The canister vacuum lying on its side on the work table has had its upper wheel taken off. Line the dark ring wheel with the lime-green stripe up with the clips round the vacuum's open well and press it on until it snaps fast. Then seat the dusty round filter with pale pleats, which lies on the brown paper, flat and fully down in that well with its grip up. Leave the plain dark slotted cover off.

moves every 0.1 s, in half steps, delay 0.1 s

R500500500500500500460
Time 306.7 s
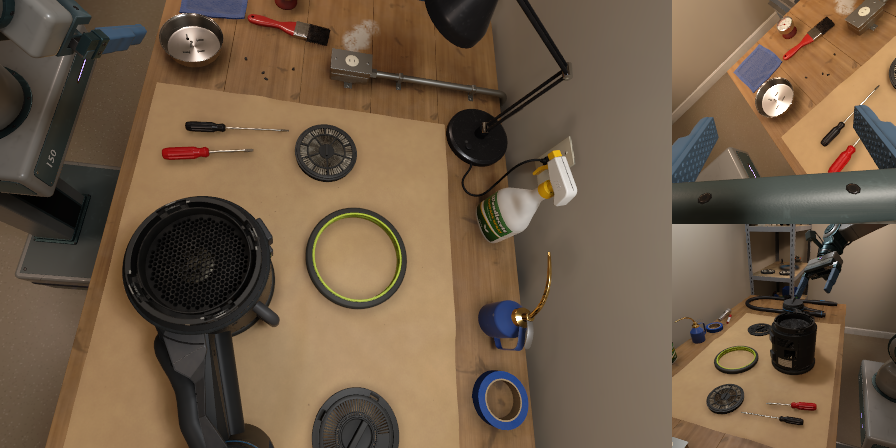C570 R446581341523562575577536447110e367517347

R503512486496504499460
R508530467493510496460
R513550446487516493464
R517564430483522492500
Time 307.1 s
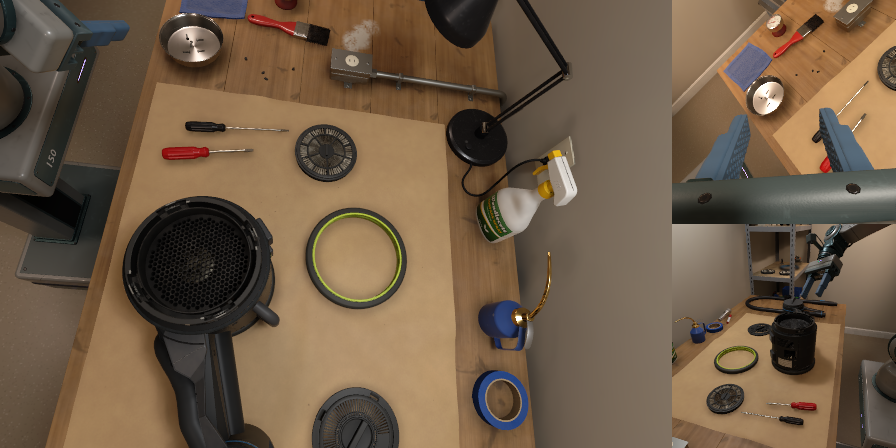C570 R447585337527564572575532442041e367517347

R518572420482524491500
R518572418480526491500
R518572418480526491500
R518572418480526491500
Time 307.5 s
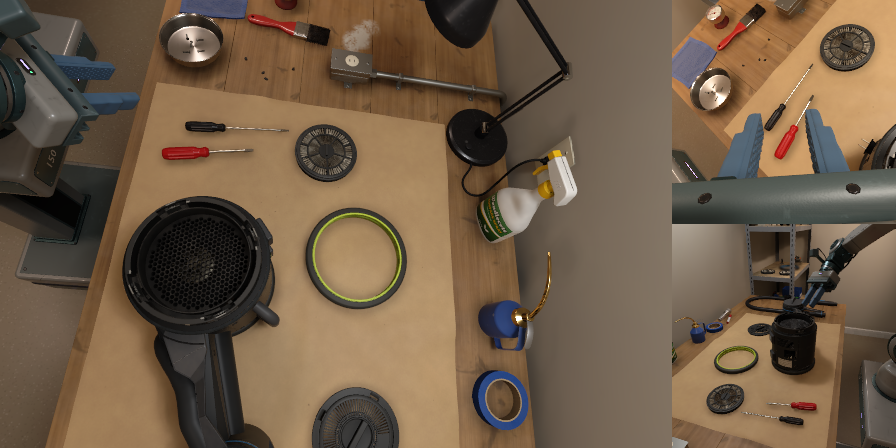C570 R451600321543570557566520427034e371517343

R518572418480524491500
R518570418480524491500
R515558432483522494500
R510544451487516495500
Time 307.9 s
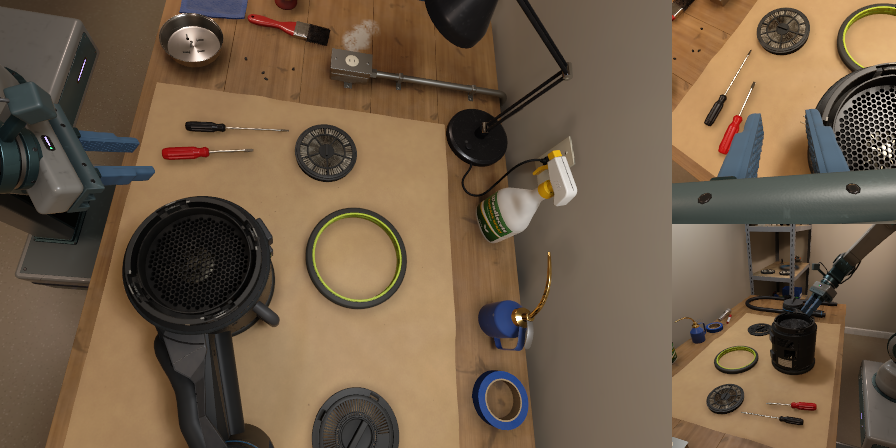C570 R454614305556573539553505415034e378518337

R505524472493510496500
R501510488496504499500
hold
hold
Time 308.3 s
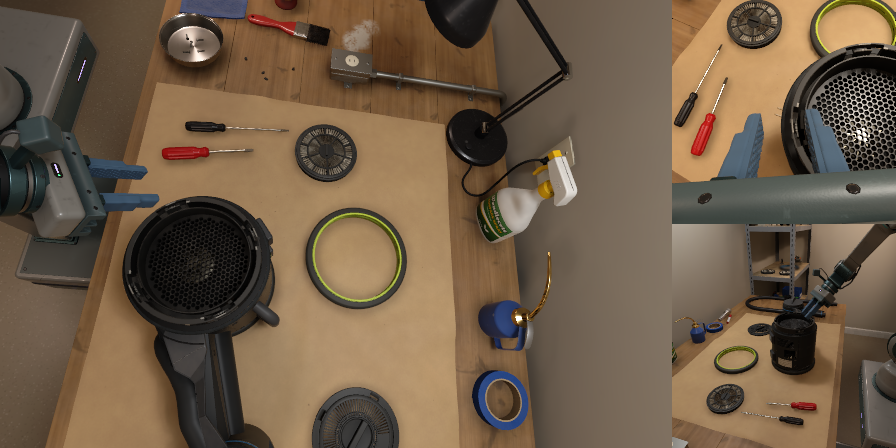C570 R455619299559574532548500412034e381519334

hold
R502504500
R511522499
R521544499500498500500
R527566498
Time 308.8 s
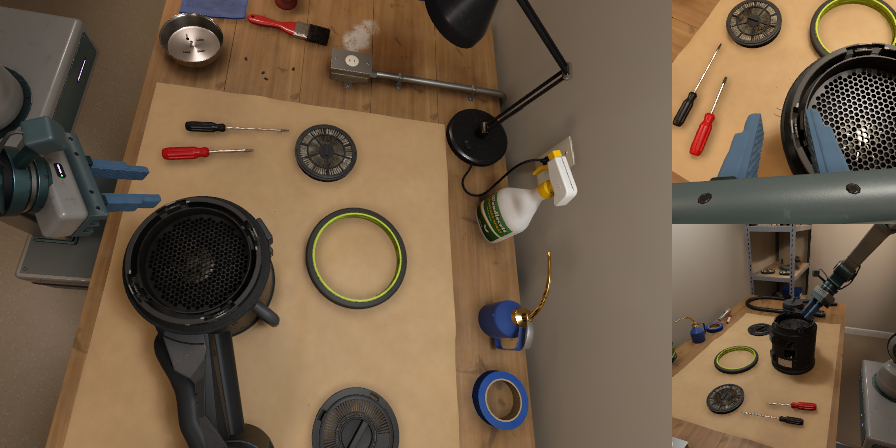C570 R456620299559574532548500412034e382519333

R525574498500498502500
R517566498
R506546499
R500524502
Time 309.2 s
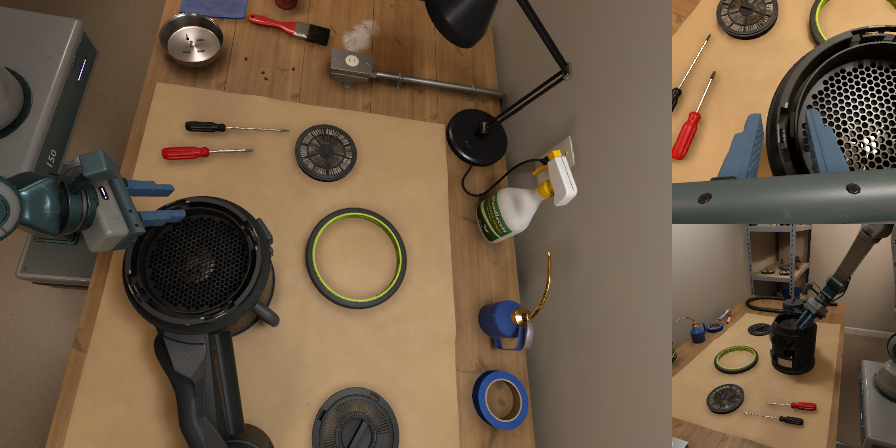C570 R461634299558575533549500413034e393523324

hold
hold
hold
R500500498500500500466
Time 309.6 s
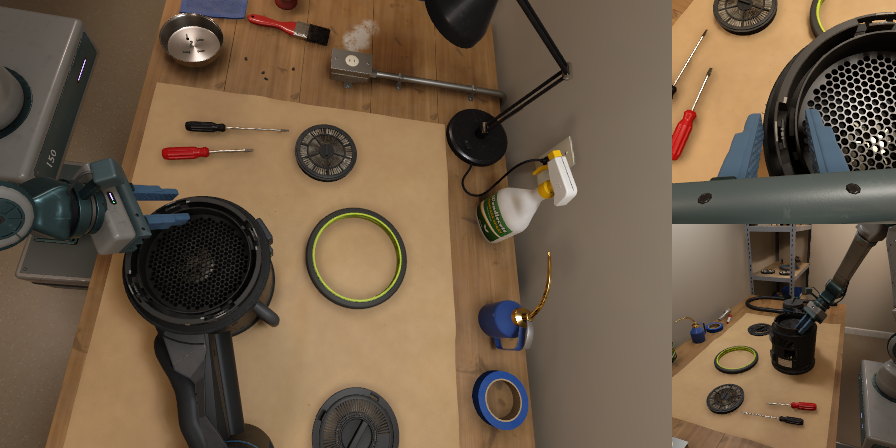C570 R461637299558575533549500413034e395524323

hold
R498500501
hold
R501500504
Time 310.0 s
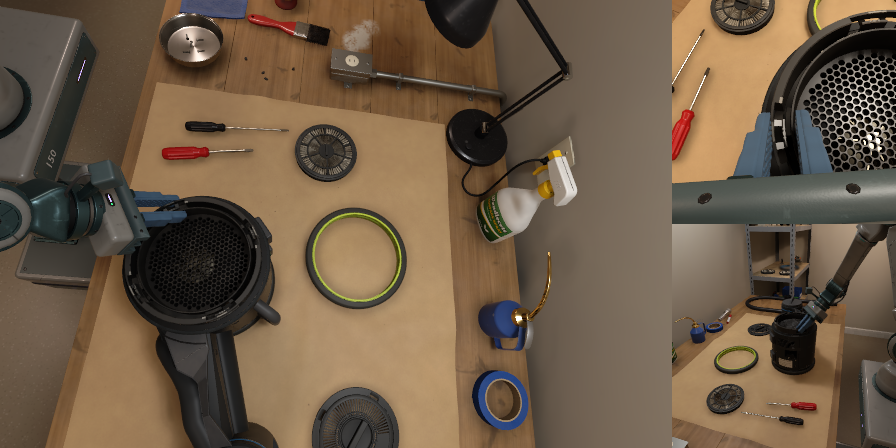C570 R461637298558575532549500413018e395524323

hold
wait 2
R501500504500498500514
hold
hold
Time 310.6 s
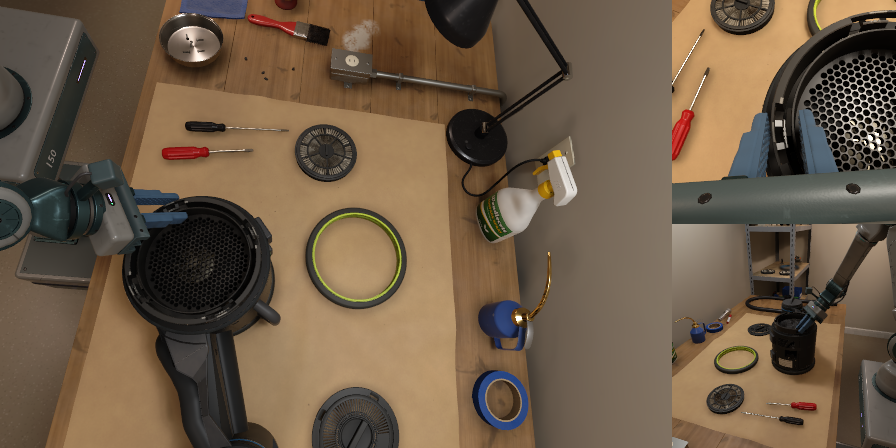C570 R461637299558575532549500413032e395524323

hold
R500488500
R500464500
R507446487
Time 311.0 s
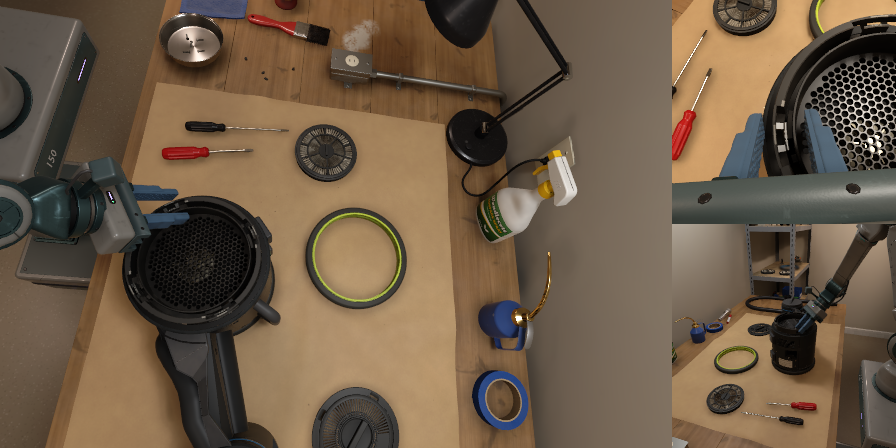C570 R461635299558575533549500413032e395524323

R521444464
R538460439
R546480421
R551496412
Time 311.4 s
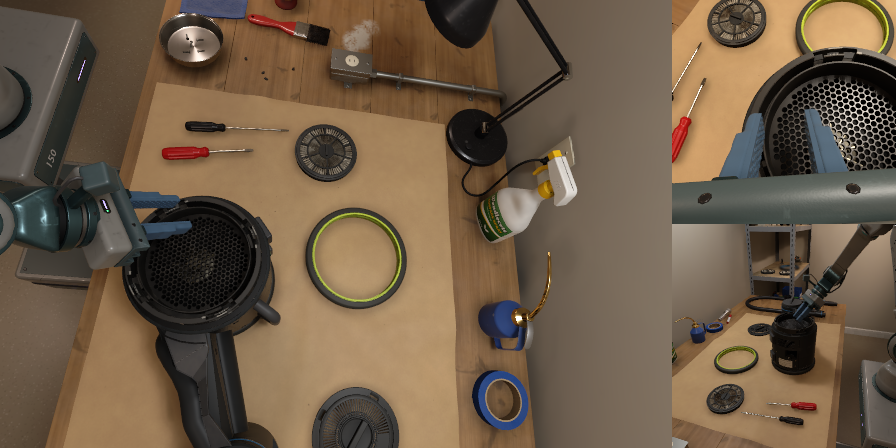C570 R466626290558575533549500413032e393523325

R551500410500502498500
R551502410
R551500412
R546514421
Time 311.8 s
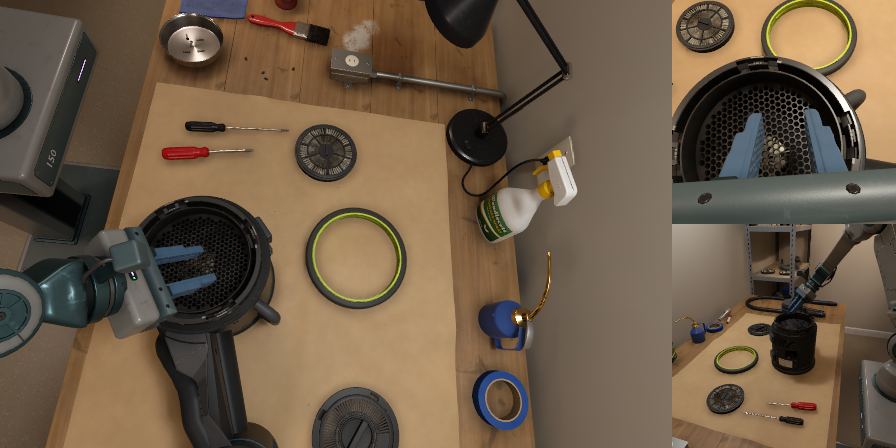C570 R476625272558575533549500413032e403530314

R533540440
R519556465
R507554487
R503536497
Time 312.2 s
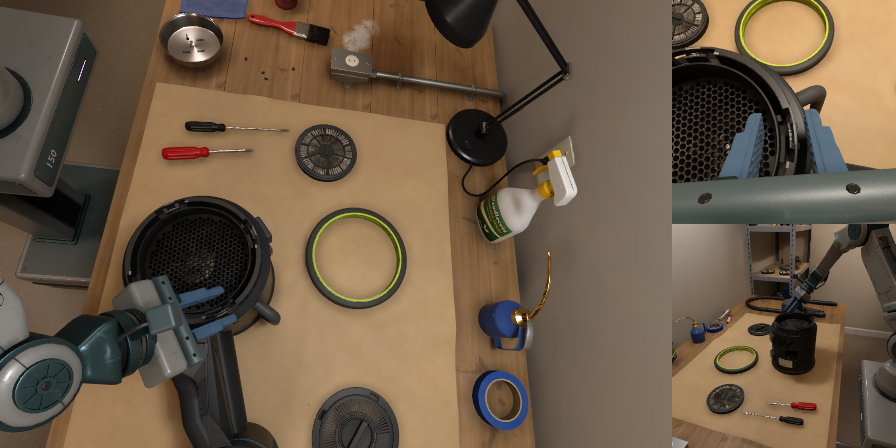C570 R482633261558575533549500413032e411539304

R500518500
hold
hold
hold
R500500500500500500468
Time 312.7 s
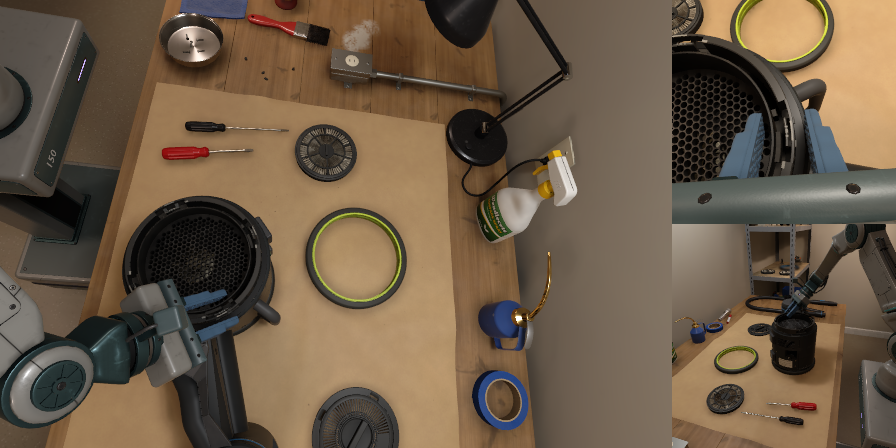C570 R483637261558574532549500413032e413541302

hold
R500500500
hold
hold
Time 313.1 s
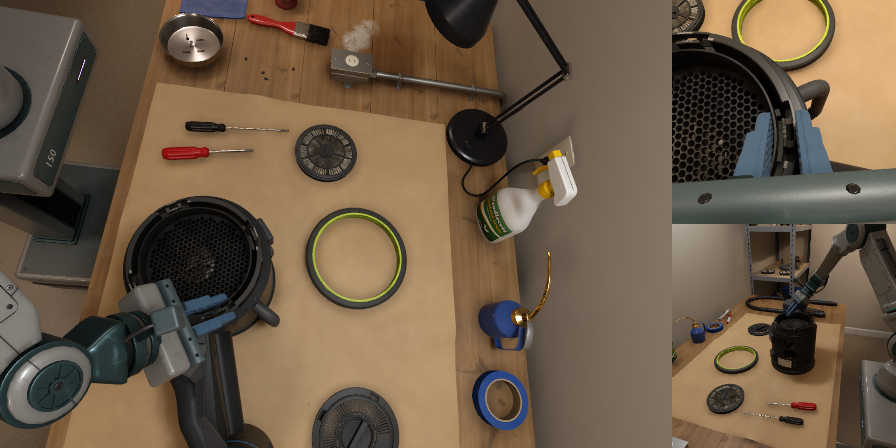C570 R482637261558574533549500413018e412541302

hold
hold
hold
R502500499500502500514
hold
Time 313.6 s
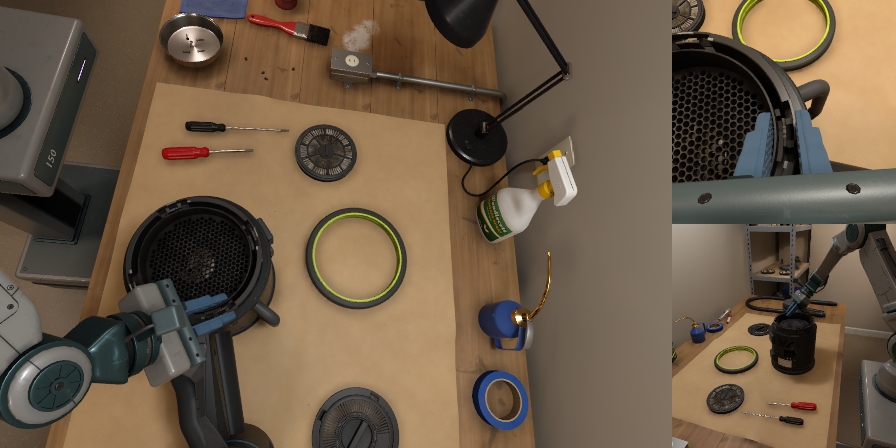C570 R482637261558575533549500413018e412541302

hold
hold
R500492502
R500466500
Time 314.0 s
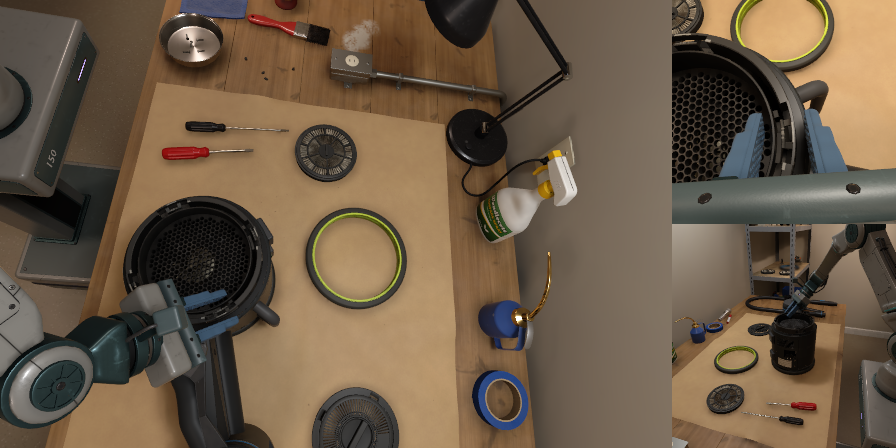C570 R482637261558575532549500413032e413541302

R498444501500504500500
R489442501500518498500
R483458504500530498500
R478476505499536498500
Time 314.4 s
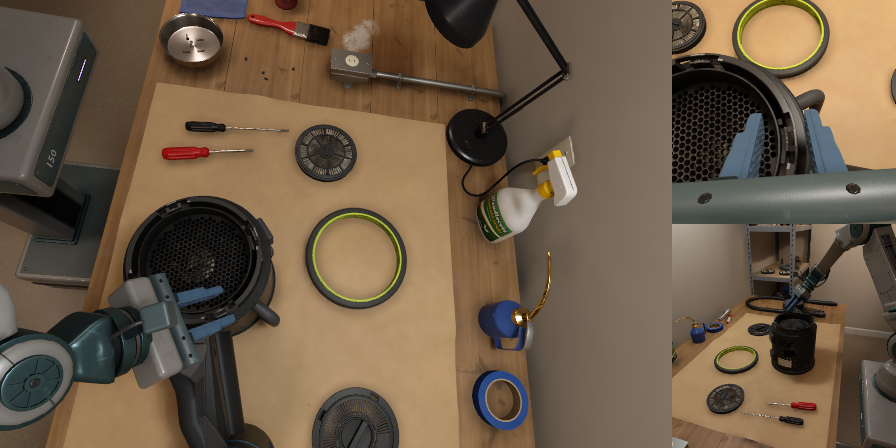C570 R482628261560574530544500410032e409536306

R478488505499536498500
R476496504499538498500
R477500503499538498500
R477500503499538498500
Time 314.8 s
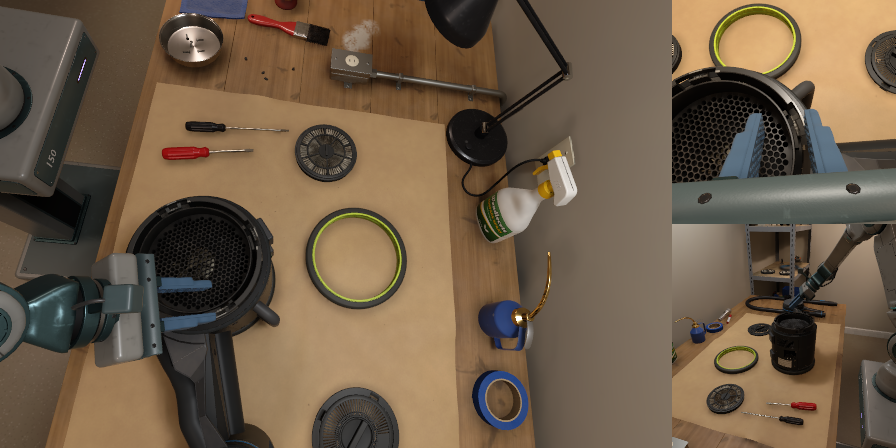C570 R477625262567573512520499402032e402529315

R477500503500536498500
R476500504500536498500
R476500504499538498500
R475500502499538498500
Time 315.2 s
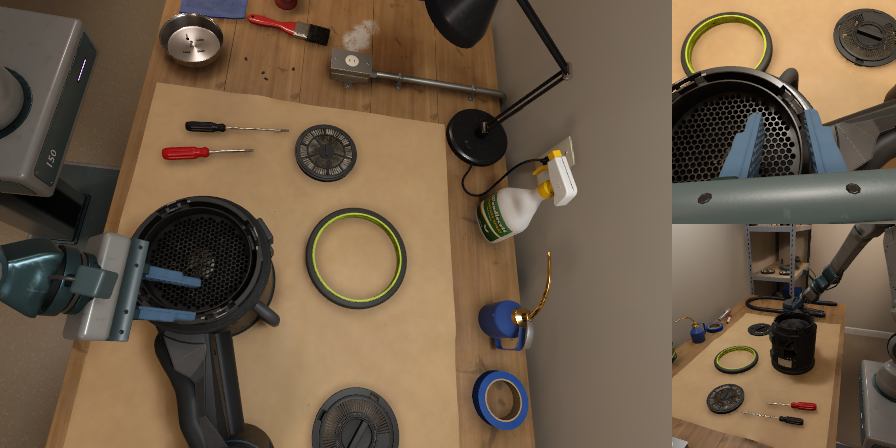C570 R472625263570572494493498400032e396525321

R475500502499538498500
R475500502499536498500
R474500504499536498500
R474500504500538498500
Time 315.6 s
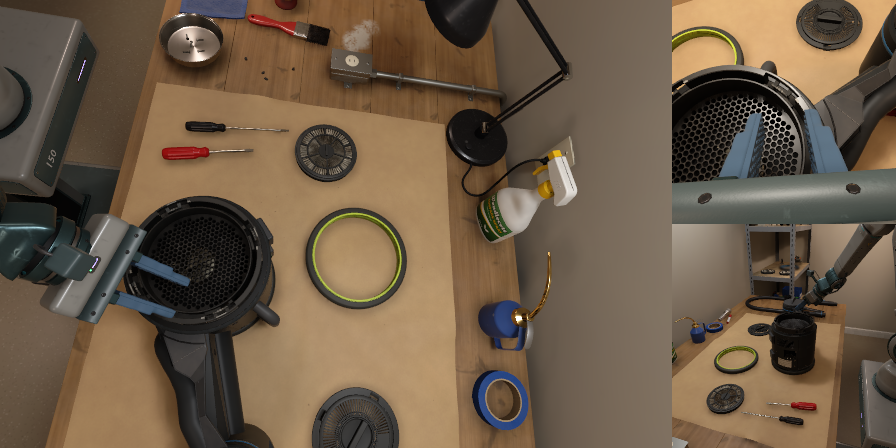C570 R467625263567570475467498406032e391522327

R472500503500538500500
R474500504500536500500
R474502506499534498500
R481500503499528498500
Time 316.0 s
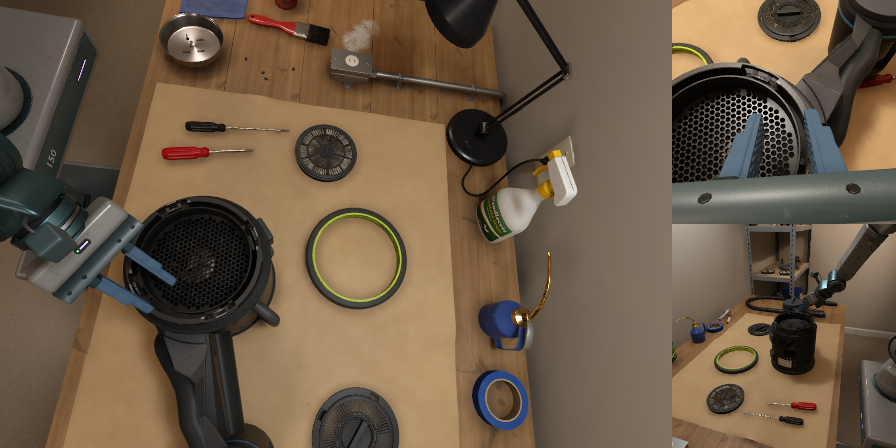C570 R462625264559569458444498417032e388520333

R485500502500520498500e511500530
R486502499500516500500e520502530
R487504501500516500500e528504538
R487498501498518500500e533506549
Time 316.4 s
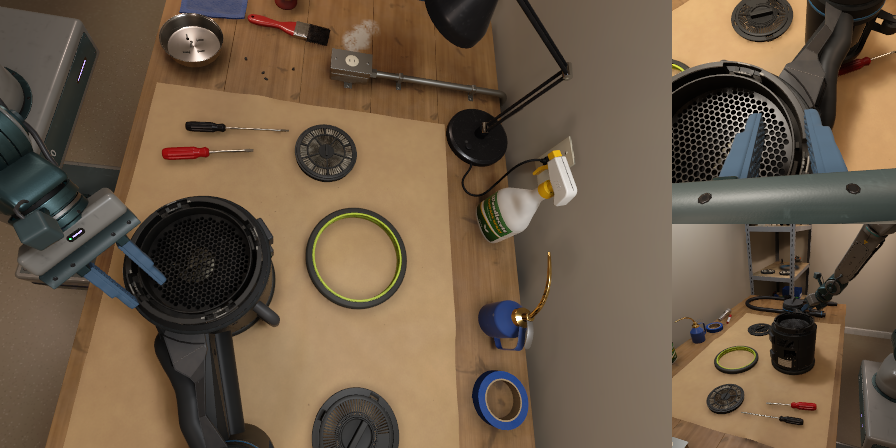C570 R458625264553568449431499427032e390520340

R485496502499522498500e541510566
R479496503499526498500e547516577
R480496505499526498500
R483496504498522500500
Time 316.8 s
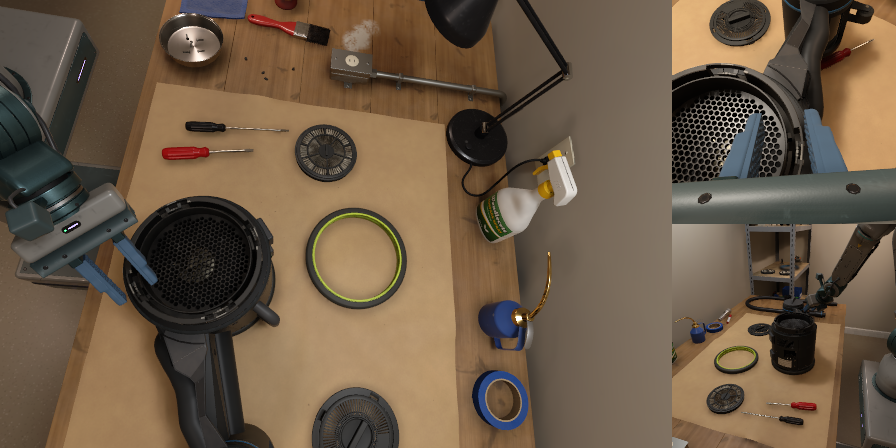C570 R455625265545568442421500438032e398522352

R490498500498514500500
hold
hold
R498500500
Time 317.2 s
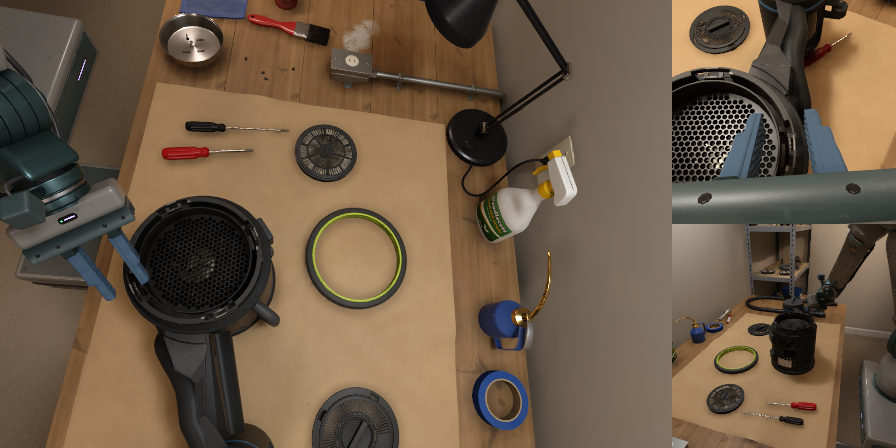C570 R453625266539567437415500447032e402524359

hold
hold
R500520500500502500500
R498548500e567530510
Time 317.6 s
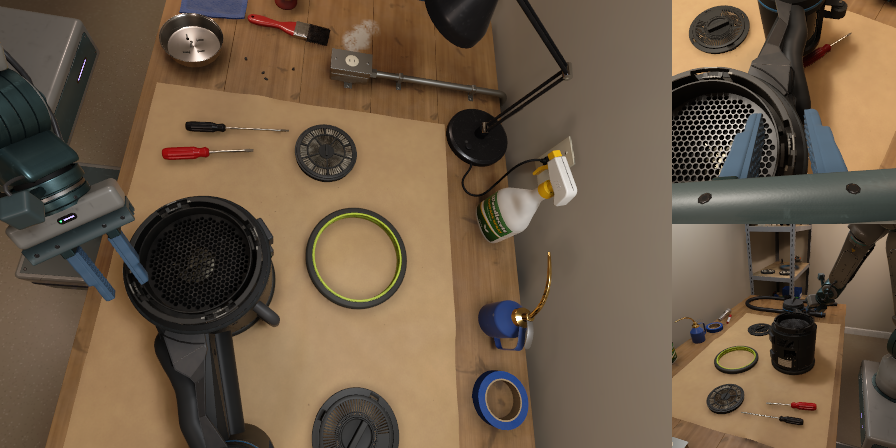C570 R453625265539567437415500447032e402524359

R498562500500502500500e587544513
R498558500500502500500e582546512
R498538500e552532507
Re524514504
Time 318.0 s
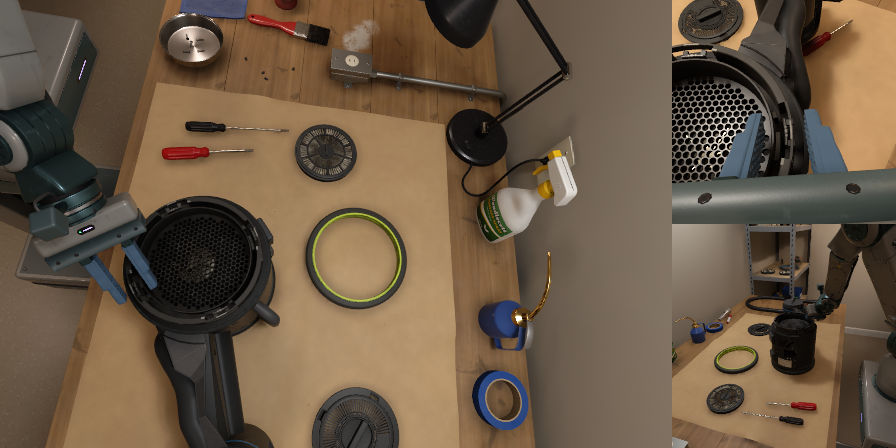C570 R452635265538567436414500448032e417532362

hold
hold
R500500500500500500468
hold
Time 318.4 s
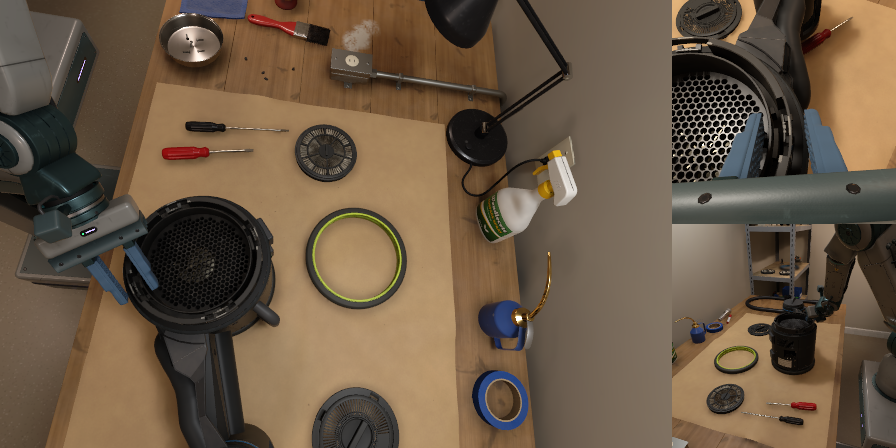C570 R452637265538567436414500448027e420533362

hold
hold
hold
hold
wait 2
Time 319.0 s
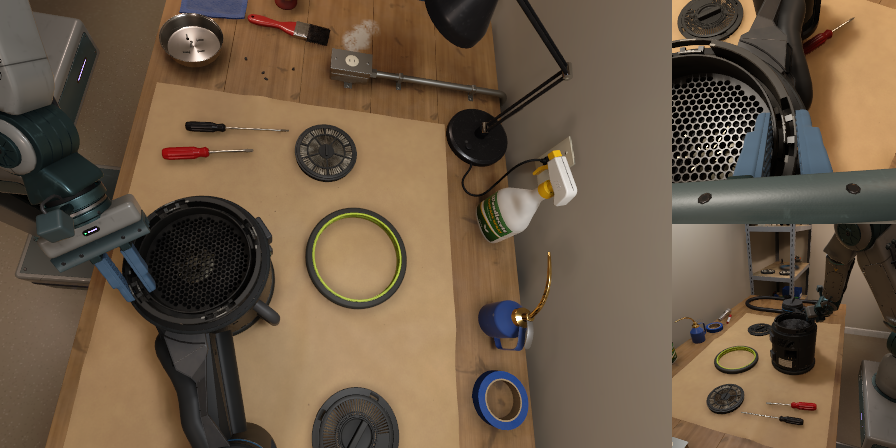C570 R453637266539567436414500449018e420534362

R496500499500500502514
hold
R496500499
hold
R500494500
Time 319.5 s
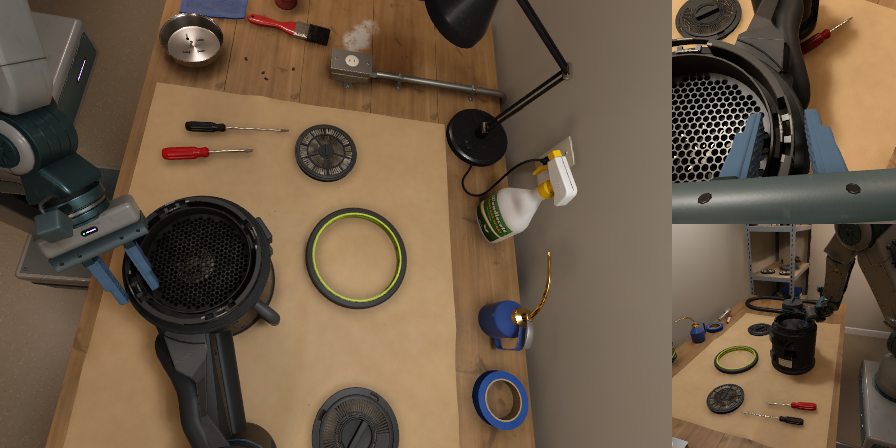C570 R452637265538567436414500449032e420534362

R500472500e473484508
R505450503e454478520
R529442517500502498500e455482534
R556452530500504500500e471494542
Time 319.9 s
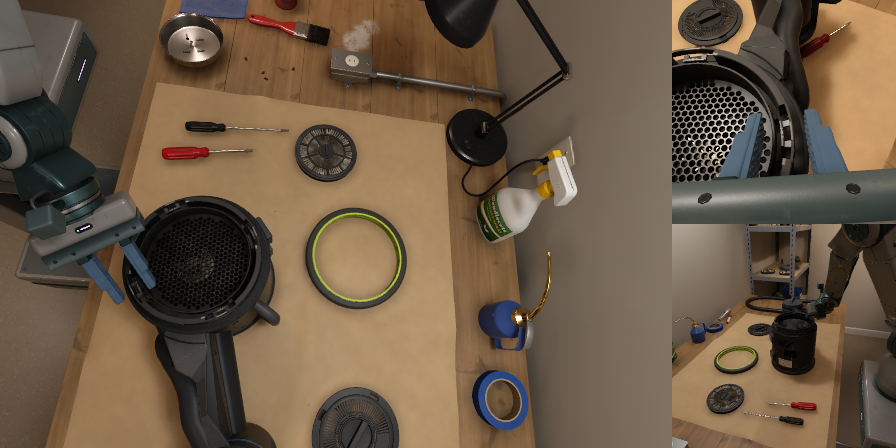C570 R452634265538567436414499448032e415531364

R578472542500504500500e499510547
R587492546500504500500
R589500549500506500500
R589502549500506500500
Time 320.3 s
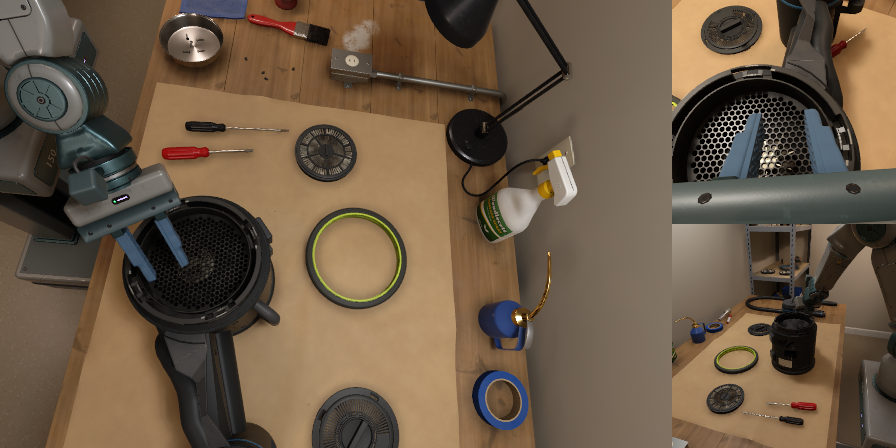C570 R466626273537567436413500451032e413532372

R588502551500506500500e518516509
R585510548e522516501
R565532537500504500500e539528508
R542554523e552542521
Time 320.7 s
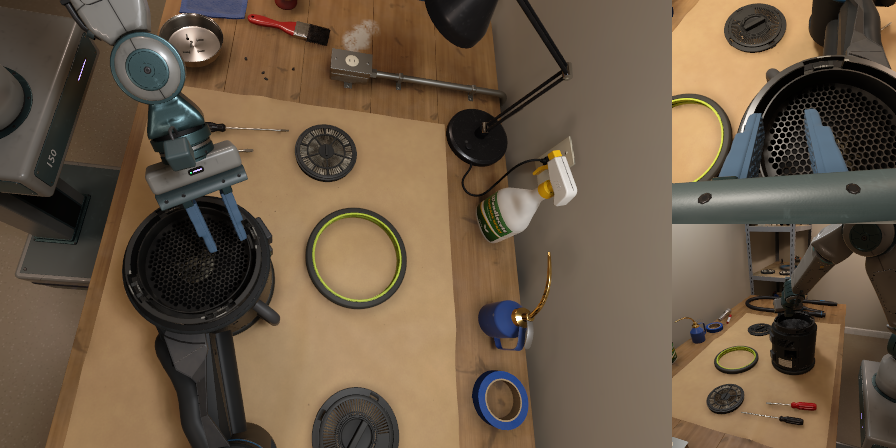C570 R485626283534567434411500454032e417535374

R520558511e549546527
R507544504e534536521
R496522499e516520512
Re505506503
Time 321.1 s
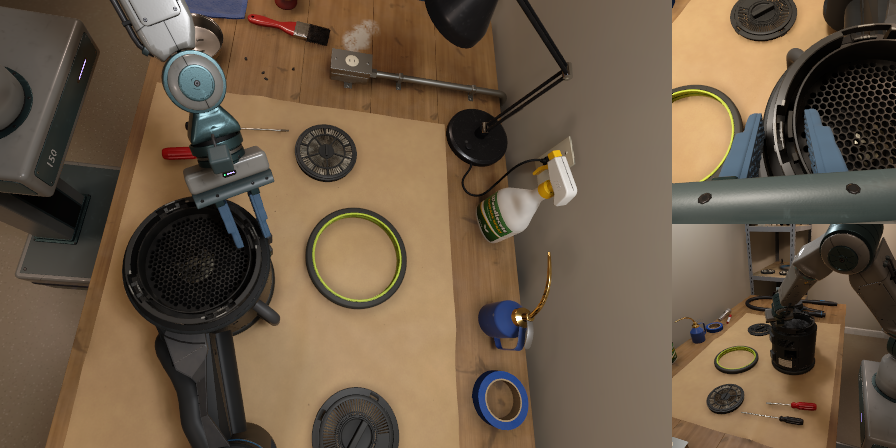C570 R490636286533567433410499455032e426543379

R500500500
hold
R500500500500500500468
R500500500
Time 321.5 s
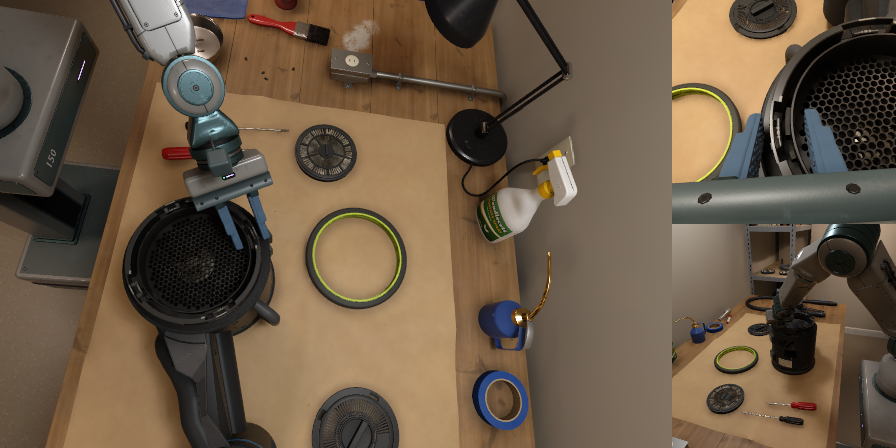C570 R490637286533567434411500455032e427544379

hold
hold
hold
hold
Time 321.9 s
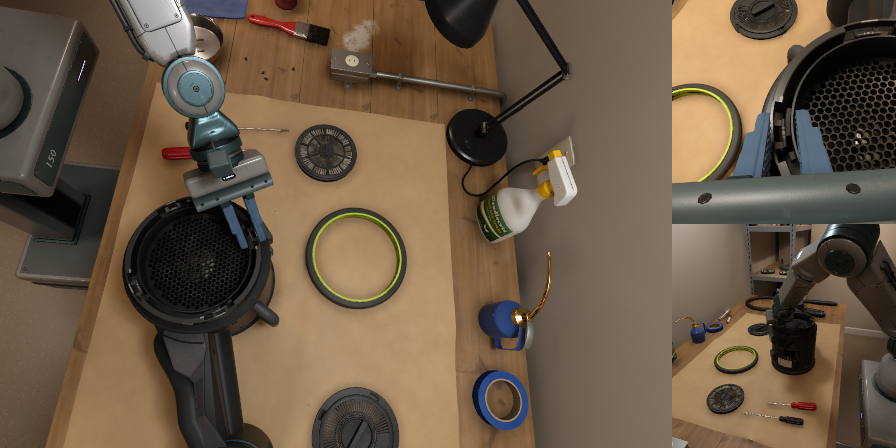C570 R490637286533567434411500455018e427544379

hold
hold
R498500501500502500518
hold
hold
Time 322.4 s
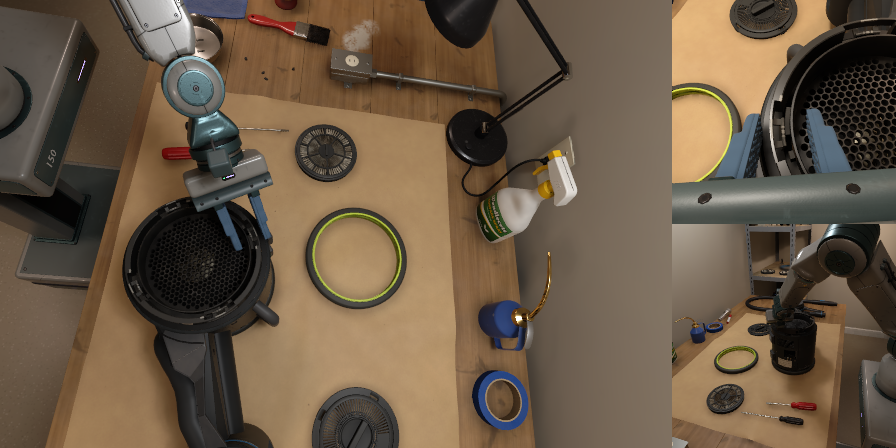C570 R490637286533567434411499455036e427544379

hold
R502494500
R502470500
R504442501500498500500
R520428511500488498500
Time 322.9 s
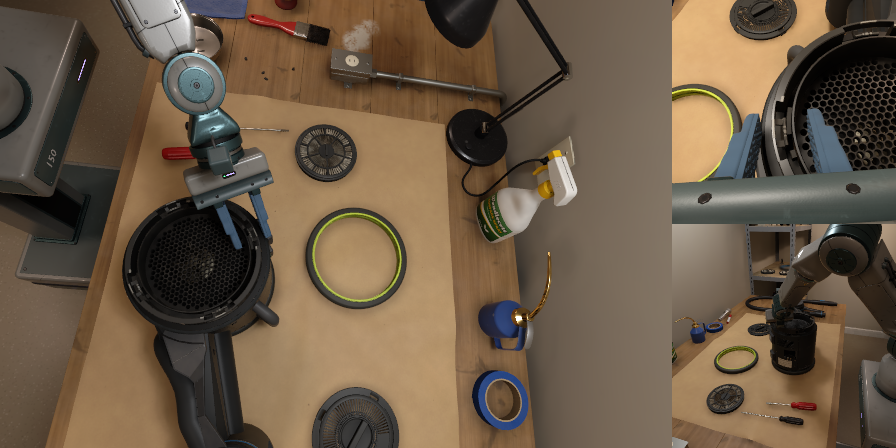C570 R490635287533567433410499456036e425543378

R541432525499478498500
R561458538499470498500
R568484541499464498500
R572498542499460498500
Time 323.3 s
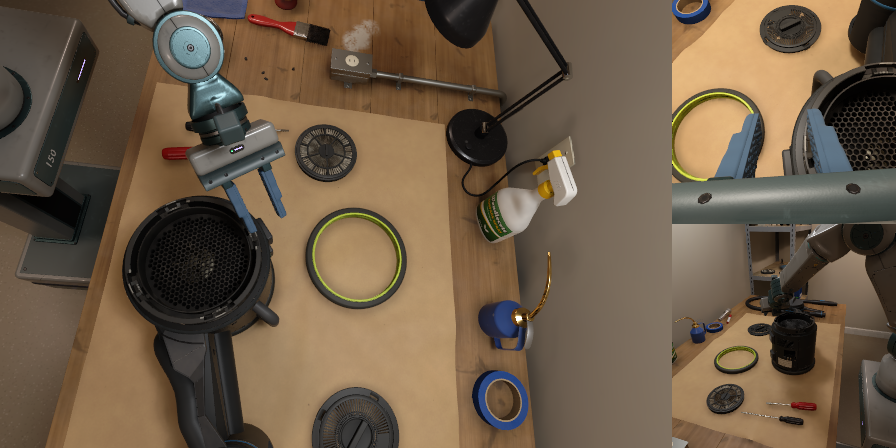C570 R498622291542566438417500444036e416534373

R571500544499460498500
R571504546499462498500
R571510546500462498500
R571526546500460498500
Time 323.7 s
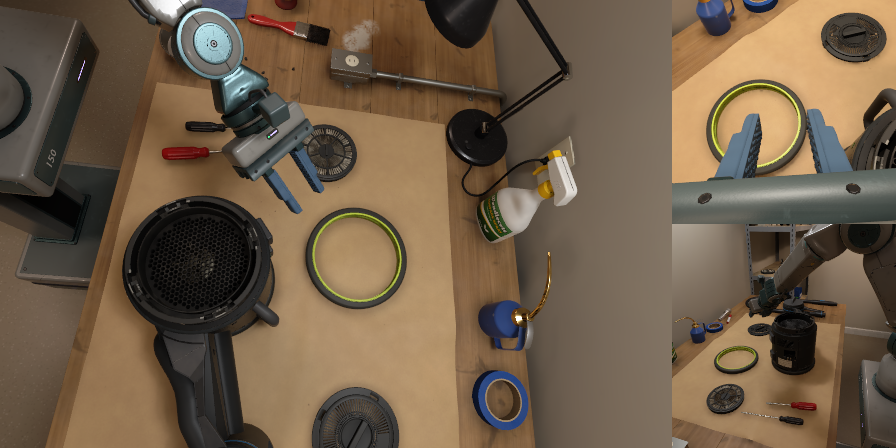C570 R512622300558565451435500424036e418534370

R571540546499460498500
R569562548499462498500
R567578547500466498500
R556590539500470498500
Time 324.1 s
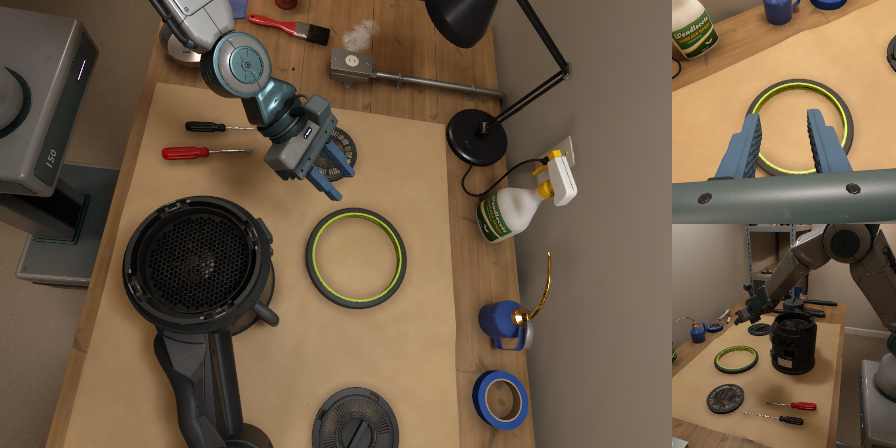C570 R527630310570564468458500409036e428541369

R548598532499476498500
R538604528499480498500
R533608525500484498500
R529608517500486498500
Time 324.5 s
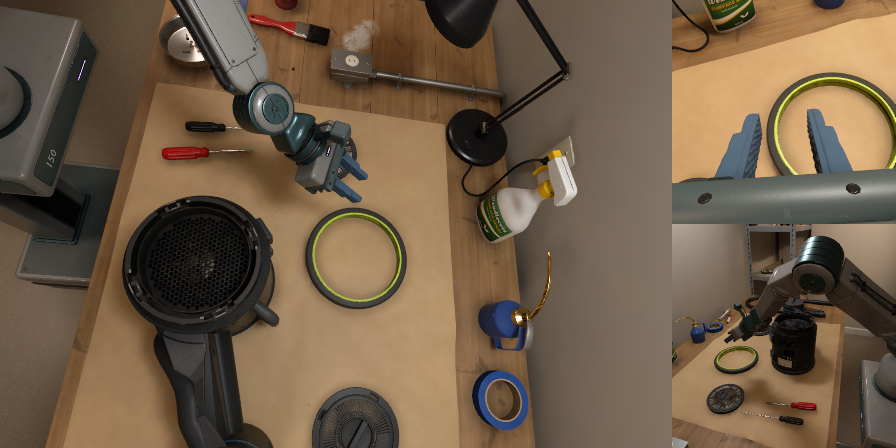C570 R537649317575563481476500403036e442558375

R525604516500488500500
R519582513500492500500e534580511
R512556509500494500500e522560510
R505528505e511532505
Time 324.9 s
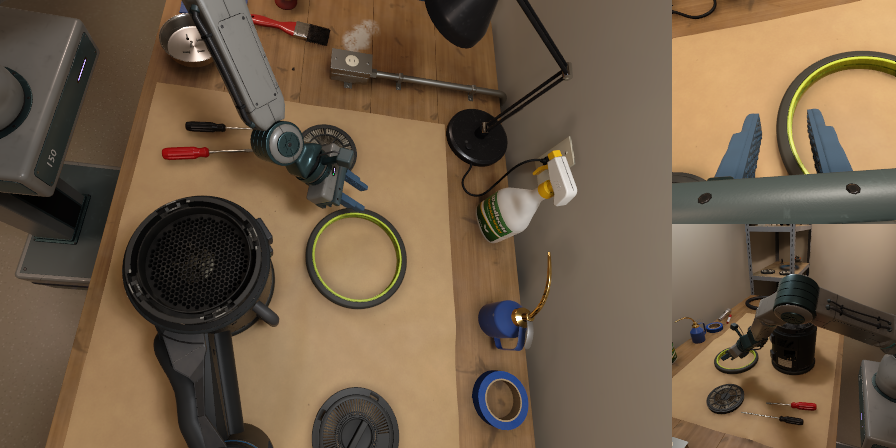C570 R543670320577563488484500401036e452577377

Re504508499
hold
hold
R517520498500500500508
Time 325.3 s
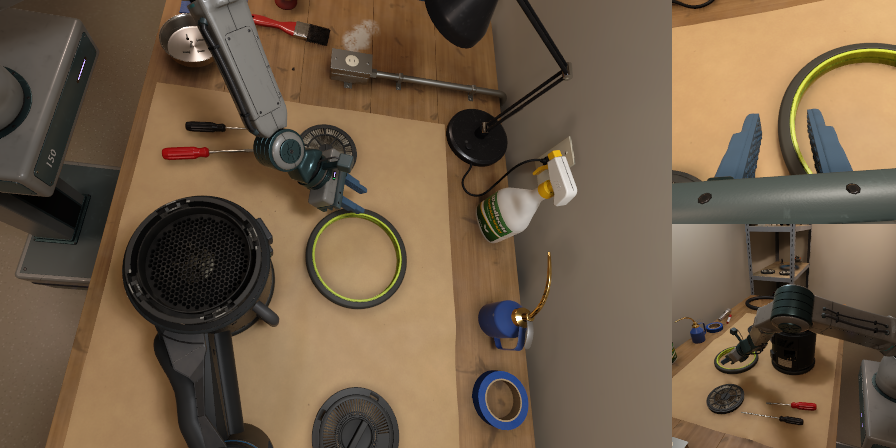C570 R544673321577563489486500401036e453580378

R532540496
R538560495
R530562495
R517556498
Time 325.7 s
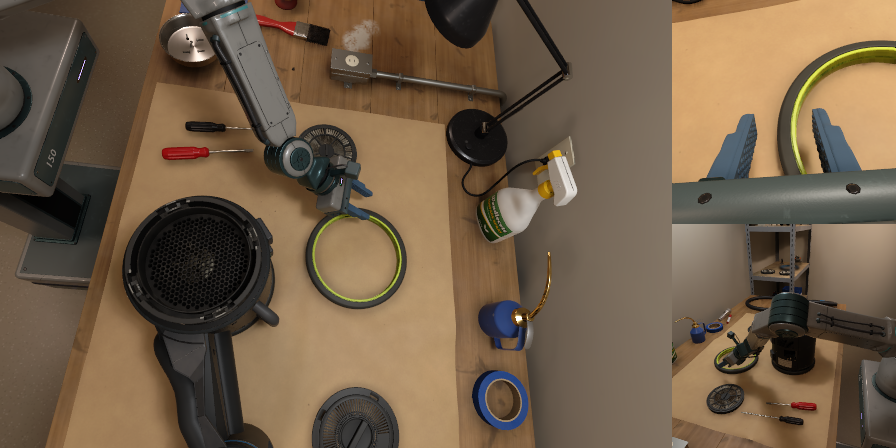C570 R549680320577563489486500401044e456587375

R507544498
R500524498500500498500
hold
hold
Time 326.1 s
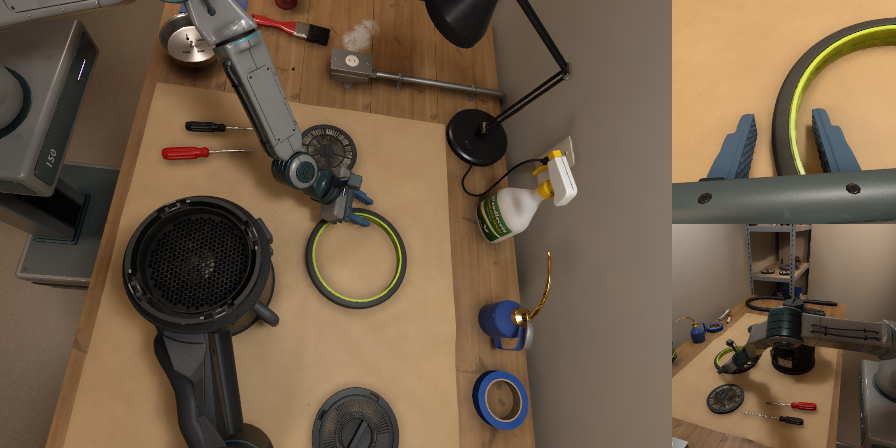C570 R551690320577562489486500401044e459596374

hold
hold
R500500500500500500460
R500500500500500500460
R500500500500500500470
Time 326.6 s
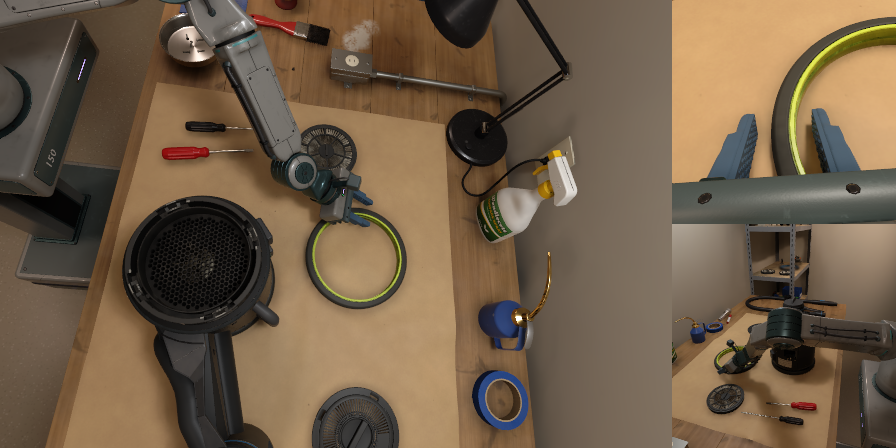C570 R551690320578562489486500401030e459596374

hold
hold
hold
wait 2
R500494500
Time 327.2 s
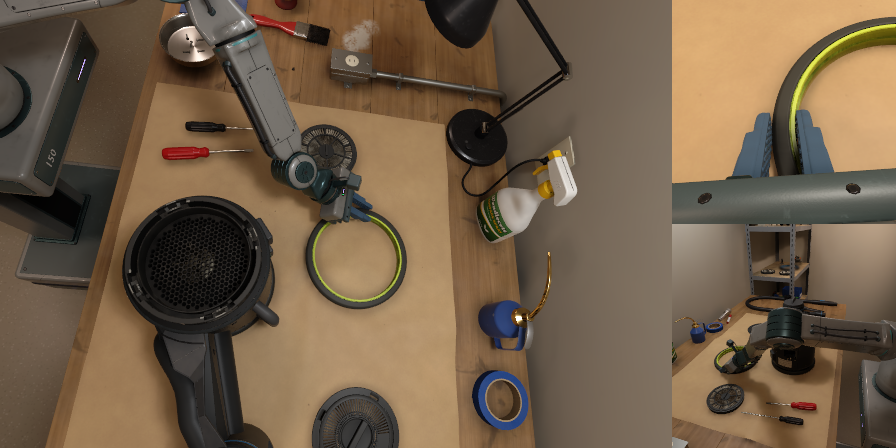C570 R551690320577562488485500401019e459596374

R500482500
R500464500
R500448500
R502446500
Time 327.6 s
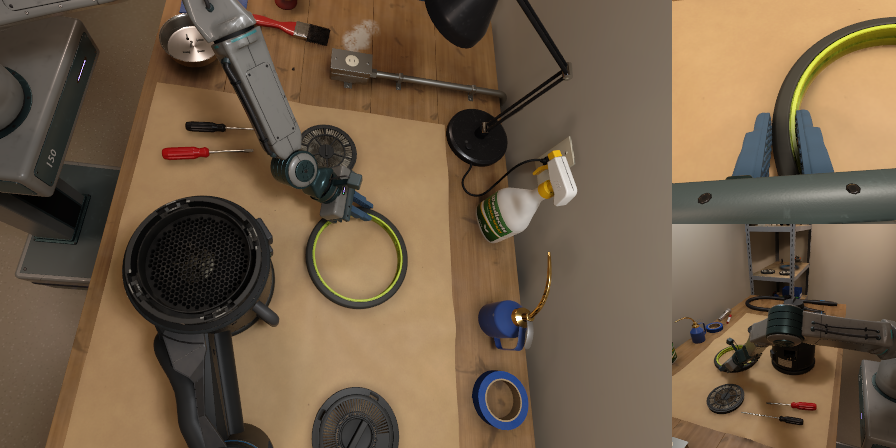C570 R551686320578562489485501401019e458593374

R503454503e489466503
R507468506
hold
hold
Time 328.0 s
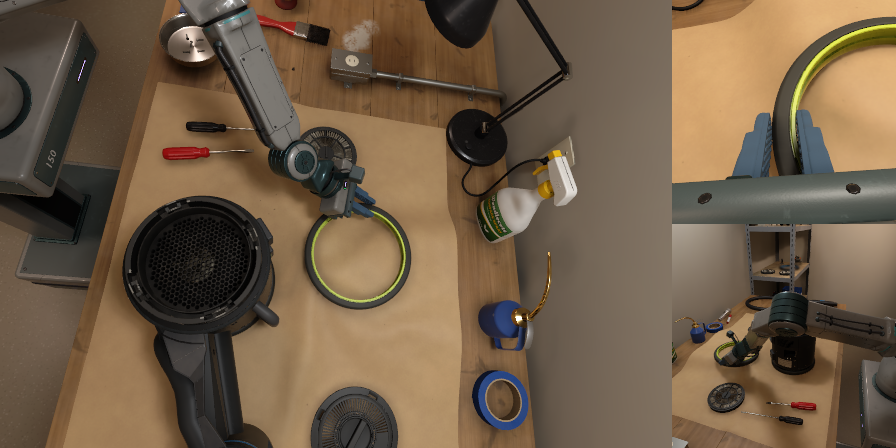C570 R550679319577563488483501401019e456586373

hold
hold
R499498498
hold
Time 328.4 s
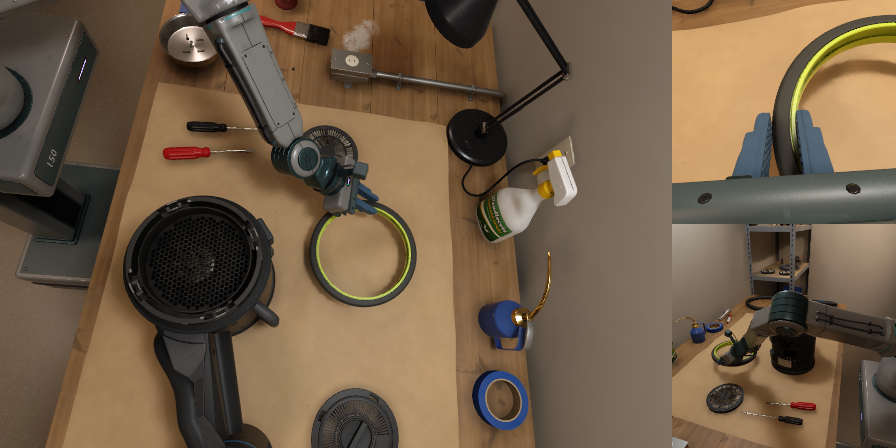C570 R551677320578562489486501401019e456586374

R499496498
hold
R499498498
hold
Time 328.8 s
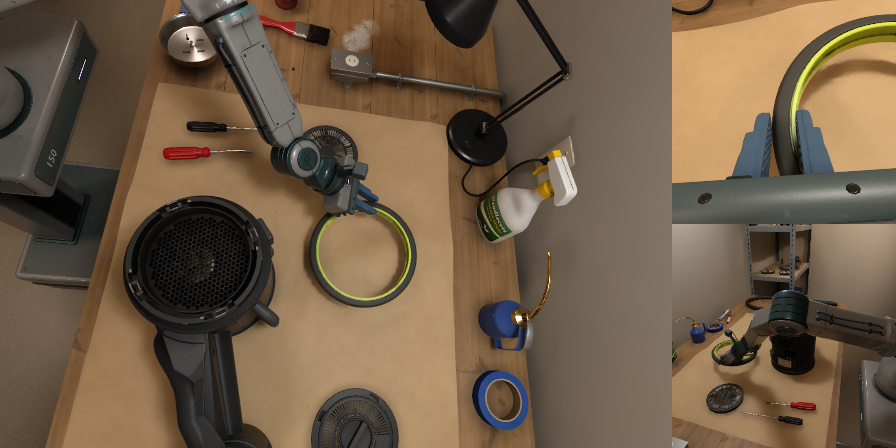C570 R551677320578562489486501401019e456585373

hold
R498468500
R498432500
R498398500498502501500
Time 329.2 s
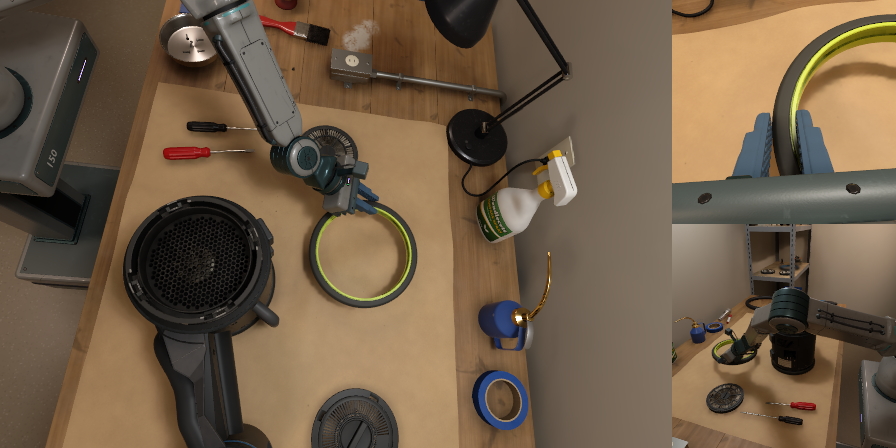C570 R551673320578562489486501401019e456584373

R498388500
R500382500e456406477
R498382500500502500500e453410472
R494380499e449412465
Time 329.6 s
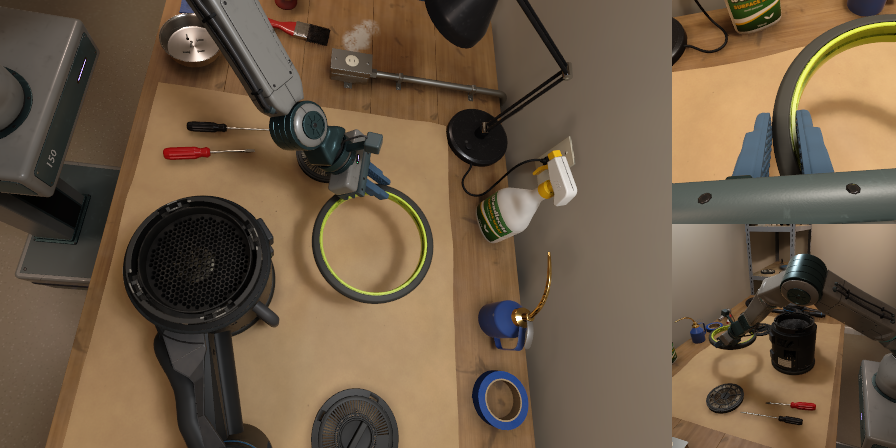C570 R551654320577563488484500401019e448565369

R490380498e443412457
R475386492500502500500e436416459
R458394488500506502500e428420468
R432414483500506502500
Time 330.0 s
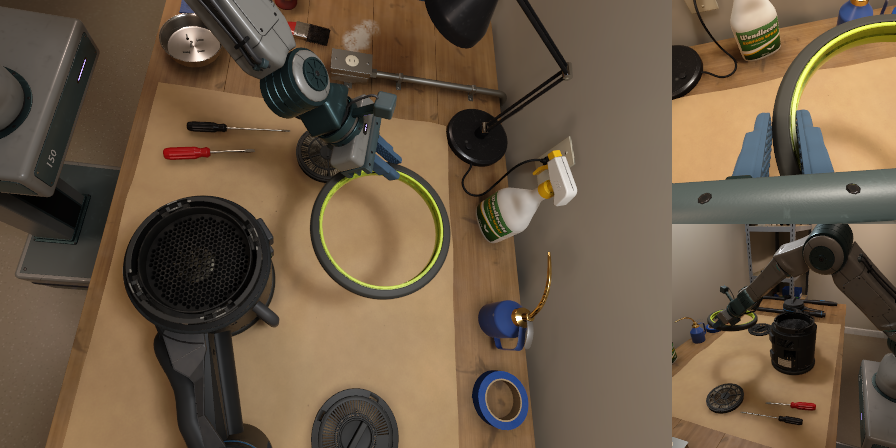C570 R547627318576563486482501402019e437547361

R411436478500508502500
R394466472499508504500
R388490470499510504500
R384506469501510504500
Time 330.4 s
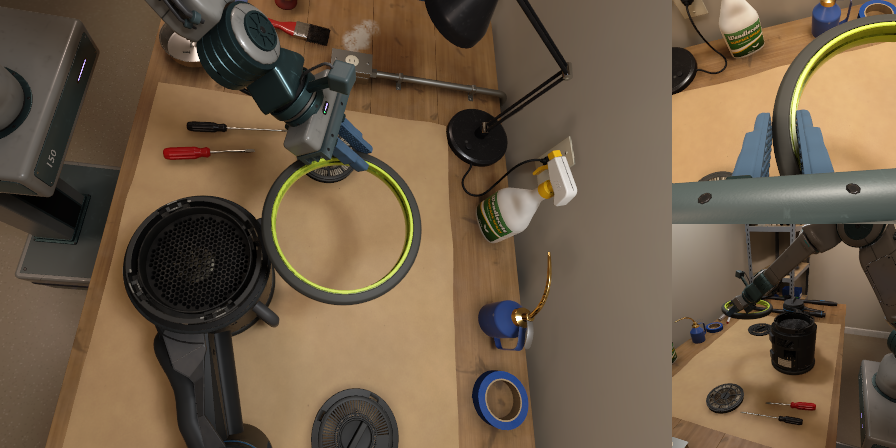C570 R528616314575564482476501403019e420533357

R384514469501510504500
R384516469499508504500
R384516469499508504500
R384516469499508504500
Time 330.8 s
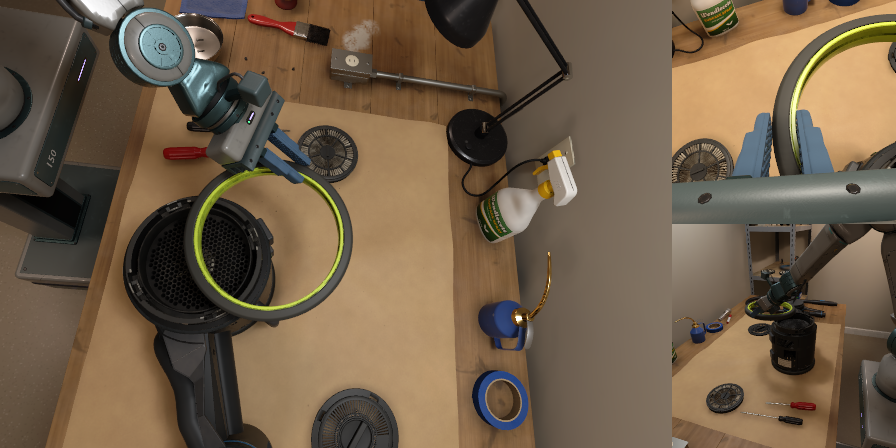C570 R507618308572565478470502405019e406526358

R388514468501510504500
R411512476499508504500
R438508483499506504500
R469504492
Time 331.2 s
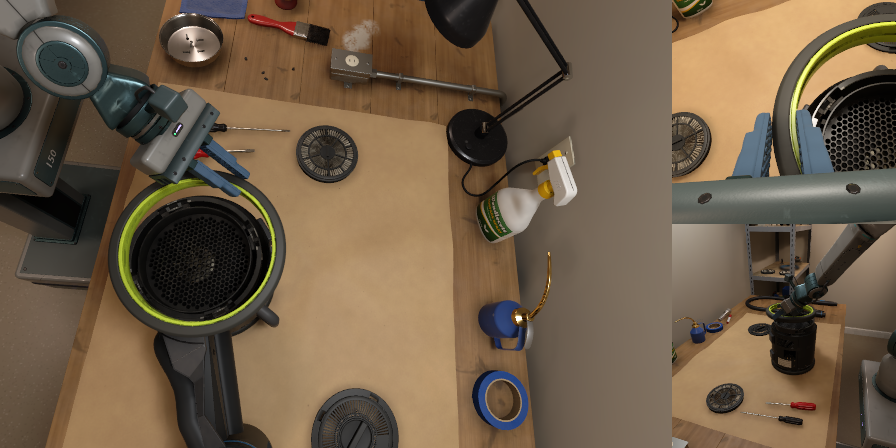C570 R484621302569567474464502407019e394521356

R489500495
hold
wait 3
R500500500
R502500500
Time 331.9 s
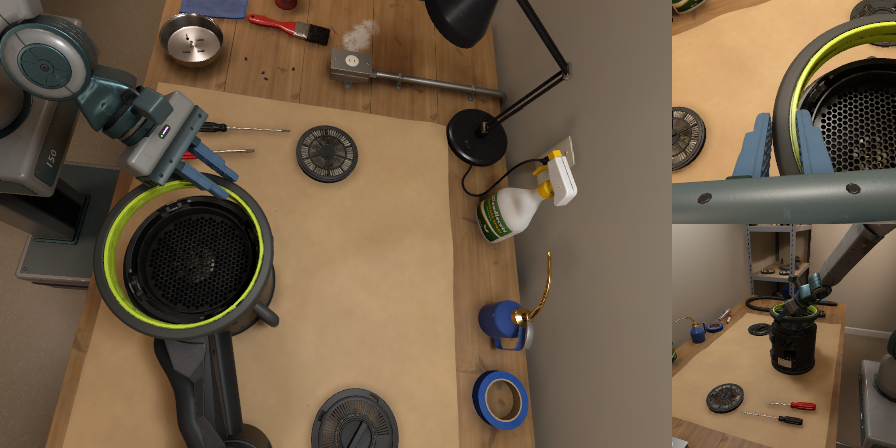C570 R482622302569568474463501407019e391520355

hold
hold
hold
R498510500
R498522500499500498500
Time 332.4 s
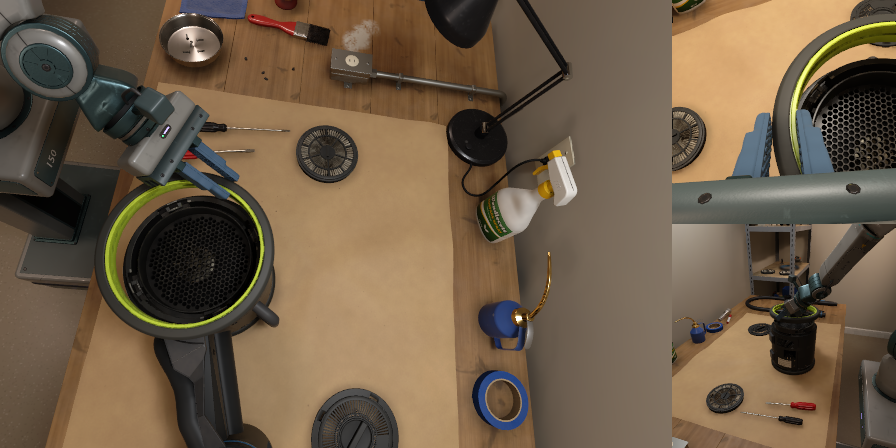C570 R482622302569568474463501407019e392520355

R499526498
R499520498500500498500
R497516497
R499514498
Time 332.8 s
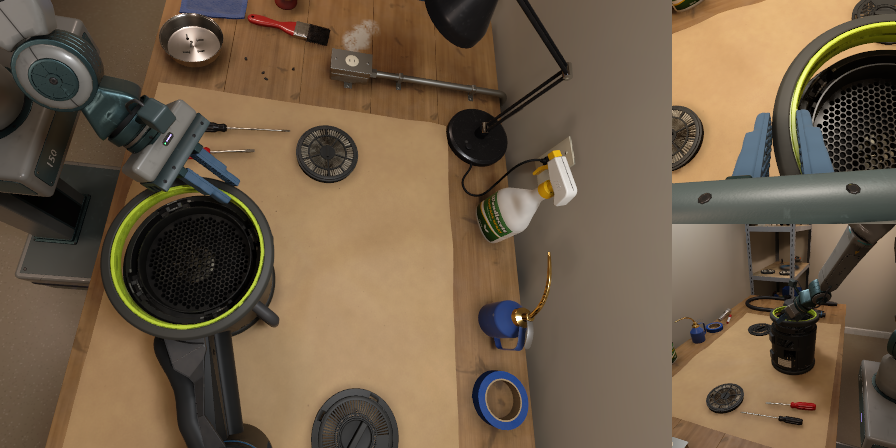C570 R482626302570567474464502407019e398523359

R501508504
R502502509
R500502508498500500500
R501504506
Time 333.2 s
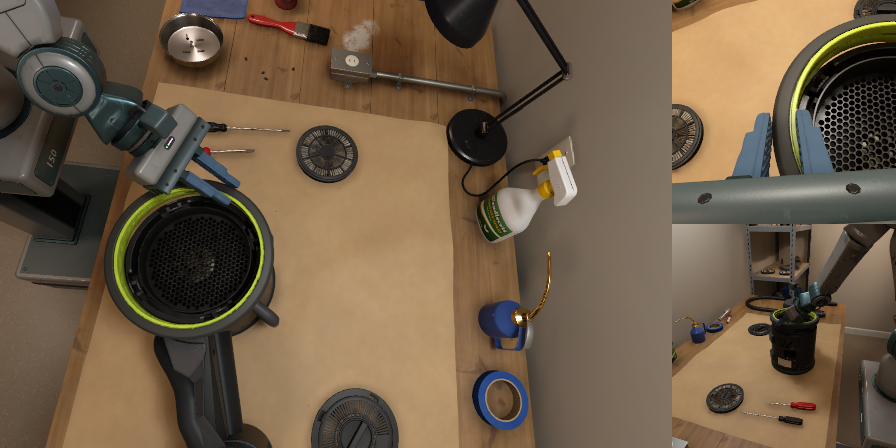C570 R482628302570567474463503407019e401524361

R501506506498500501500
R499508504498500501500
R500512502496502501500
R498516500493502502500
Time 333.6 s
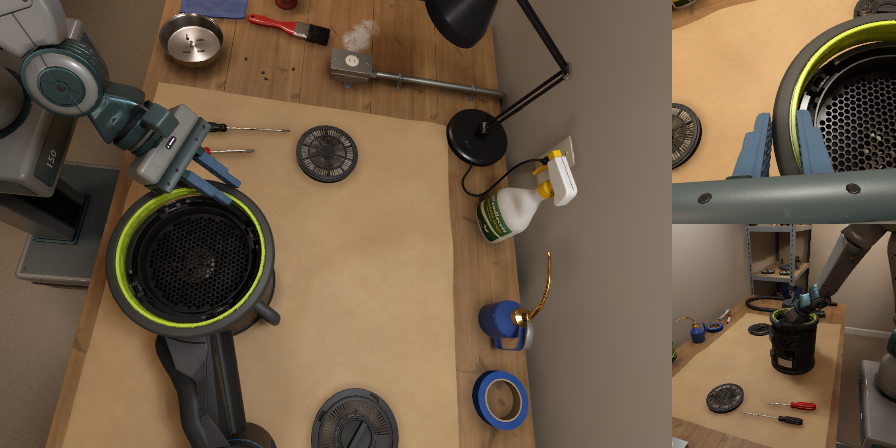C570 R482629303570566473464501407019e403525364

hold
hold
hold
R500500500
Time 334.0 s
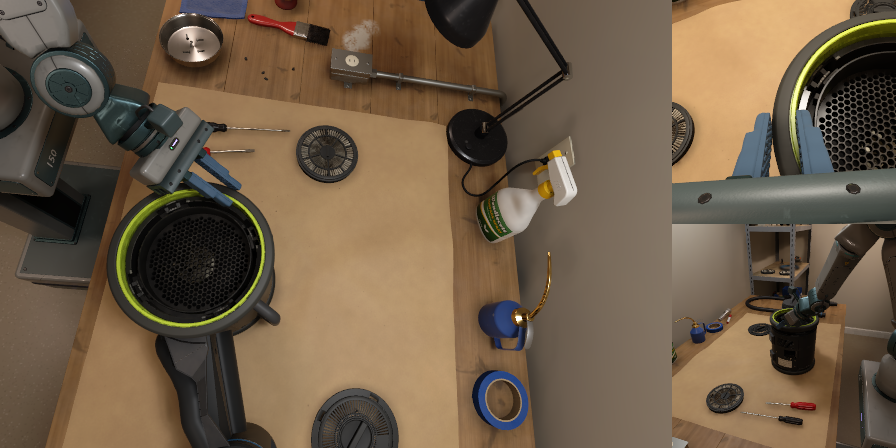C570 R482631303569566471463498407019e406527367

R500502500500500500510
R500500500500500500508
hold
R500494500
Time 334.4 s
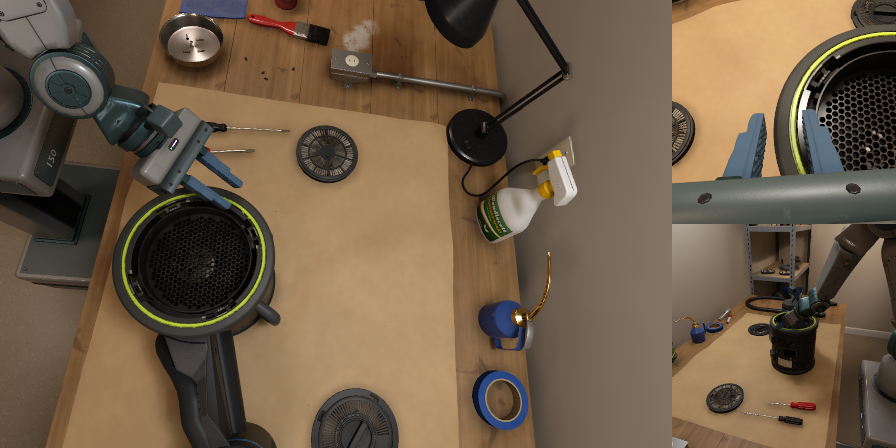C570 R482631303569566471463498407027e406527367

R500492500
R500492500
hold
hold
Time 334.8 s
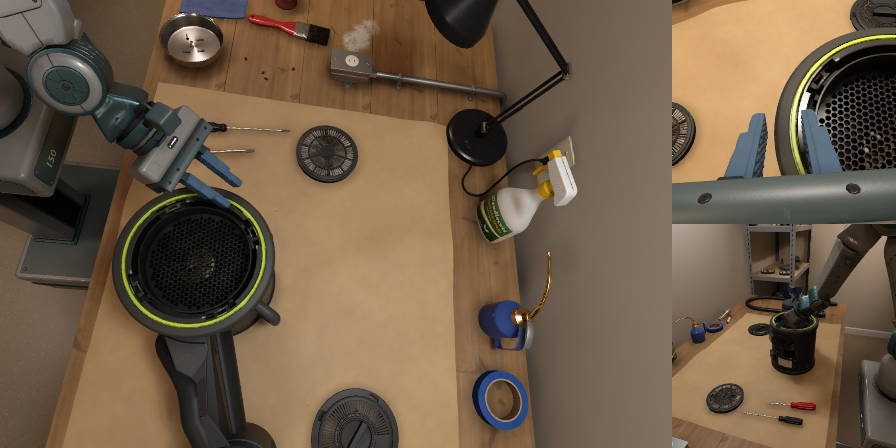C570 R482630303569566471463498407027e405526366

hold
R500500500500500500473
hold
hold
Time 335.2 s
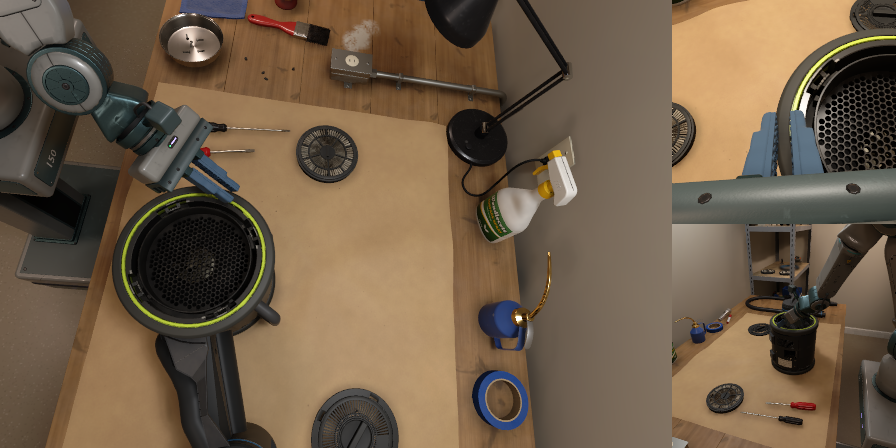C570 R482630303569566471463498407000e405526366

hold
R499500498
R499500496
R499502496
R499508498
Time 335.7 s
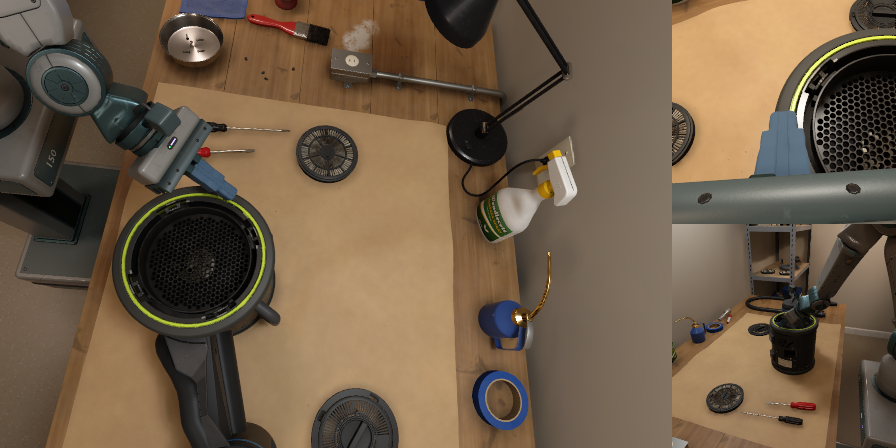C570 R482630302569566471463498407000e405526366

R498514500
R500518500
R500518500
R498524500
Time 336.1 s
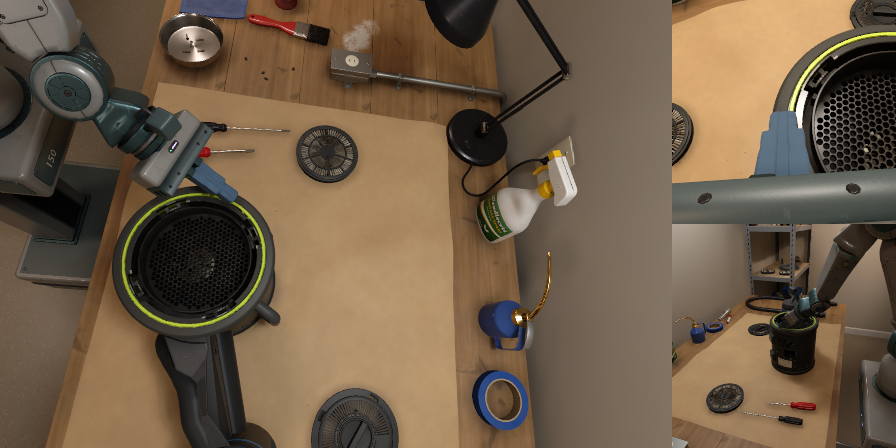C570 R482632302570565471463498407000e408528367

R498530500
R498536500
R496538499
hold
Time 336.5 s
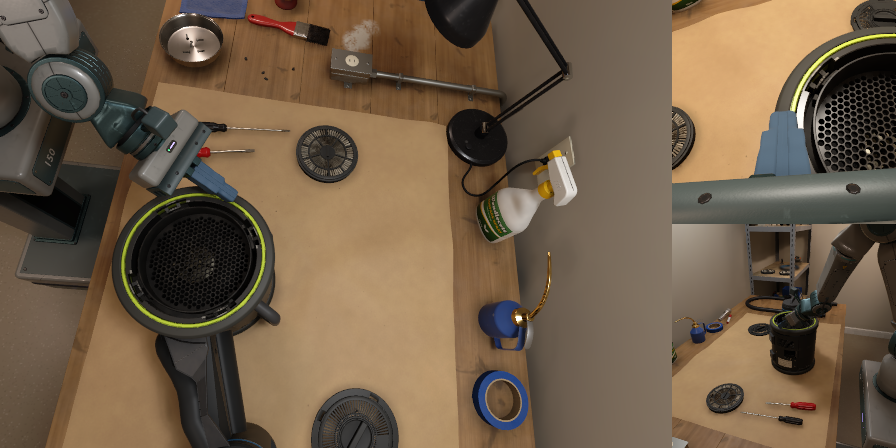C570 R482632302572563471464499407000e410529369

R499540498
hold
R499532498
R499522498
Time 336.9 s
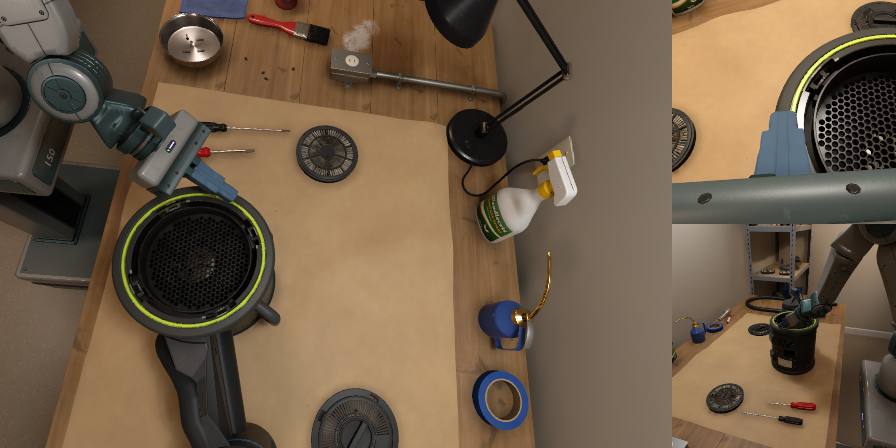C570 R482632302573562471464499407000e410530370

R499508498
R499492498
R499484498
hold
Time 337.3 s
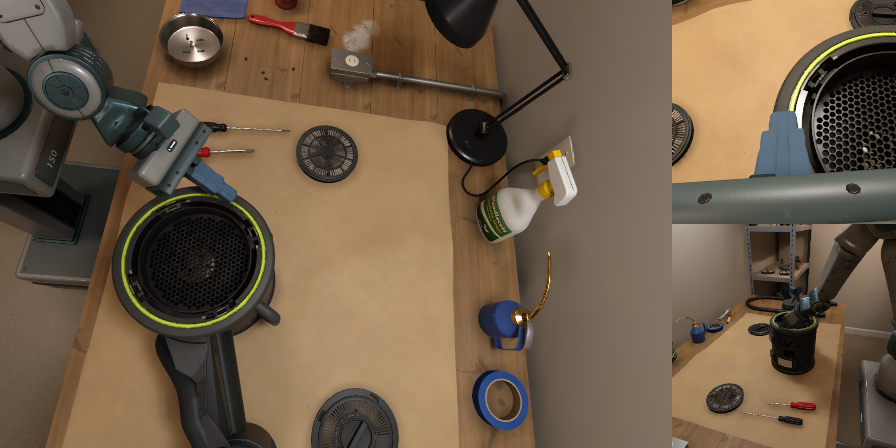C570 R482631302570565471463498407000e406528367

hold
hold
hold
hold
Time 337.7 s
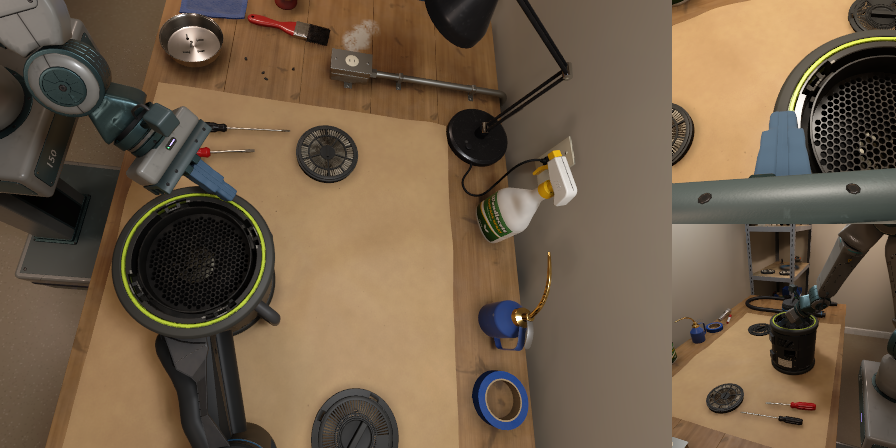C570 R481630302569566471463498407000e404526365

R501500502
R501500504
hold
hold
hold
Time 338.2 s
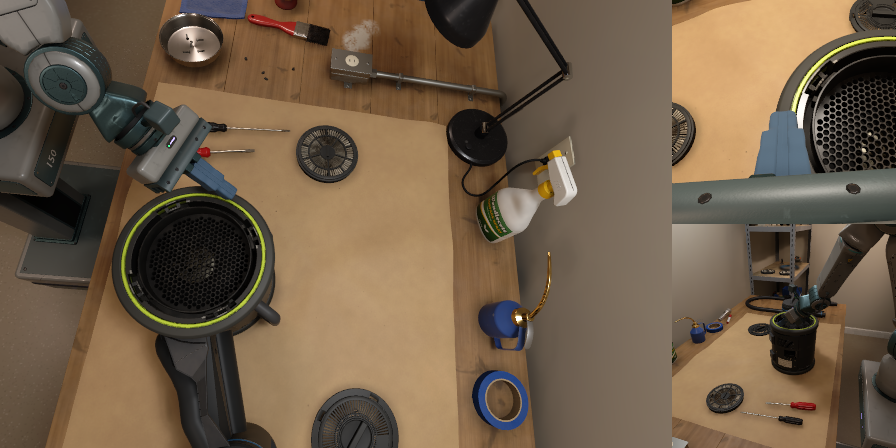C570 R482630302569566471463498407000e404526366

R503486497502506507540
R506476493503512513540
R504478491502514515531
R505492489502514515500
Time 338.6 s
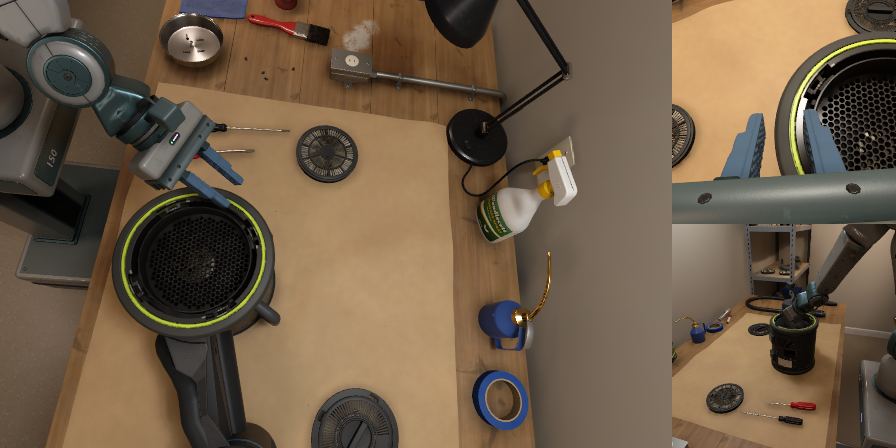C570 R482627302565569470460498408040e399524362

R508498492504514516500
R507496489504516516500
R505494489502516515500
R506498493502514517500
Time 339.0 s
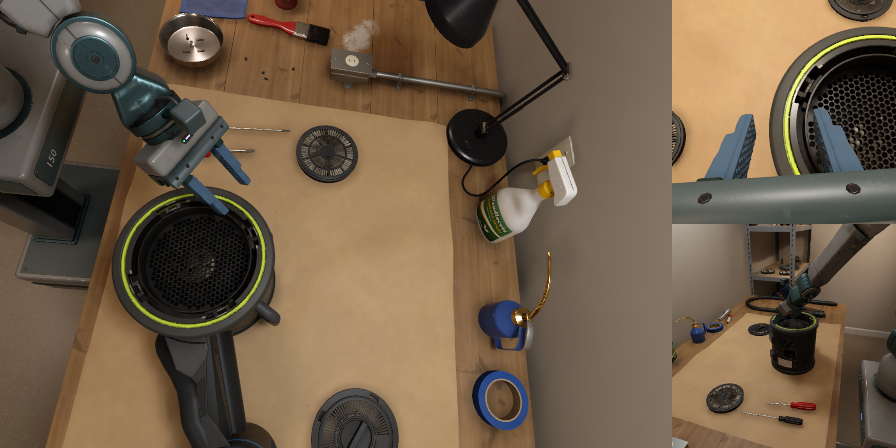C570 R483626299554577465451495413046e395521350

R507502496504516517500
R506504491507520522500
R507504489508524527500
R511506488507524529500
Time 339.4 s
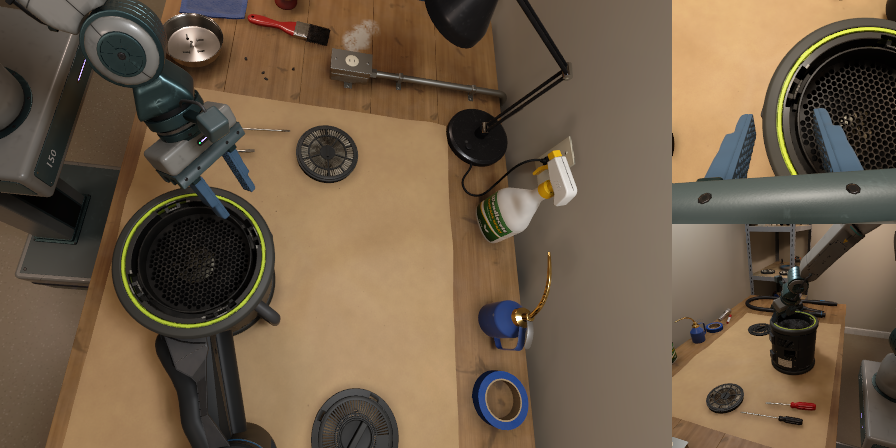C570 R484625297539583461441490420046e398522345

R511506488506524526500
R509506488506524526500e552524482
R507504487506526526500e554526472
R507506487505526528500e557530469
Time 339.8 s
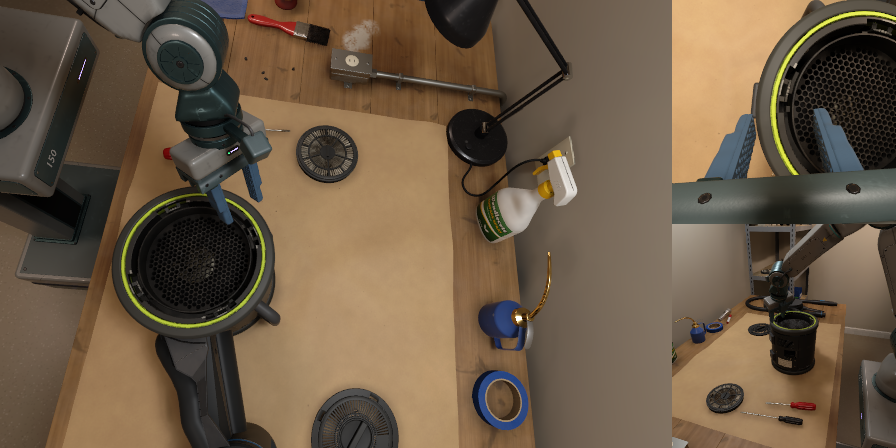C570 R486626295515591461431481430046e408526343

R509506488505526528500e559534469
R509508490505526528500e560540467
R509506490506526526500e558544465
R509508490506524526500e557548461
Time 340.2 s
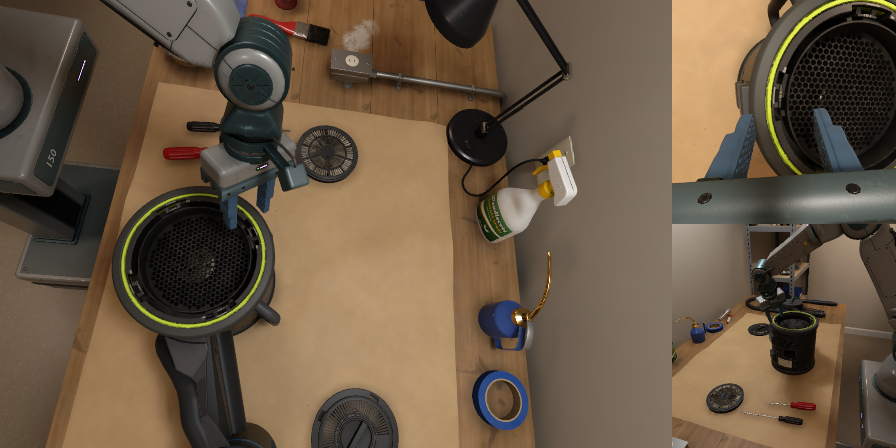C570 R488627293490593464424469443046e420533336

R509506490506524526500e558552459
R509506490505524528500e556558458
R509506490506524526500e551558461
R506506493503518519500e539548468
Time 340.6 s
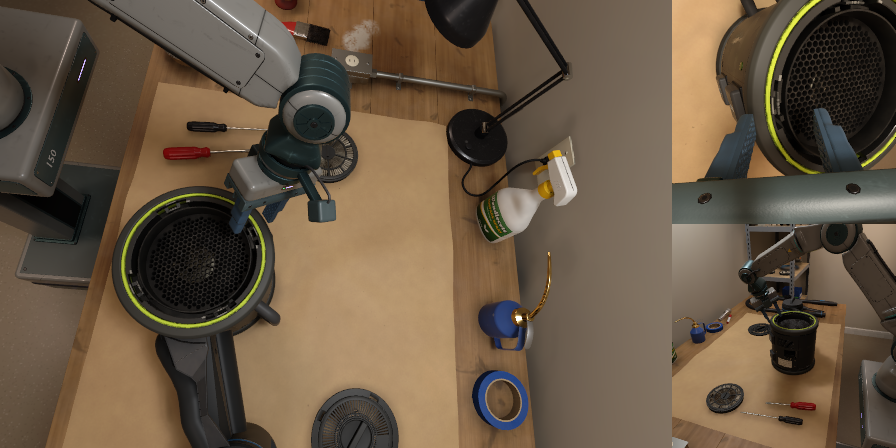C570 R490629291467590472422457455046e431543328

R503504497503512513500e524532477
R500500498
hold
hold
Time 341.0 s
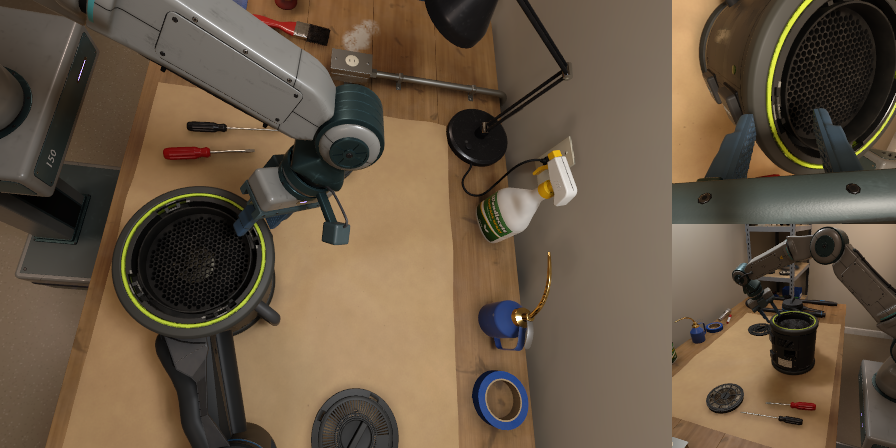C570 R491629289455587478423450461046e437551323

hold
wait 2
R500500498
hold
hold
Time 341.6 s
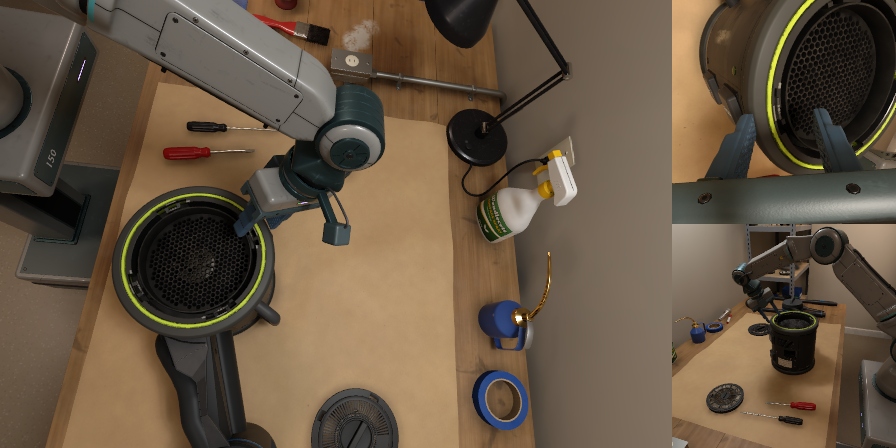C570 R491629289455587477423450461046e437551323

hold
R506520501e506512491
R512540503500498500500e513524481
R512546503e513526474
R508536502500498500500e506518477
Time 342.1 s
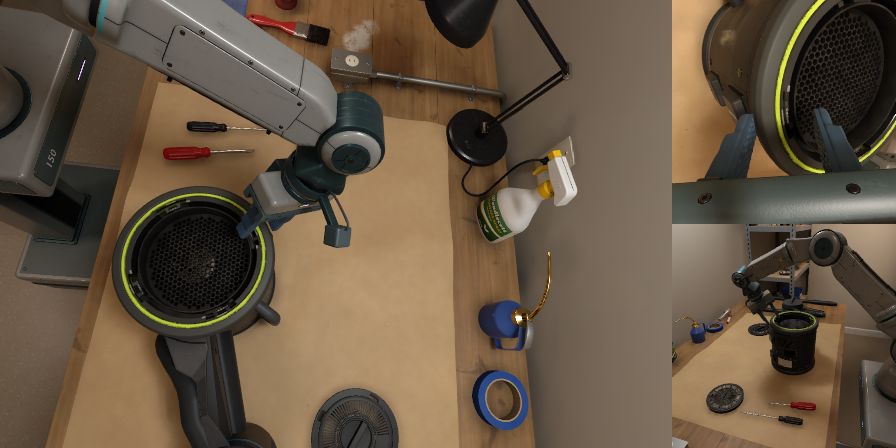C570 R492633289455586477423450461046e438553321

R502520500e502510484
hold
R500502500
hold
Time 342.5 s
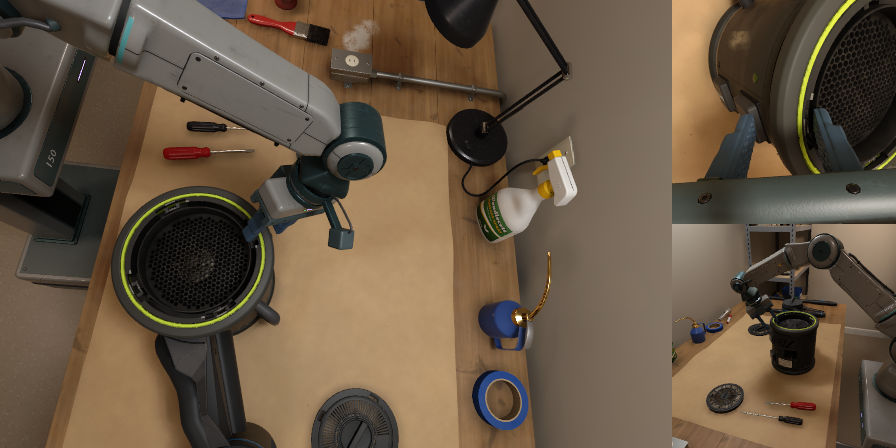C570 R493638290455586477424449460046e440555318

hold
R500500500
hold
R500500500500500500460
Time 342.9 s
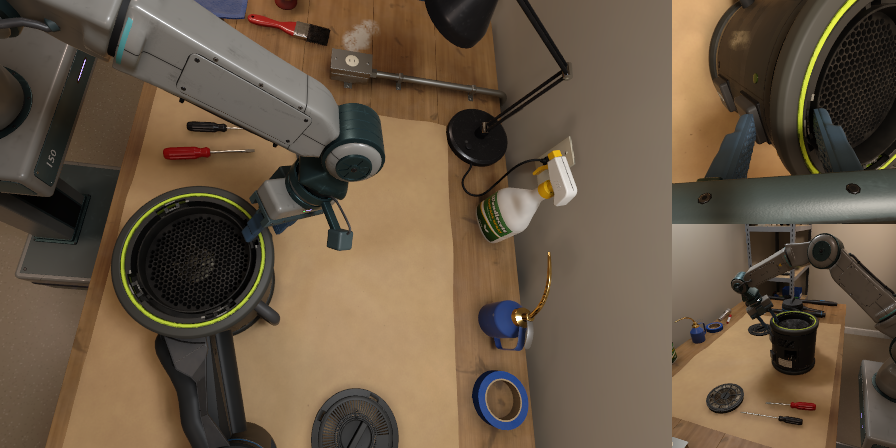C570 R493638290455586477423450460046e439555318

R500502500500500500460
R500506502500500500460e498502491
R503510505500498498474e497504487
Re498504485
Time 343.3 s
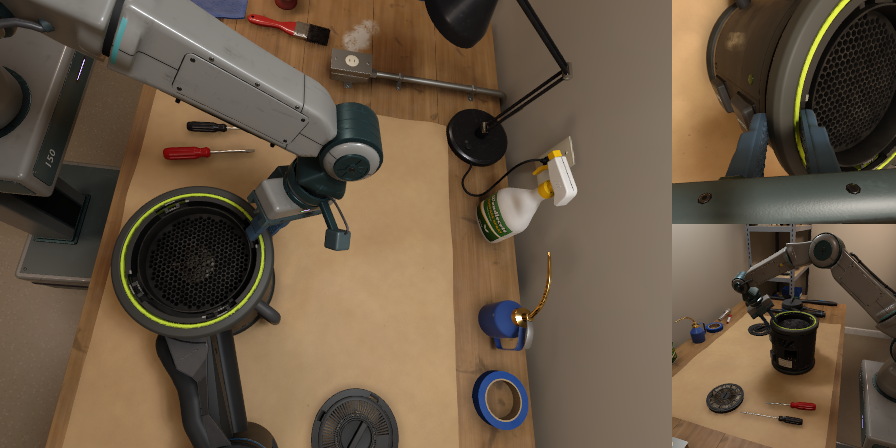C570 R493637290455586477423450461026e439555318

R504510501502498500500
hold
R504508501
hold
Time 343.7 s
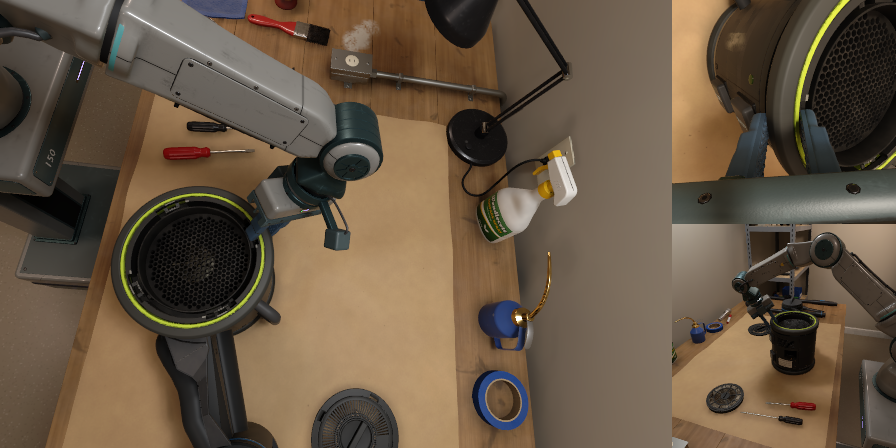C570 R493637289456586477423450461026e438555316

R503508503
hold
hold
hold
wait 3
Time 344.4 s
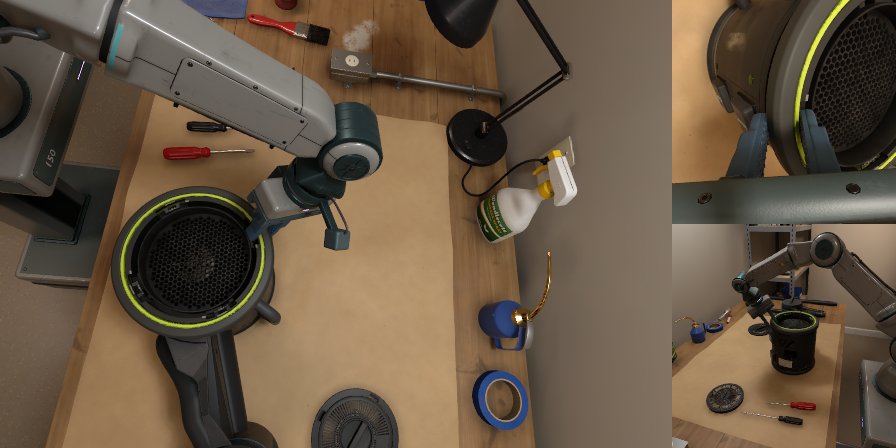C570 R493637290456587477423450461026e438555316

hold
hold
hold
hold
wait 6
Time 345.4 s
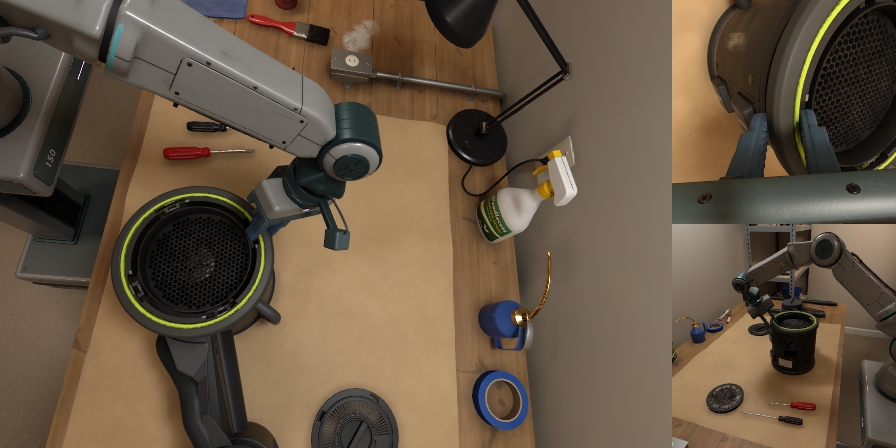C570 R493637290456587477423450461026e438555316

hold
hold
hold
hold
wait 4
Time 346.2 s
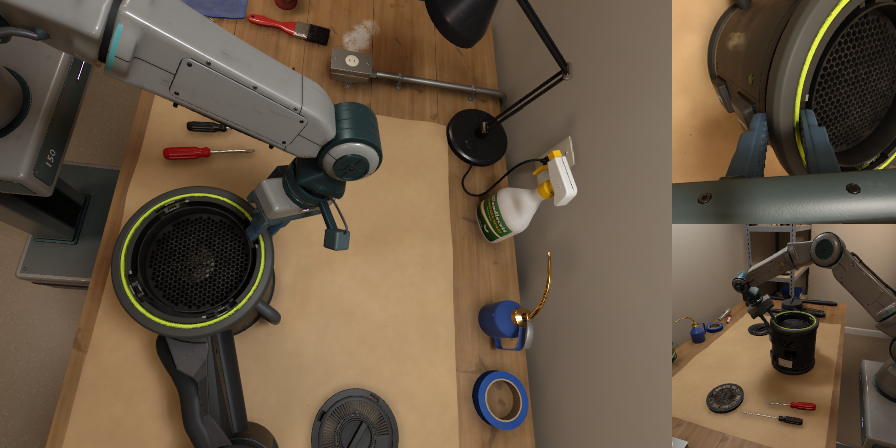C570 R493637290456587477423450461026e438555316

hold
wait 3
R503508503501498502520
hold
hold
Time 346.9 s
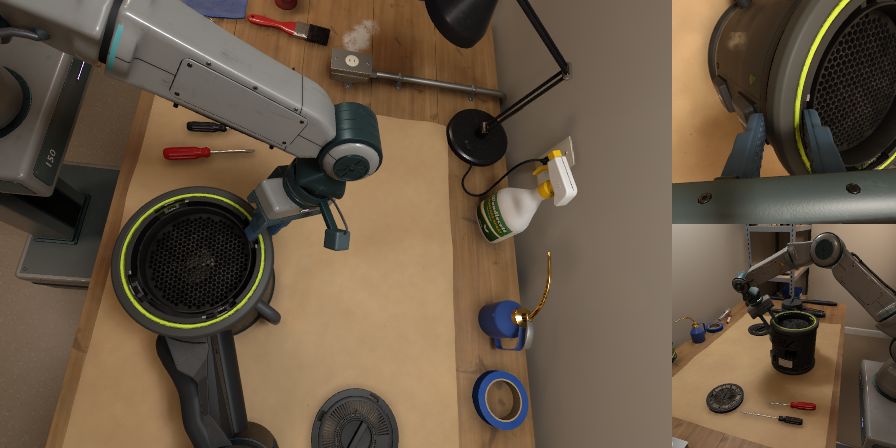C570 R493638290456587477423450460045e438555316

hold
R500496500
R500470500
R497442497501500496500
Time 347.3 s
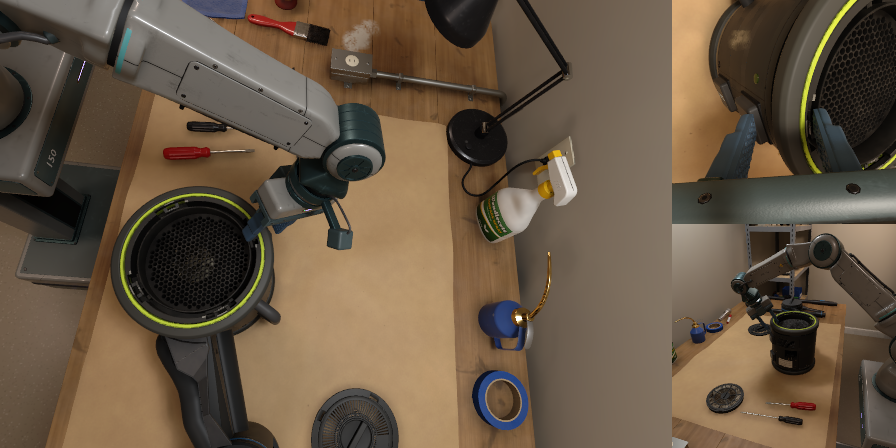C570 R493638290455586477424450460046e439556316

R478438488508498485500
R460456478514498475500
R447476466518498469500e400430463
R445490466521498466500e393442451
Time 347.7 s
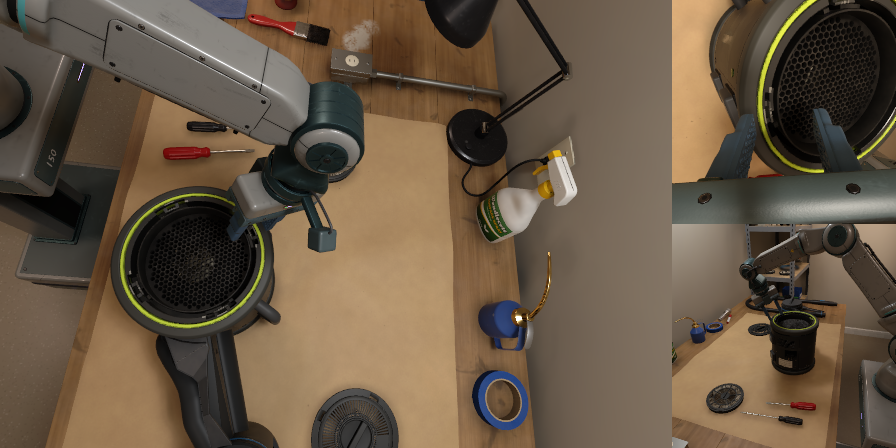C570 R488627287466592482419462456046e429546315

R444498468521498466500e387452448
R446498468521498464500e388462452
R446498468519498464500e387470456
R444500468521498464500e387480456
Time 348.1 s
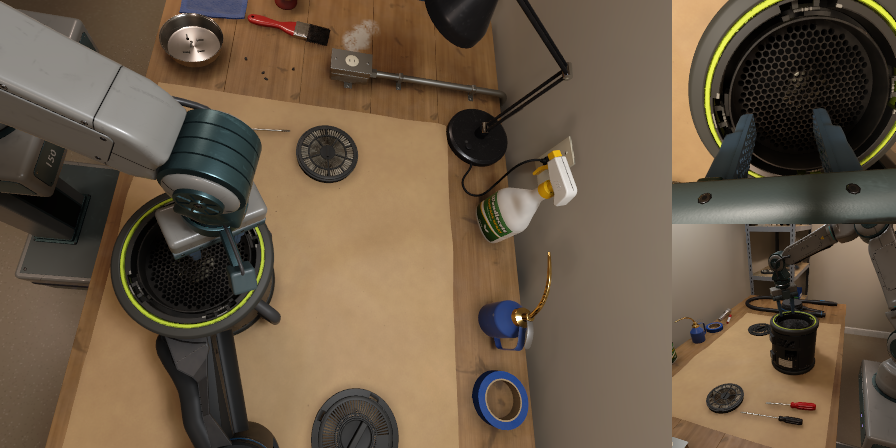C570 R477627280490599495413489451046e407536305

R442502467521498466500e388492454
R445504466521498466500e385504449
R445508466521498466500e381520440
R443508465521498464500e373536432
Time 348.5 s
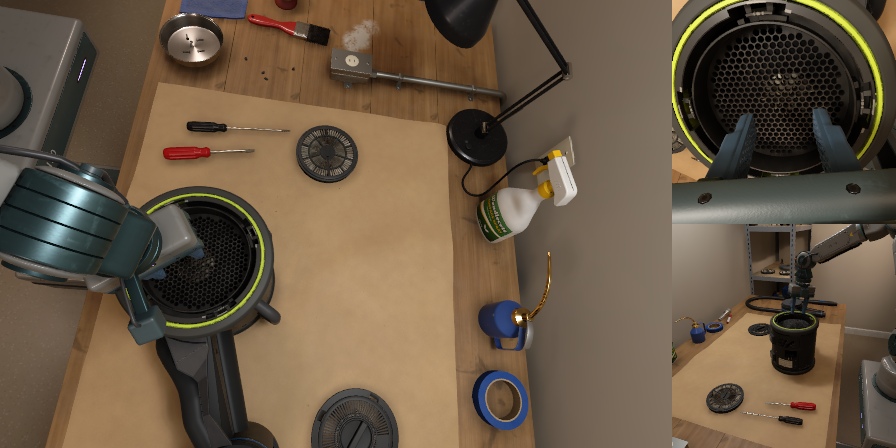C570 R465627274514599509415517450046e384534296

R443508465521498464500e365554428
R445504466521498466500e367572430
R455502473515498473500e389574442
R468502480511500482500e417564459
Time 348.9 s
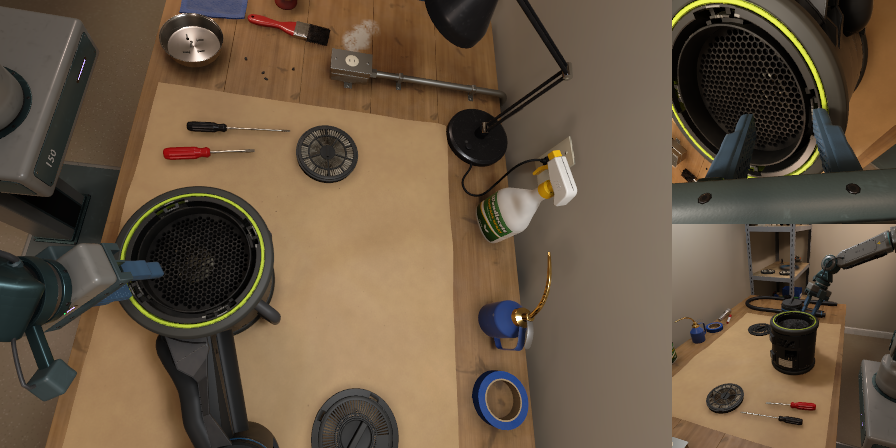C570 R454629267537590523424544452046e358544282

R485502492506500491500e456540477
R496502499503500497500e484516490
R500500500e499502498
Re502500500
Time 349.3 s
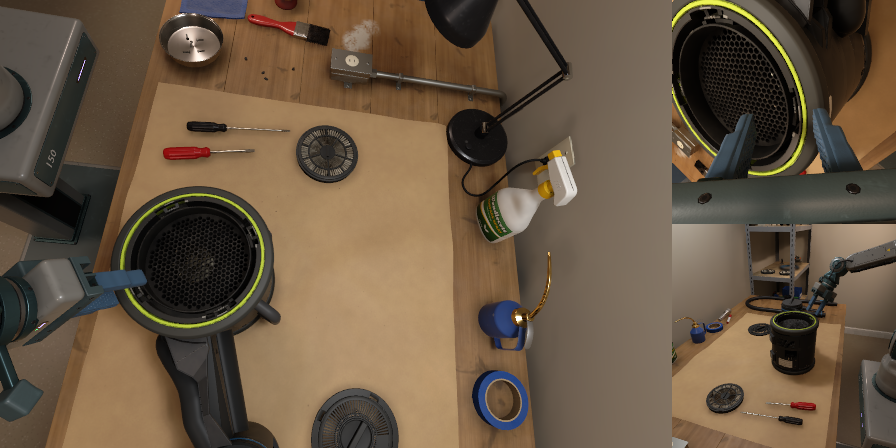C570 R451629266542587527427550454046e346552276

hold
hold
R489518493506498491496e465548473
R479534486513494482500e436596451
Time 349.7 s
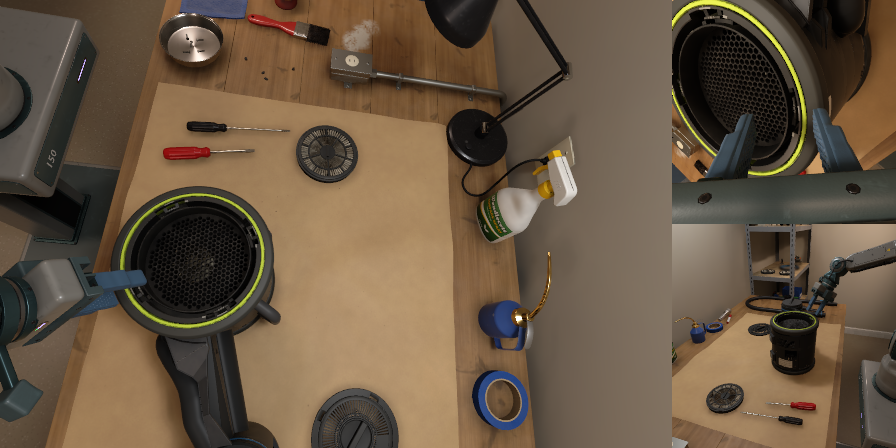C570 R451629266542587526427550454046e346552276

R479542486510496484500e442602453
R493536494e471570468
R507528506e493542480
R509520506e501526486
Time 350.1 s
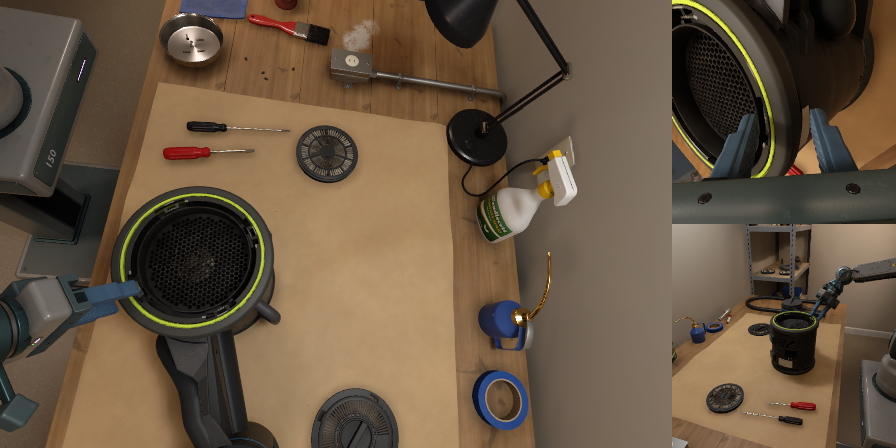C570 R448637264549581532433559455042e337569268

R505512503
R505506505
R503504503
hold
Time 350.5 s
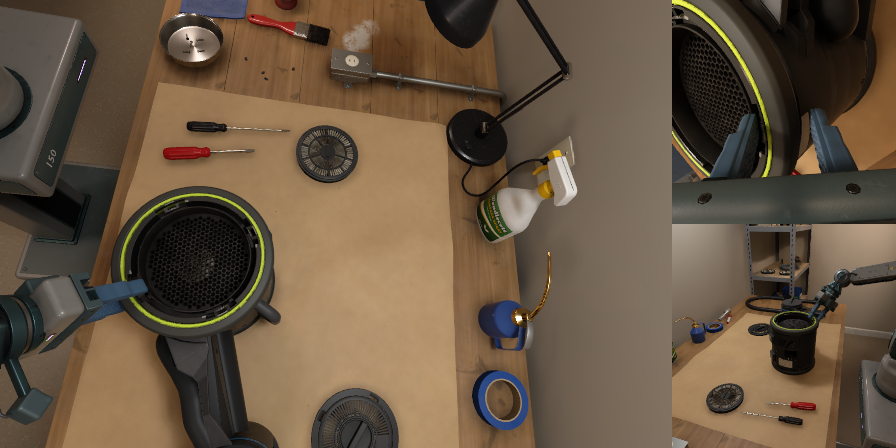C570 R449639265549581532433559455042e337573266

hold
hold
hold
R502502500500500500460
R502502500500500500460
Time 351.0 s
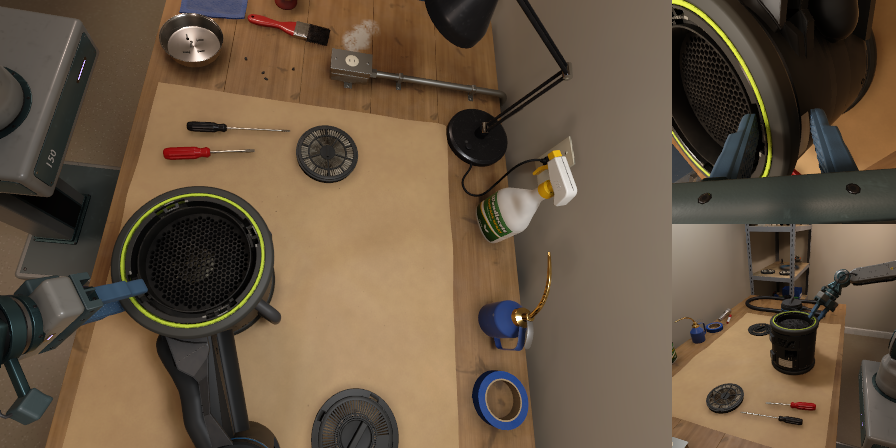C570 R449639265549581532433559455042e337573266

R500504500500500502465
hold
hold
hold
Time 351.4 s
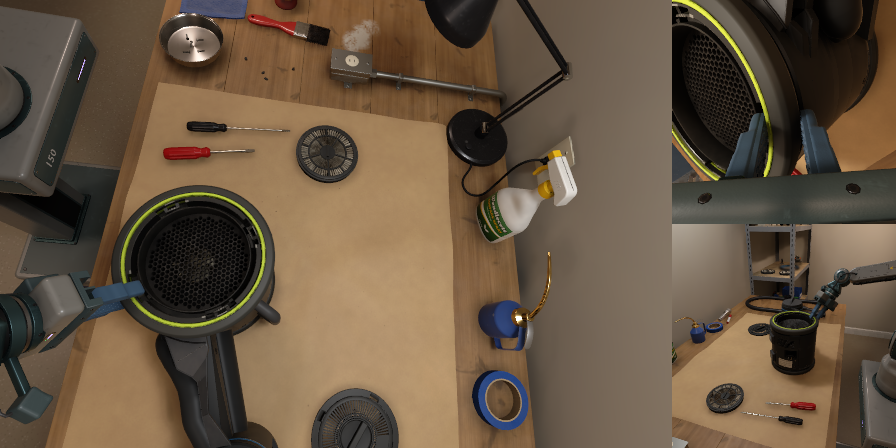C570 R449639265549581532433559454026e338573266

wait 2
R500508500502502500516
hold
R502506500
R502502500500500500500
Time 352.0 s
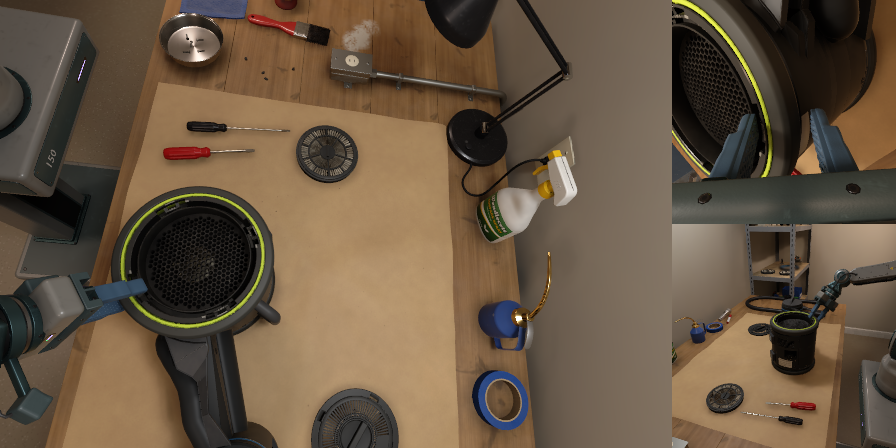C570 R449639265549581533433559455042e337573266

R498494500
R493470494
R488448491
R491444494
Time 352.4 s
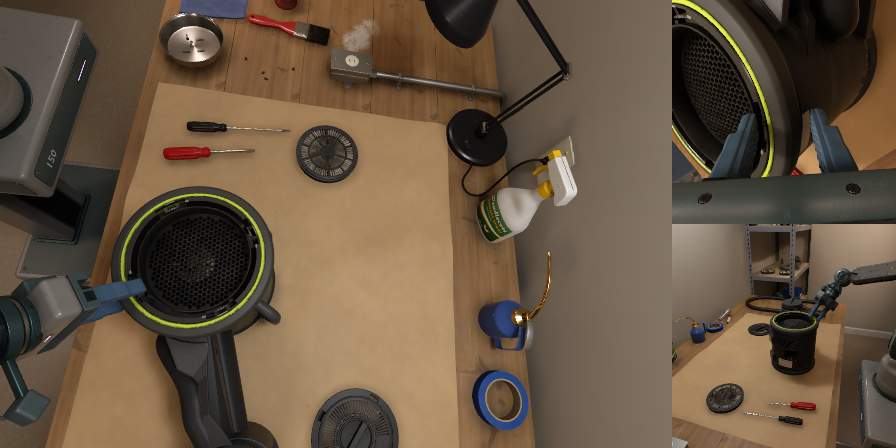C570 R449637264549581533433559455042e337573266

R496456499
R500478500
R500492500
hold
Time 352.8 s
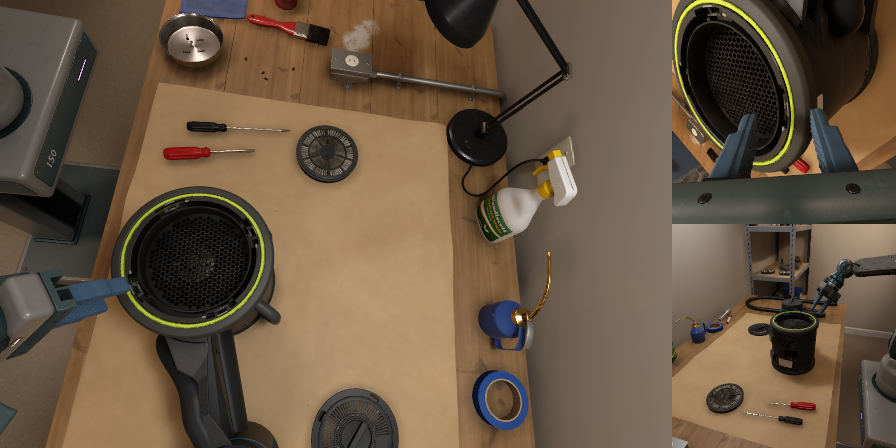C570 R448628264549581533432559455042e335569269

hold
R500526502507502487500
R497548503514502477500
R497554503516502477500
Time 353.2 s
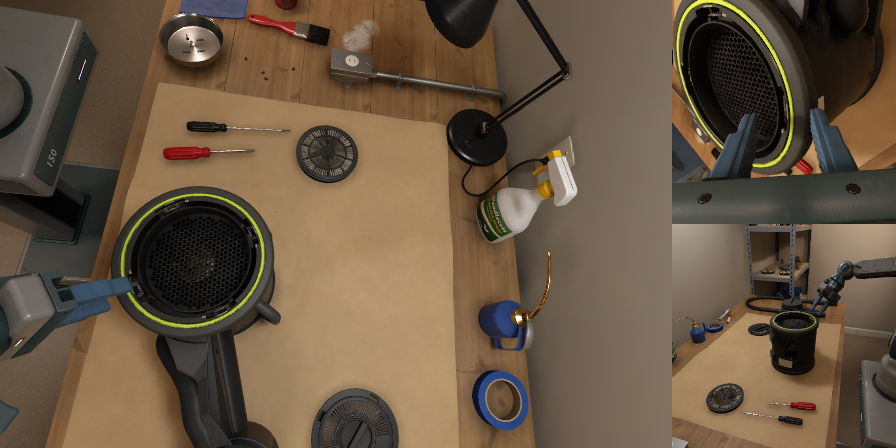C570 R448632264553577535435563458042e334571268

R505542505510502486500
R512530509504502493500
R512520509
R509512504500500500500
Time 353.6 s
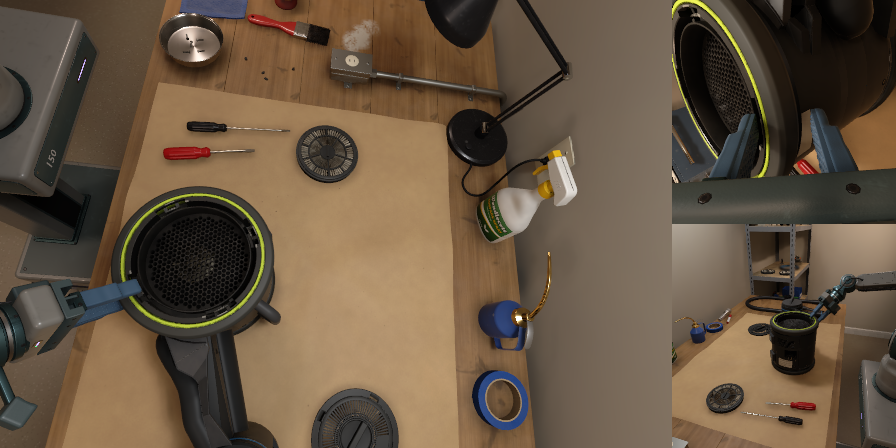C570 R449639265561569539442572462042e329584265

R507506504
R503502503
hold
hold
R503502503500500500460
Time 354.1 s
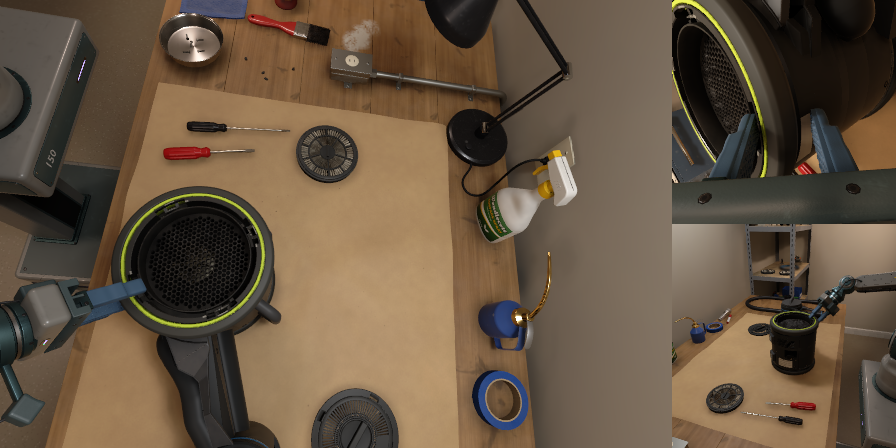C570 R450640265561569539442572463042e330585264

R503502503500500500460
R501510502501500502490
R502516500501500502471
hold
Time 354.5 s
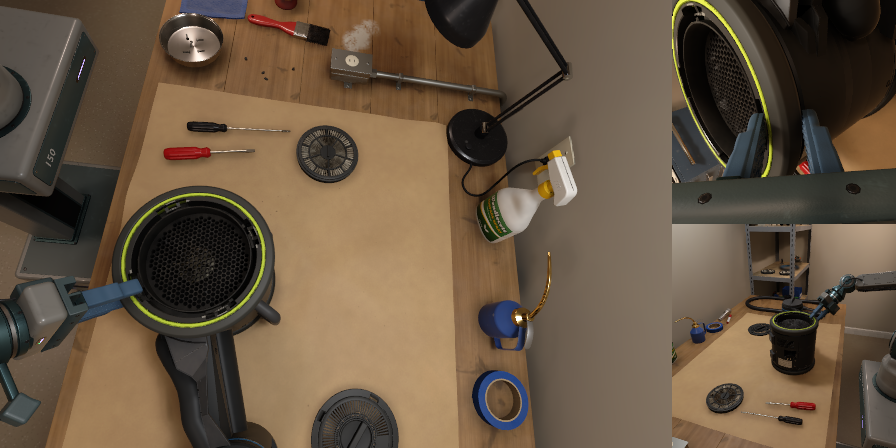C570 R449639266561569539442572462029e330584264

R504516501
hold
hold
hold
hold
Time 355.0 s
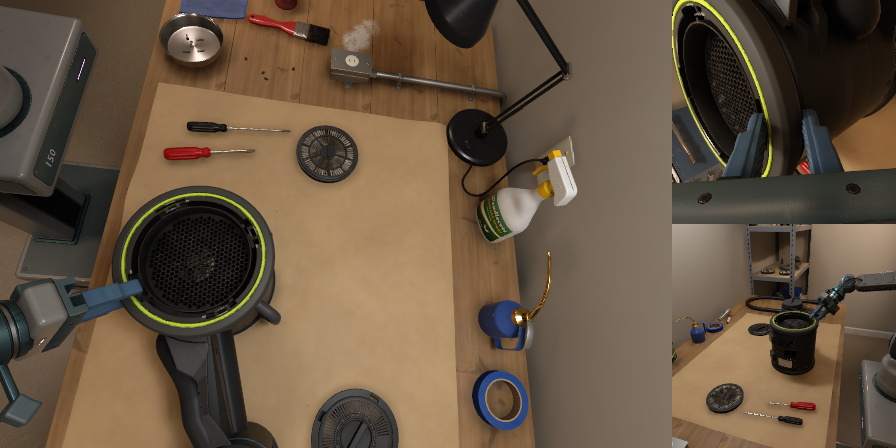C570 R450639266561569539442572462029e330584264

hold
hold
hold
hold
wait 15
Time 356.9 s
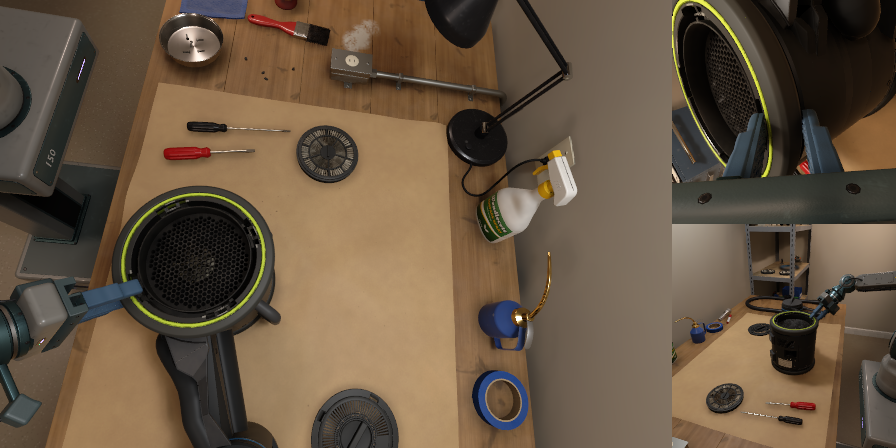C570 R450639266561569539442572462029e330584264

hold
hold
hold
hold
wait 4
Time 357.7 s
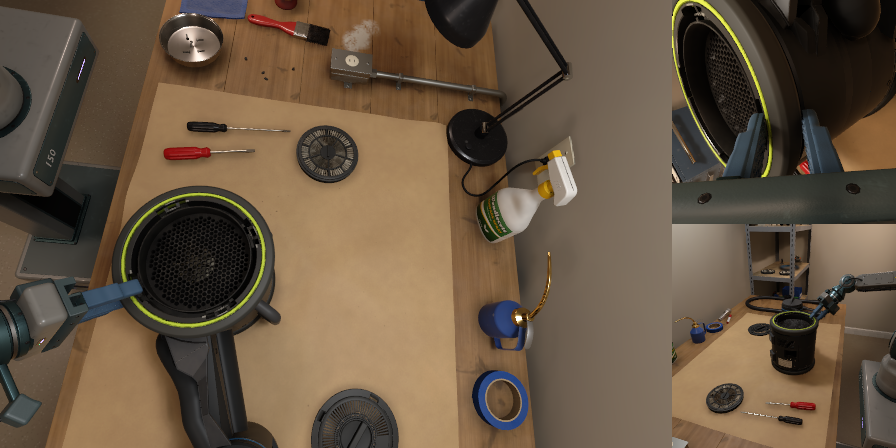C570 R450639266561569539442572462029e330584264

hold
hold
hold
hold
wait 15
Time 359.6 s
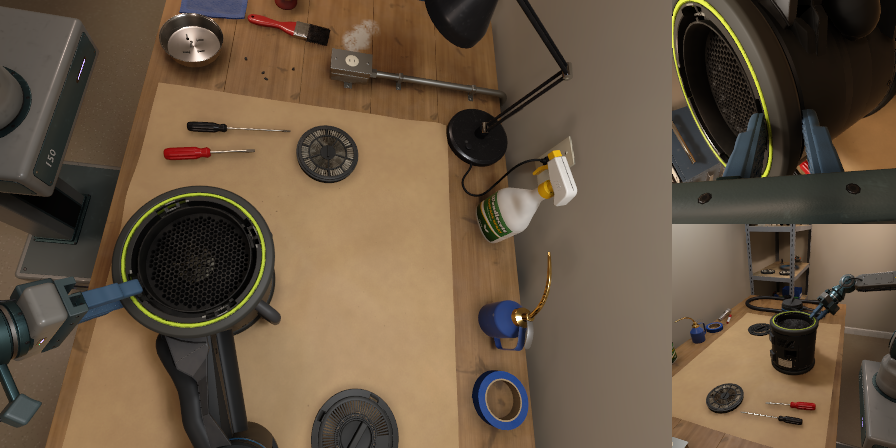C570 R450639266561569539442572462029e330584264

hold
hold
hold
hold
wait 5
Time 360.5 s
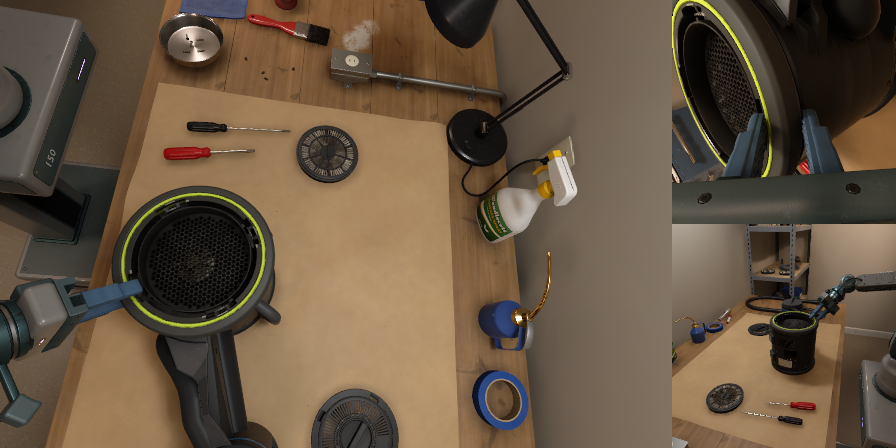C570 R450639266561569539442572462029e330584264

hold
hold
hold
hold
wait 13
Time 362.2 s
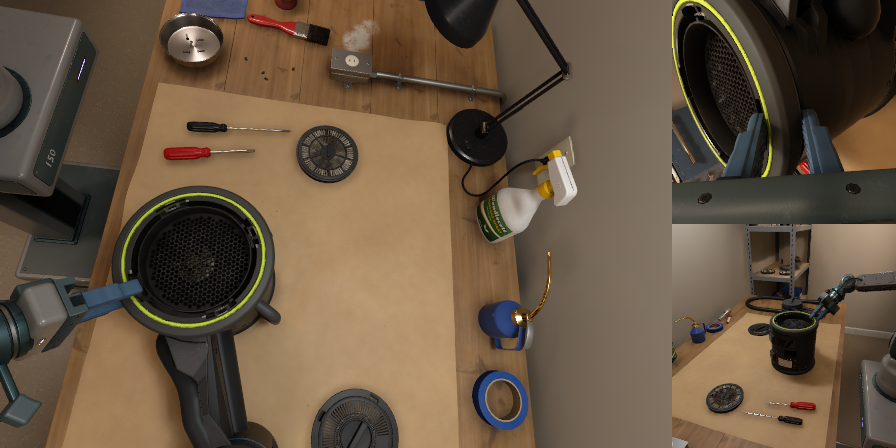C570 R450639266561569539442572462029e330584264

hold
hold
hold
hold
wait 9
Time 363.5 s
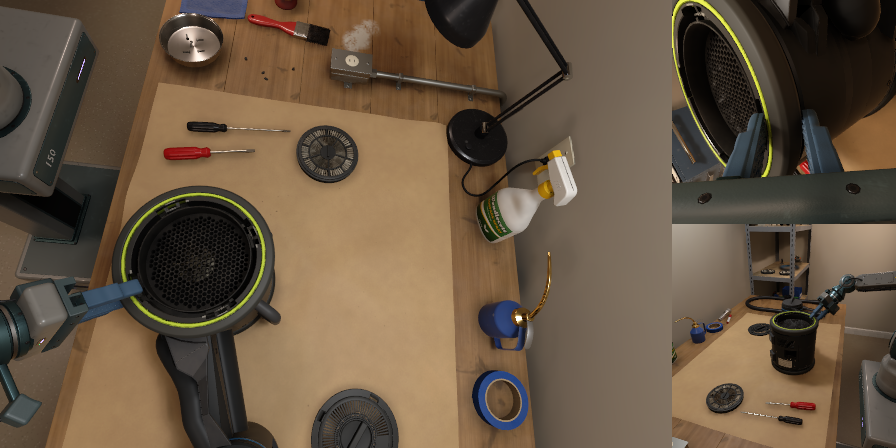C570 R450639266561569539442572462029e330584264

hold
hold
hold
hold
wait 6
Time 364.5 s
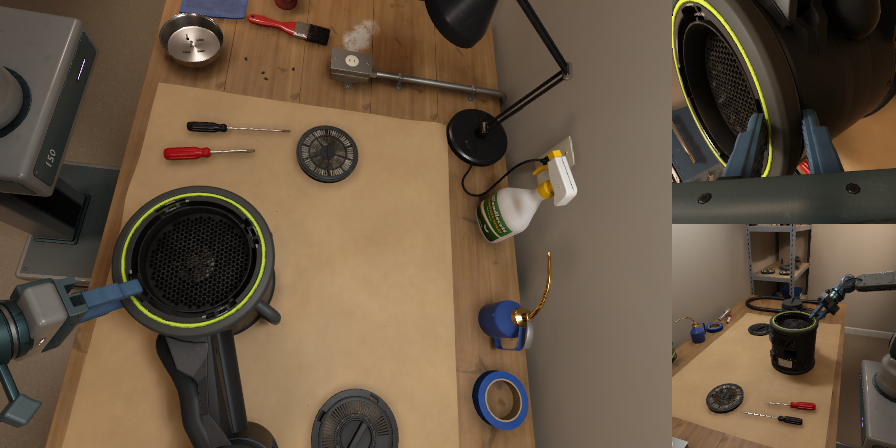C570 R450639266561569539442572462029e330584264

hold
hold
hold
hold
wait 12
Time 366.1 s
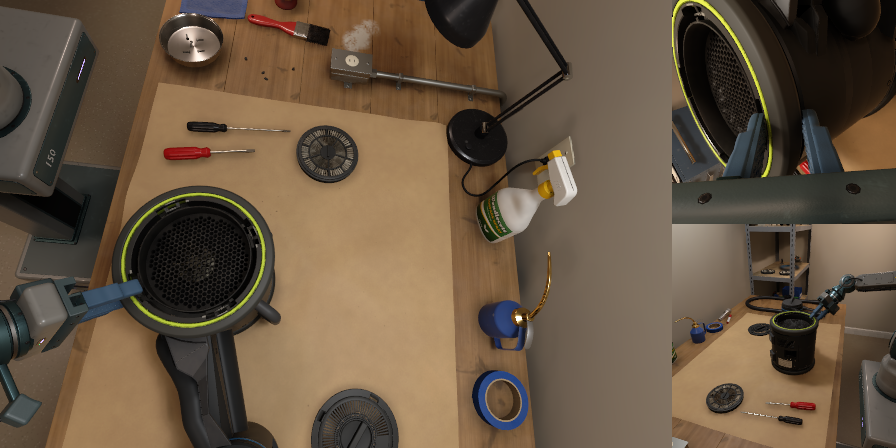C570 R450639266561569539442572462029e330584264

hold
hold
hold
hold
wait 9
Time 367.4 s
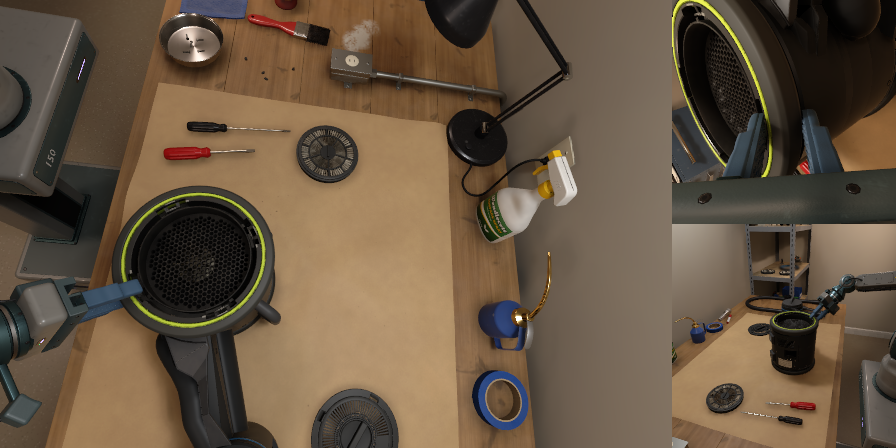C570 R450639266561569539442572462029e330584264

R504516501500500502514
hold
hold
hold
R496490499
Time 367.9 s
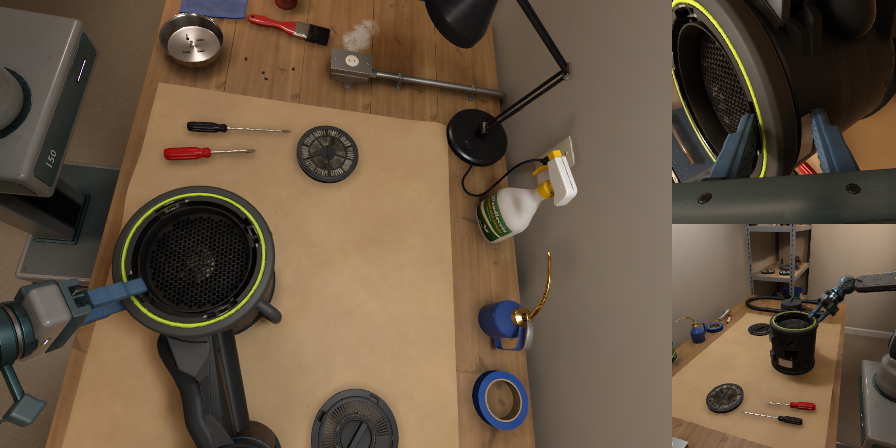C570 R450640266561569539442572462043e330585264

R487468495
R488440491500498500500e488502505
R500420492498492500500e503504497
R516430494497482497500e526506486
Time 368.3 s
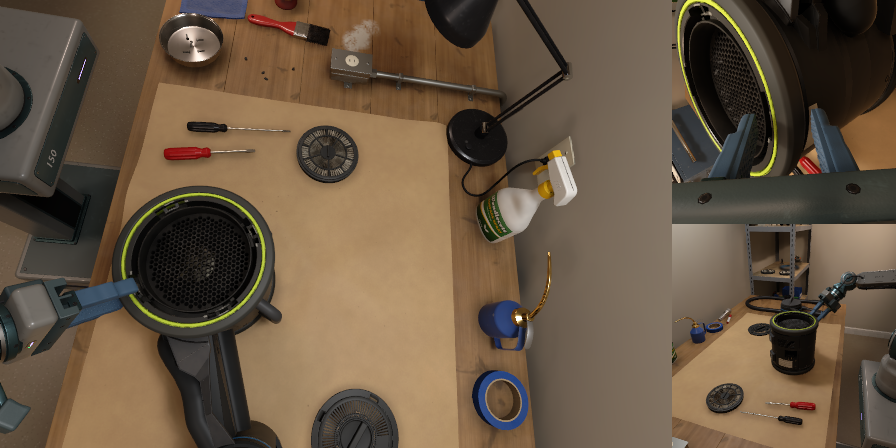C570 R448634265560569539442572462043e329584265

R530458497497472495500
R536484496495464495500
R539494493496462493500
R538498495496462493500
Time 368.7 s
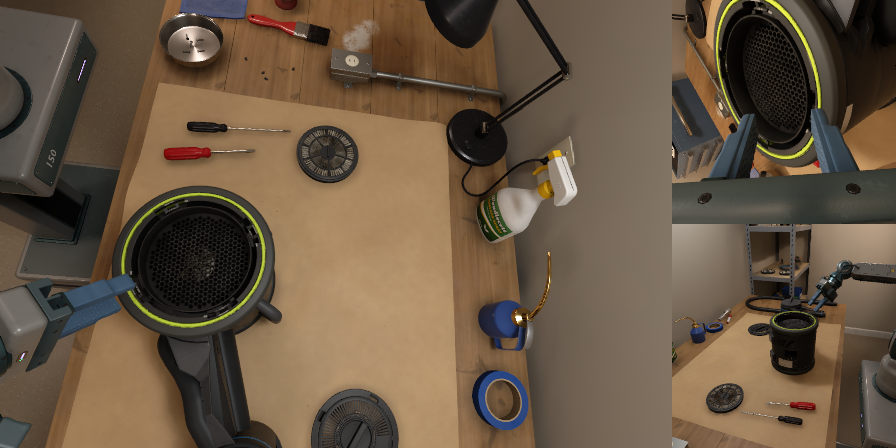C570 R453624264554569548451572451043e337587261

R534498494495464495500
R534500494493464494500
R536502495493464494500
R536504495496464493500
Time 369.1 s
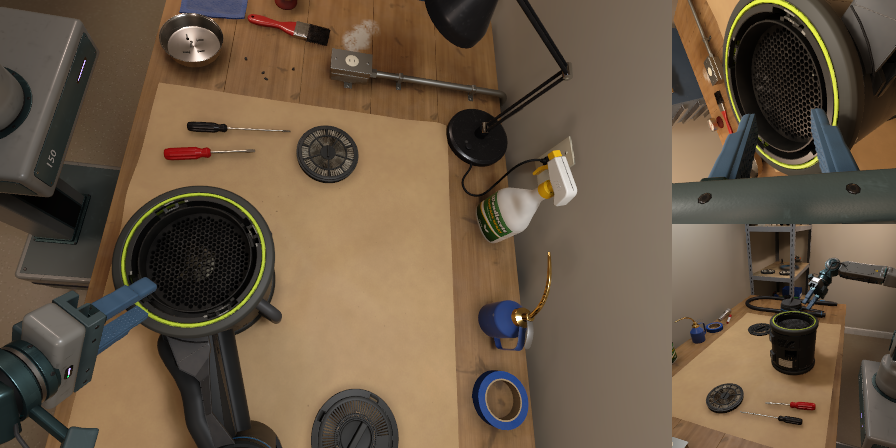C570 R460623262543569558469572437043e352592255

R537504493496464493500
R537506493495464495500
R535508492493464494500
R535512492493464494500
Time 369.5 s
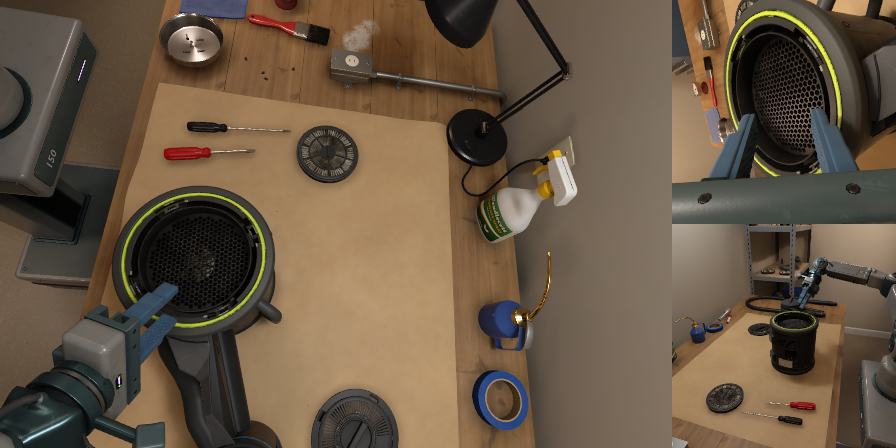C570 R468624261530569565490570430043e369595253

R535514490495464495500
R537514491495462495500
R537516491493462494500
R535514492494464492500
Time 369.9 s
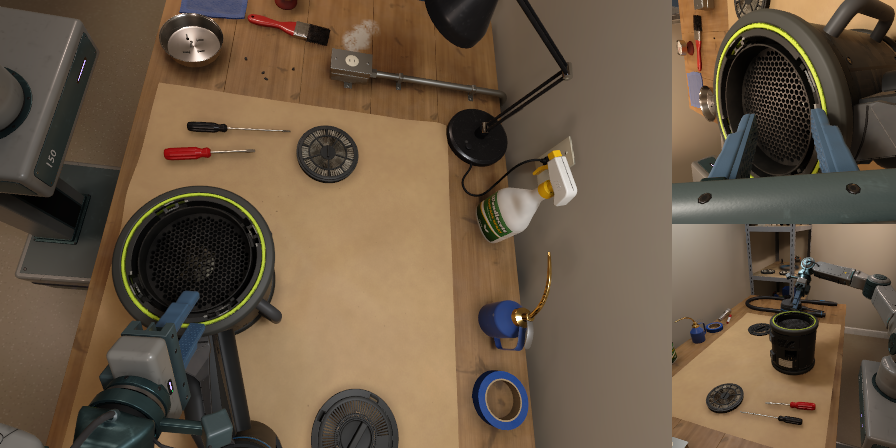C570 R475626259515571569512568427043e387597255

R533516492496466493500
R529514491495470495500
R522512493497476497500
R513506497497484497500
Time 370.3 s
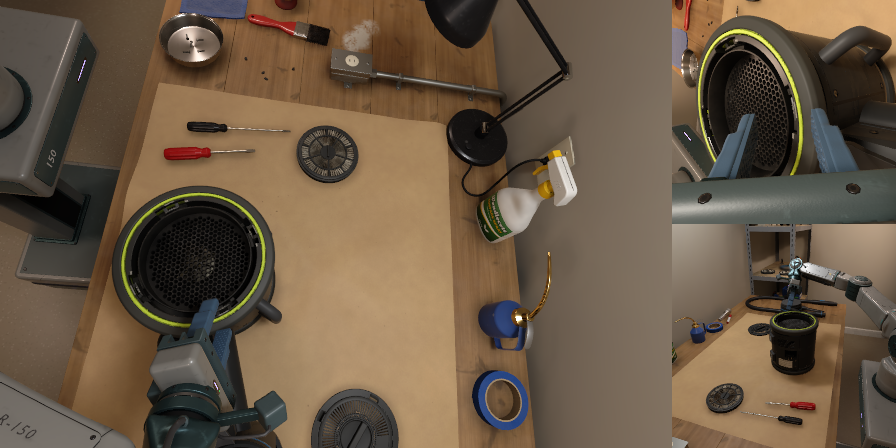C570 R482629257502573568533564431043e406599260

hold
R502500500
hold
hold
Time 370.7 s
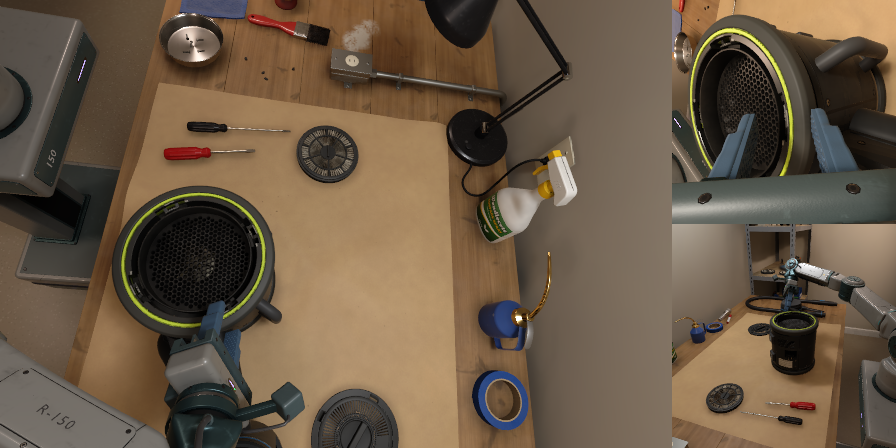C570 R484630256498574567538563432043e411599263

R502506500501498502500e513494507
R502510499503496505500e525492514
R506516501504494507500e535492523
R504520507506494508500e541482525
R503518505507494506500e544474531
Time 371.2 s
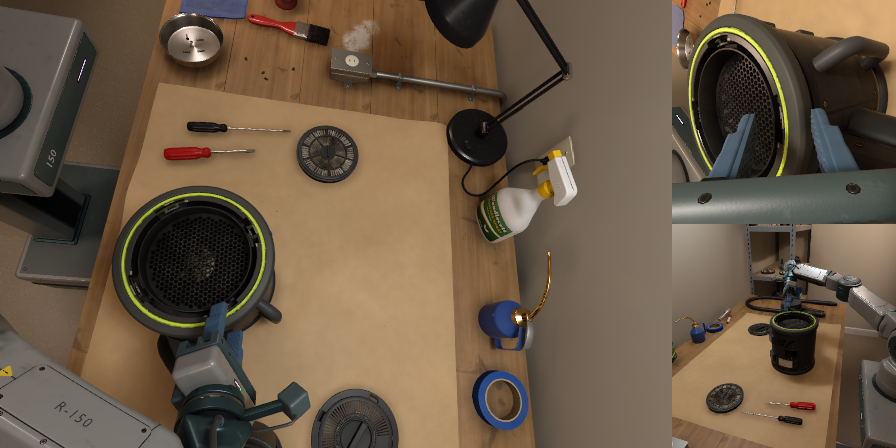C570 R484632256494573569538565434043e415598265

R503510497e534476531
R501516496e516494512
R496526501500500502500e495508495
R492524506e481504485
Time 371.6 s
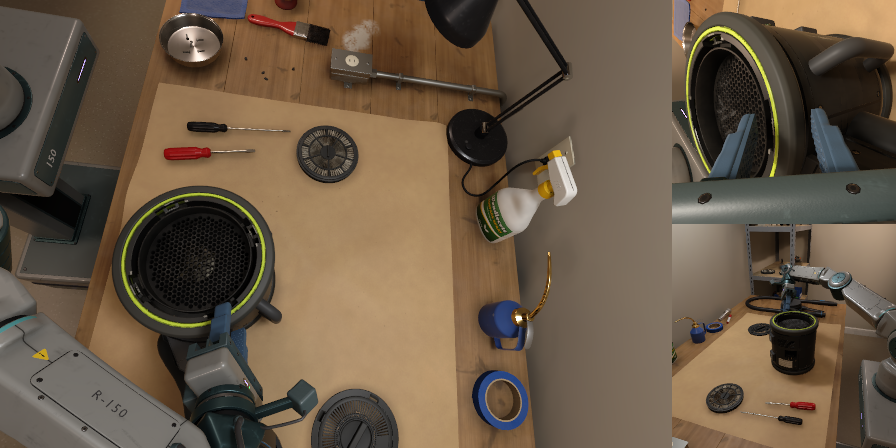C570 R485635257490570570538568437043e422594270

R493516511e480500483
R496510509e481500487
R497508505e488502491
Re493502496
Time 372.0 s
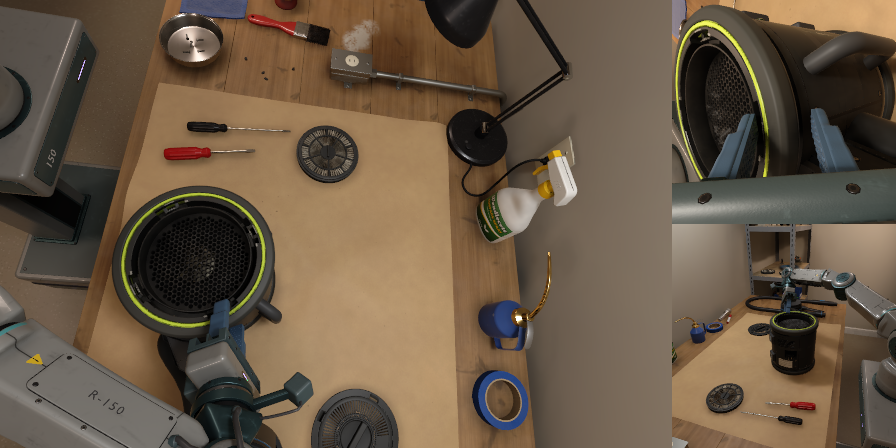C570 R484639258490570571538568437043e418595267

hold
hold
hold
R499504504500498500460
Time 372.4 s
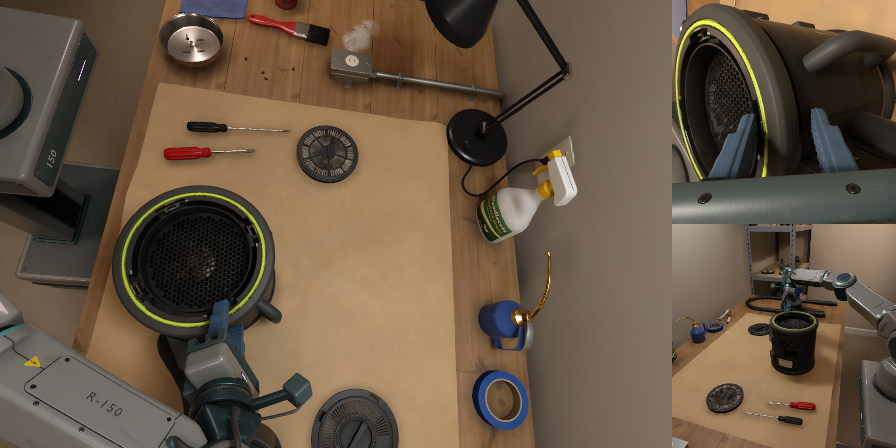C570 R484639258490570571537569438043e418595267

R499504504498498500460
R500504502498500500460
hold
hold
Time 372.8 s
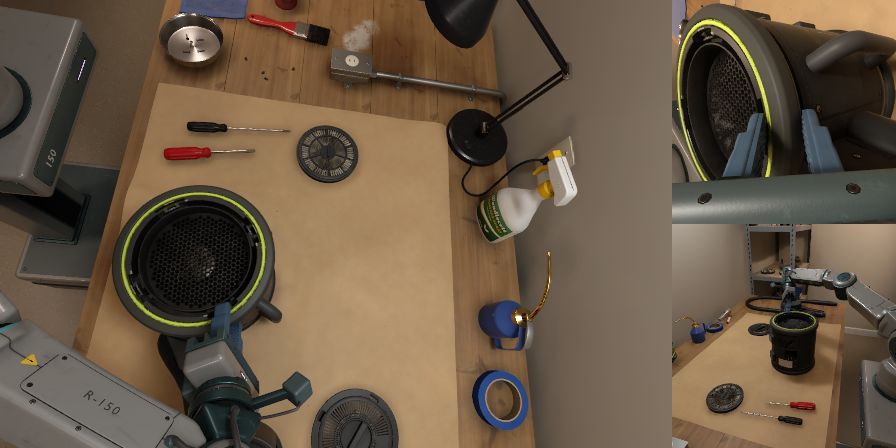C570 R484638258490571570538568437029e418595267

hold
hold
hold
hold
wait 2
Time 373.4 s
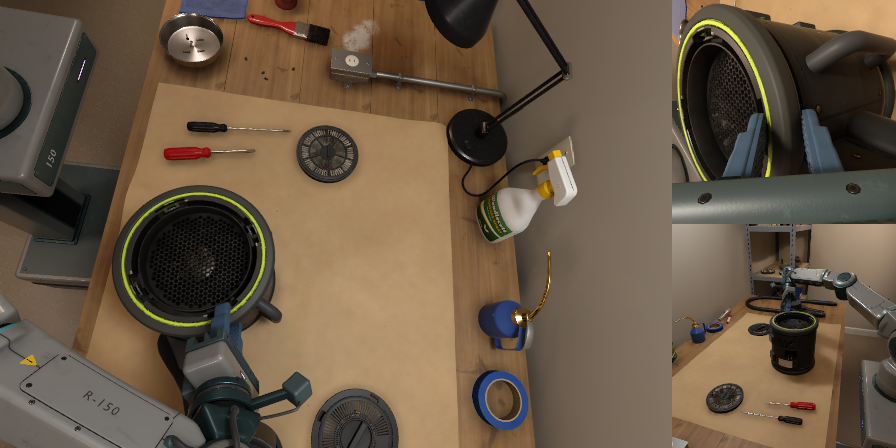C570 R484638258490571570538568437028e418595267

hold
hold
hold
hold
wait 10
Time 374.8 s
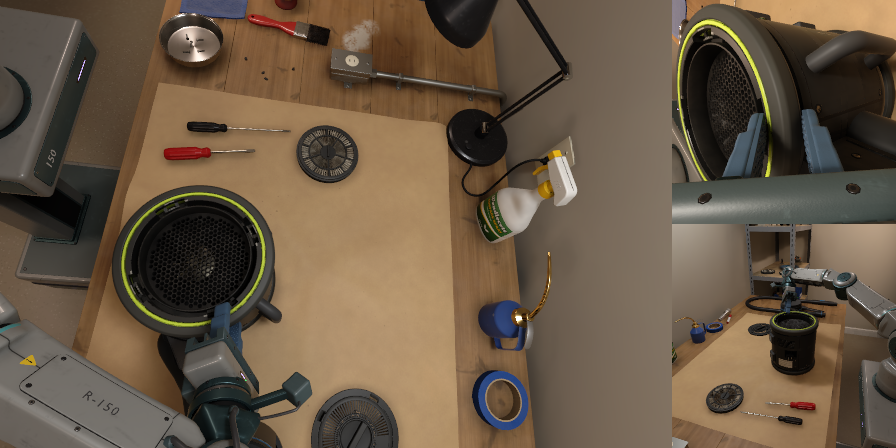C570 R483638258490571570538568437028e418595267

hold
hold
hold
hold
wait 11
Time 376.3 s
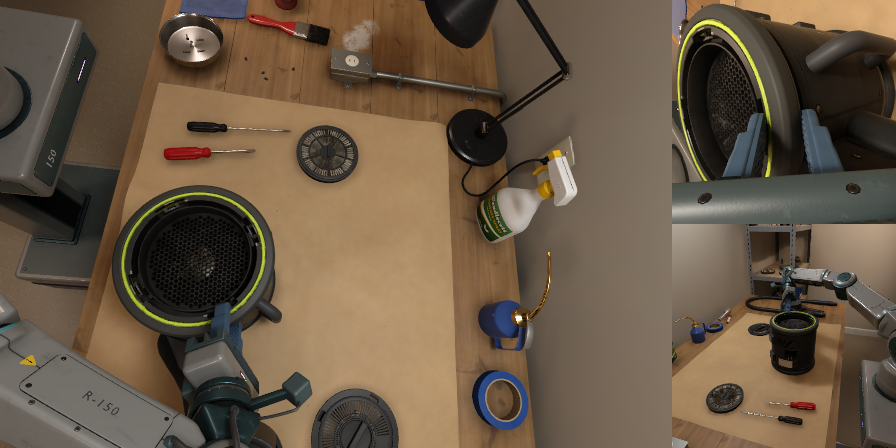C570 R483638258490571570538568437028e418594267

hold
hold
hold
hold
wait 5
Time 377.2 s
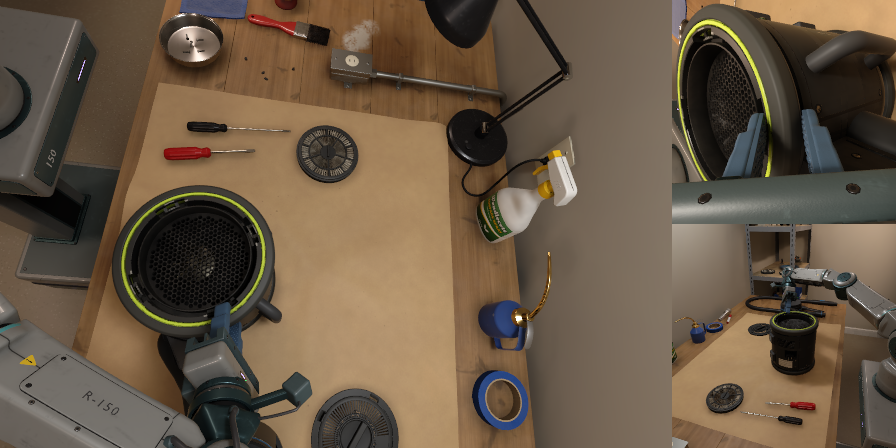C570 R483638258490571570538568437028e418594267

hold
hold
hold
hold
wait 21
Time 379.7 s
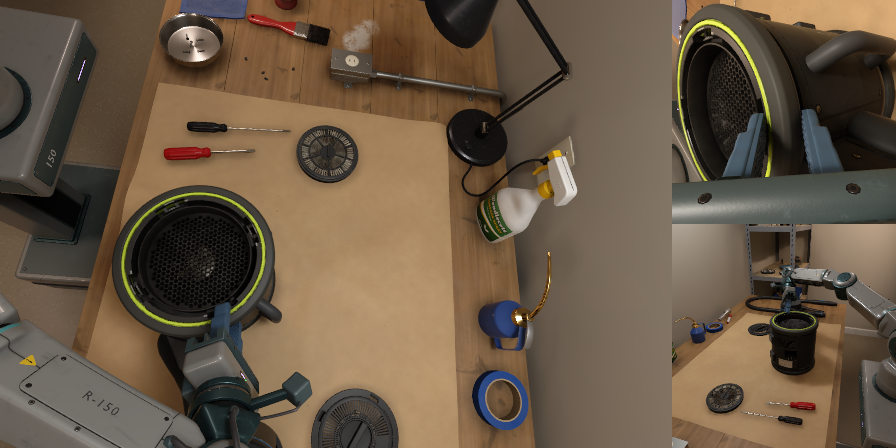C570 R483638258490571570538568437028e418594267

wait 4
R500512502500500500515
hold
hold
hold
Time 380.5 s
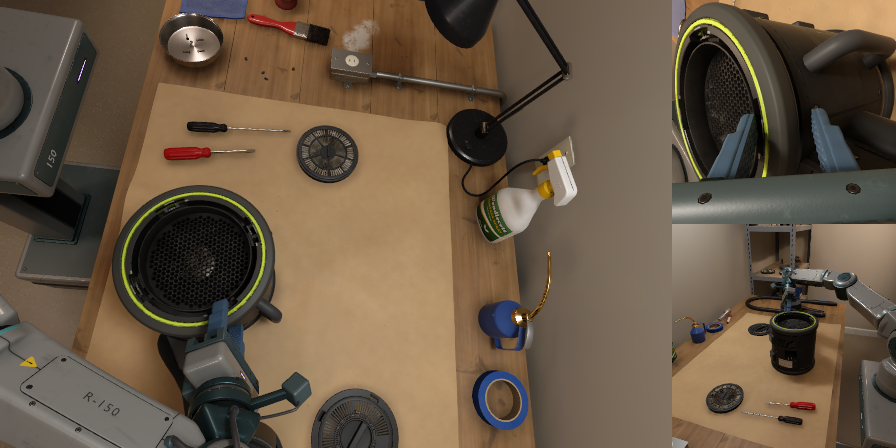C570 R483639258490570570538568437044e417595267

R502494500
R506478493498500500500
R509462488496500499500e528486521
R510446492490502498500e512460519
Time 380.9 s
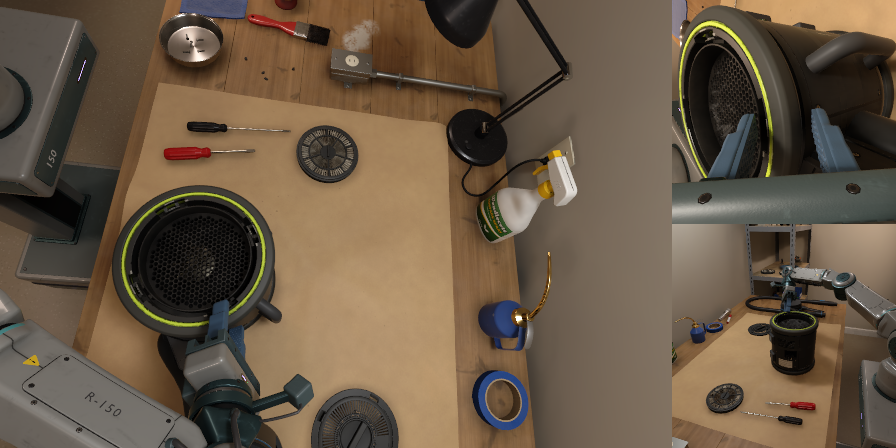C570 R484636257490571570538568437043e419595268

R510434502480508497500e479434503
R505444512475514502500e452432494
R506470518472520505500e447440491
R511492521471524507500e450450492
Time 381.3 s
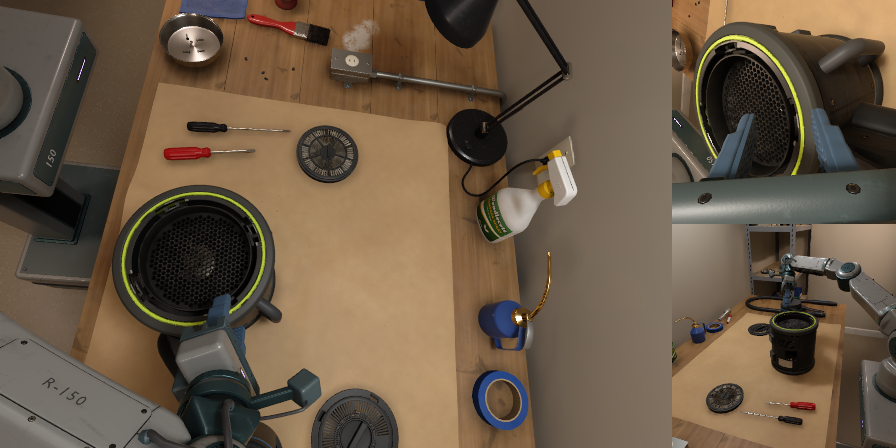C570 R486625258494580560533558426043e416584269

R511498523471524507500e459450500
R507500522471524507500e468454504
R507502522471526509500e474460506
R507502520471526509500e479460511
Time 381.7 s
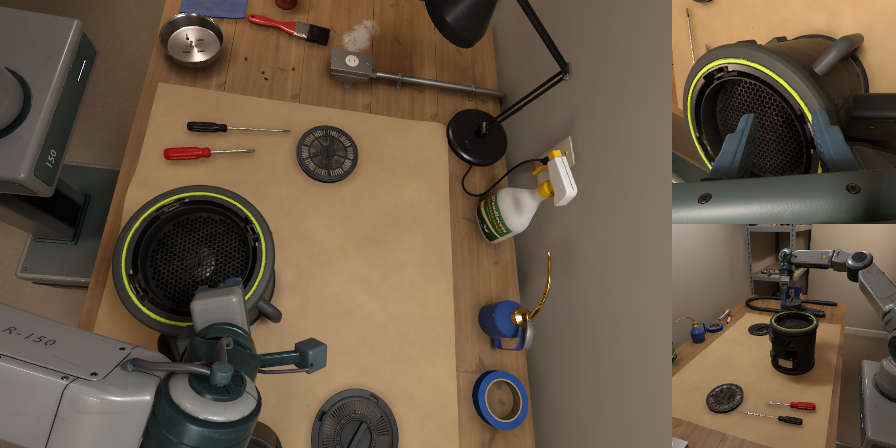C570 R488625262498590543516543411043e408574269

R507500520471524507500e487454519
R507500520471524507500e494452525
R507500522471524509500
R507500522471524509500
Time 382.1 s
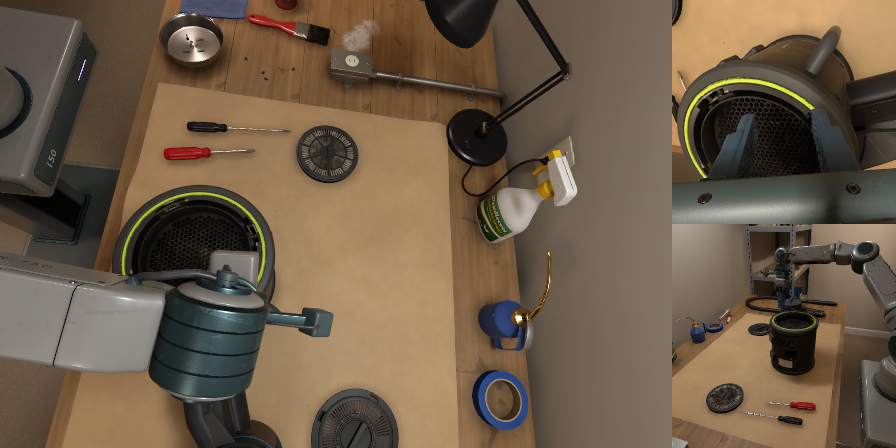C570 R489625267499597524497524403043e405565272

R507500522471524509500
R505500522471526507500
R505502522473526508500
R505504522473524510500
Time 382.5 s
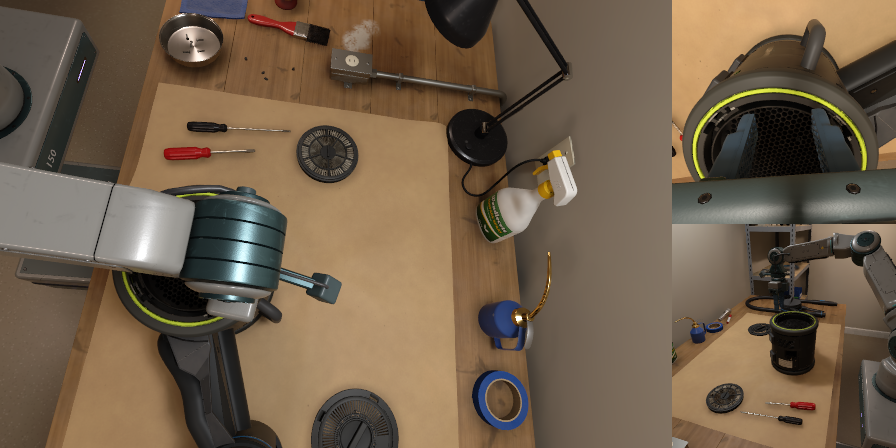C570 R490625271496600505479504402043e407556280

R505504522471524509500
R505504522471524509500
R504502524471524509500
R505504522471524509500
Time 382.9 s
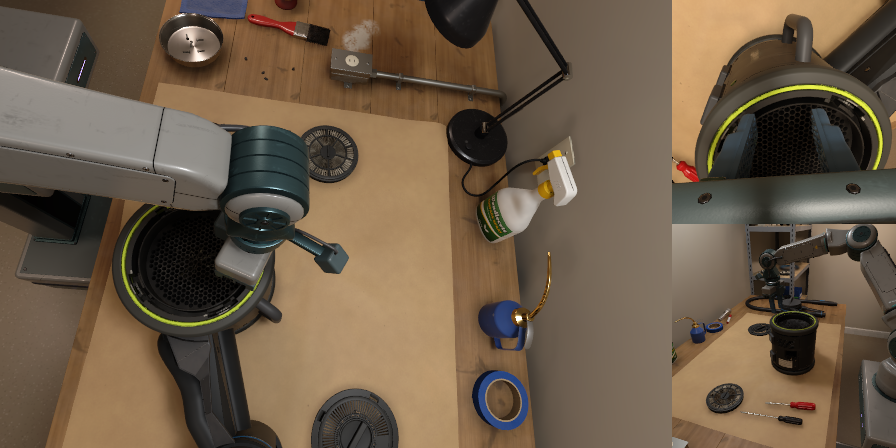C570 R491626275489598486463483409043e412551288

R503506521471524509500
R503504521471524509500
R503504523471524509500
R504506524471524509500
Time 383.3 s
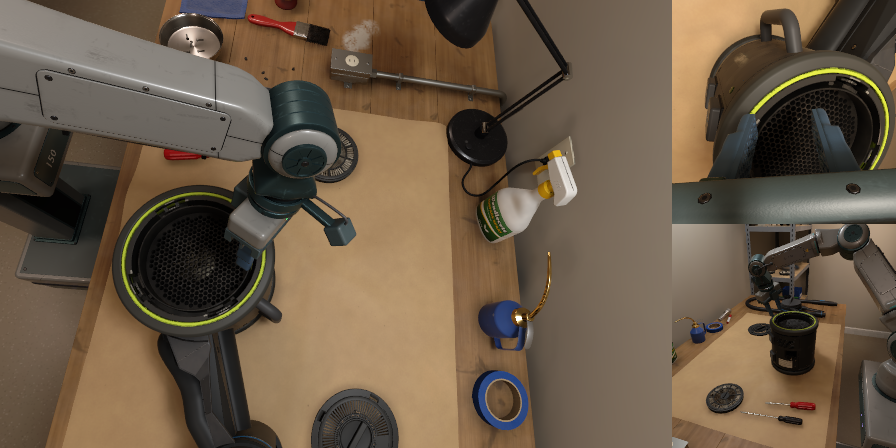C570 R492626280479593469449463422043e419549297

R503506523471524509500
R503506523471524509500
R502504525471524509500
R502504525471524509500
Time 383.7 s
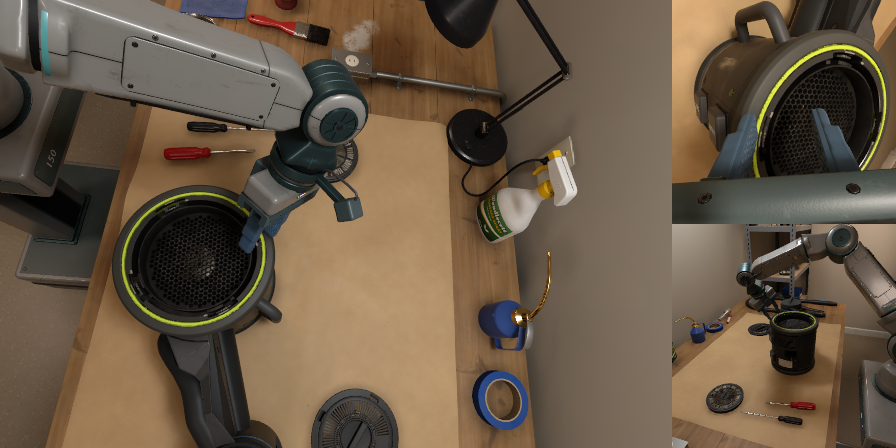C570 R493628285467583456440445441043e428551305

R502504525473524508500
R501502521478520507500
R500502516482516506500
R500502508
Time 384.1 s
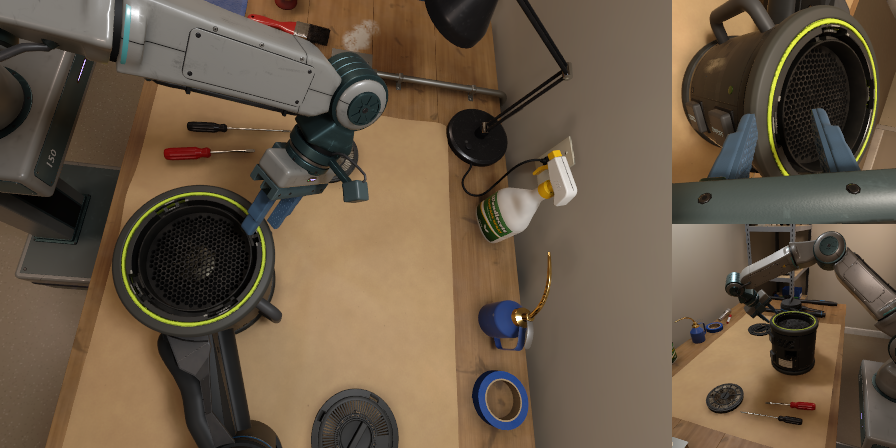C570 R493628289455573449436434462043e437556312

R501502504496504501500
R500500500
hold
hold
R501512502500496500500
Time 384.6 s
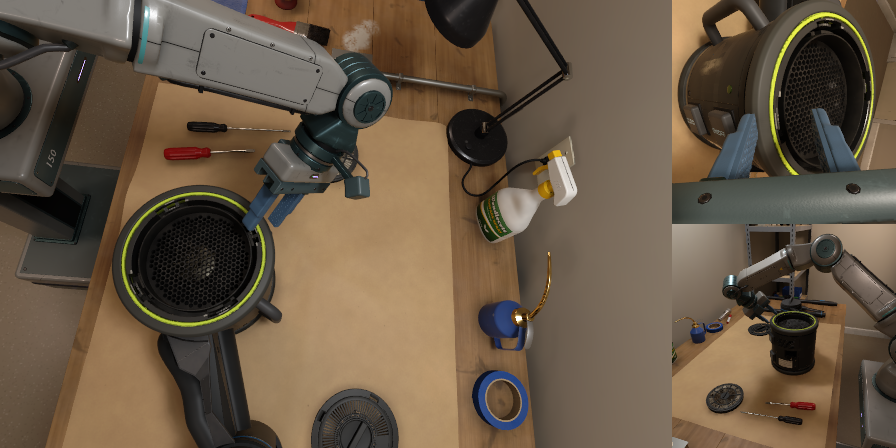C570 R493628290453571448435432466043e439557314

R505528505500494500500
R503538505500494500500
R498538501
R493530496
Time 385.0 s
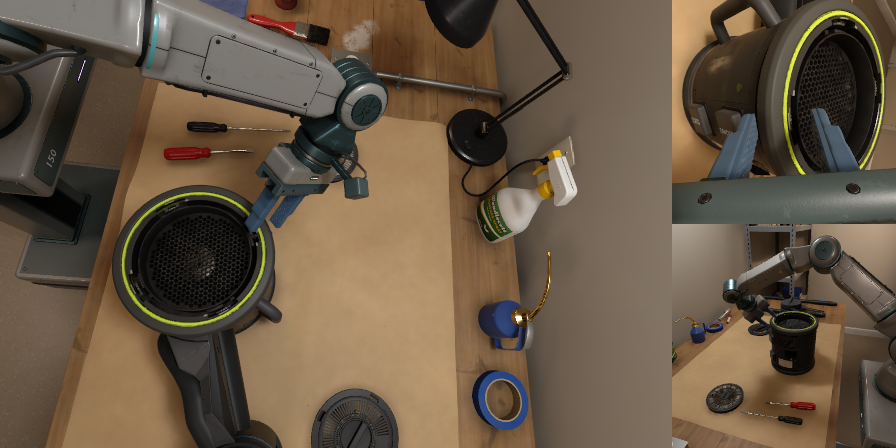C570 R494633291454571446436432464043e440559314

R491520494
R491512496
R493508496
R496504499
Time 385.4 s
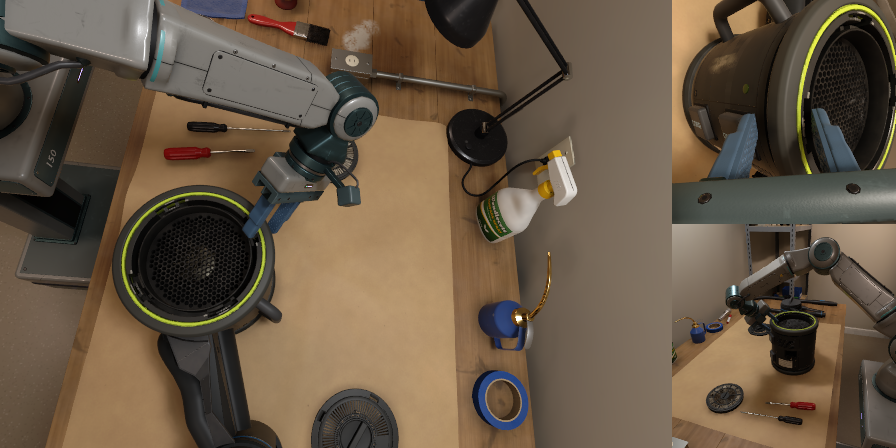C570 R492638290455571446437432464043e440560312

hold
hold
R498502500502500500460
R498502500502500500460
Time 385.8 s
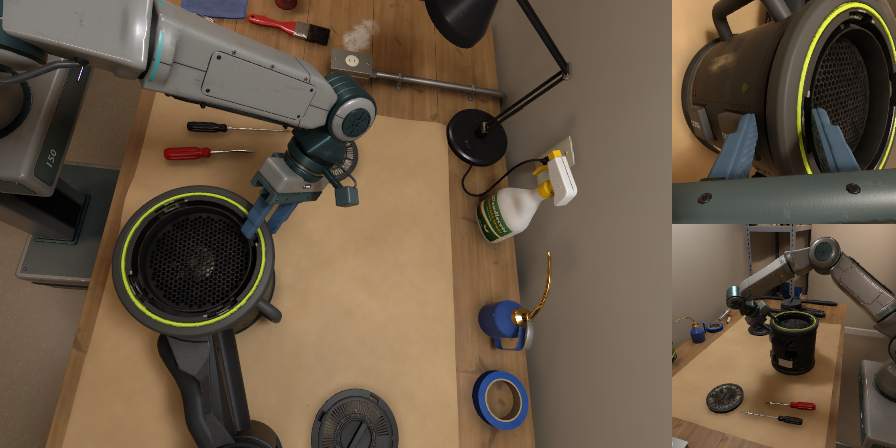C570 R492638290455571446437432464044e440560312

R499506498500500500470
hold
hold
hold
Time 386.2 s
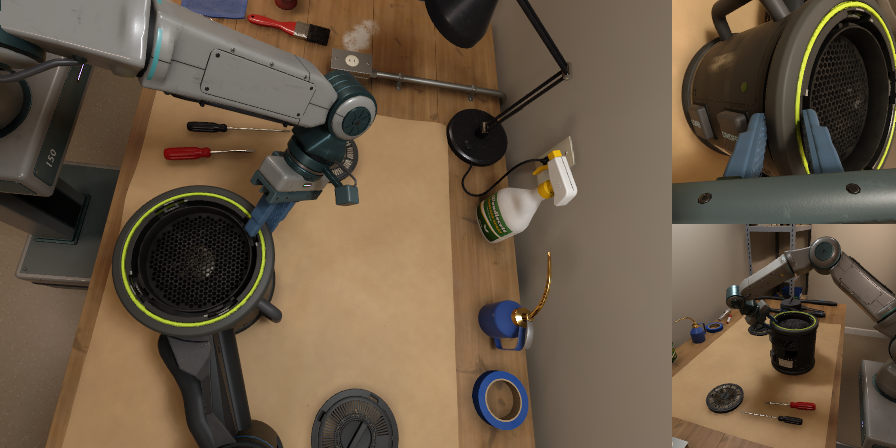C570 R492638290455571446436432464028e440559312

hold
hold
hold
hold
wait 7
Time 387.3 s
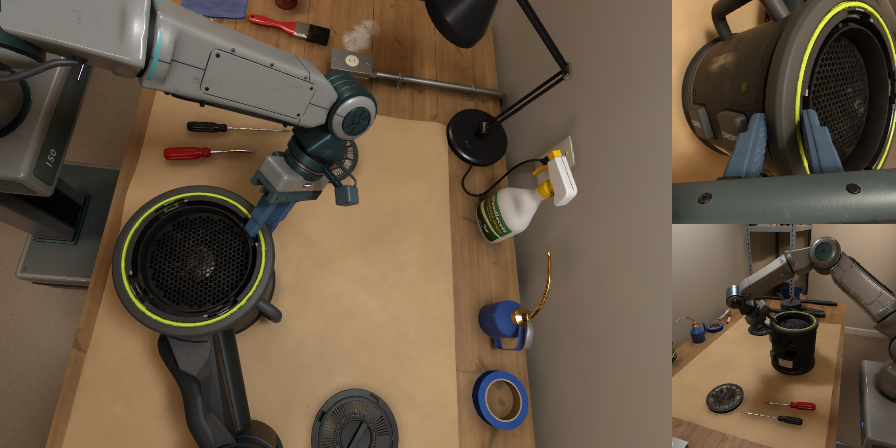C570 R492638290455571446436432464028e440559312

hold
hold
hold
hold
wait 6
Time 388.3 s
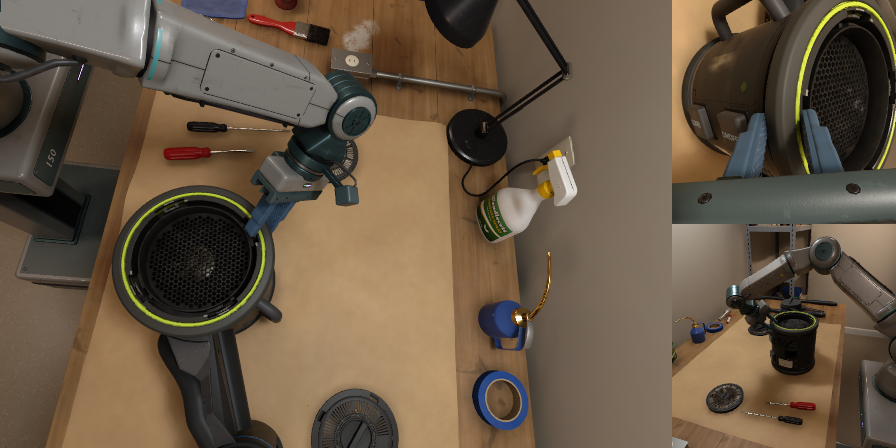C570 R492638290455571446436432464028e440559312

hold
hold
hold
hold
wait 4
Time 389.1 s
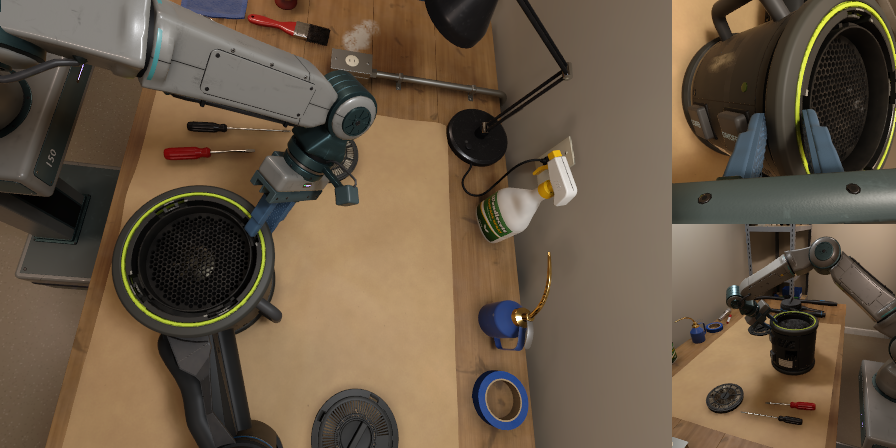C570 R492638290455571446436432464028e440559312

hold
hold
hold
hold
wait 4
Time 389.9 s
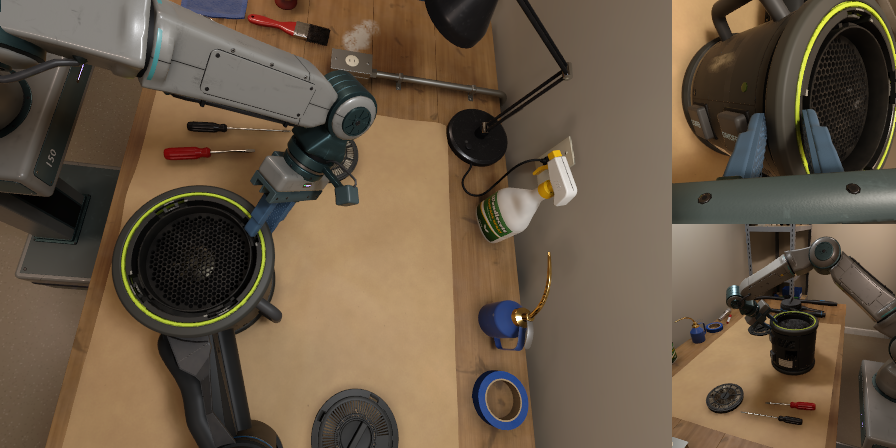C570 R492637290455571446436432464028e440559312

hold
hold
hold
hold
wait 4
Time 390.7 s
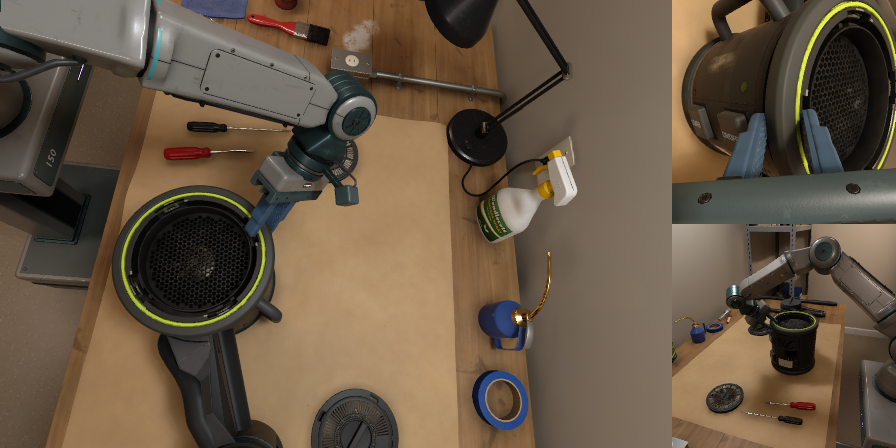C570 R492637290455571446436432464028e440559312

hold
R499506496
hold
hold
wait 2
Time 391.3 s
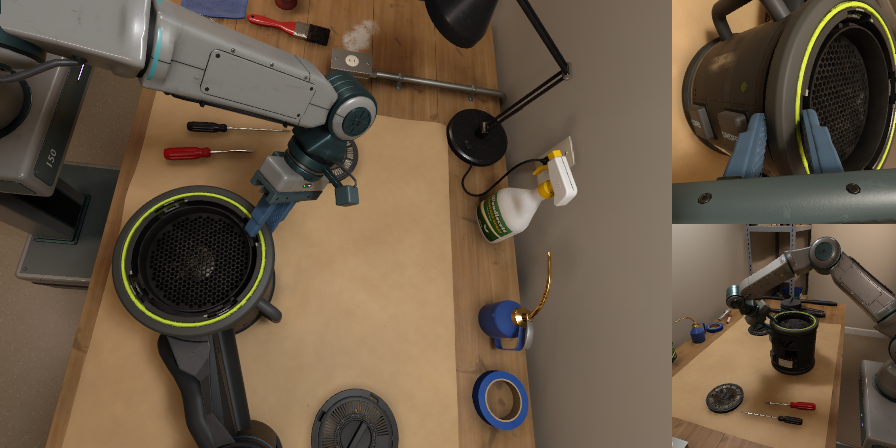C570 R492638290455571446436432464028e440559312

hold
hold
hold
hold
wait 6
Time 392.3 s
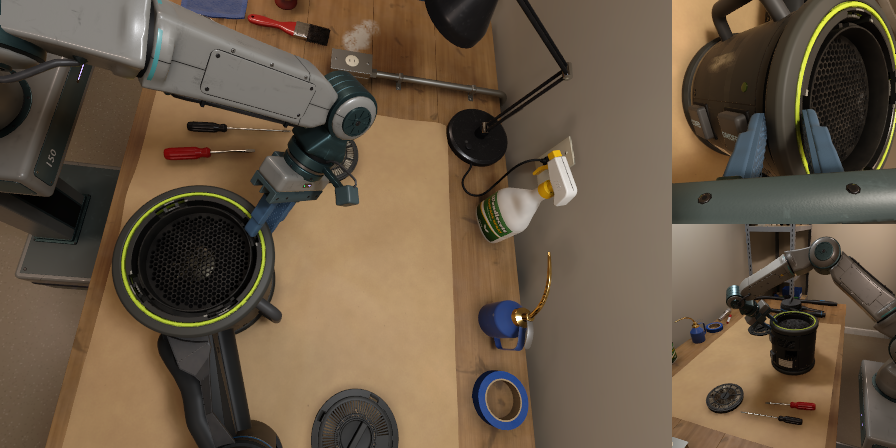C570 R492638290455571446436432464028e440559312

hold
hold
hold
hold
hold
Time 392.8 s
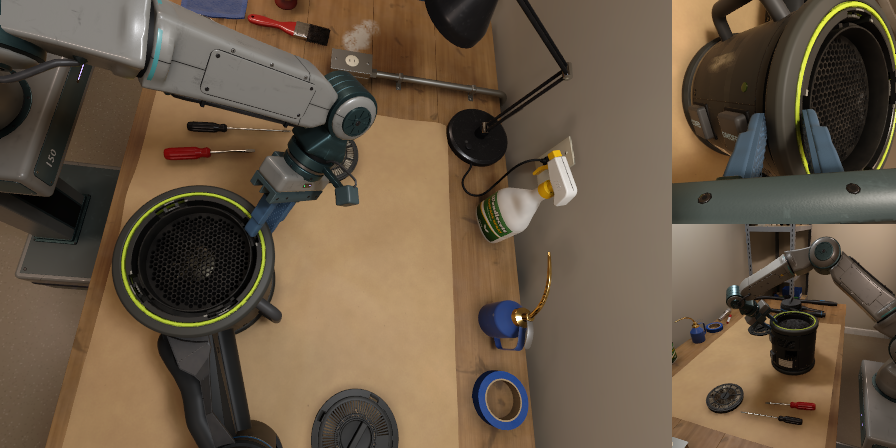C570 R492638290455571446436432464028e440559312

hold
hold
hold
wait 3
R499506498501498502515
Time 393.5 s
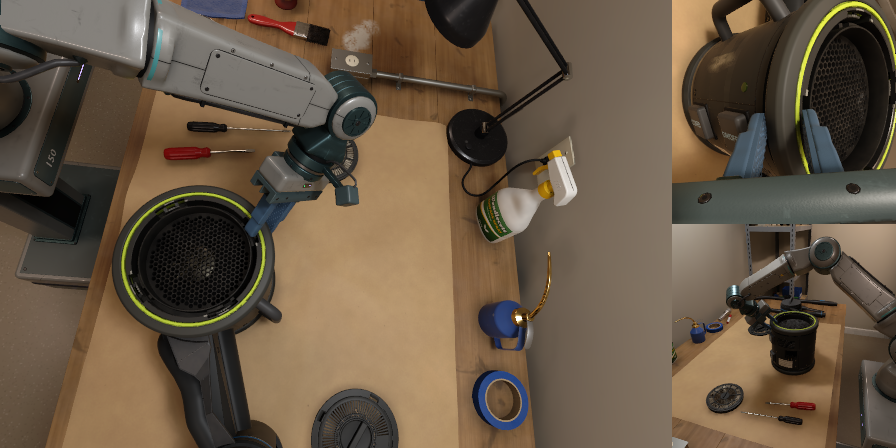C570 R492638290455571446436432464028e440559312

hold
R499502498
R504484501
R513462505
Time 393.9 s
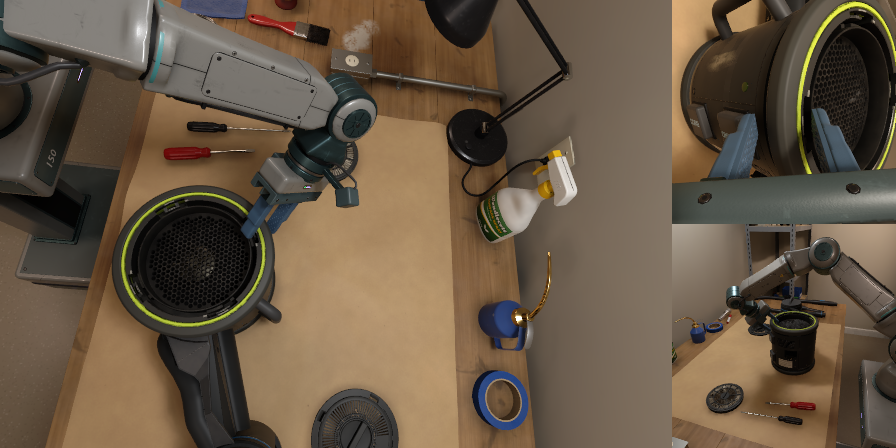C570 R492638290454571446437431463043e440560312

R510436509500496500500
R496424507500488502500
R478436505501478504500
R466464504502470509500
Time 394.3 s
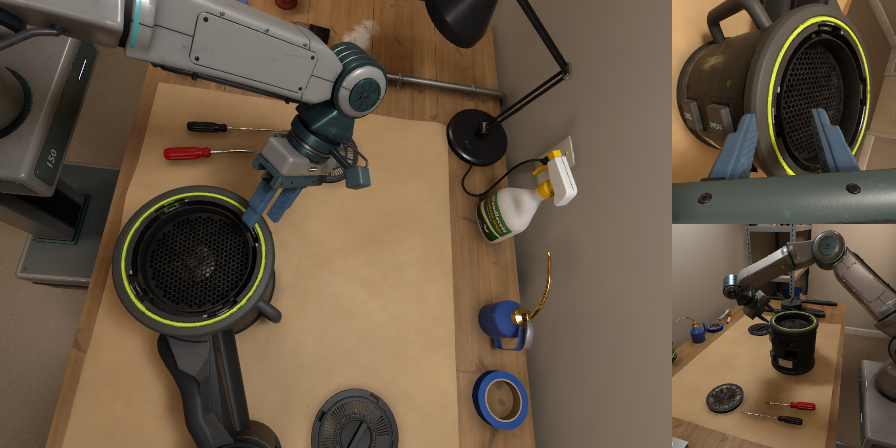C570 R493625291457570444440431460043e438555315

R464488505504466509500
R463494507504464509500
R463494507502464509500
R465496508501464511500
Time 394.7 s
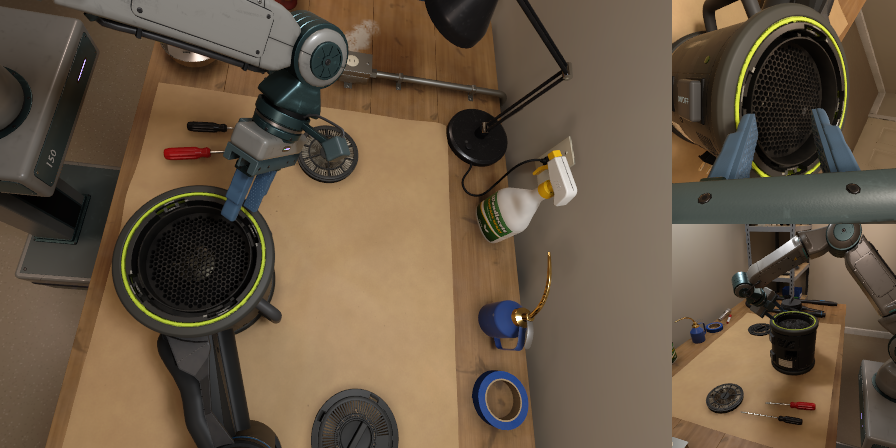C570 R485622293467569436456429446043e428545316

R465498508503464511500
R463500507504464509500
R463500507504466509500
R463502507502466509500e453470507
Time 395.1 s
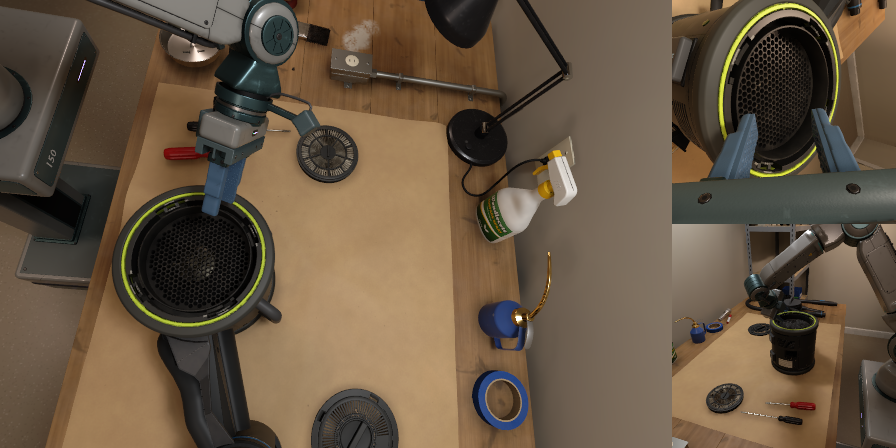C570 R478622294479568430477427436043e419537318

R465504508502464509500
R463506507504464509500
R465508510504466509500
R465512510504466509500
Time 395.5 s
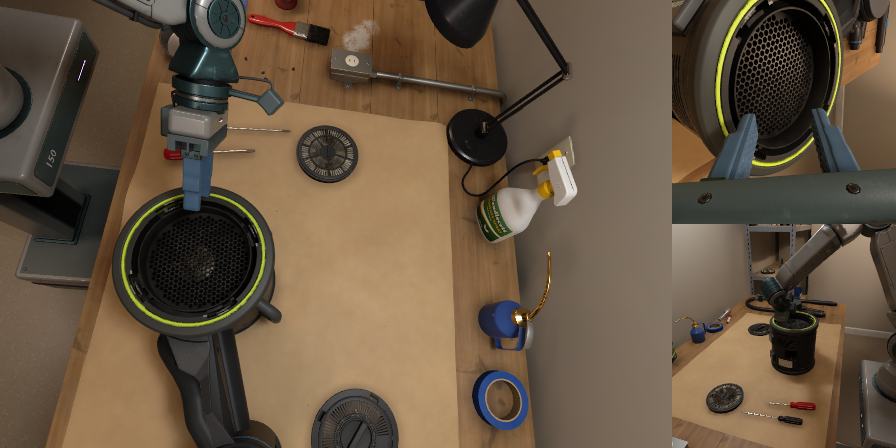C570 R470623296493569428499427431043e409530320

R465512510504464509500
R465510510504464509500
R465512510502466509500
R467512510502466509500
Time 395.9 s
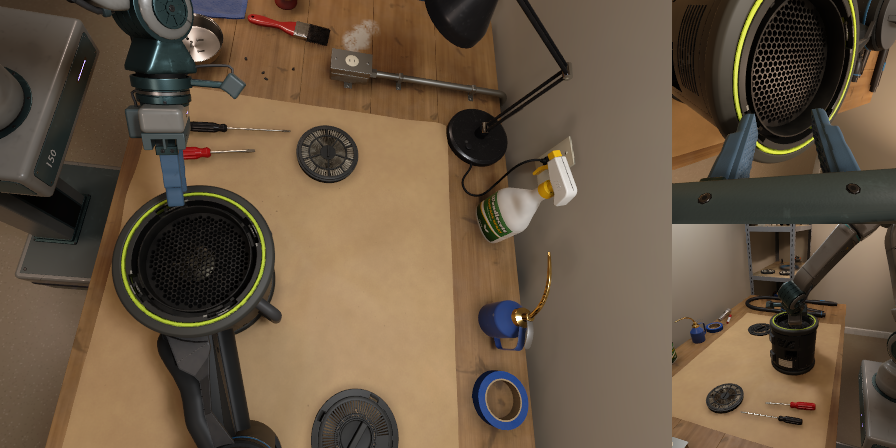C570 R463625298506570429521430432043e398525325

R471510509502472509500
R478506507502480507500
R487506503501488504500
R496502501
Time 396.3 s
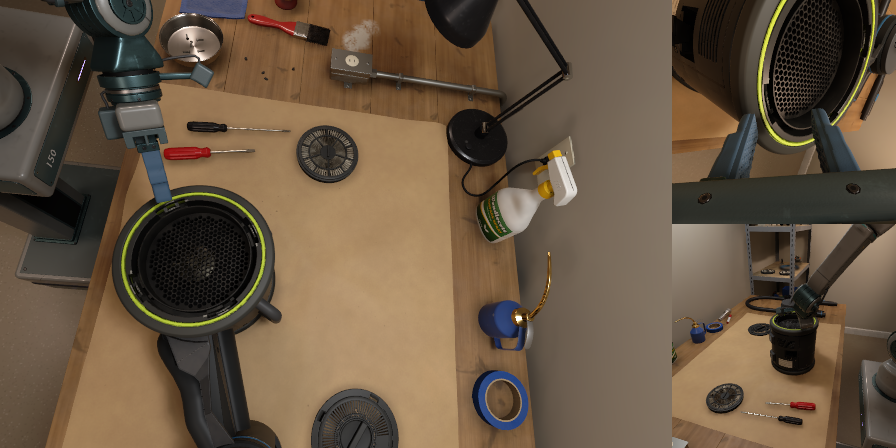C570 R458627300515571432537432437043e390521331

hold
hold
R496520507500498500500
R491540512500496498500
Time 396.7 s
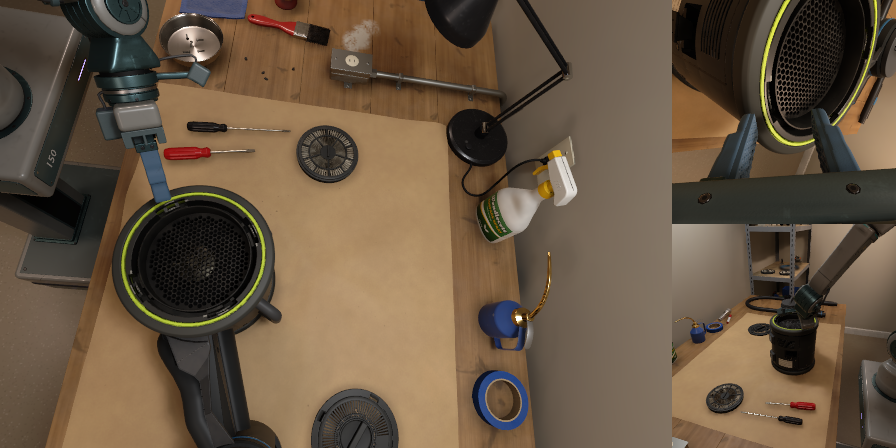C570 R457627300516571432538432437043e389521332

R494548507e534516461
R500540498500498500500
R504528491
R504518491
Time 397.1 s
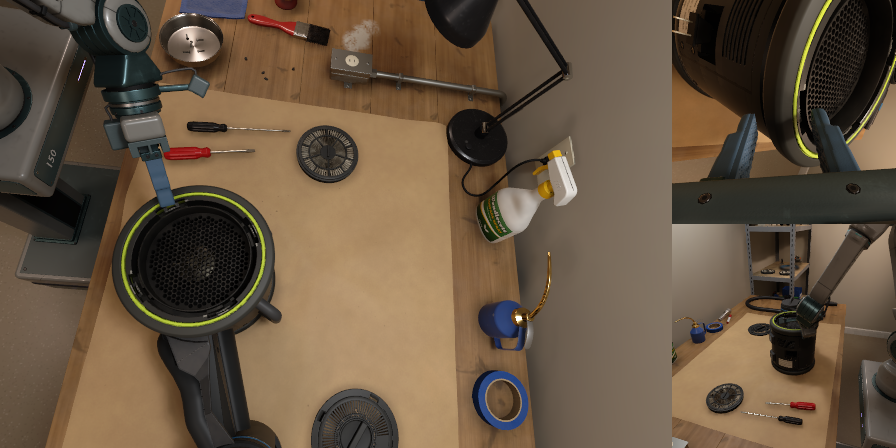C570 R456636301518571432539432438043e396524326

R504510493
R503508495
R503504497
hold
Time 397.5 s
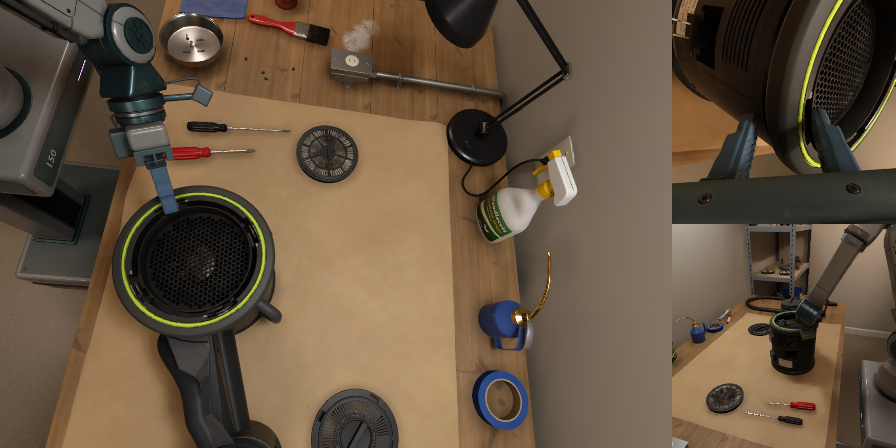C570 R457638300517571432539432438044e399525323

hold
R500500498502500500460
R500500498502500500460
R500500498500500500460
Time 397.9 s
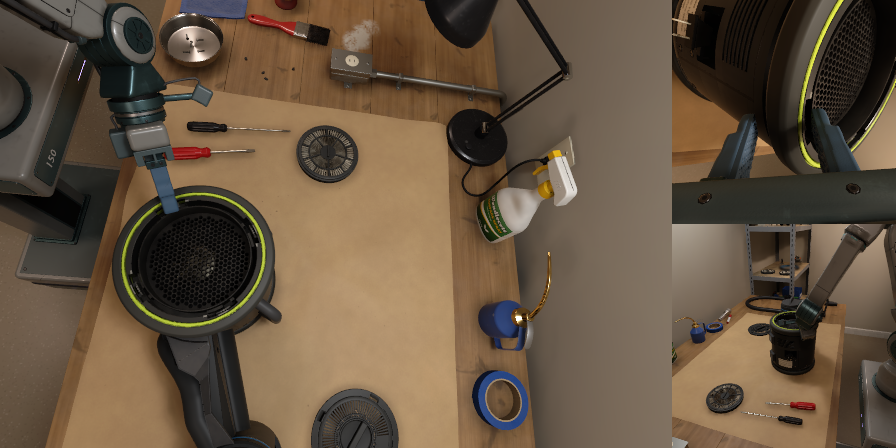C570 R457638300518572432539432438032e399525323

R501506496500500500472
hold
hold
hold
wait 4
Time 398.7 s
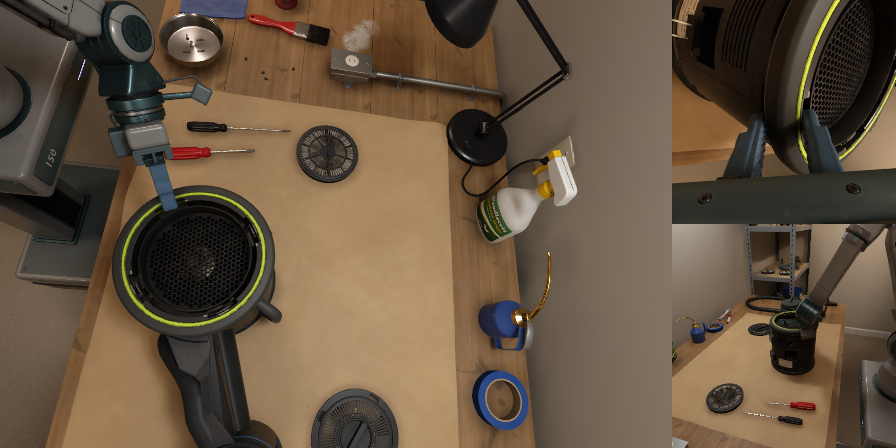C570 R457638300518572433539432438028e398525323

hold
hold
hold
hold
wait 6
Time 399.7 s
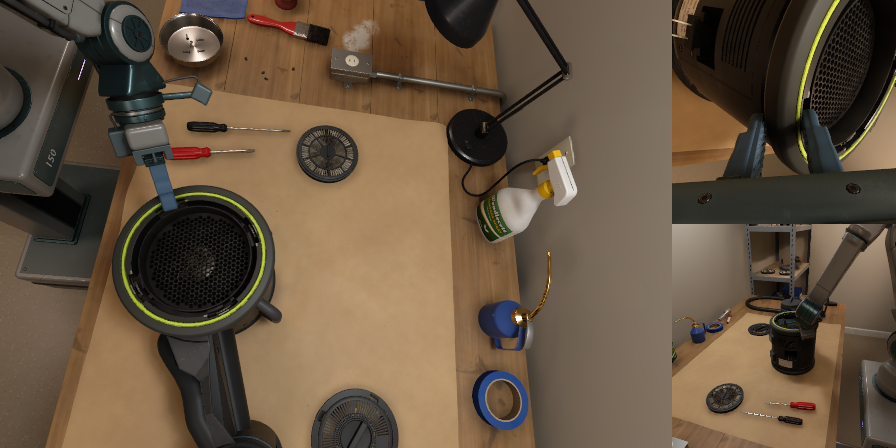C570 R457638300518572433539432438028e398525323

hold
hold
hold
hold
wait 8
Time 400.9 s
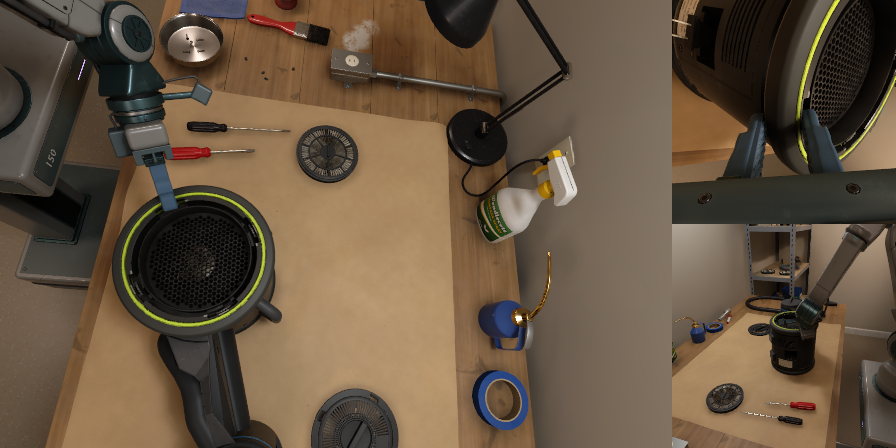C570 R457638300518572433539432438028e398525323

hold
hold
hold
hold
hold
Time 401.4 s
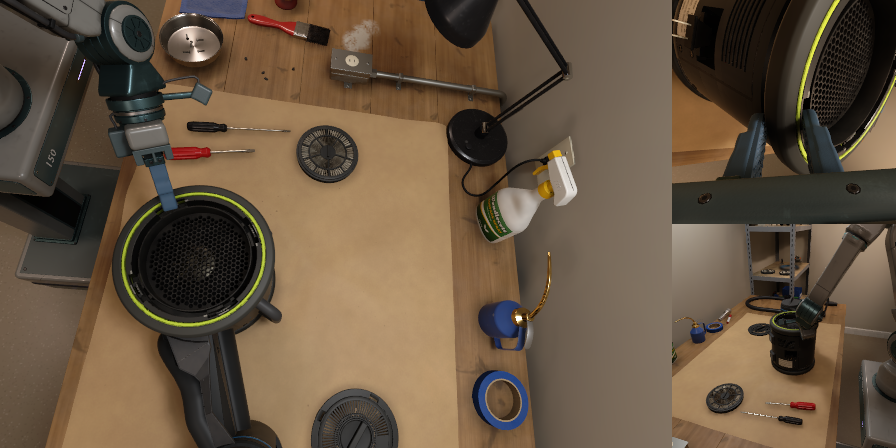C570 R457638300518572433539432438028e398525323

hold
hold
hold
hold
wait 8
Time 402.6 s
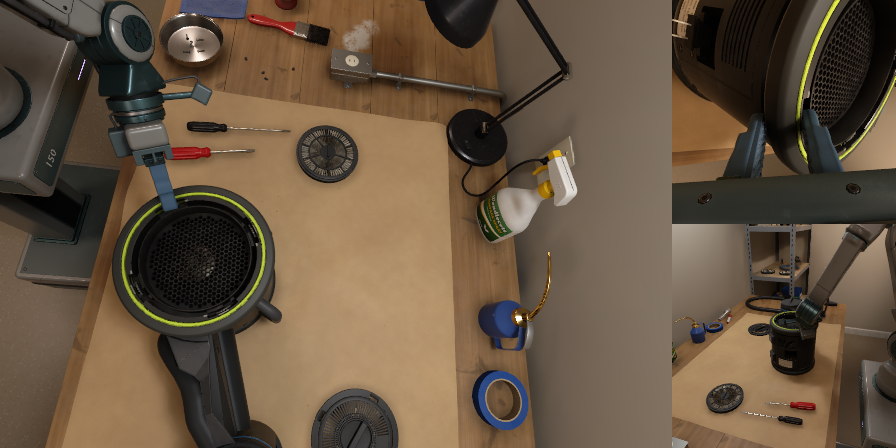C570 R457638300518572433539432438028e398525323

hold
hold
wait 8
R503504497500500500515
hold
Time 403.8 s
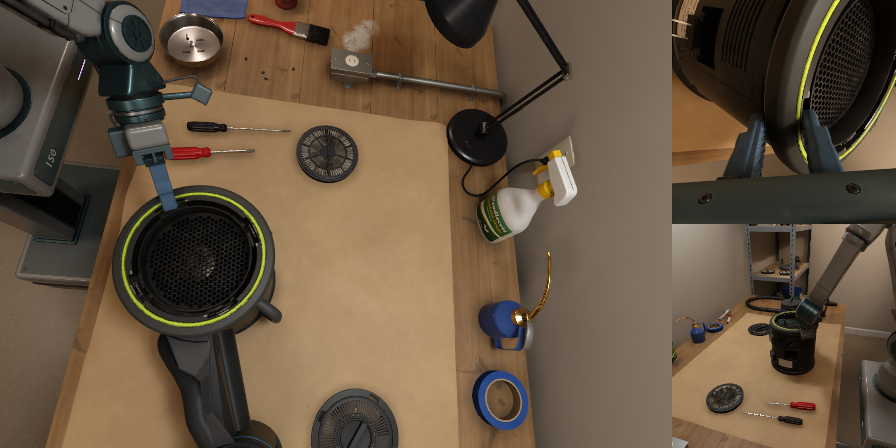C570 R457638300518572433539432438028e398525323

hold
hold
R498498501
R494478507
R493456511
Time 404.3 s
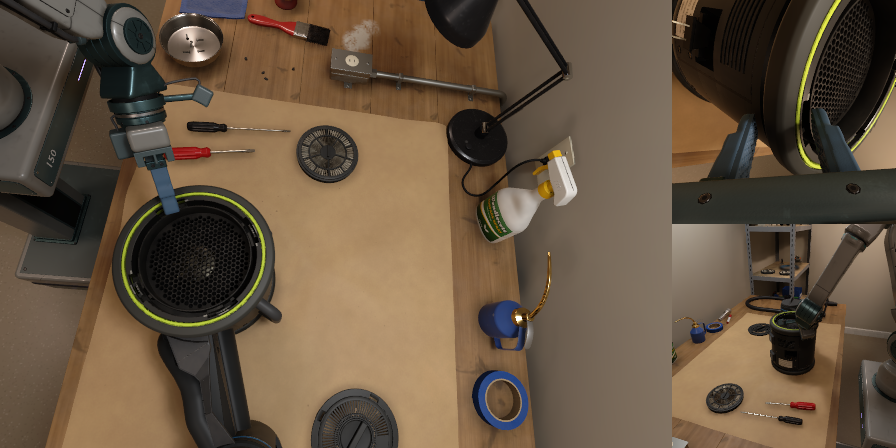C570 R457638299518572433539432438043e398525323

R496446507
R500454500
R503472497
hold
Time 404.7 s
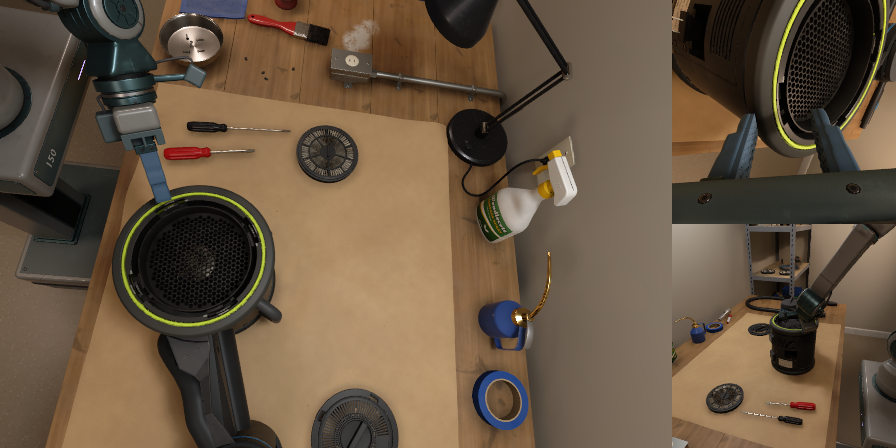C570 R457629301518572433539432438043e389521332

hold
hold
R518502517508502494505
R540504537516502485500
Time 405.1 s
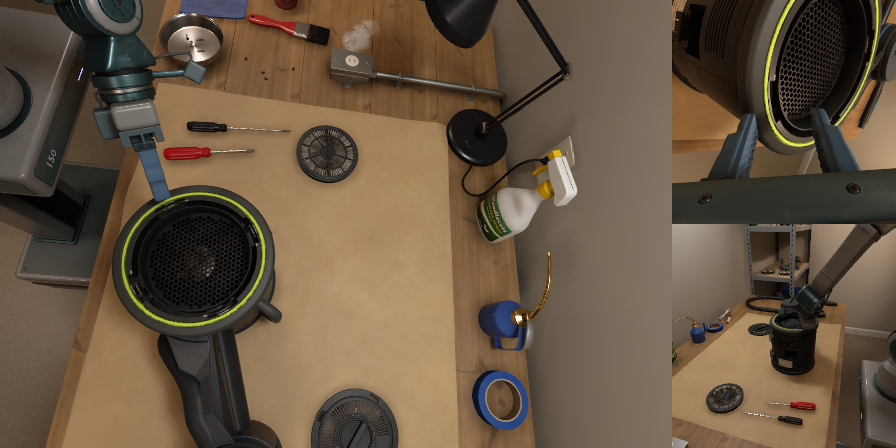C570 R457628301518572433539432438043e388520333

R561506552524502479500
R570510560529502476500
R574514566531502475500
R574520566531502473500e533516467
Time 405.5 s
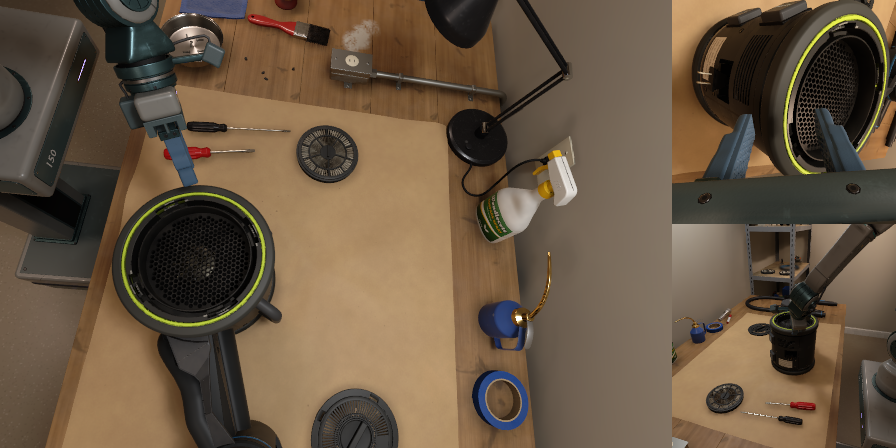C570 R468629310526578443529438427048e391521331

R574526566531500473500
R573532563529502472500
R575538564529502472500
R574544566529502472500
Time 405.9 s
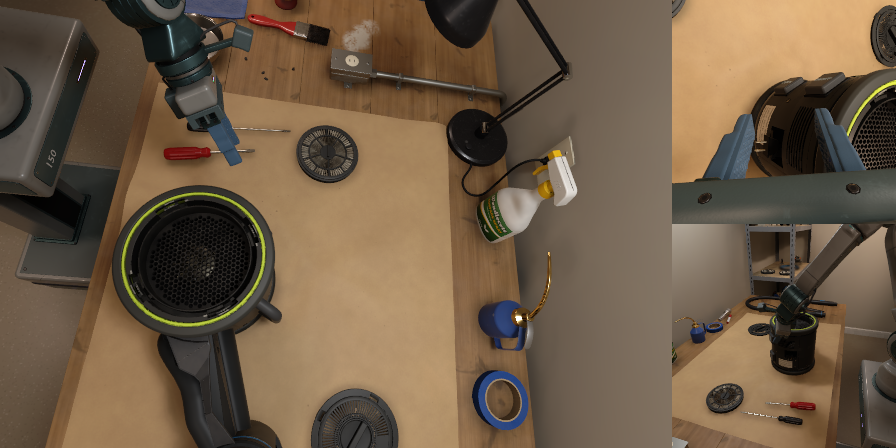C570 R483634323541582460517450415048e399525325

R575552564531502473500e574546460
R575560564531500473500e582560450
R573568561529500474500e590578444
R570574560529502474500e593596440
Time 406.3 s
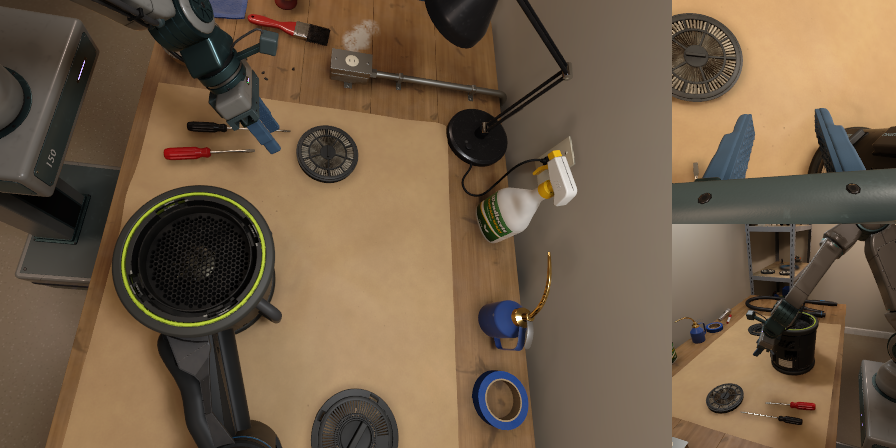C570 R498644336556580477508467406048e414534317

R568580558529502474500e593614439
R565584555527502474500e589628440
R561584552525502475500e583638448
R558582549524502477500
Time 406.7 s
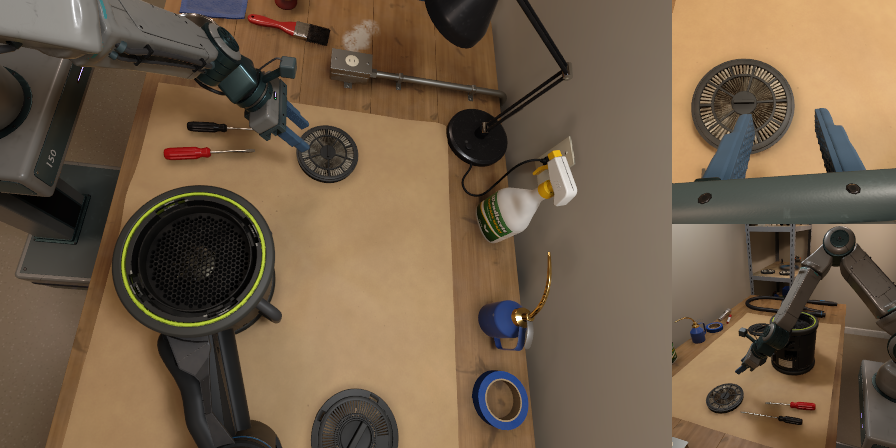C570 R512661348569572491503485401048e433556305

R548566539519502482500
R535546527514500487500
R517522514506500491500
hold
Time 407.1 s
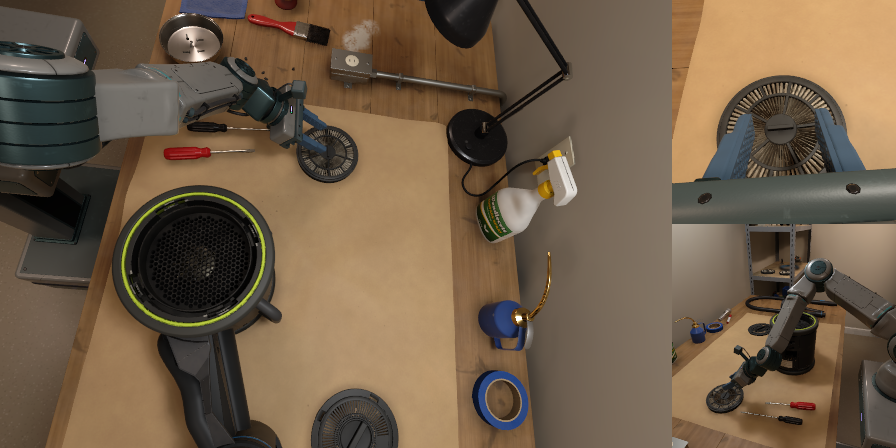C570 R522674357577564500501499400048e445579300

R500500500500500498500
hold
hold
R511516499
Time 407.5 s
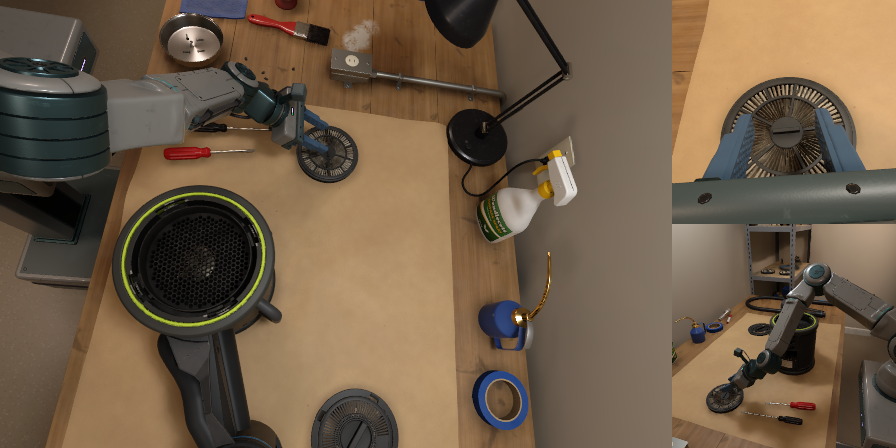C570 R523675358578562501501500400048e445581299

R521534499500498500500
R527550500
R524554502
R514548501
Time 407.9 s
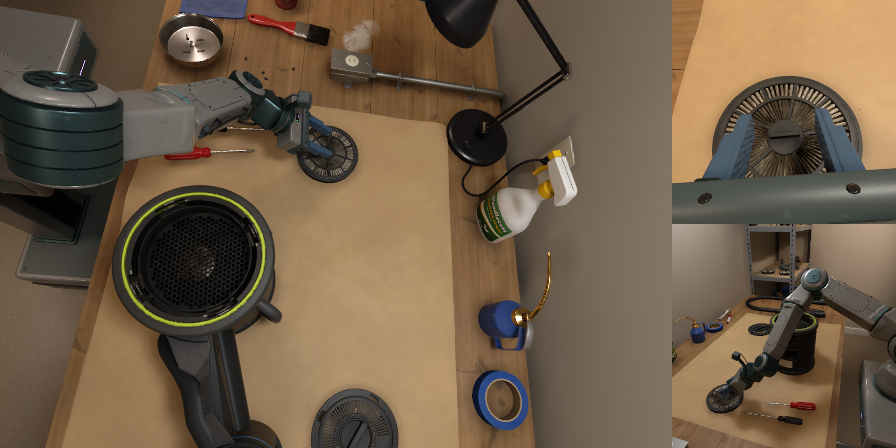C570 R526681358578562501502500400048e447587300

R506534501
R500516500
R498506500
hold
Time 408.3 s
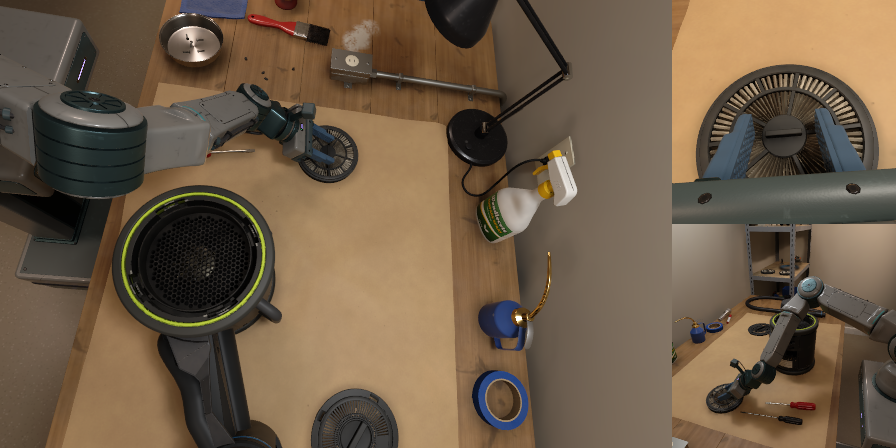C570 R528688358578562501502500400048e450594300

hold
hold
hold
R500502500502500500460
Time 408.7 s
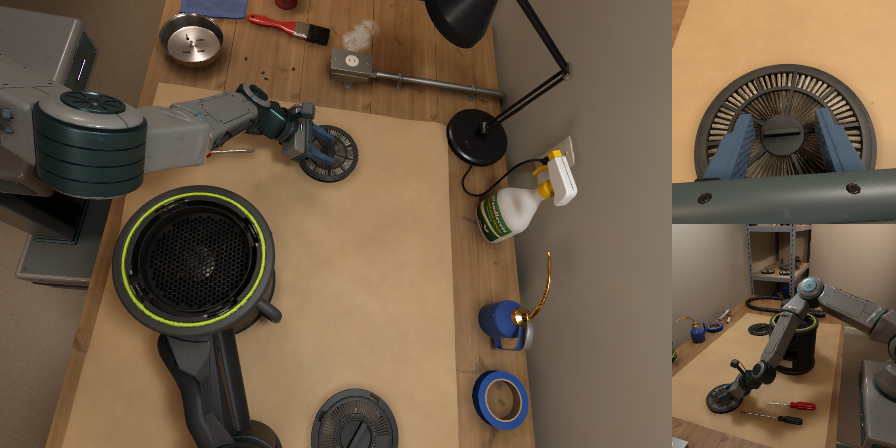C570 R528688358578562501502500400048e450594300

R500502500502500500460
R500504500500500502469
hold
hold
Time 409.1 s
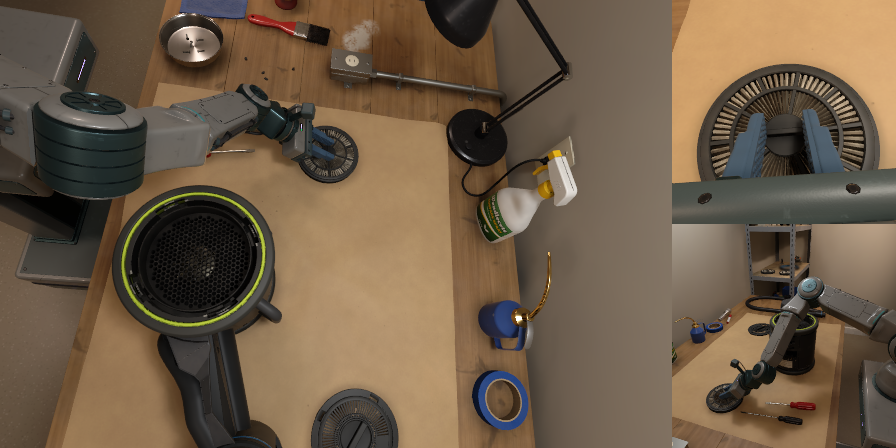C570 R528688358579562502502500400029e450594300

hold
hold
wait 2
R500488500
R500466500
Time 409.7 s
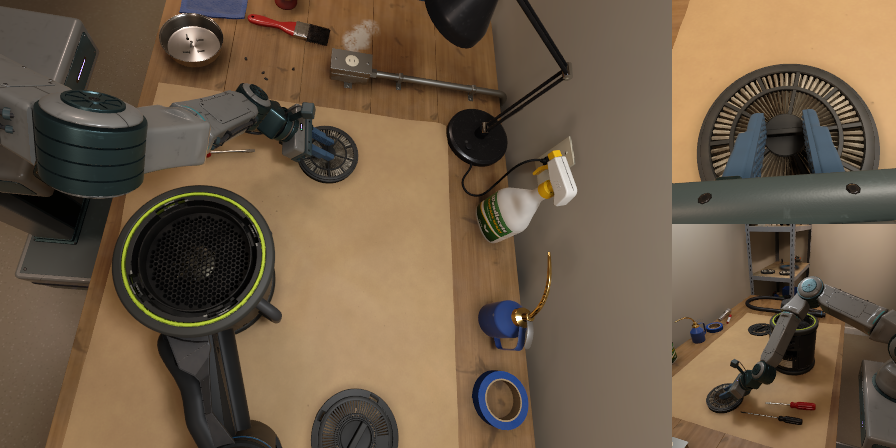C570 R528688358578562501502500400029e450594300

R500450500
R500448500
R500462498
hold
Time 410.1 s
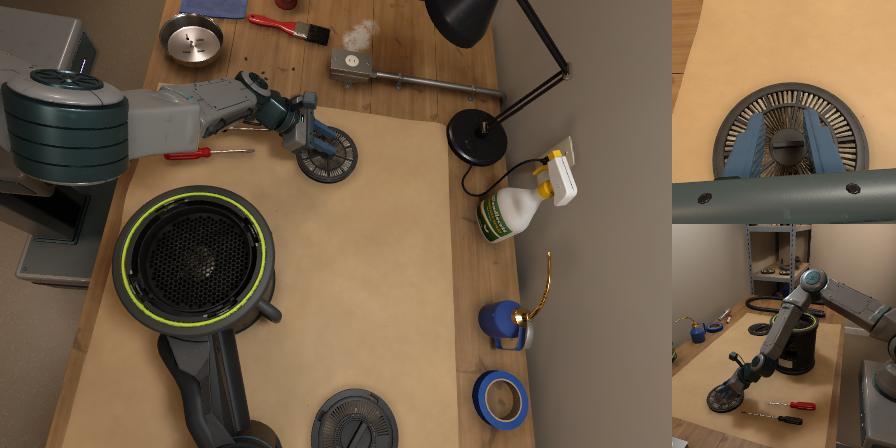C570 R528679358578562501502500400019e448586301

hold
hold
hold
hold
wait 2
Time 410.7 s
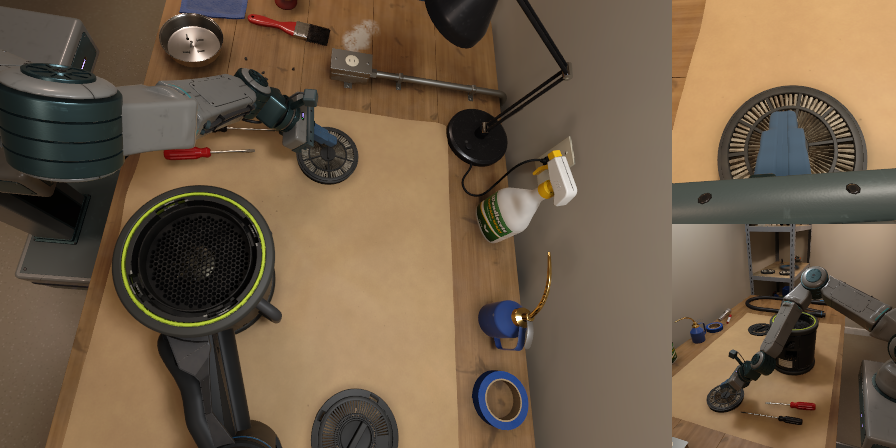C570 R528678358578563501502500400000e447584301

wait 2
R500500500500500500540
R500500500500500500540
R500500500500500500540
R500500500500500500520
hold
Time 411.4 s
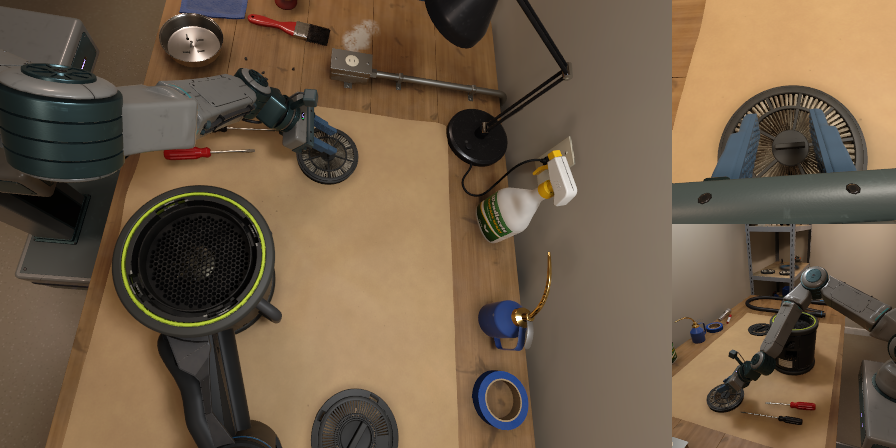C570 R528678358578563501502500400040e447584301

hold
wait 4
R499522498
R499546494500498500500
R501554494
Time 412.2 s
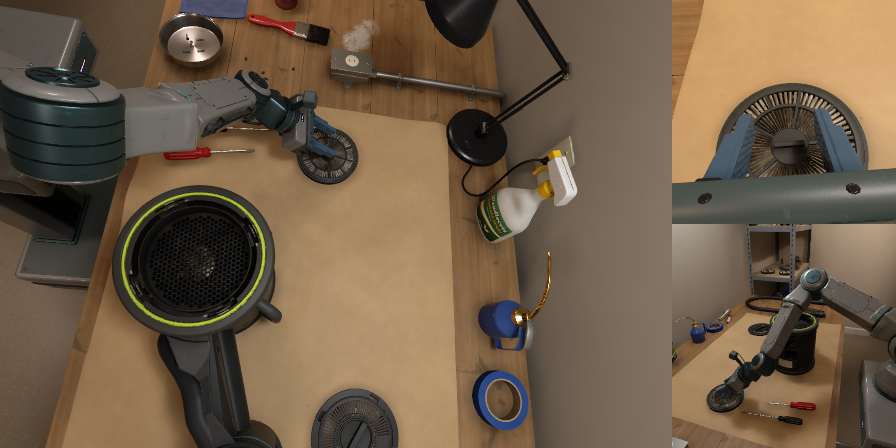C570 R528681357578563501502500400048e448586300

R501542496
R500524500
hold
hold
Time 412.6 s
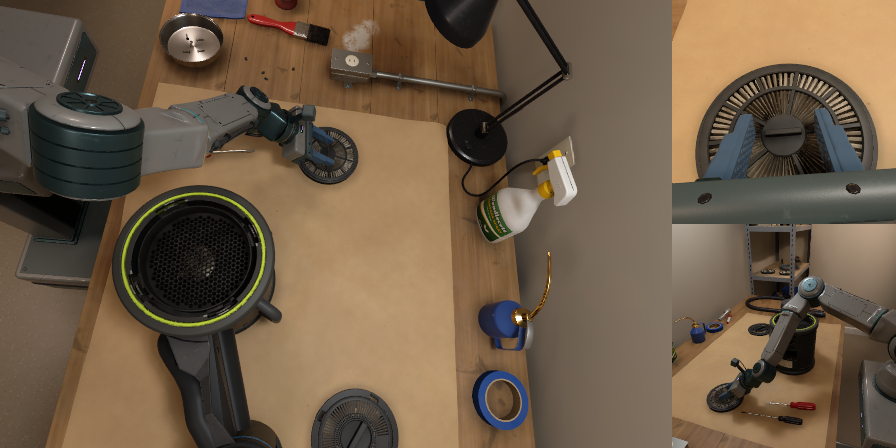C570 R528688357578562502503500400048e449593300

hold
hold
R500500500500500500460
R500500500500500500460
R500500500500500500460
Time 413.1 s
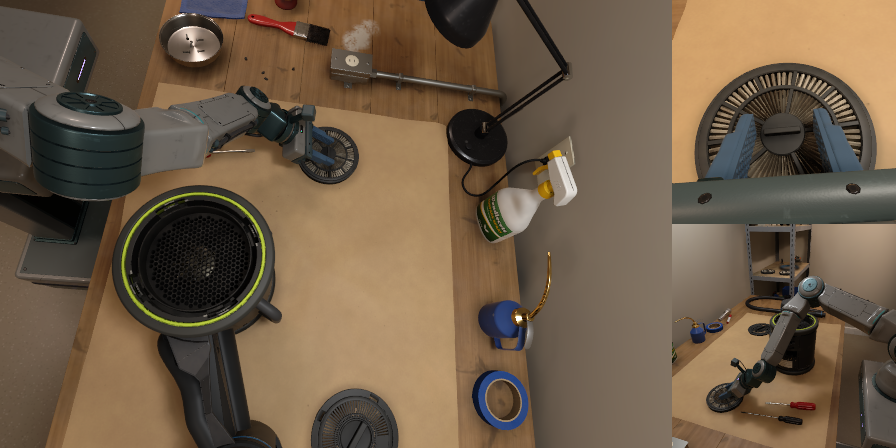C570 R528688357578562502503500400031e449593300

R500500500502500500490
R500500500502500500490
R500500500500500500490
hold
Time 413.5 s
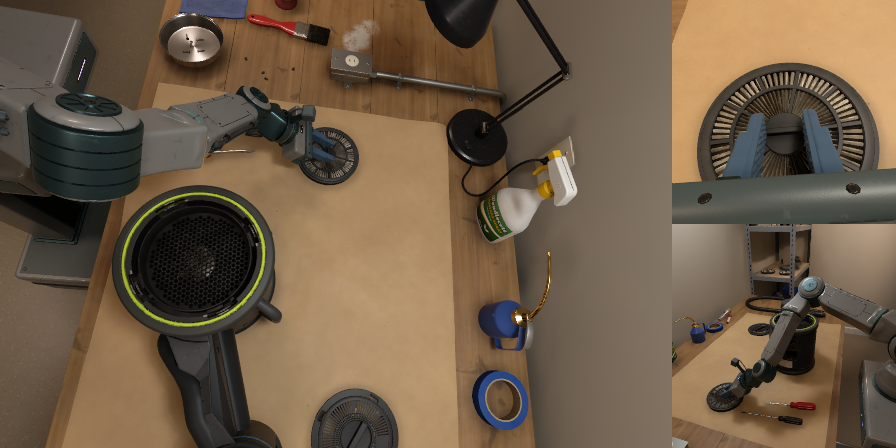C570 R528688357578563502503500400029e449593299

hold
R500498500
R500480500
R500458500
R500448500
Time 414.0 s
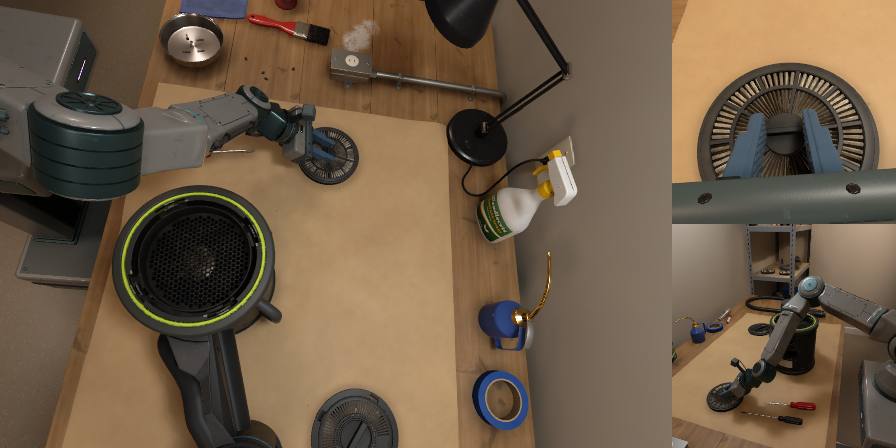C570 R528687357578563502503500400029e449592299

R500452500
R500468500
hold
hold
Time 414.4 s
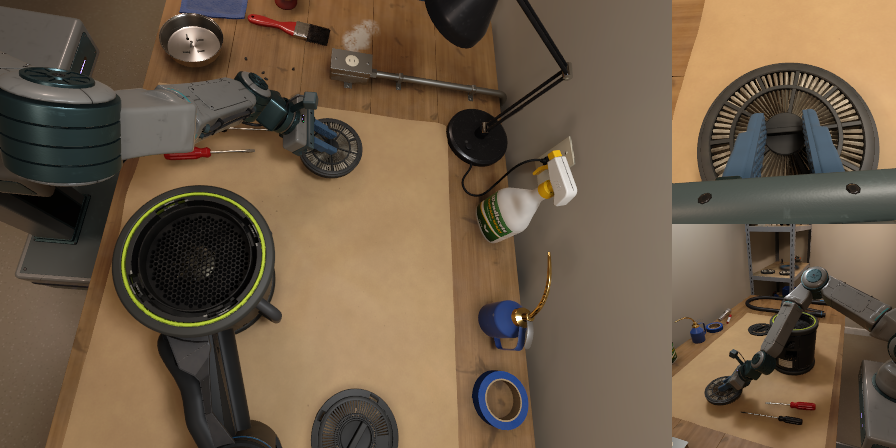C570 R528678357578563502503500400029e447584300

hold
R492474492
R483444484
R476416473500502500500
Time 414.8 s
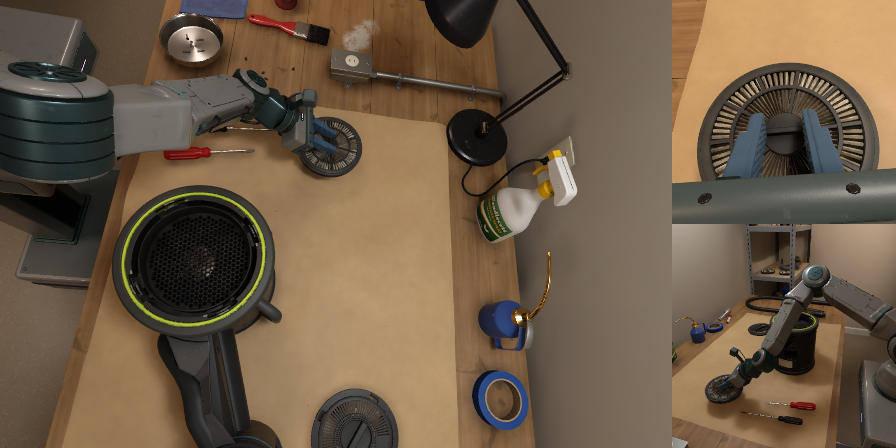C570 R527675356578563502503500400029e446583299

R470404470
R469398468500502500500
R469396468
R469398468500502500500
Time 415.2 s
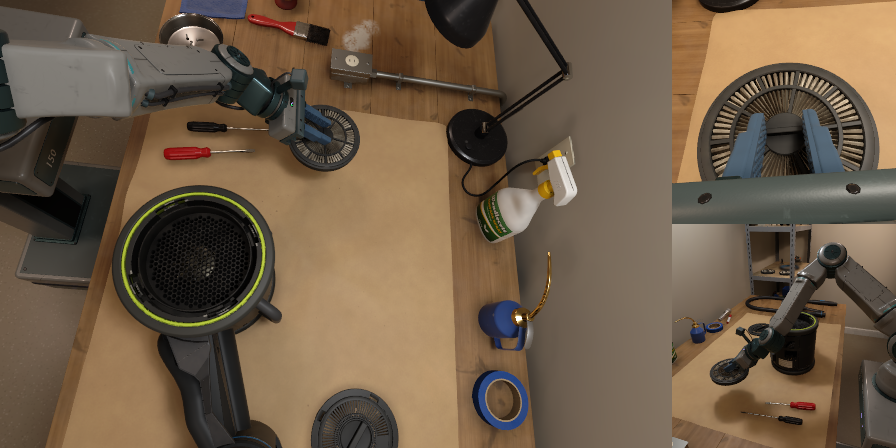C570 R521655350578563501501500400029e435565297

R469398466
R466400463500504500500
R463404460
R456412454
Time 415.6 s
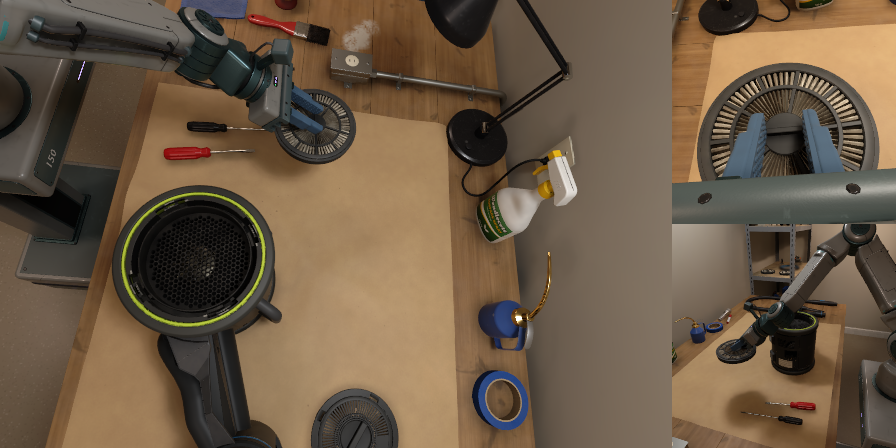C570 R514635342578563500499500400029e417545300

R448420444500502498500
R440434434500504498500
R433450428500504500500
R428468425500504500500
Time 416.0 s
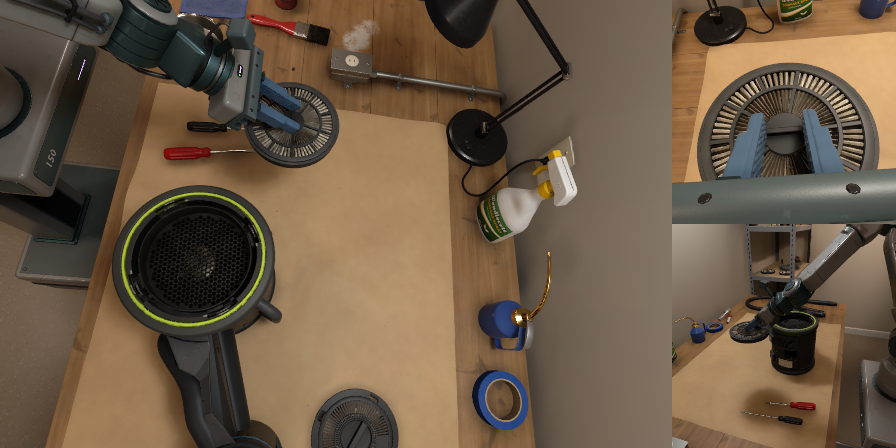C570 R503620331578562498498500400029e395530307

R425482422500504500500
R424496417500504500500
R424504417498504500500
R424508417
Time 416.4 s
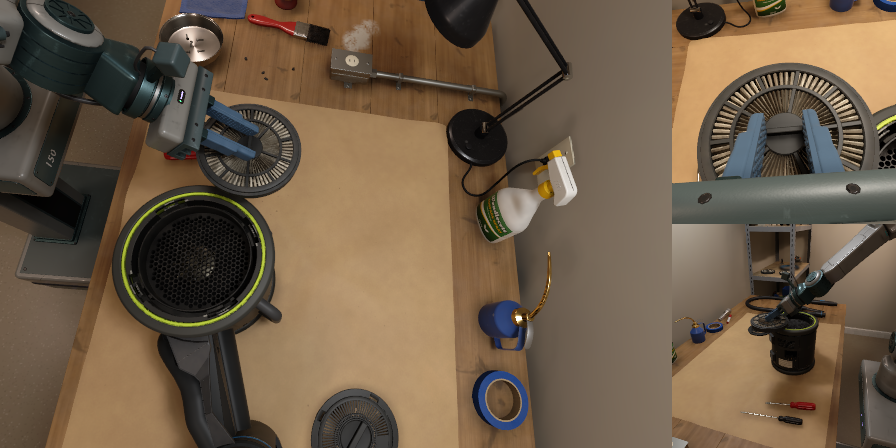C570 R487617315578563496495500400029e375526307

R424510417500504500500
R423510419500504500500
R428510425500504500500
R443508441500504500500
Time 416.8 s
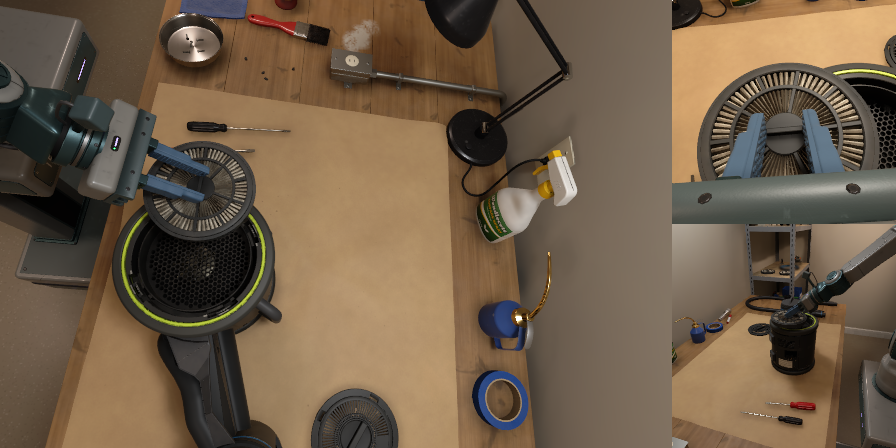C570 R471619299578562494493500400029e357530301

R462506456
R481502479
R494500492
hold
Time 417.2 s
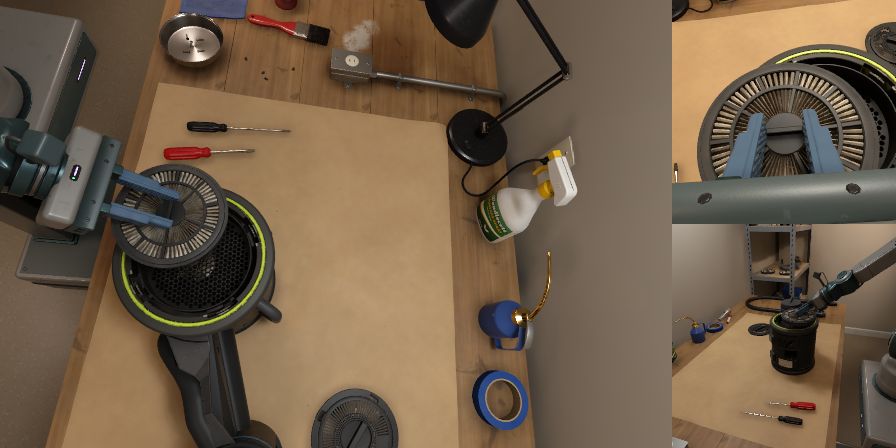C570 R464620291578563493491500400029e347532300

hold
hold
R512506478
R526514455
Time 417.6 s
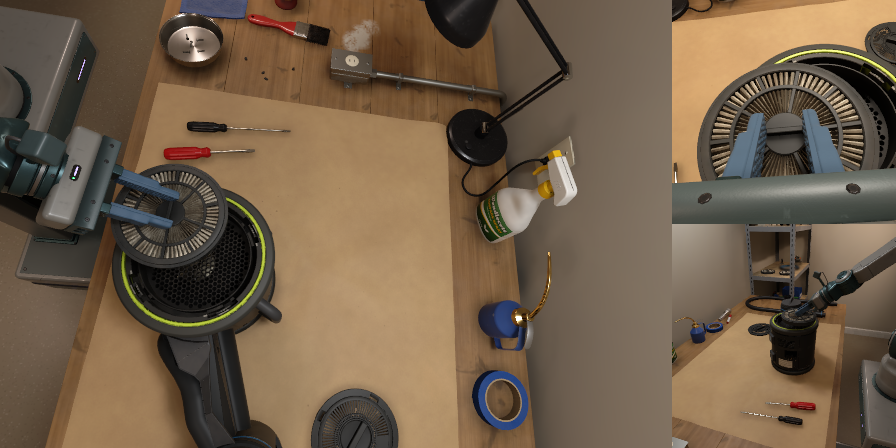C570 R464620291578563493491500400029e347532300

R535522441
R534528445
R521530466
R508532485
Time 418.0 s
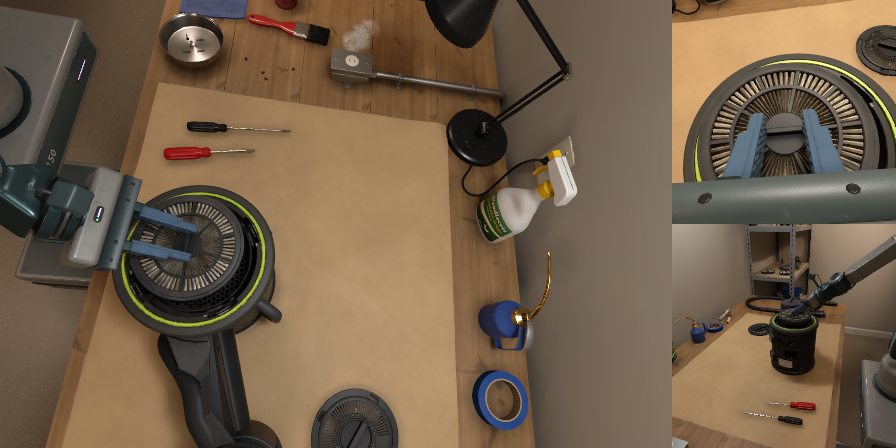C570 R471625280578563493492500400029e353537291

R500528498
R500526500
R500526500
R500528500
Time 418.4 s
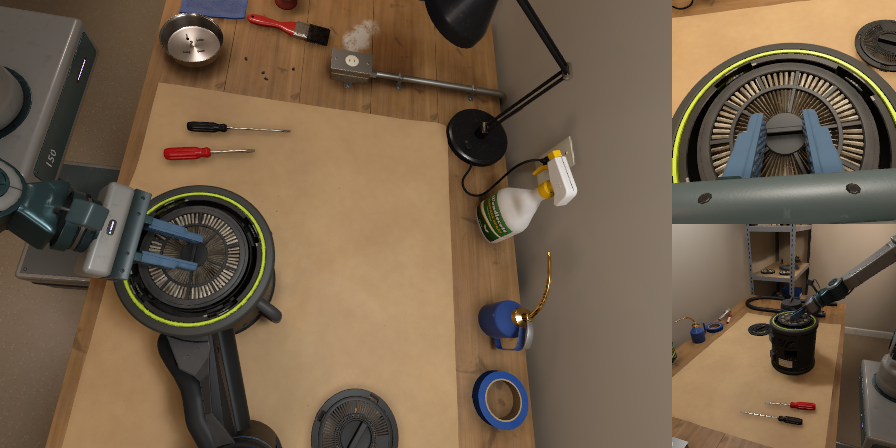C570 R471631279578562493491500400029e355542284

R498530501
R500528502
R500518502
hold
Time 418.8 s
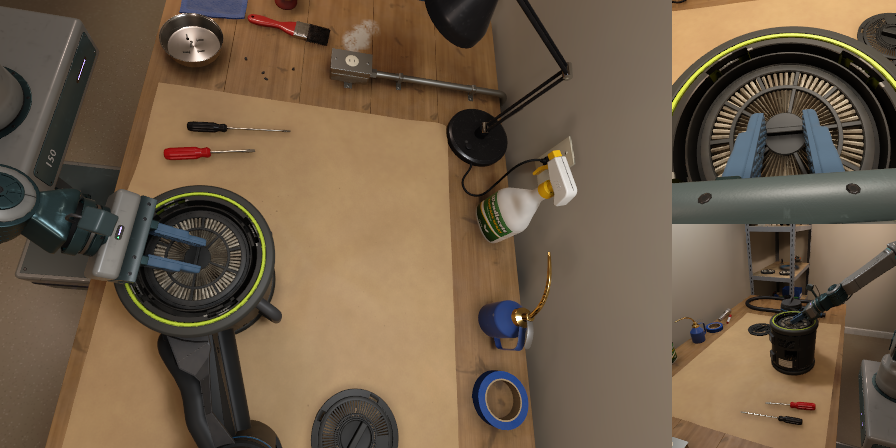C570 R471636279578562493492499400029e355547279

hold
hold
R498508500501500502517
hold
hold
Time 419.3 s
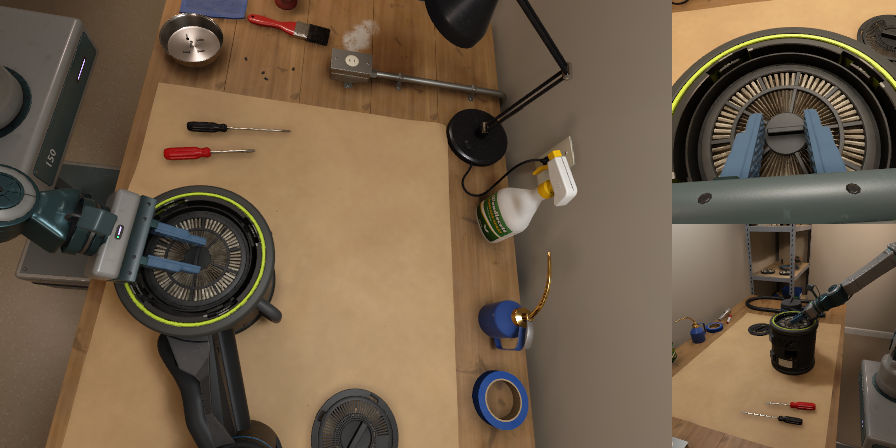C570 R471636280578562493492499400046e355548278

R498492500
R494468501
R485438501
R472418503
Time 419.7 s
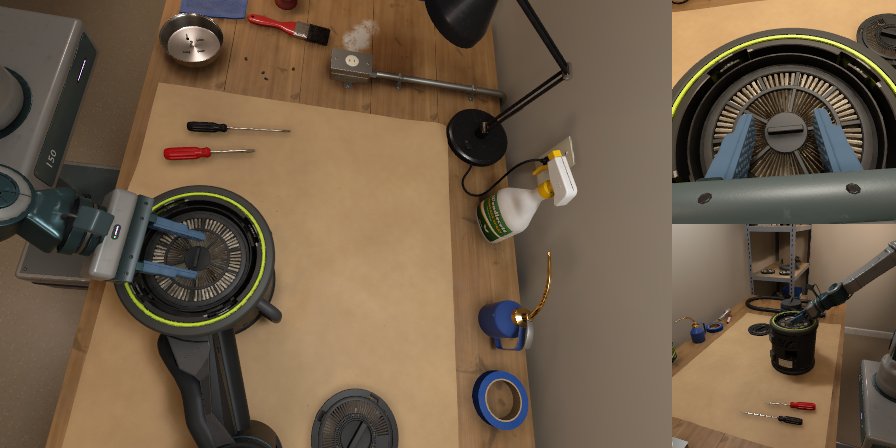C570 R471634279578562493491500400046e354545281

R458412504
R448414504500500498500
R452428505
R462448503
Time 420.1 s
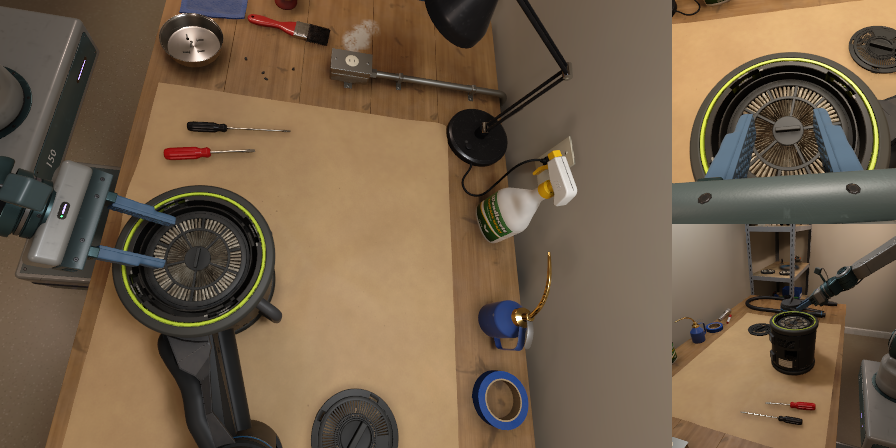C570 R463617280578562493491500400046e345532301

R479470503500500500500
hold
hold
hold
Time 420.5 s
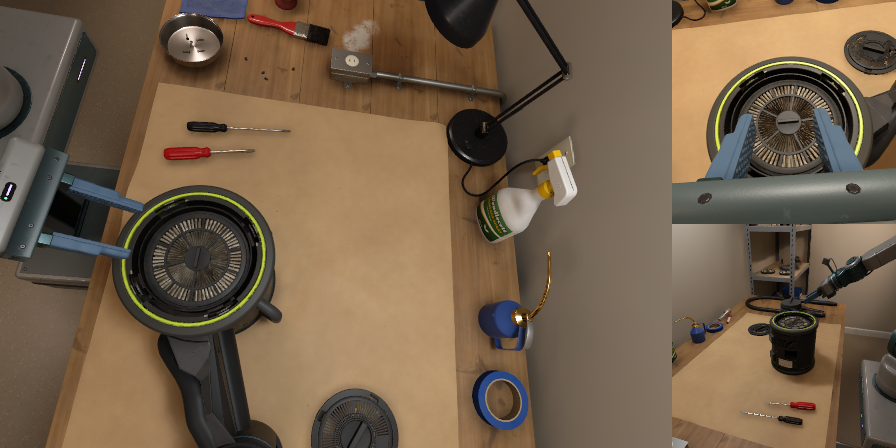C570 R457609281578562493491500400046e340529311

hold
hold
hold
hold
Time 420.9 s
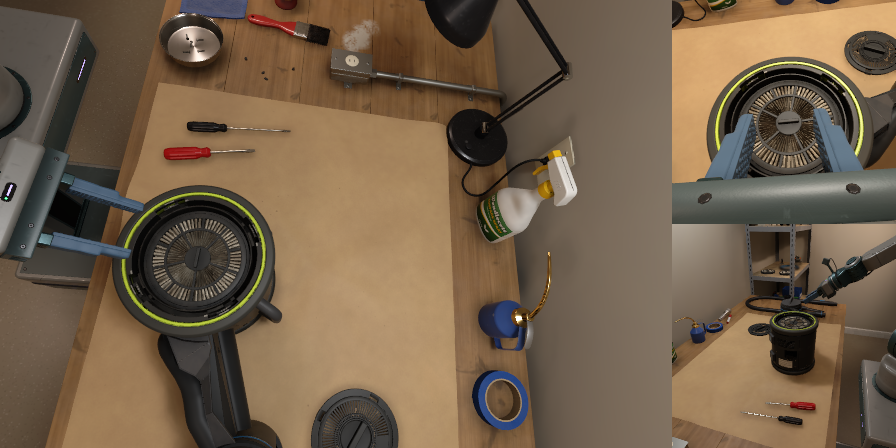C570 R457609281578562493491500400046e340529311

hold
hold
hold
hold
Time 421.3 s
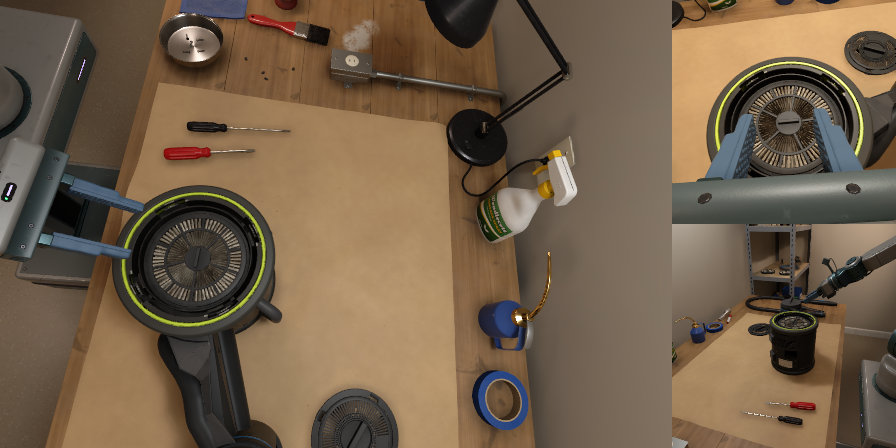C570 R457609280578562493491500400046e340529311

done
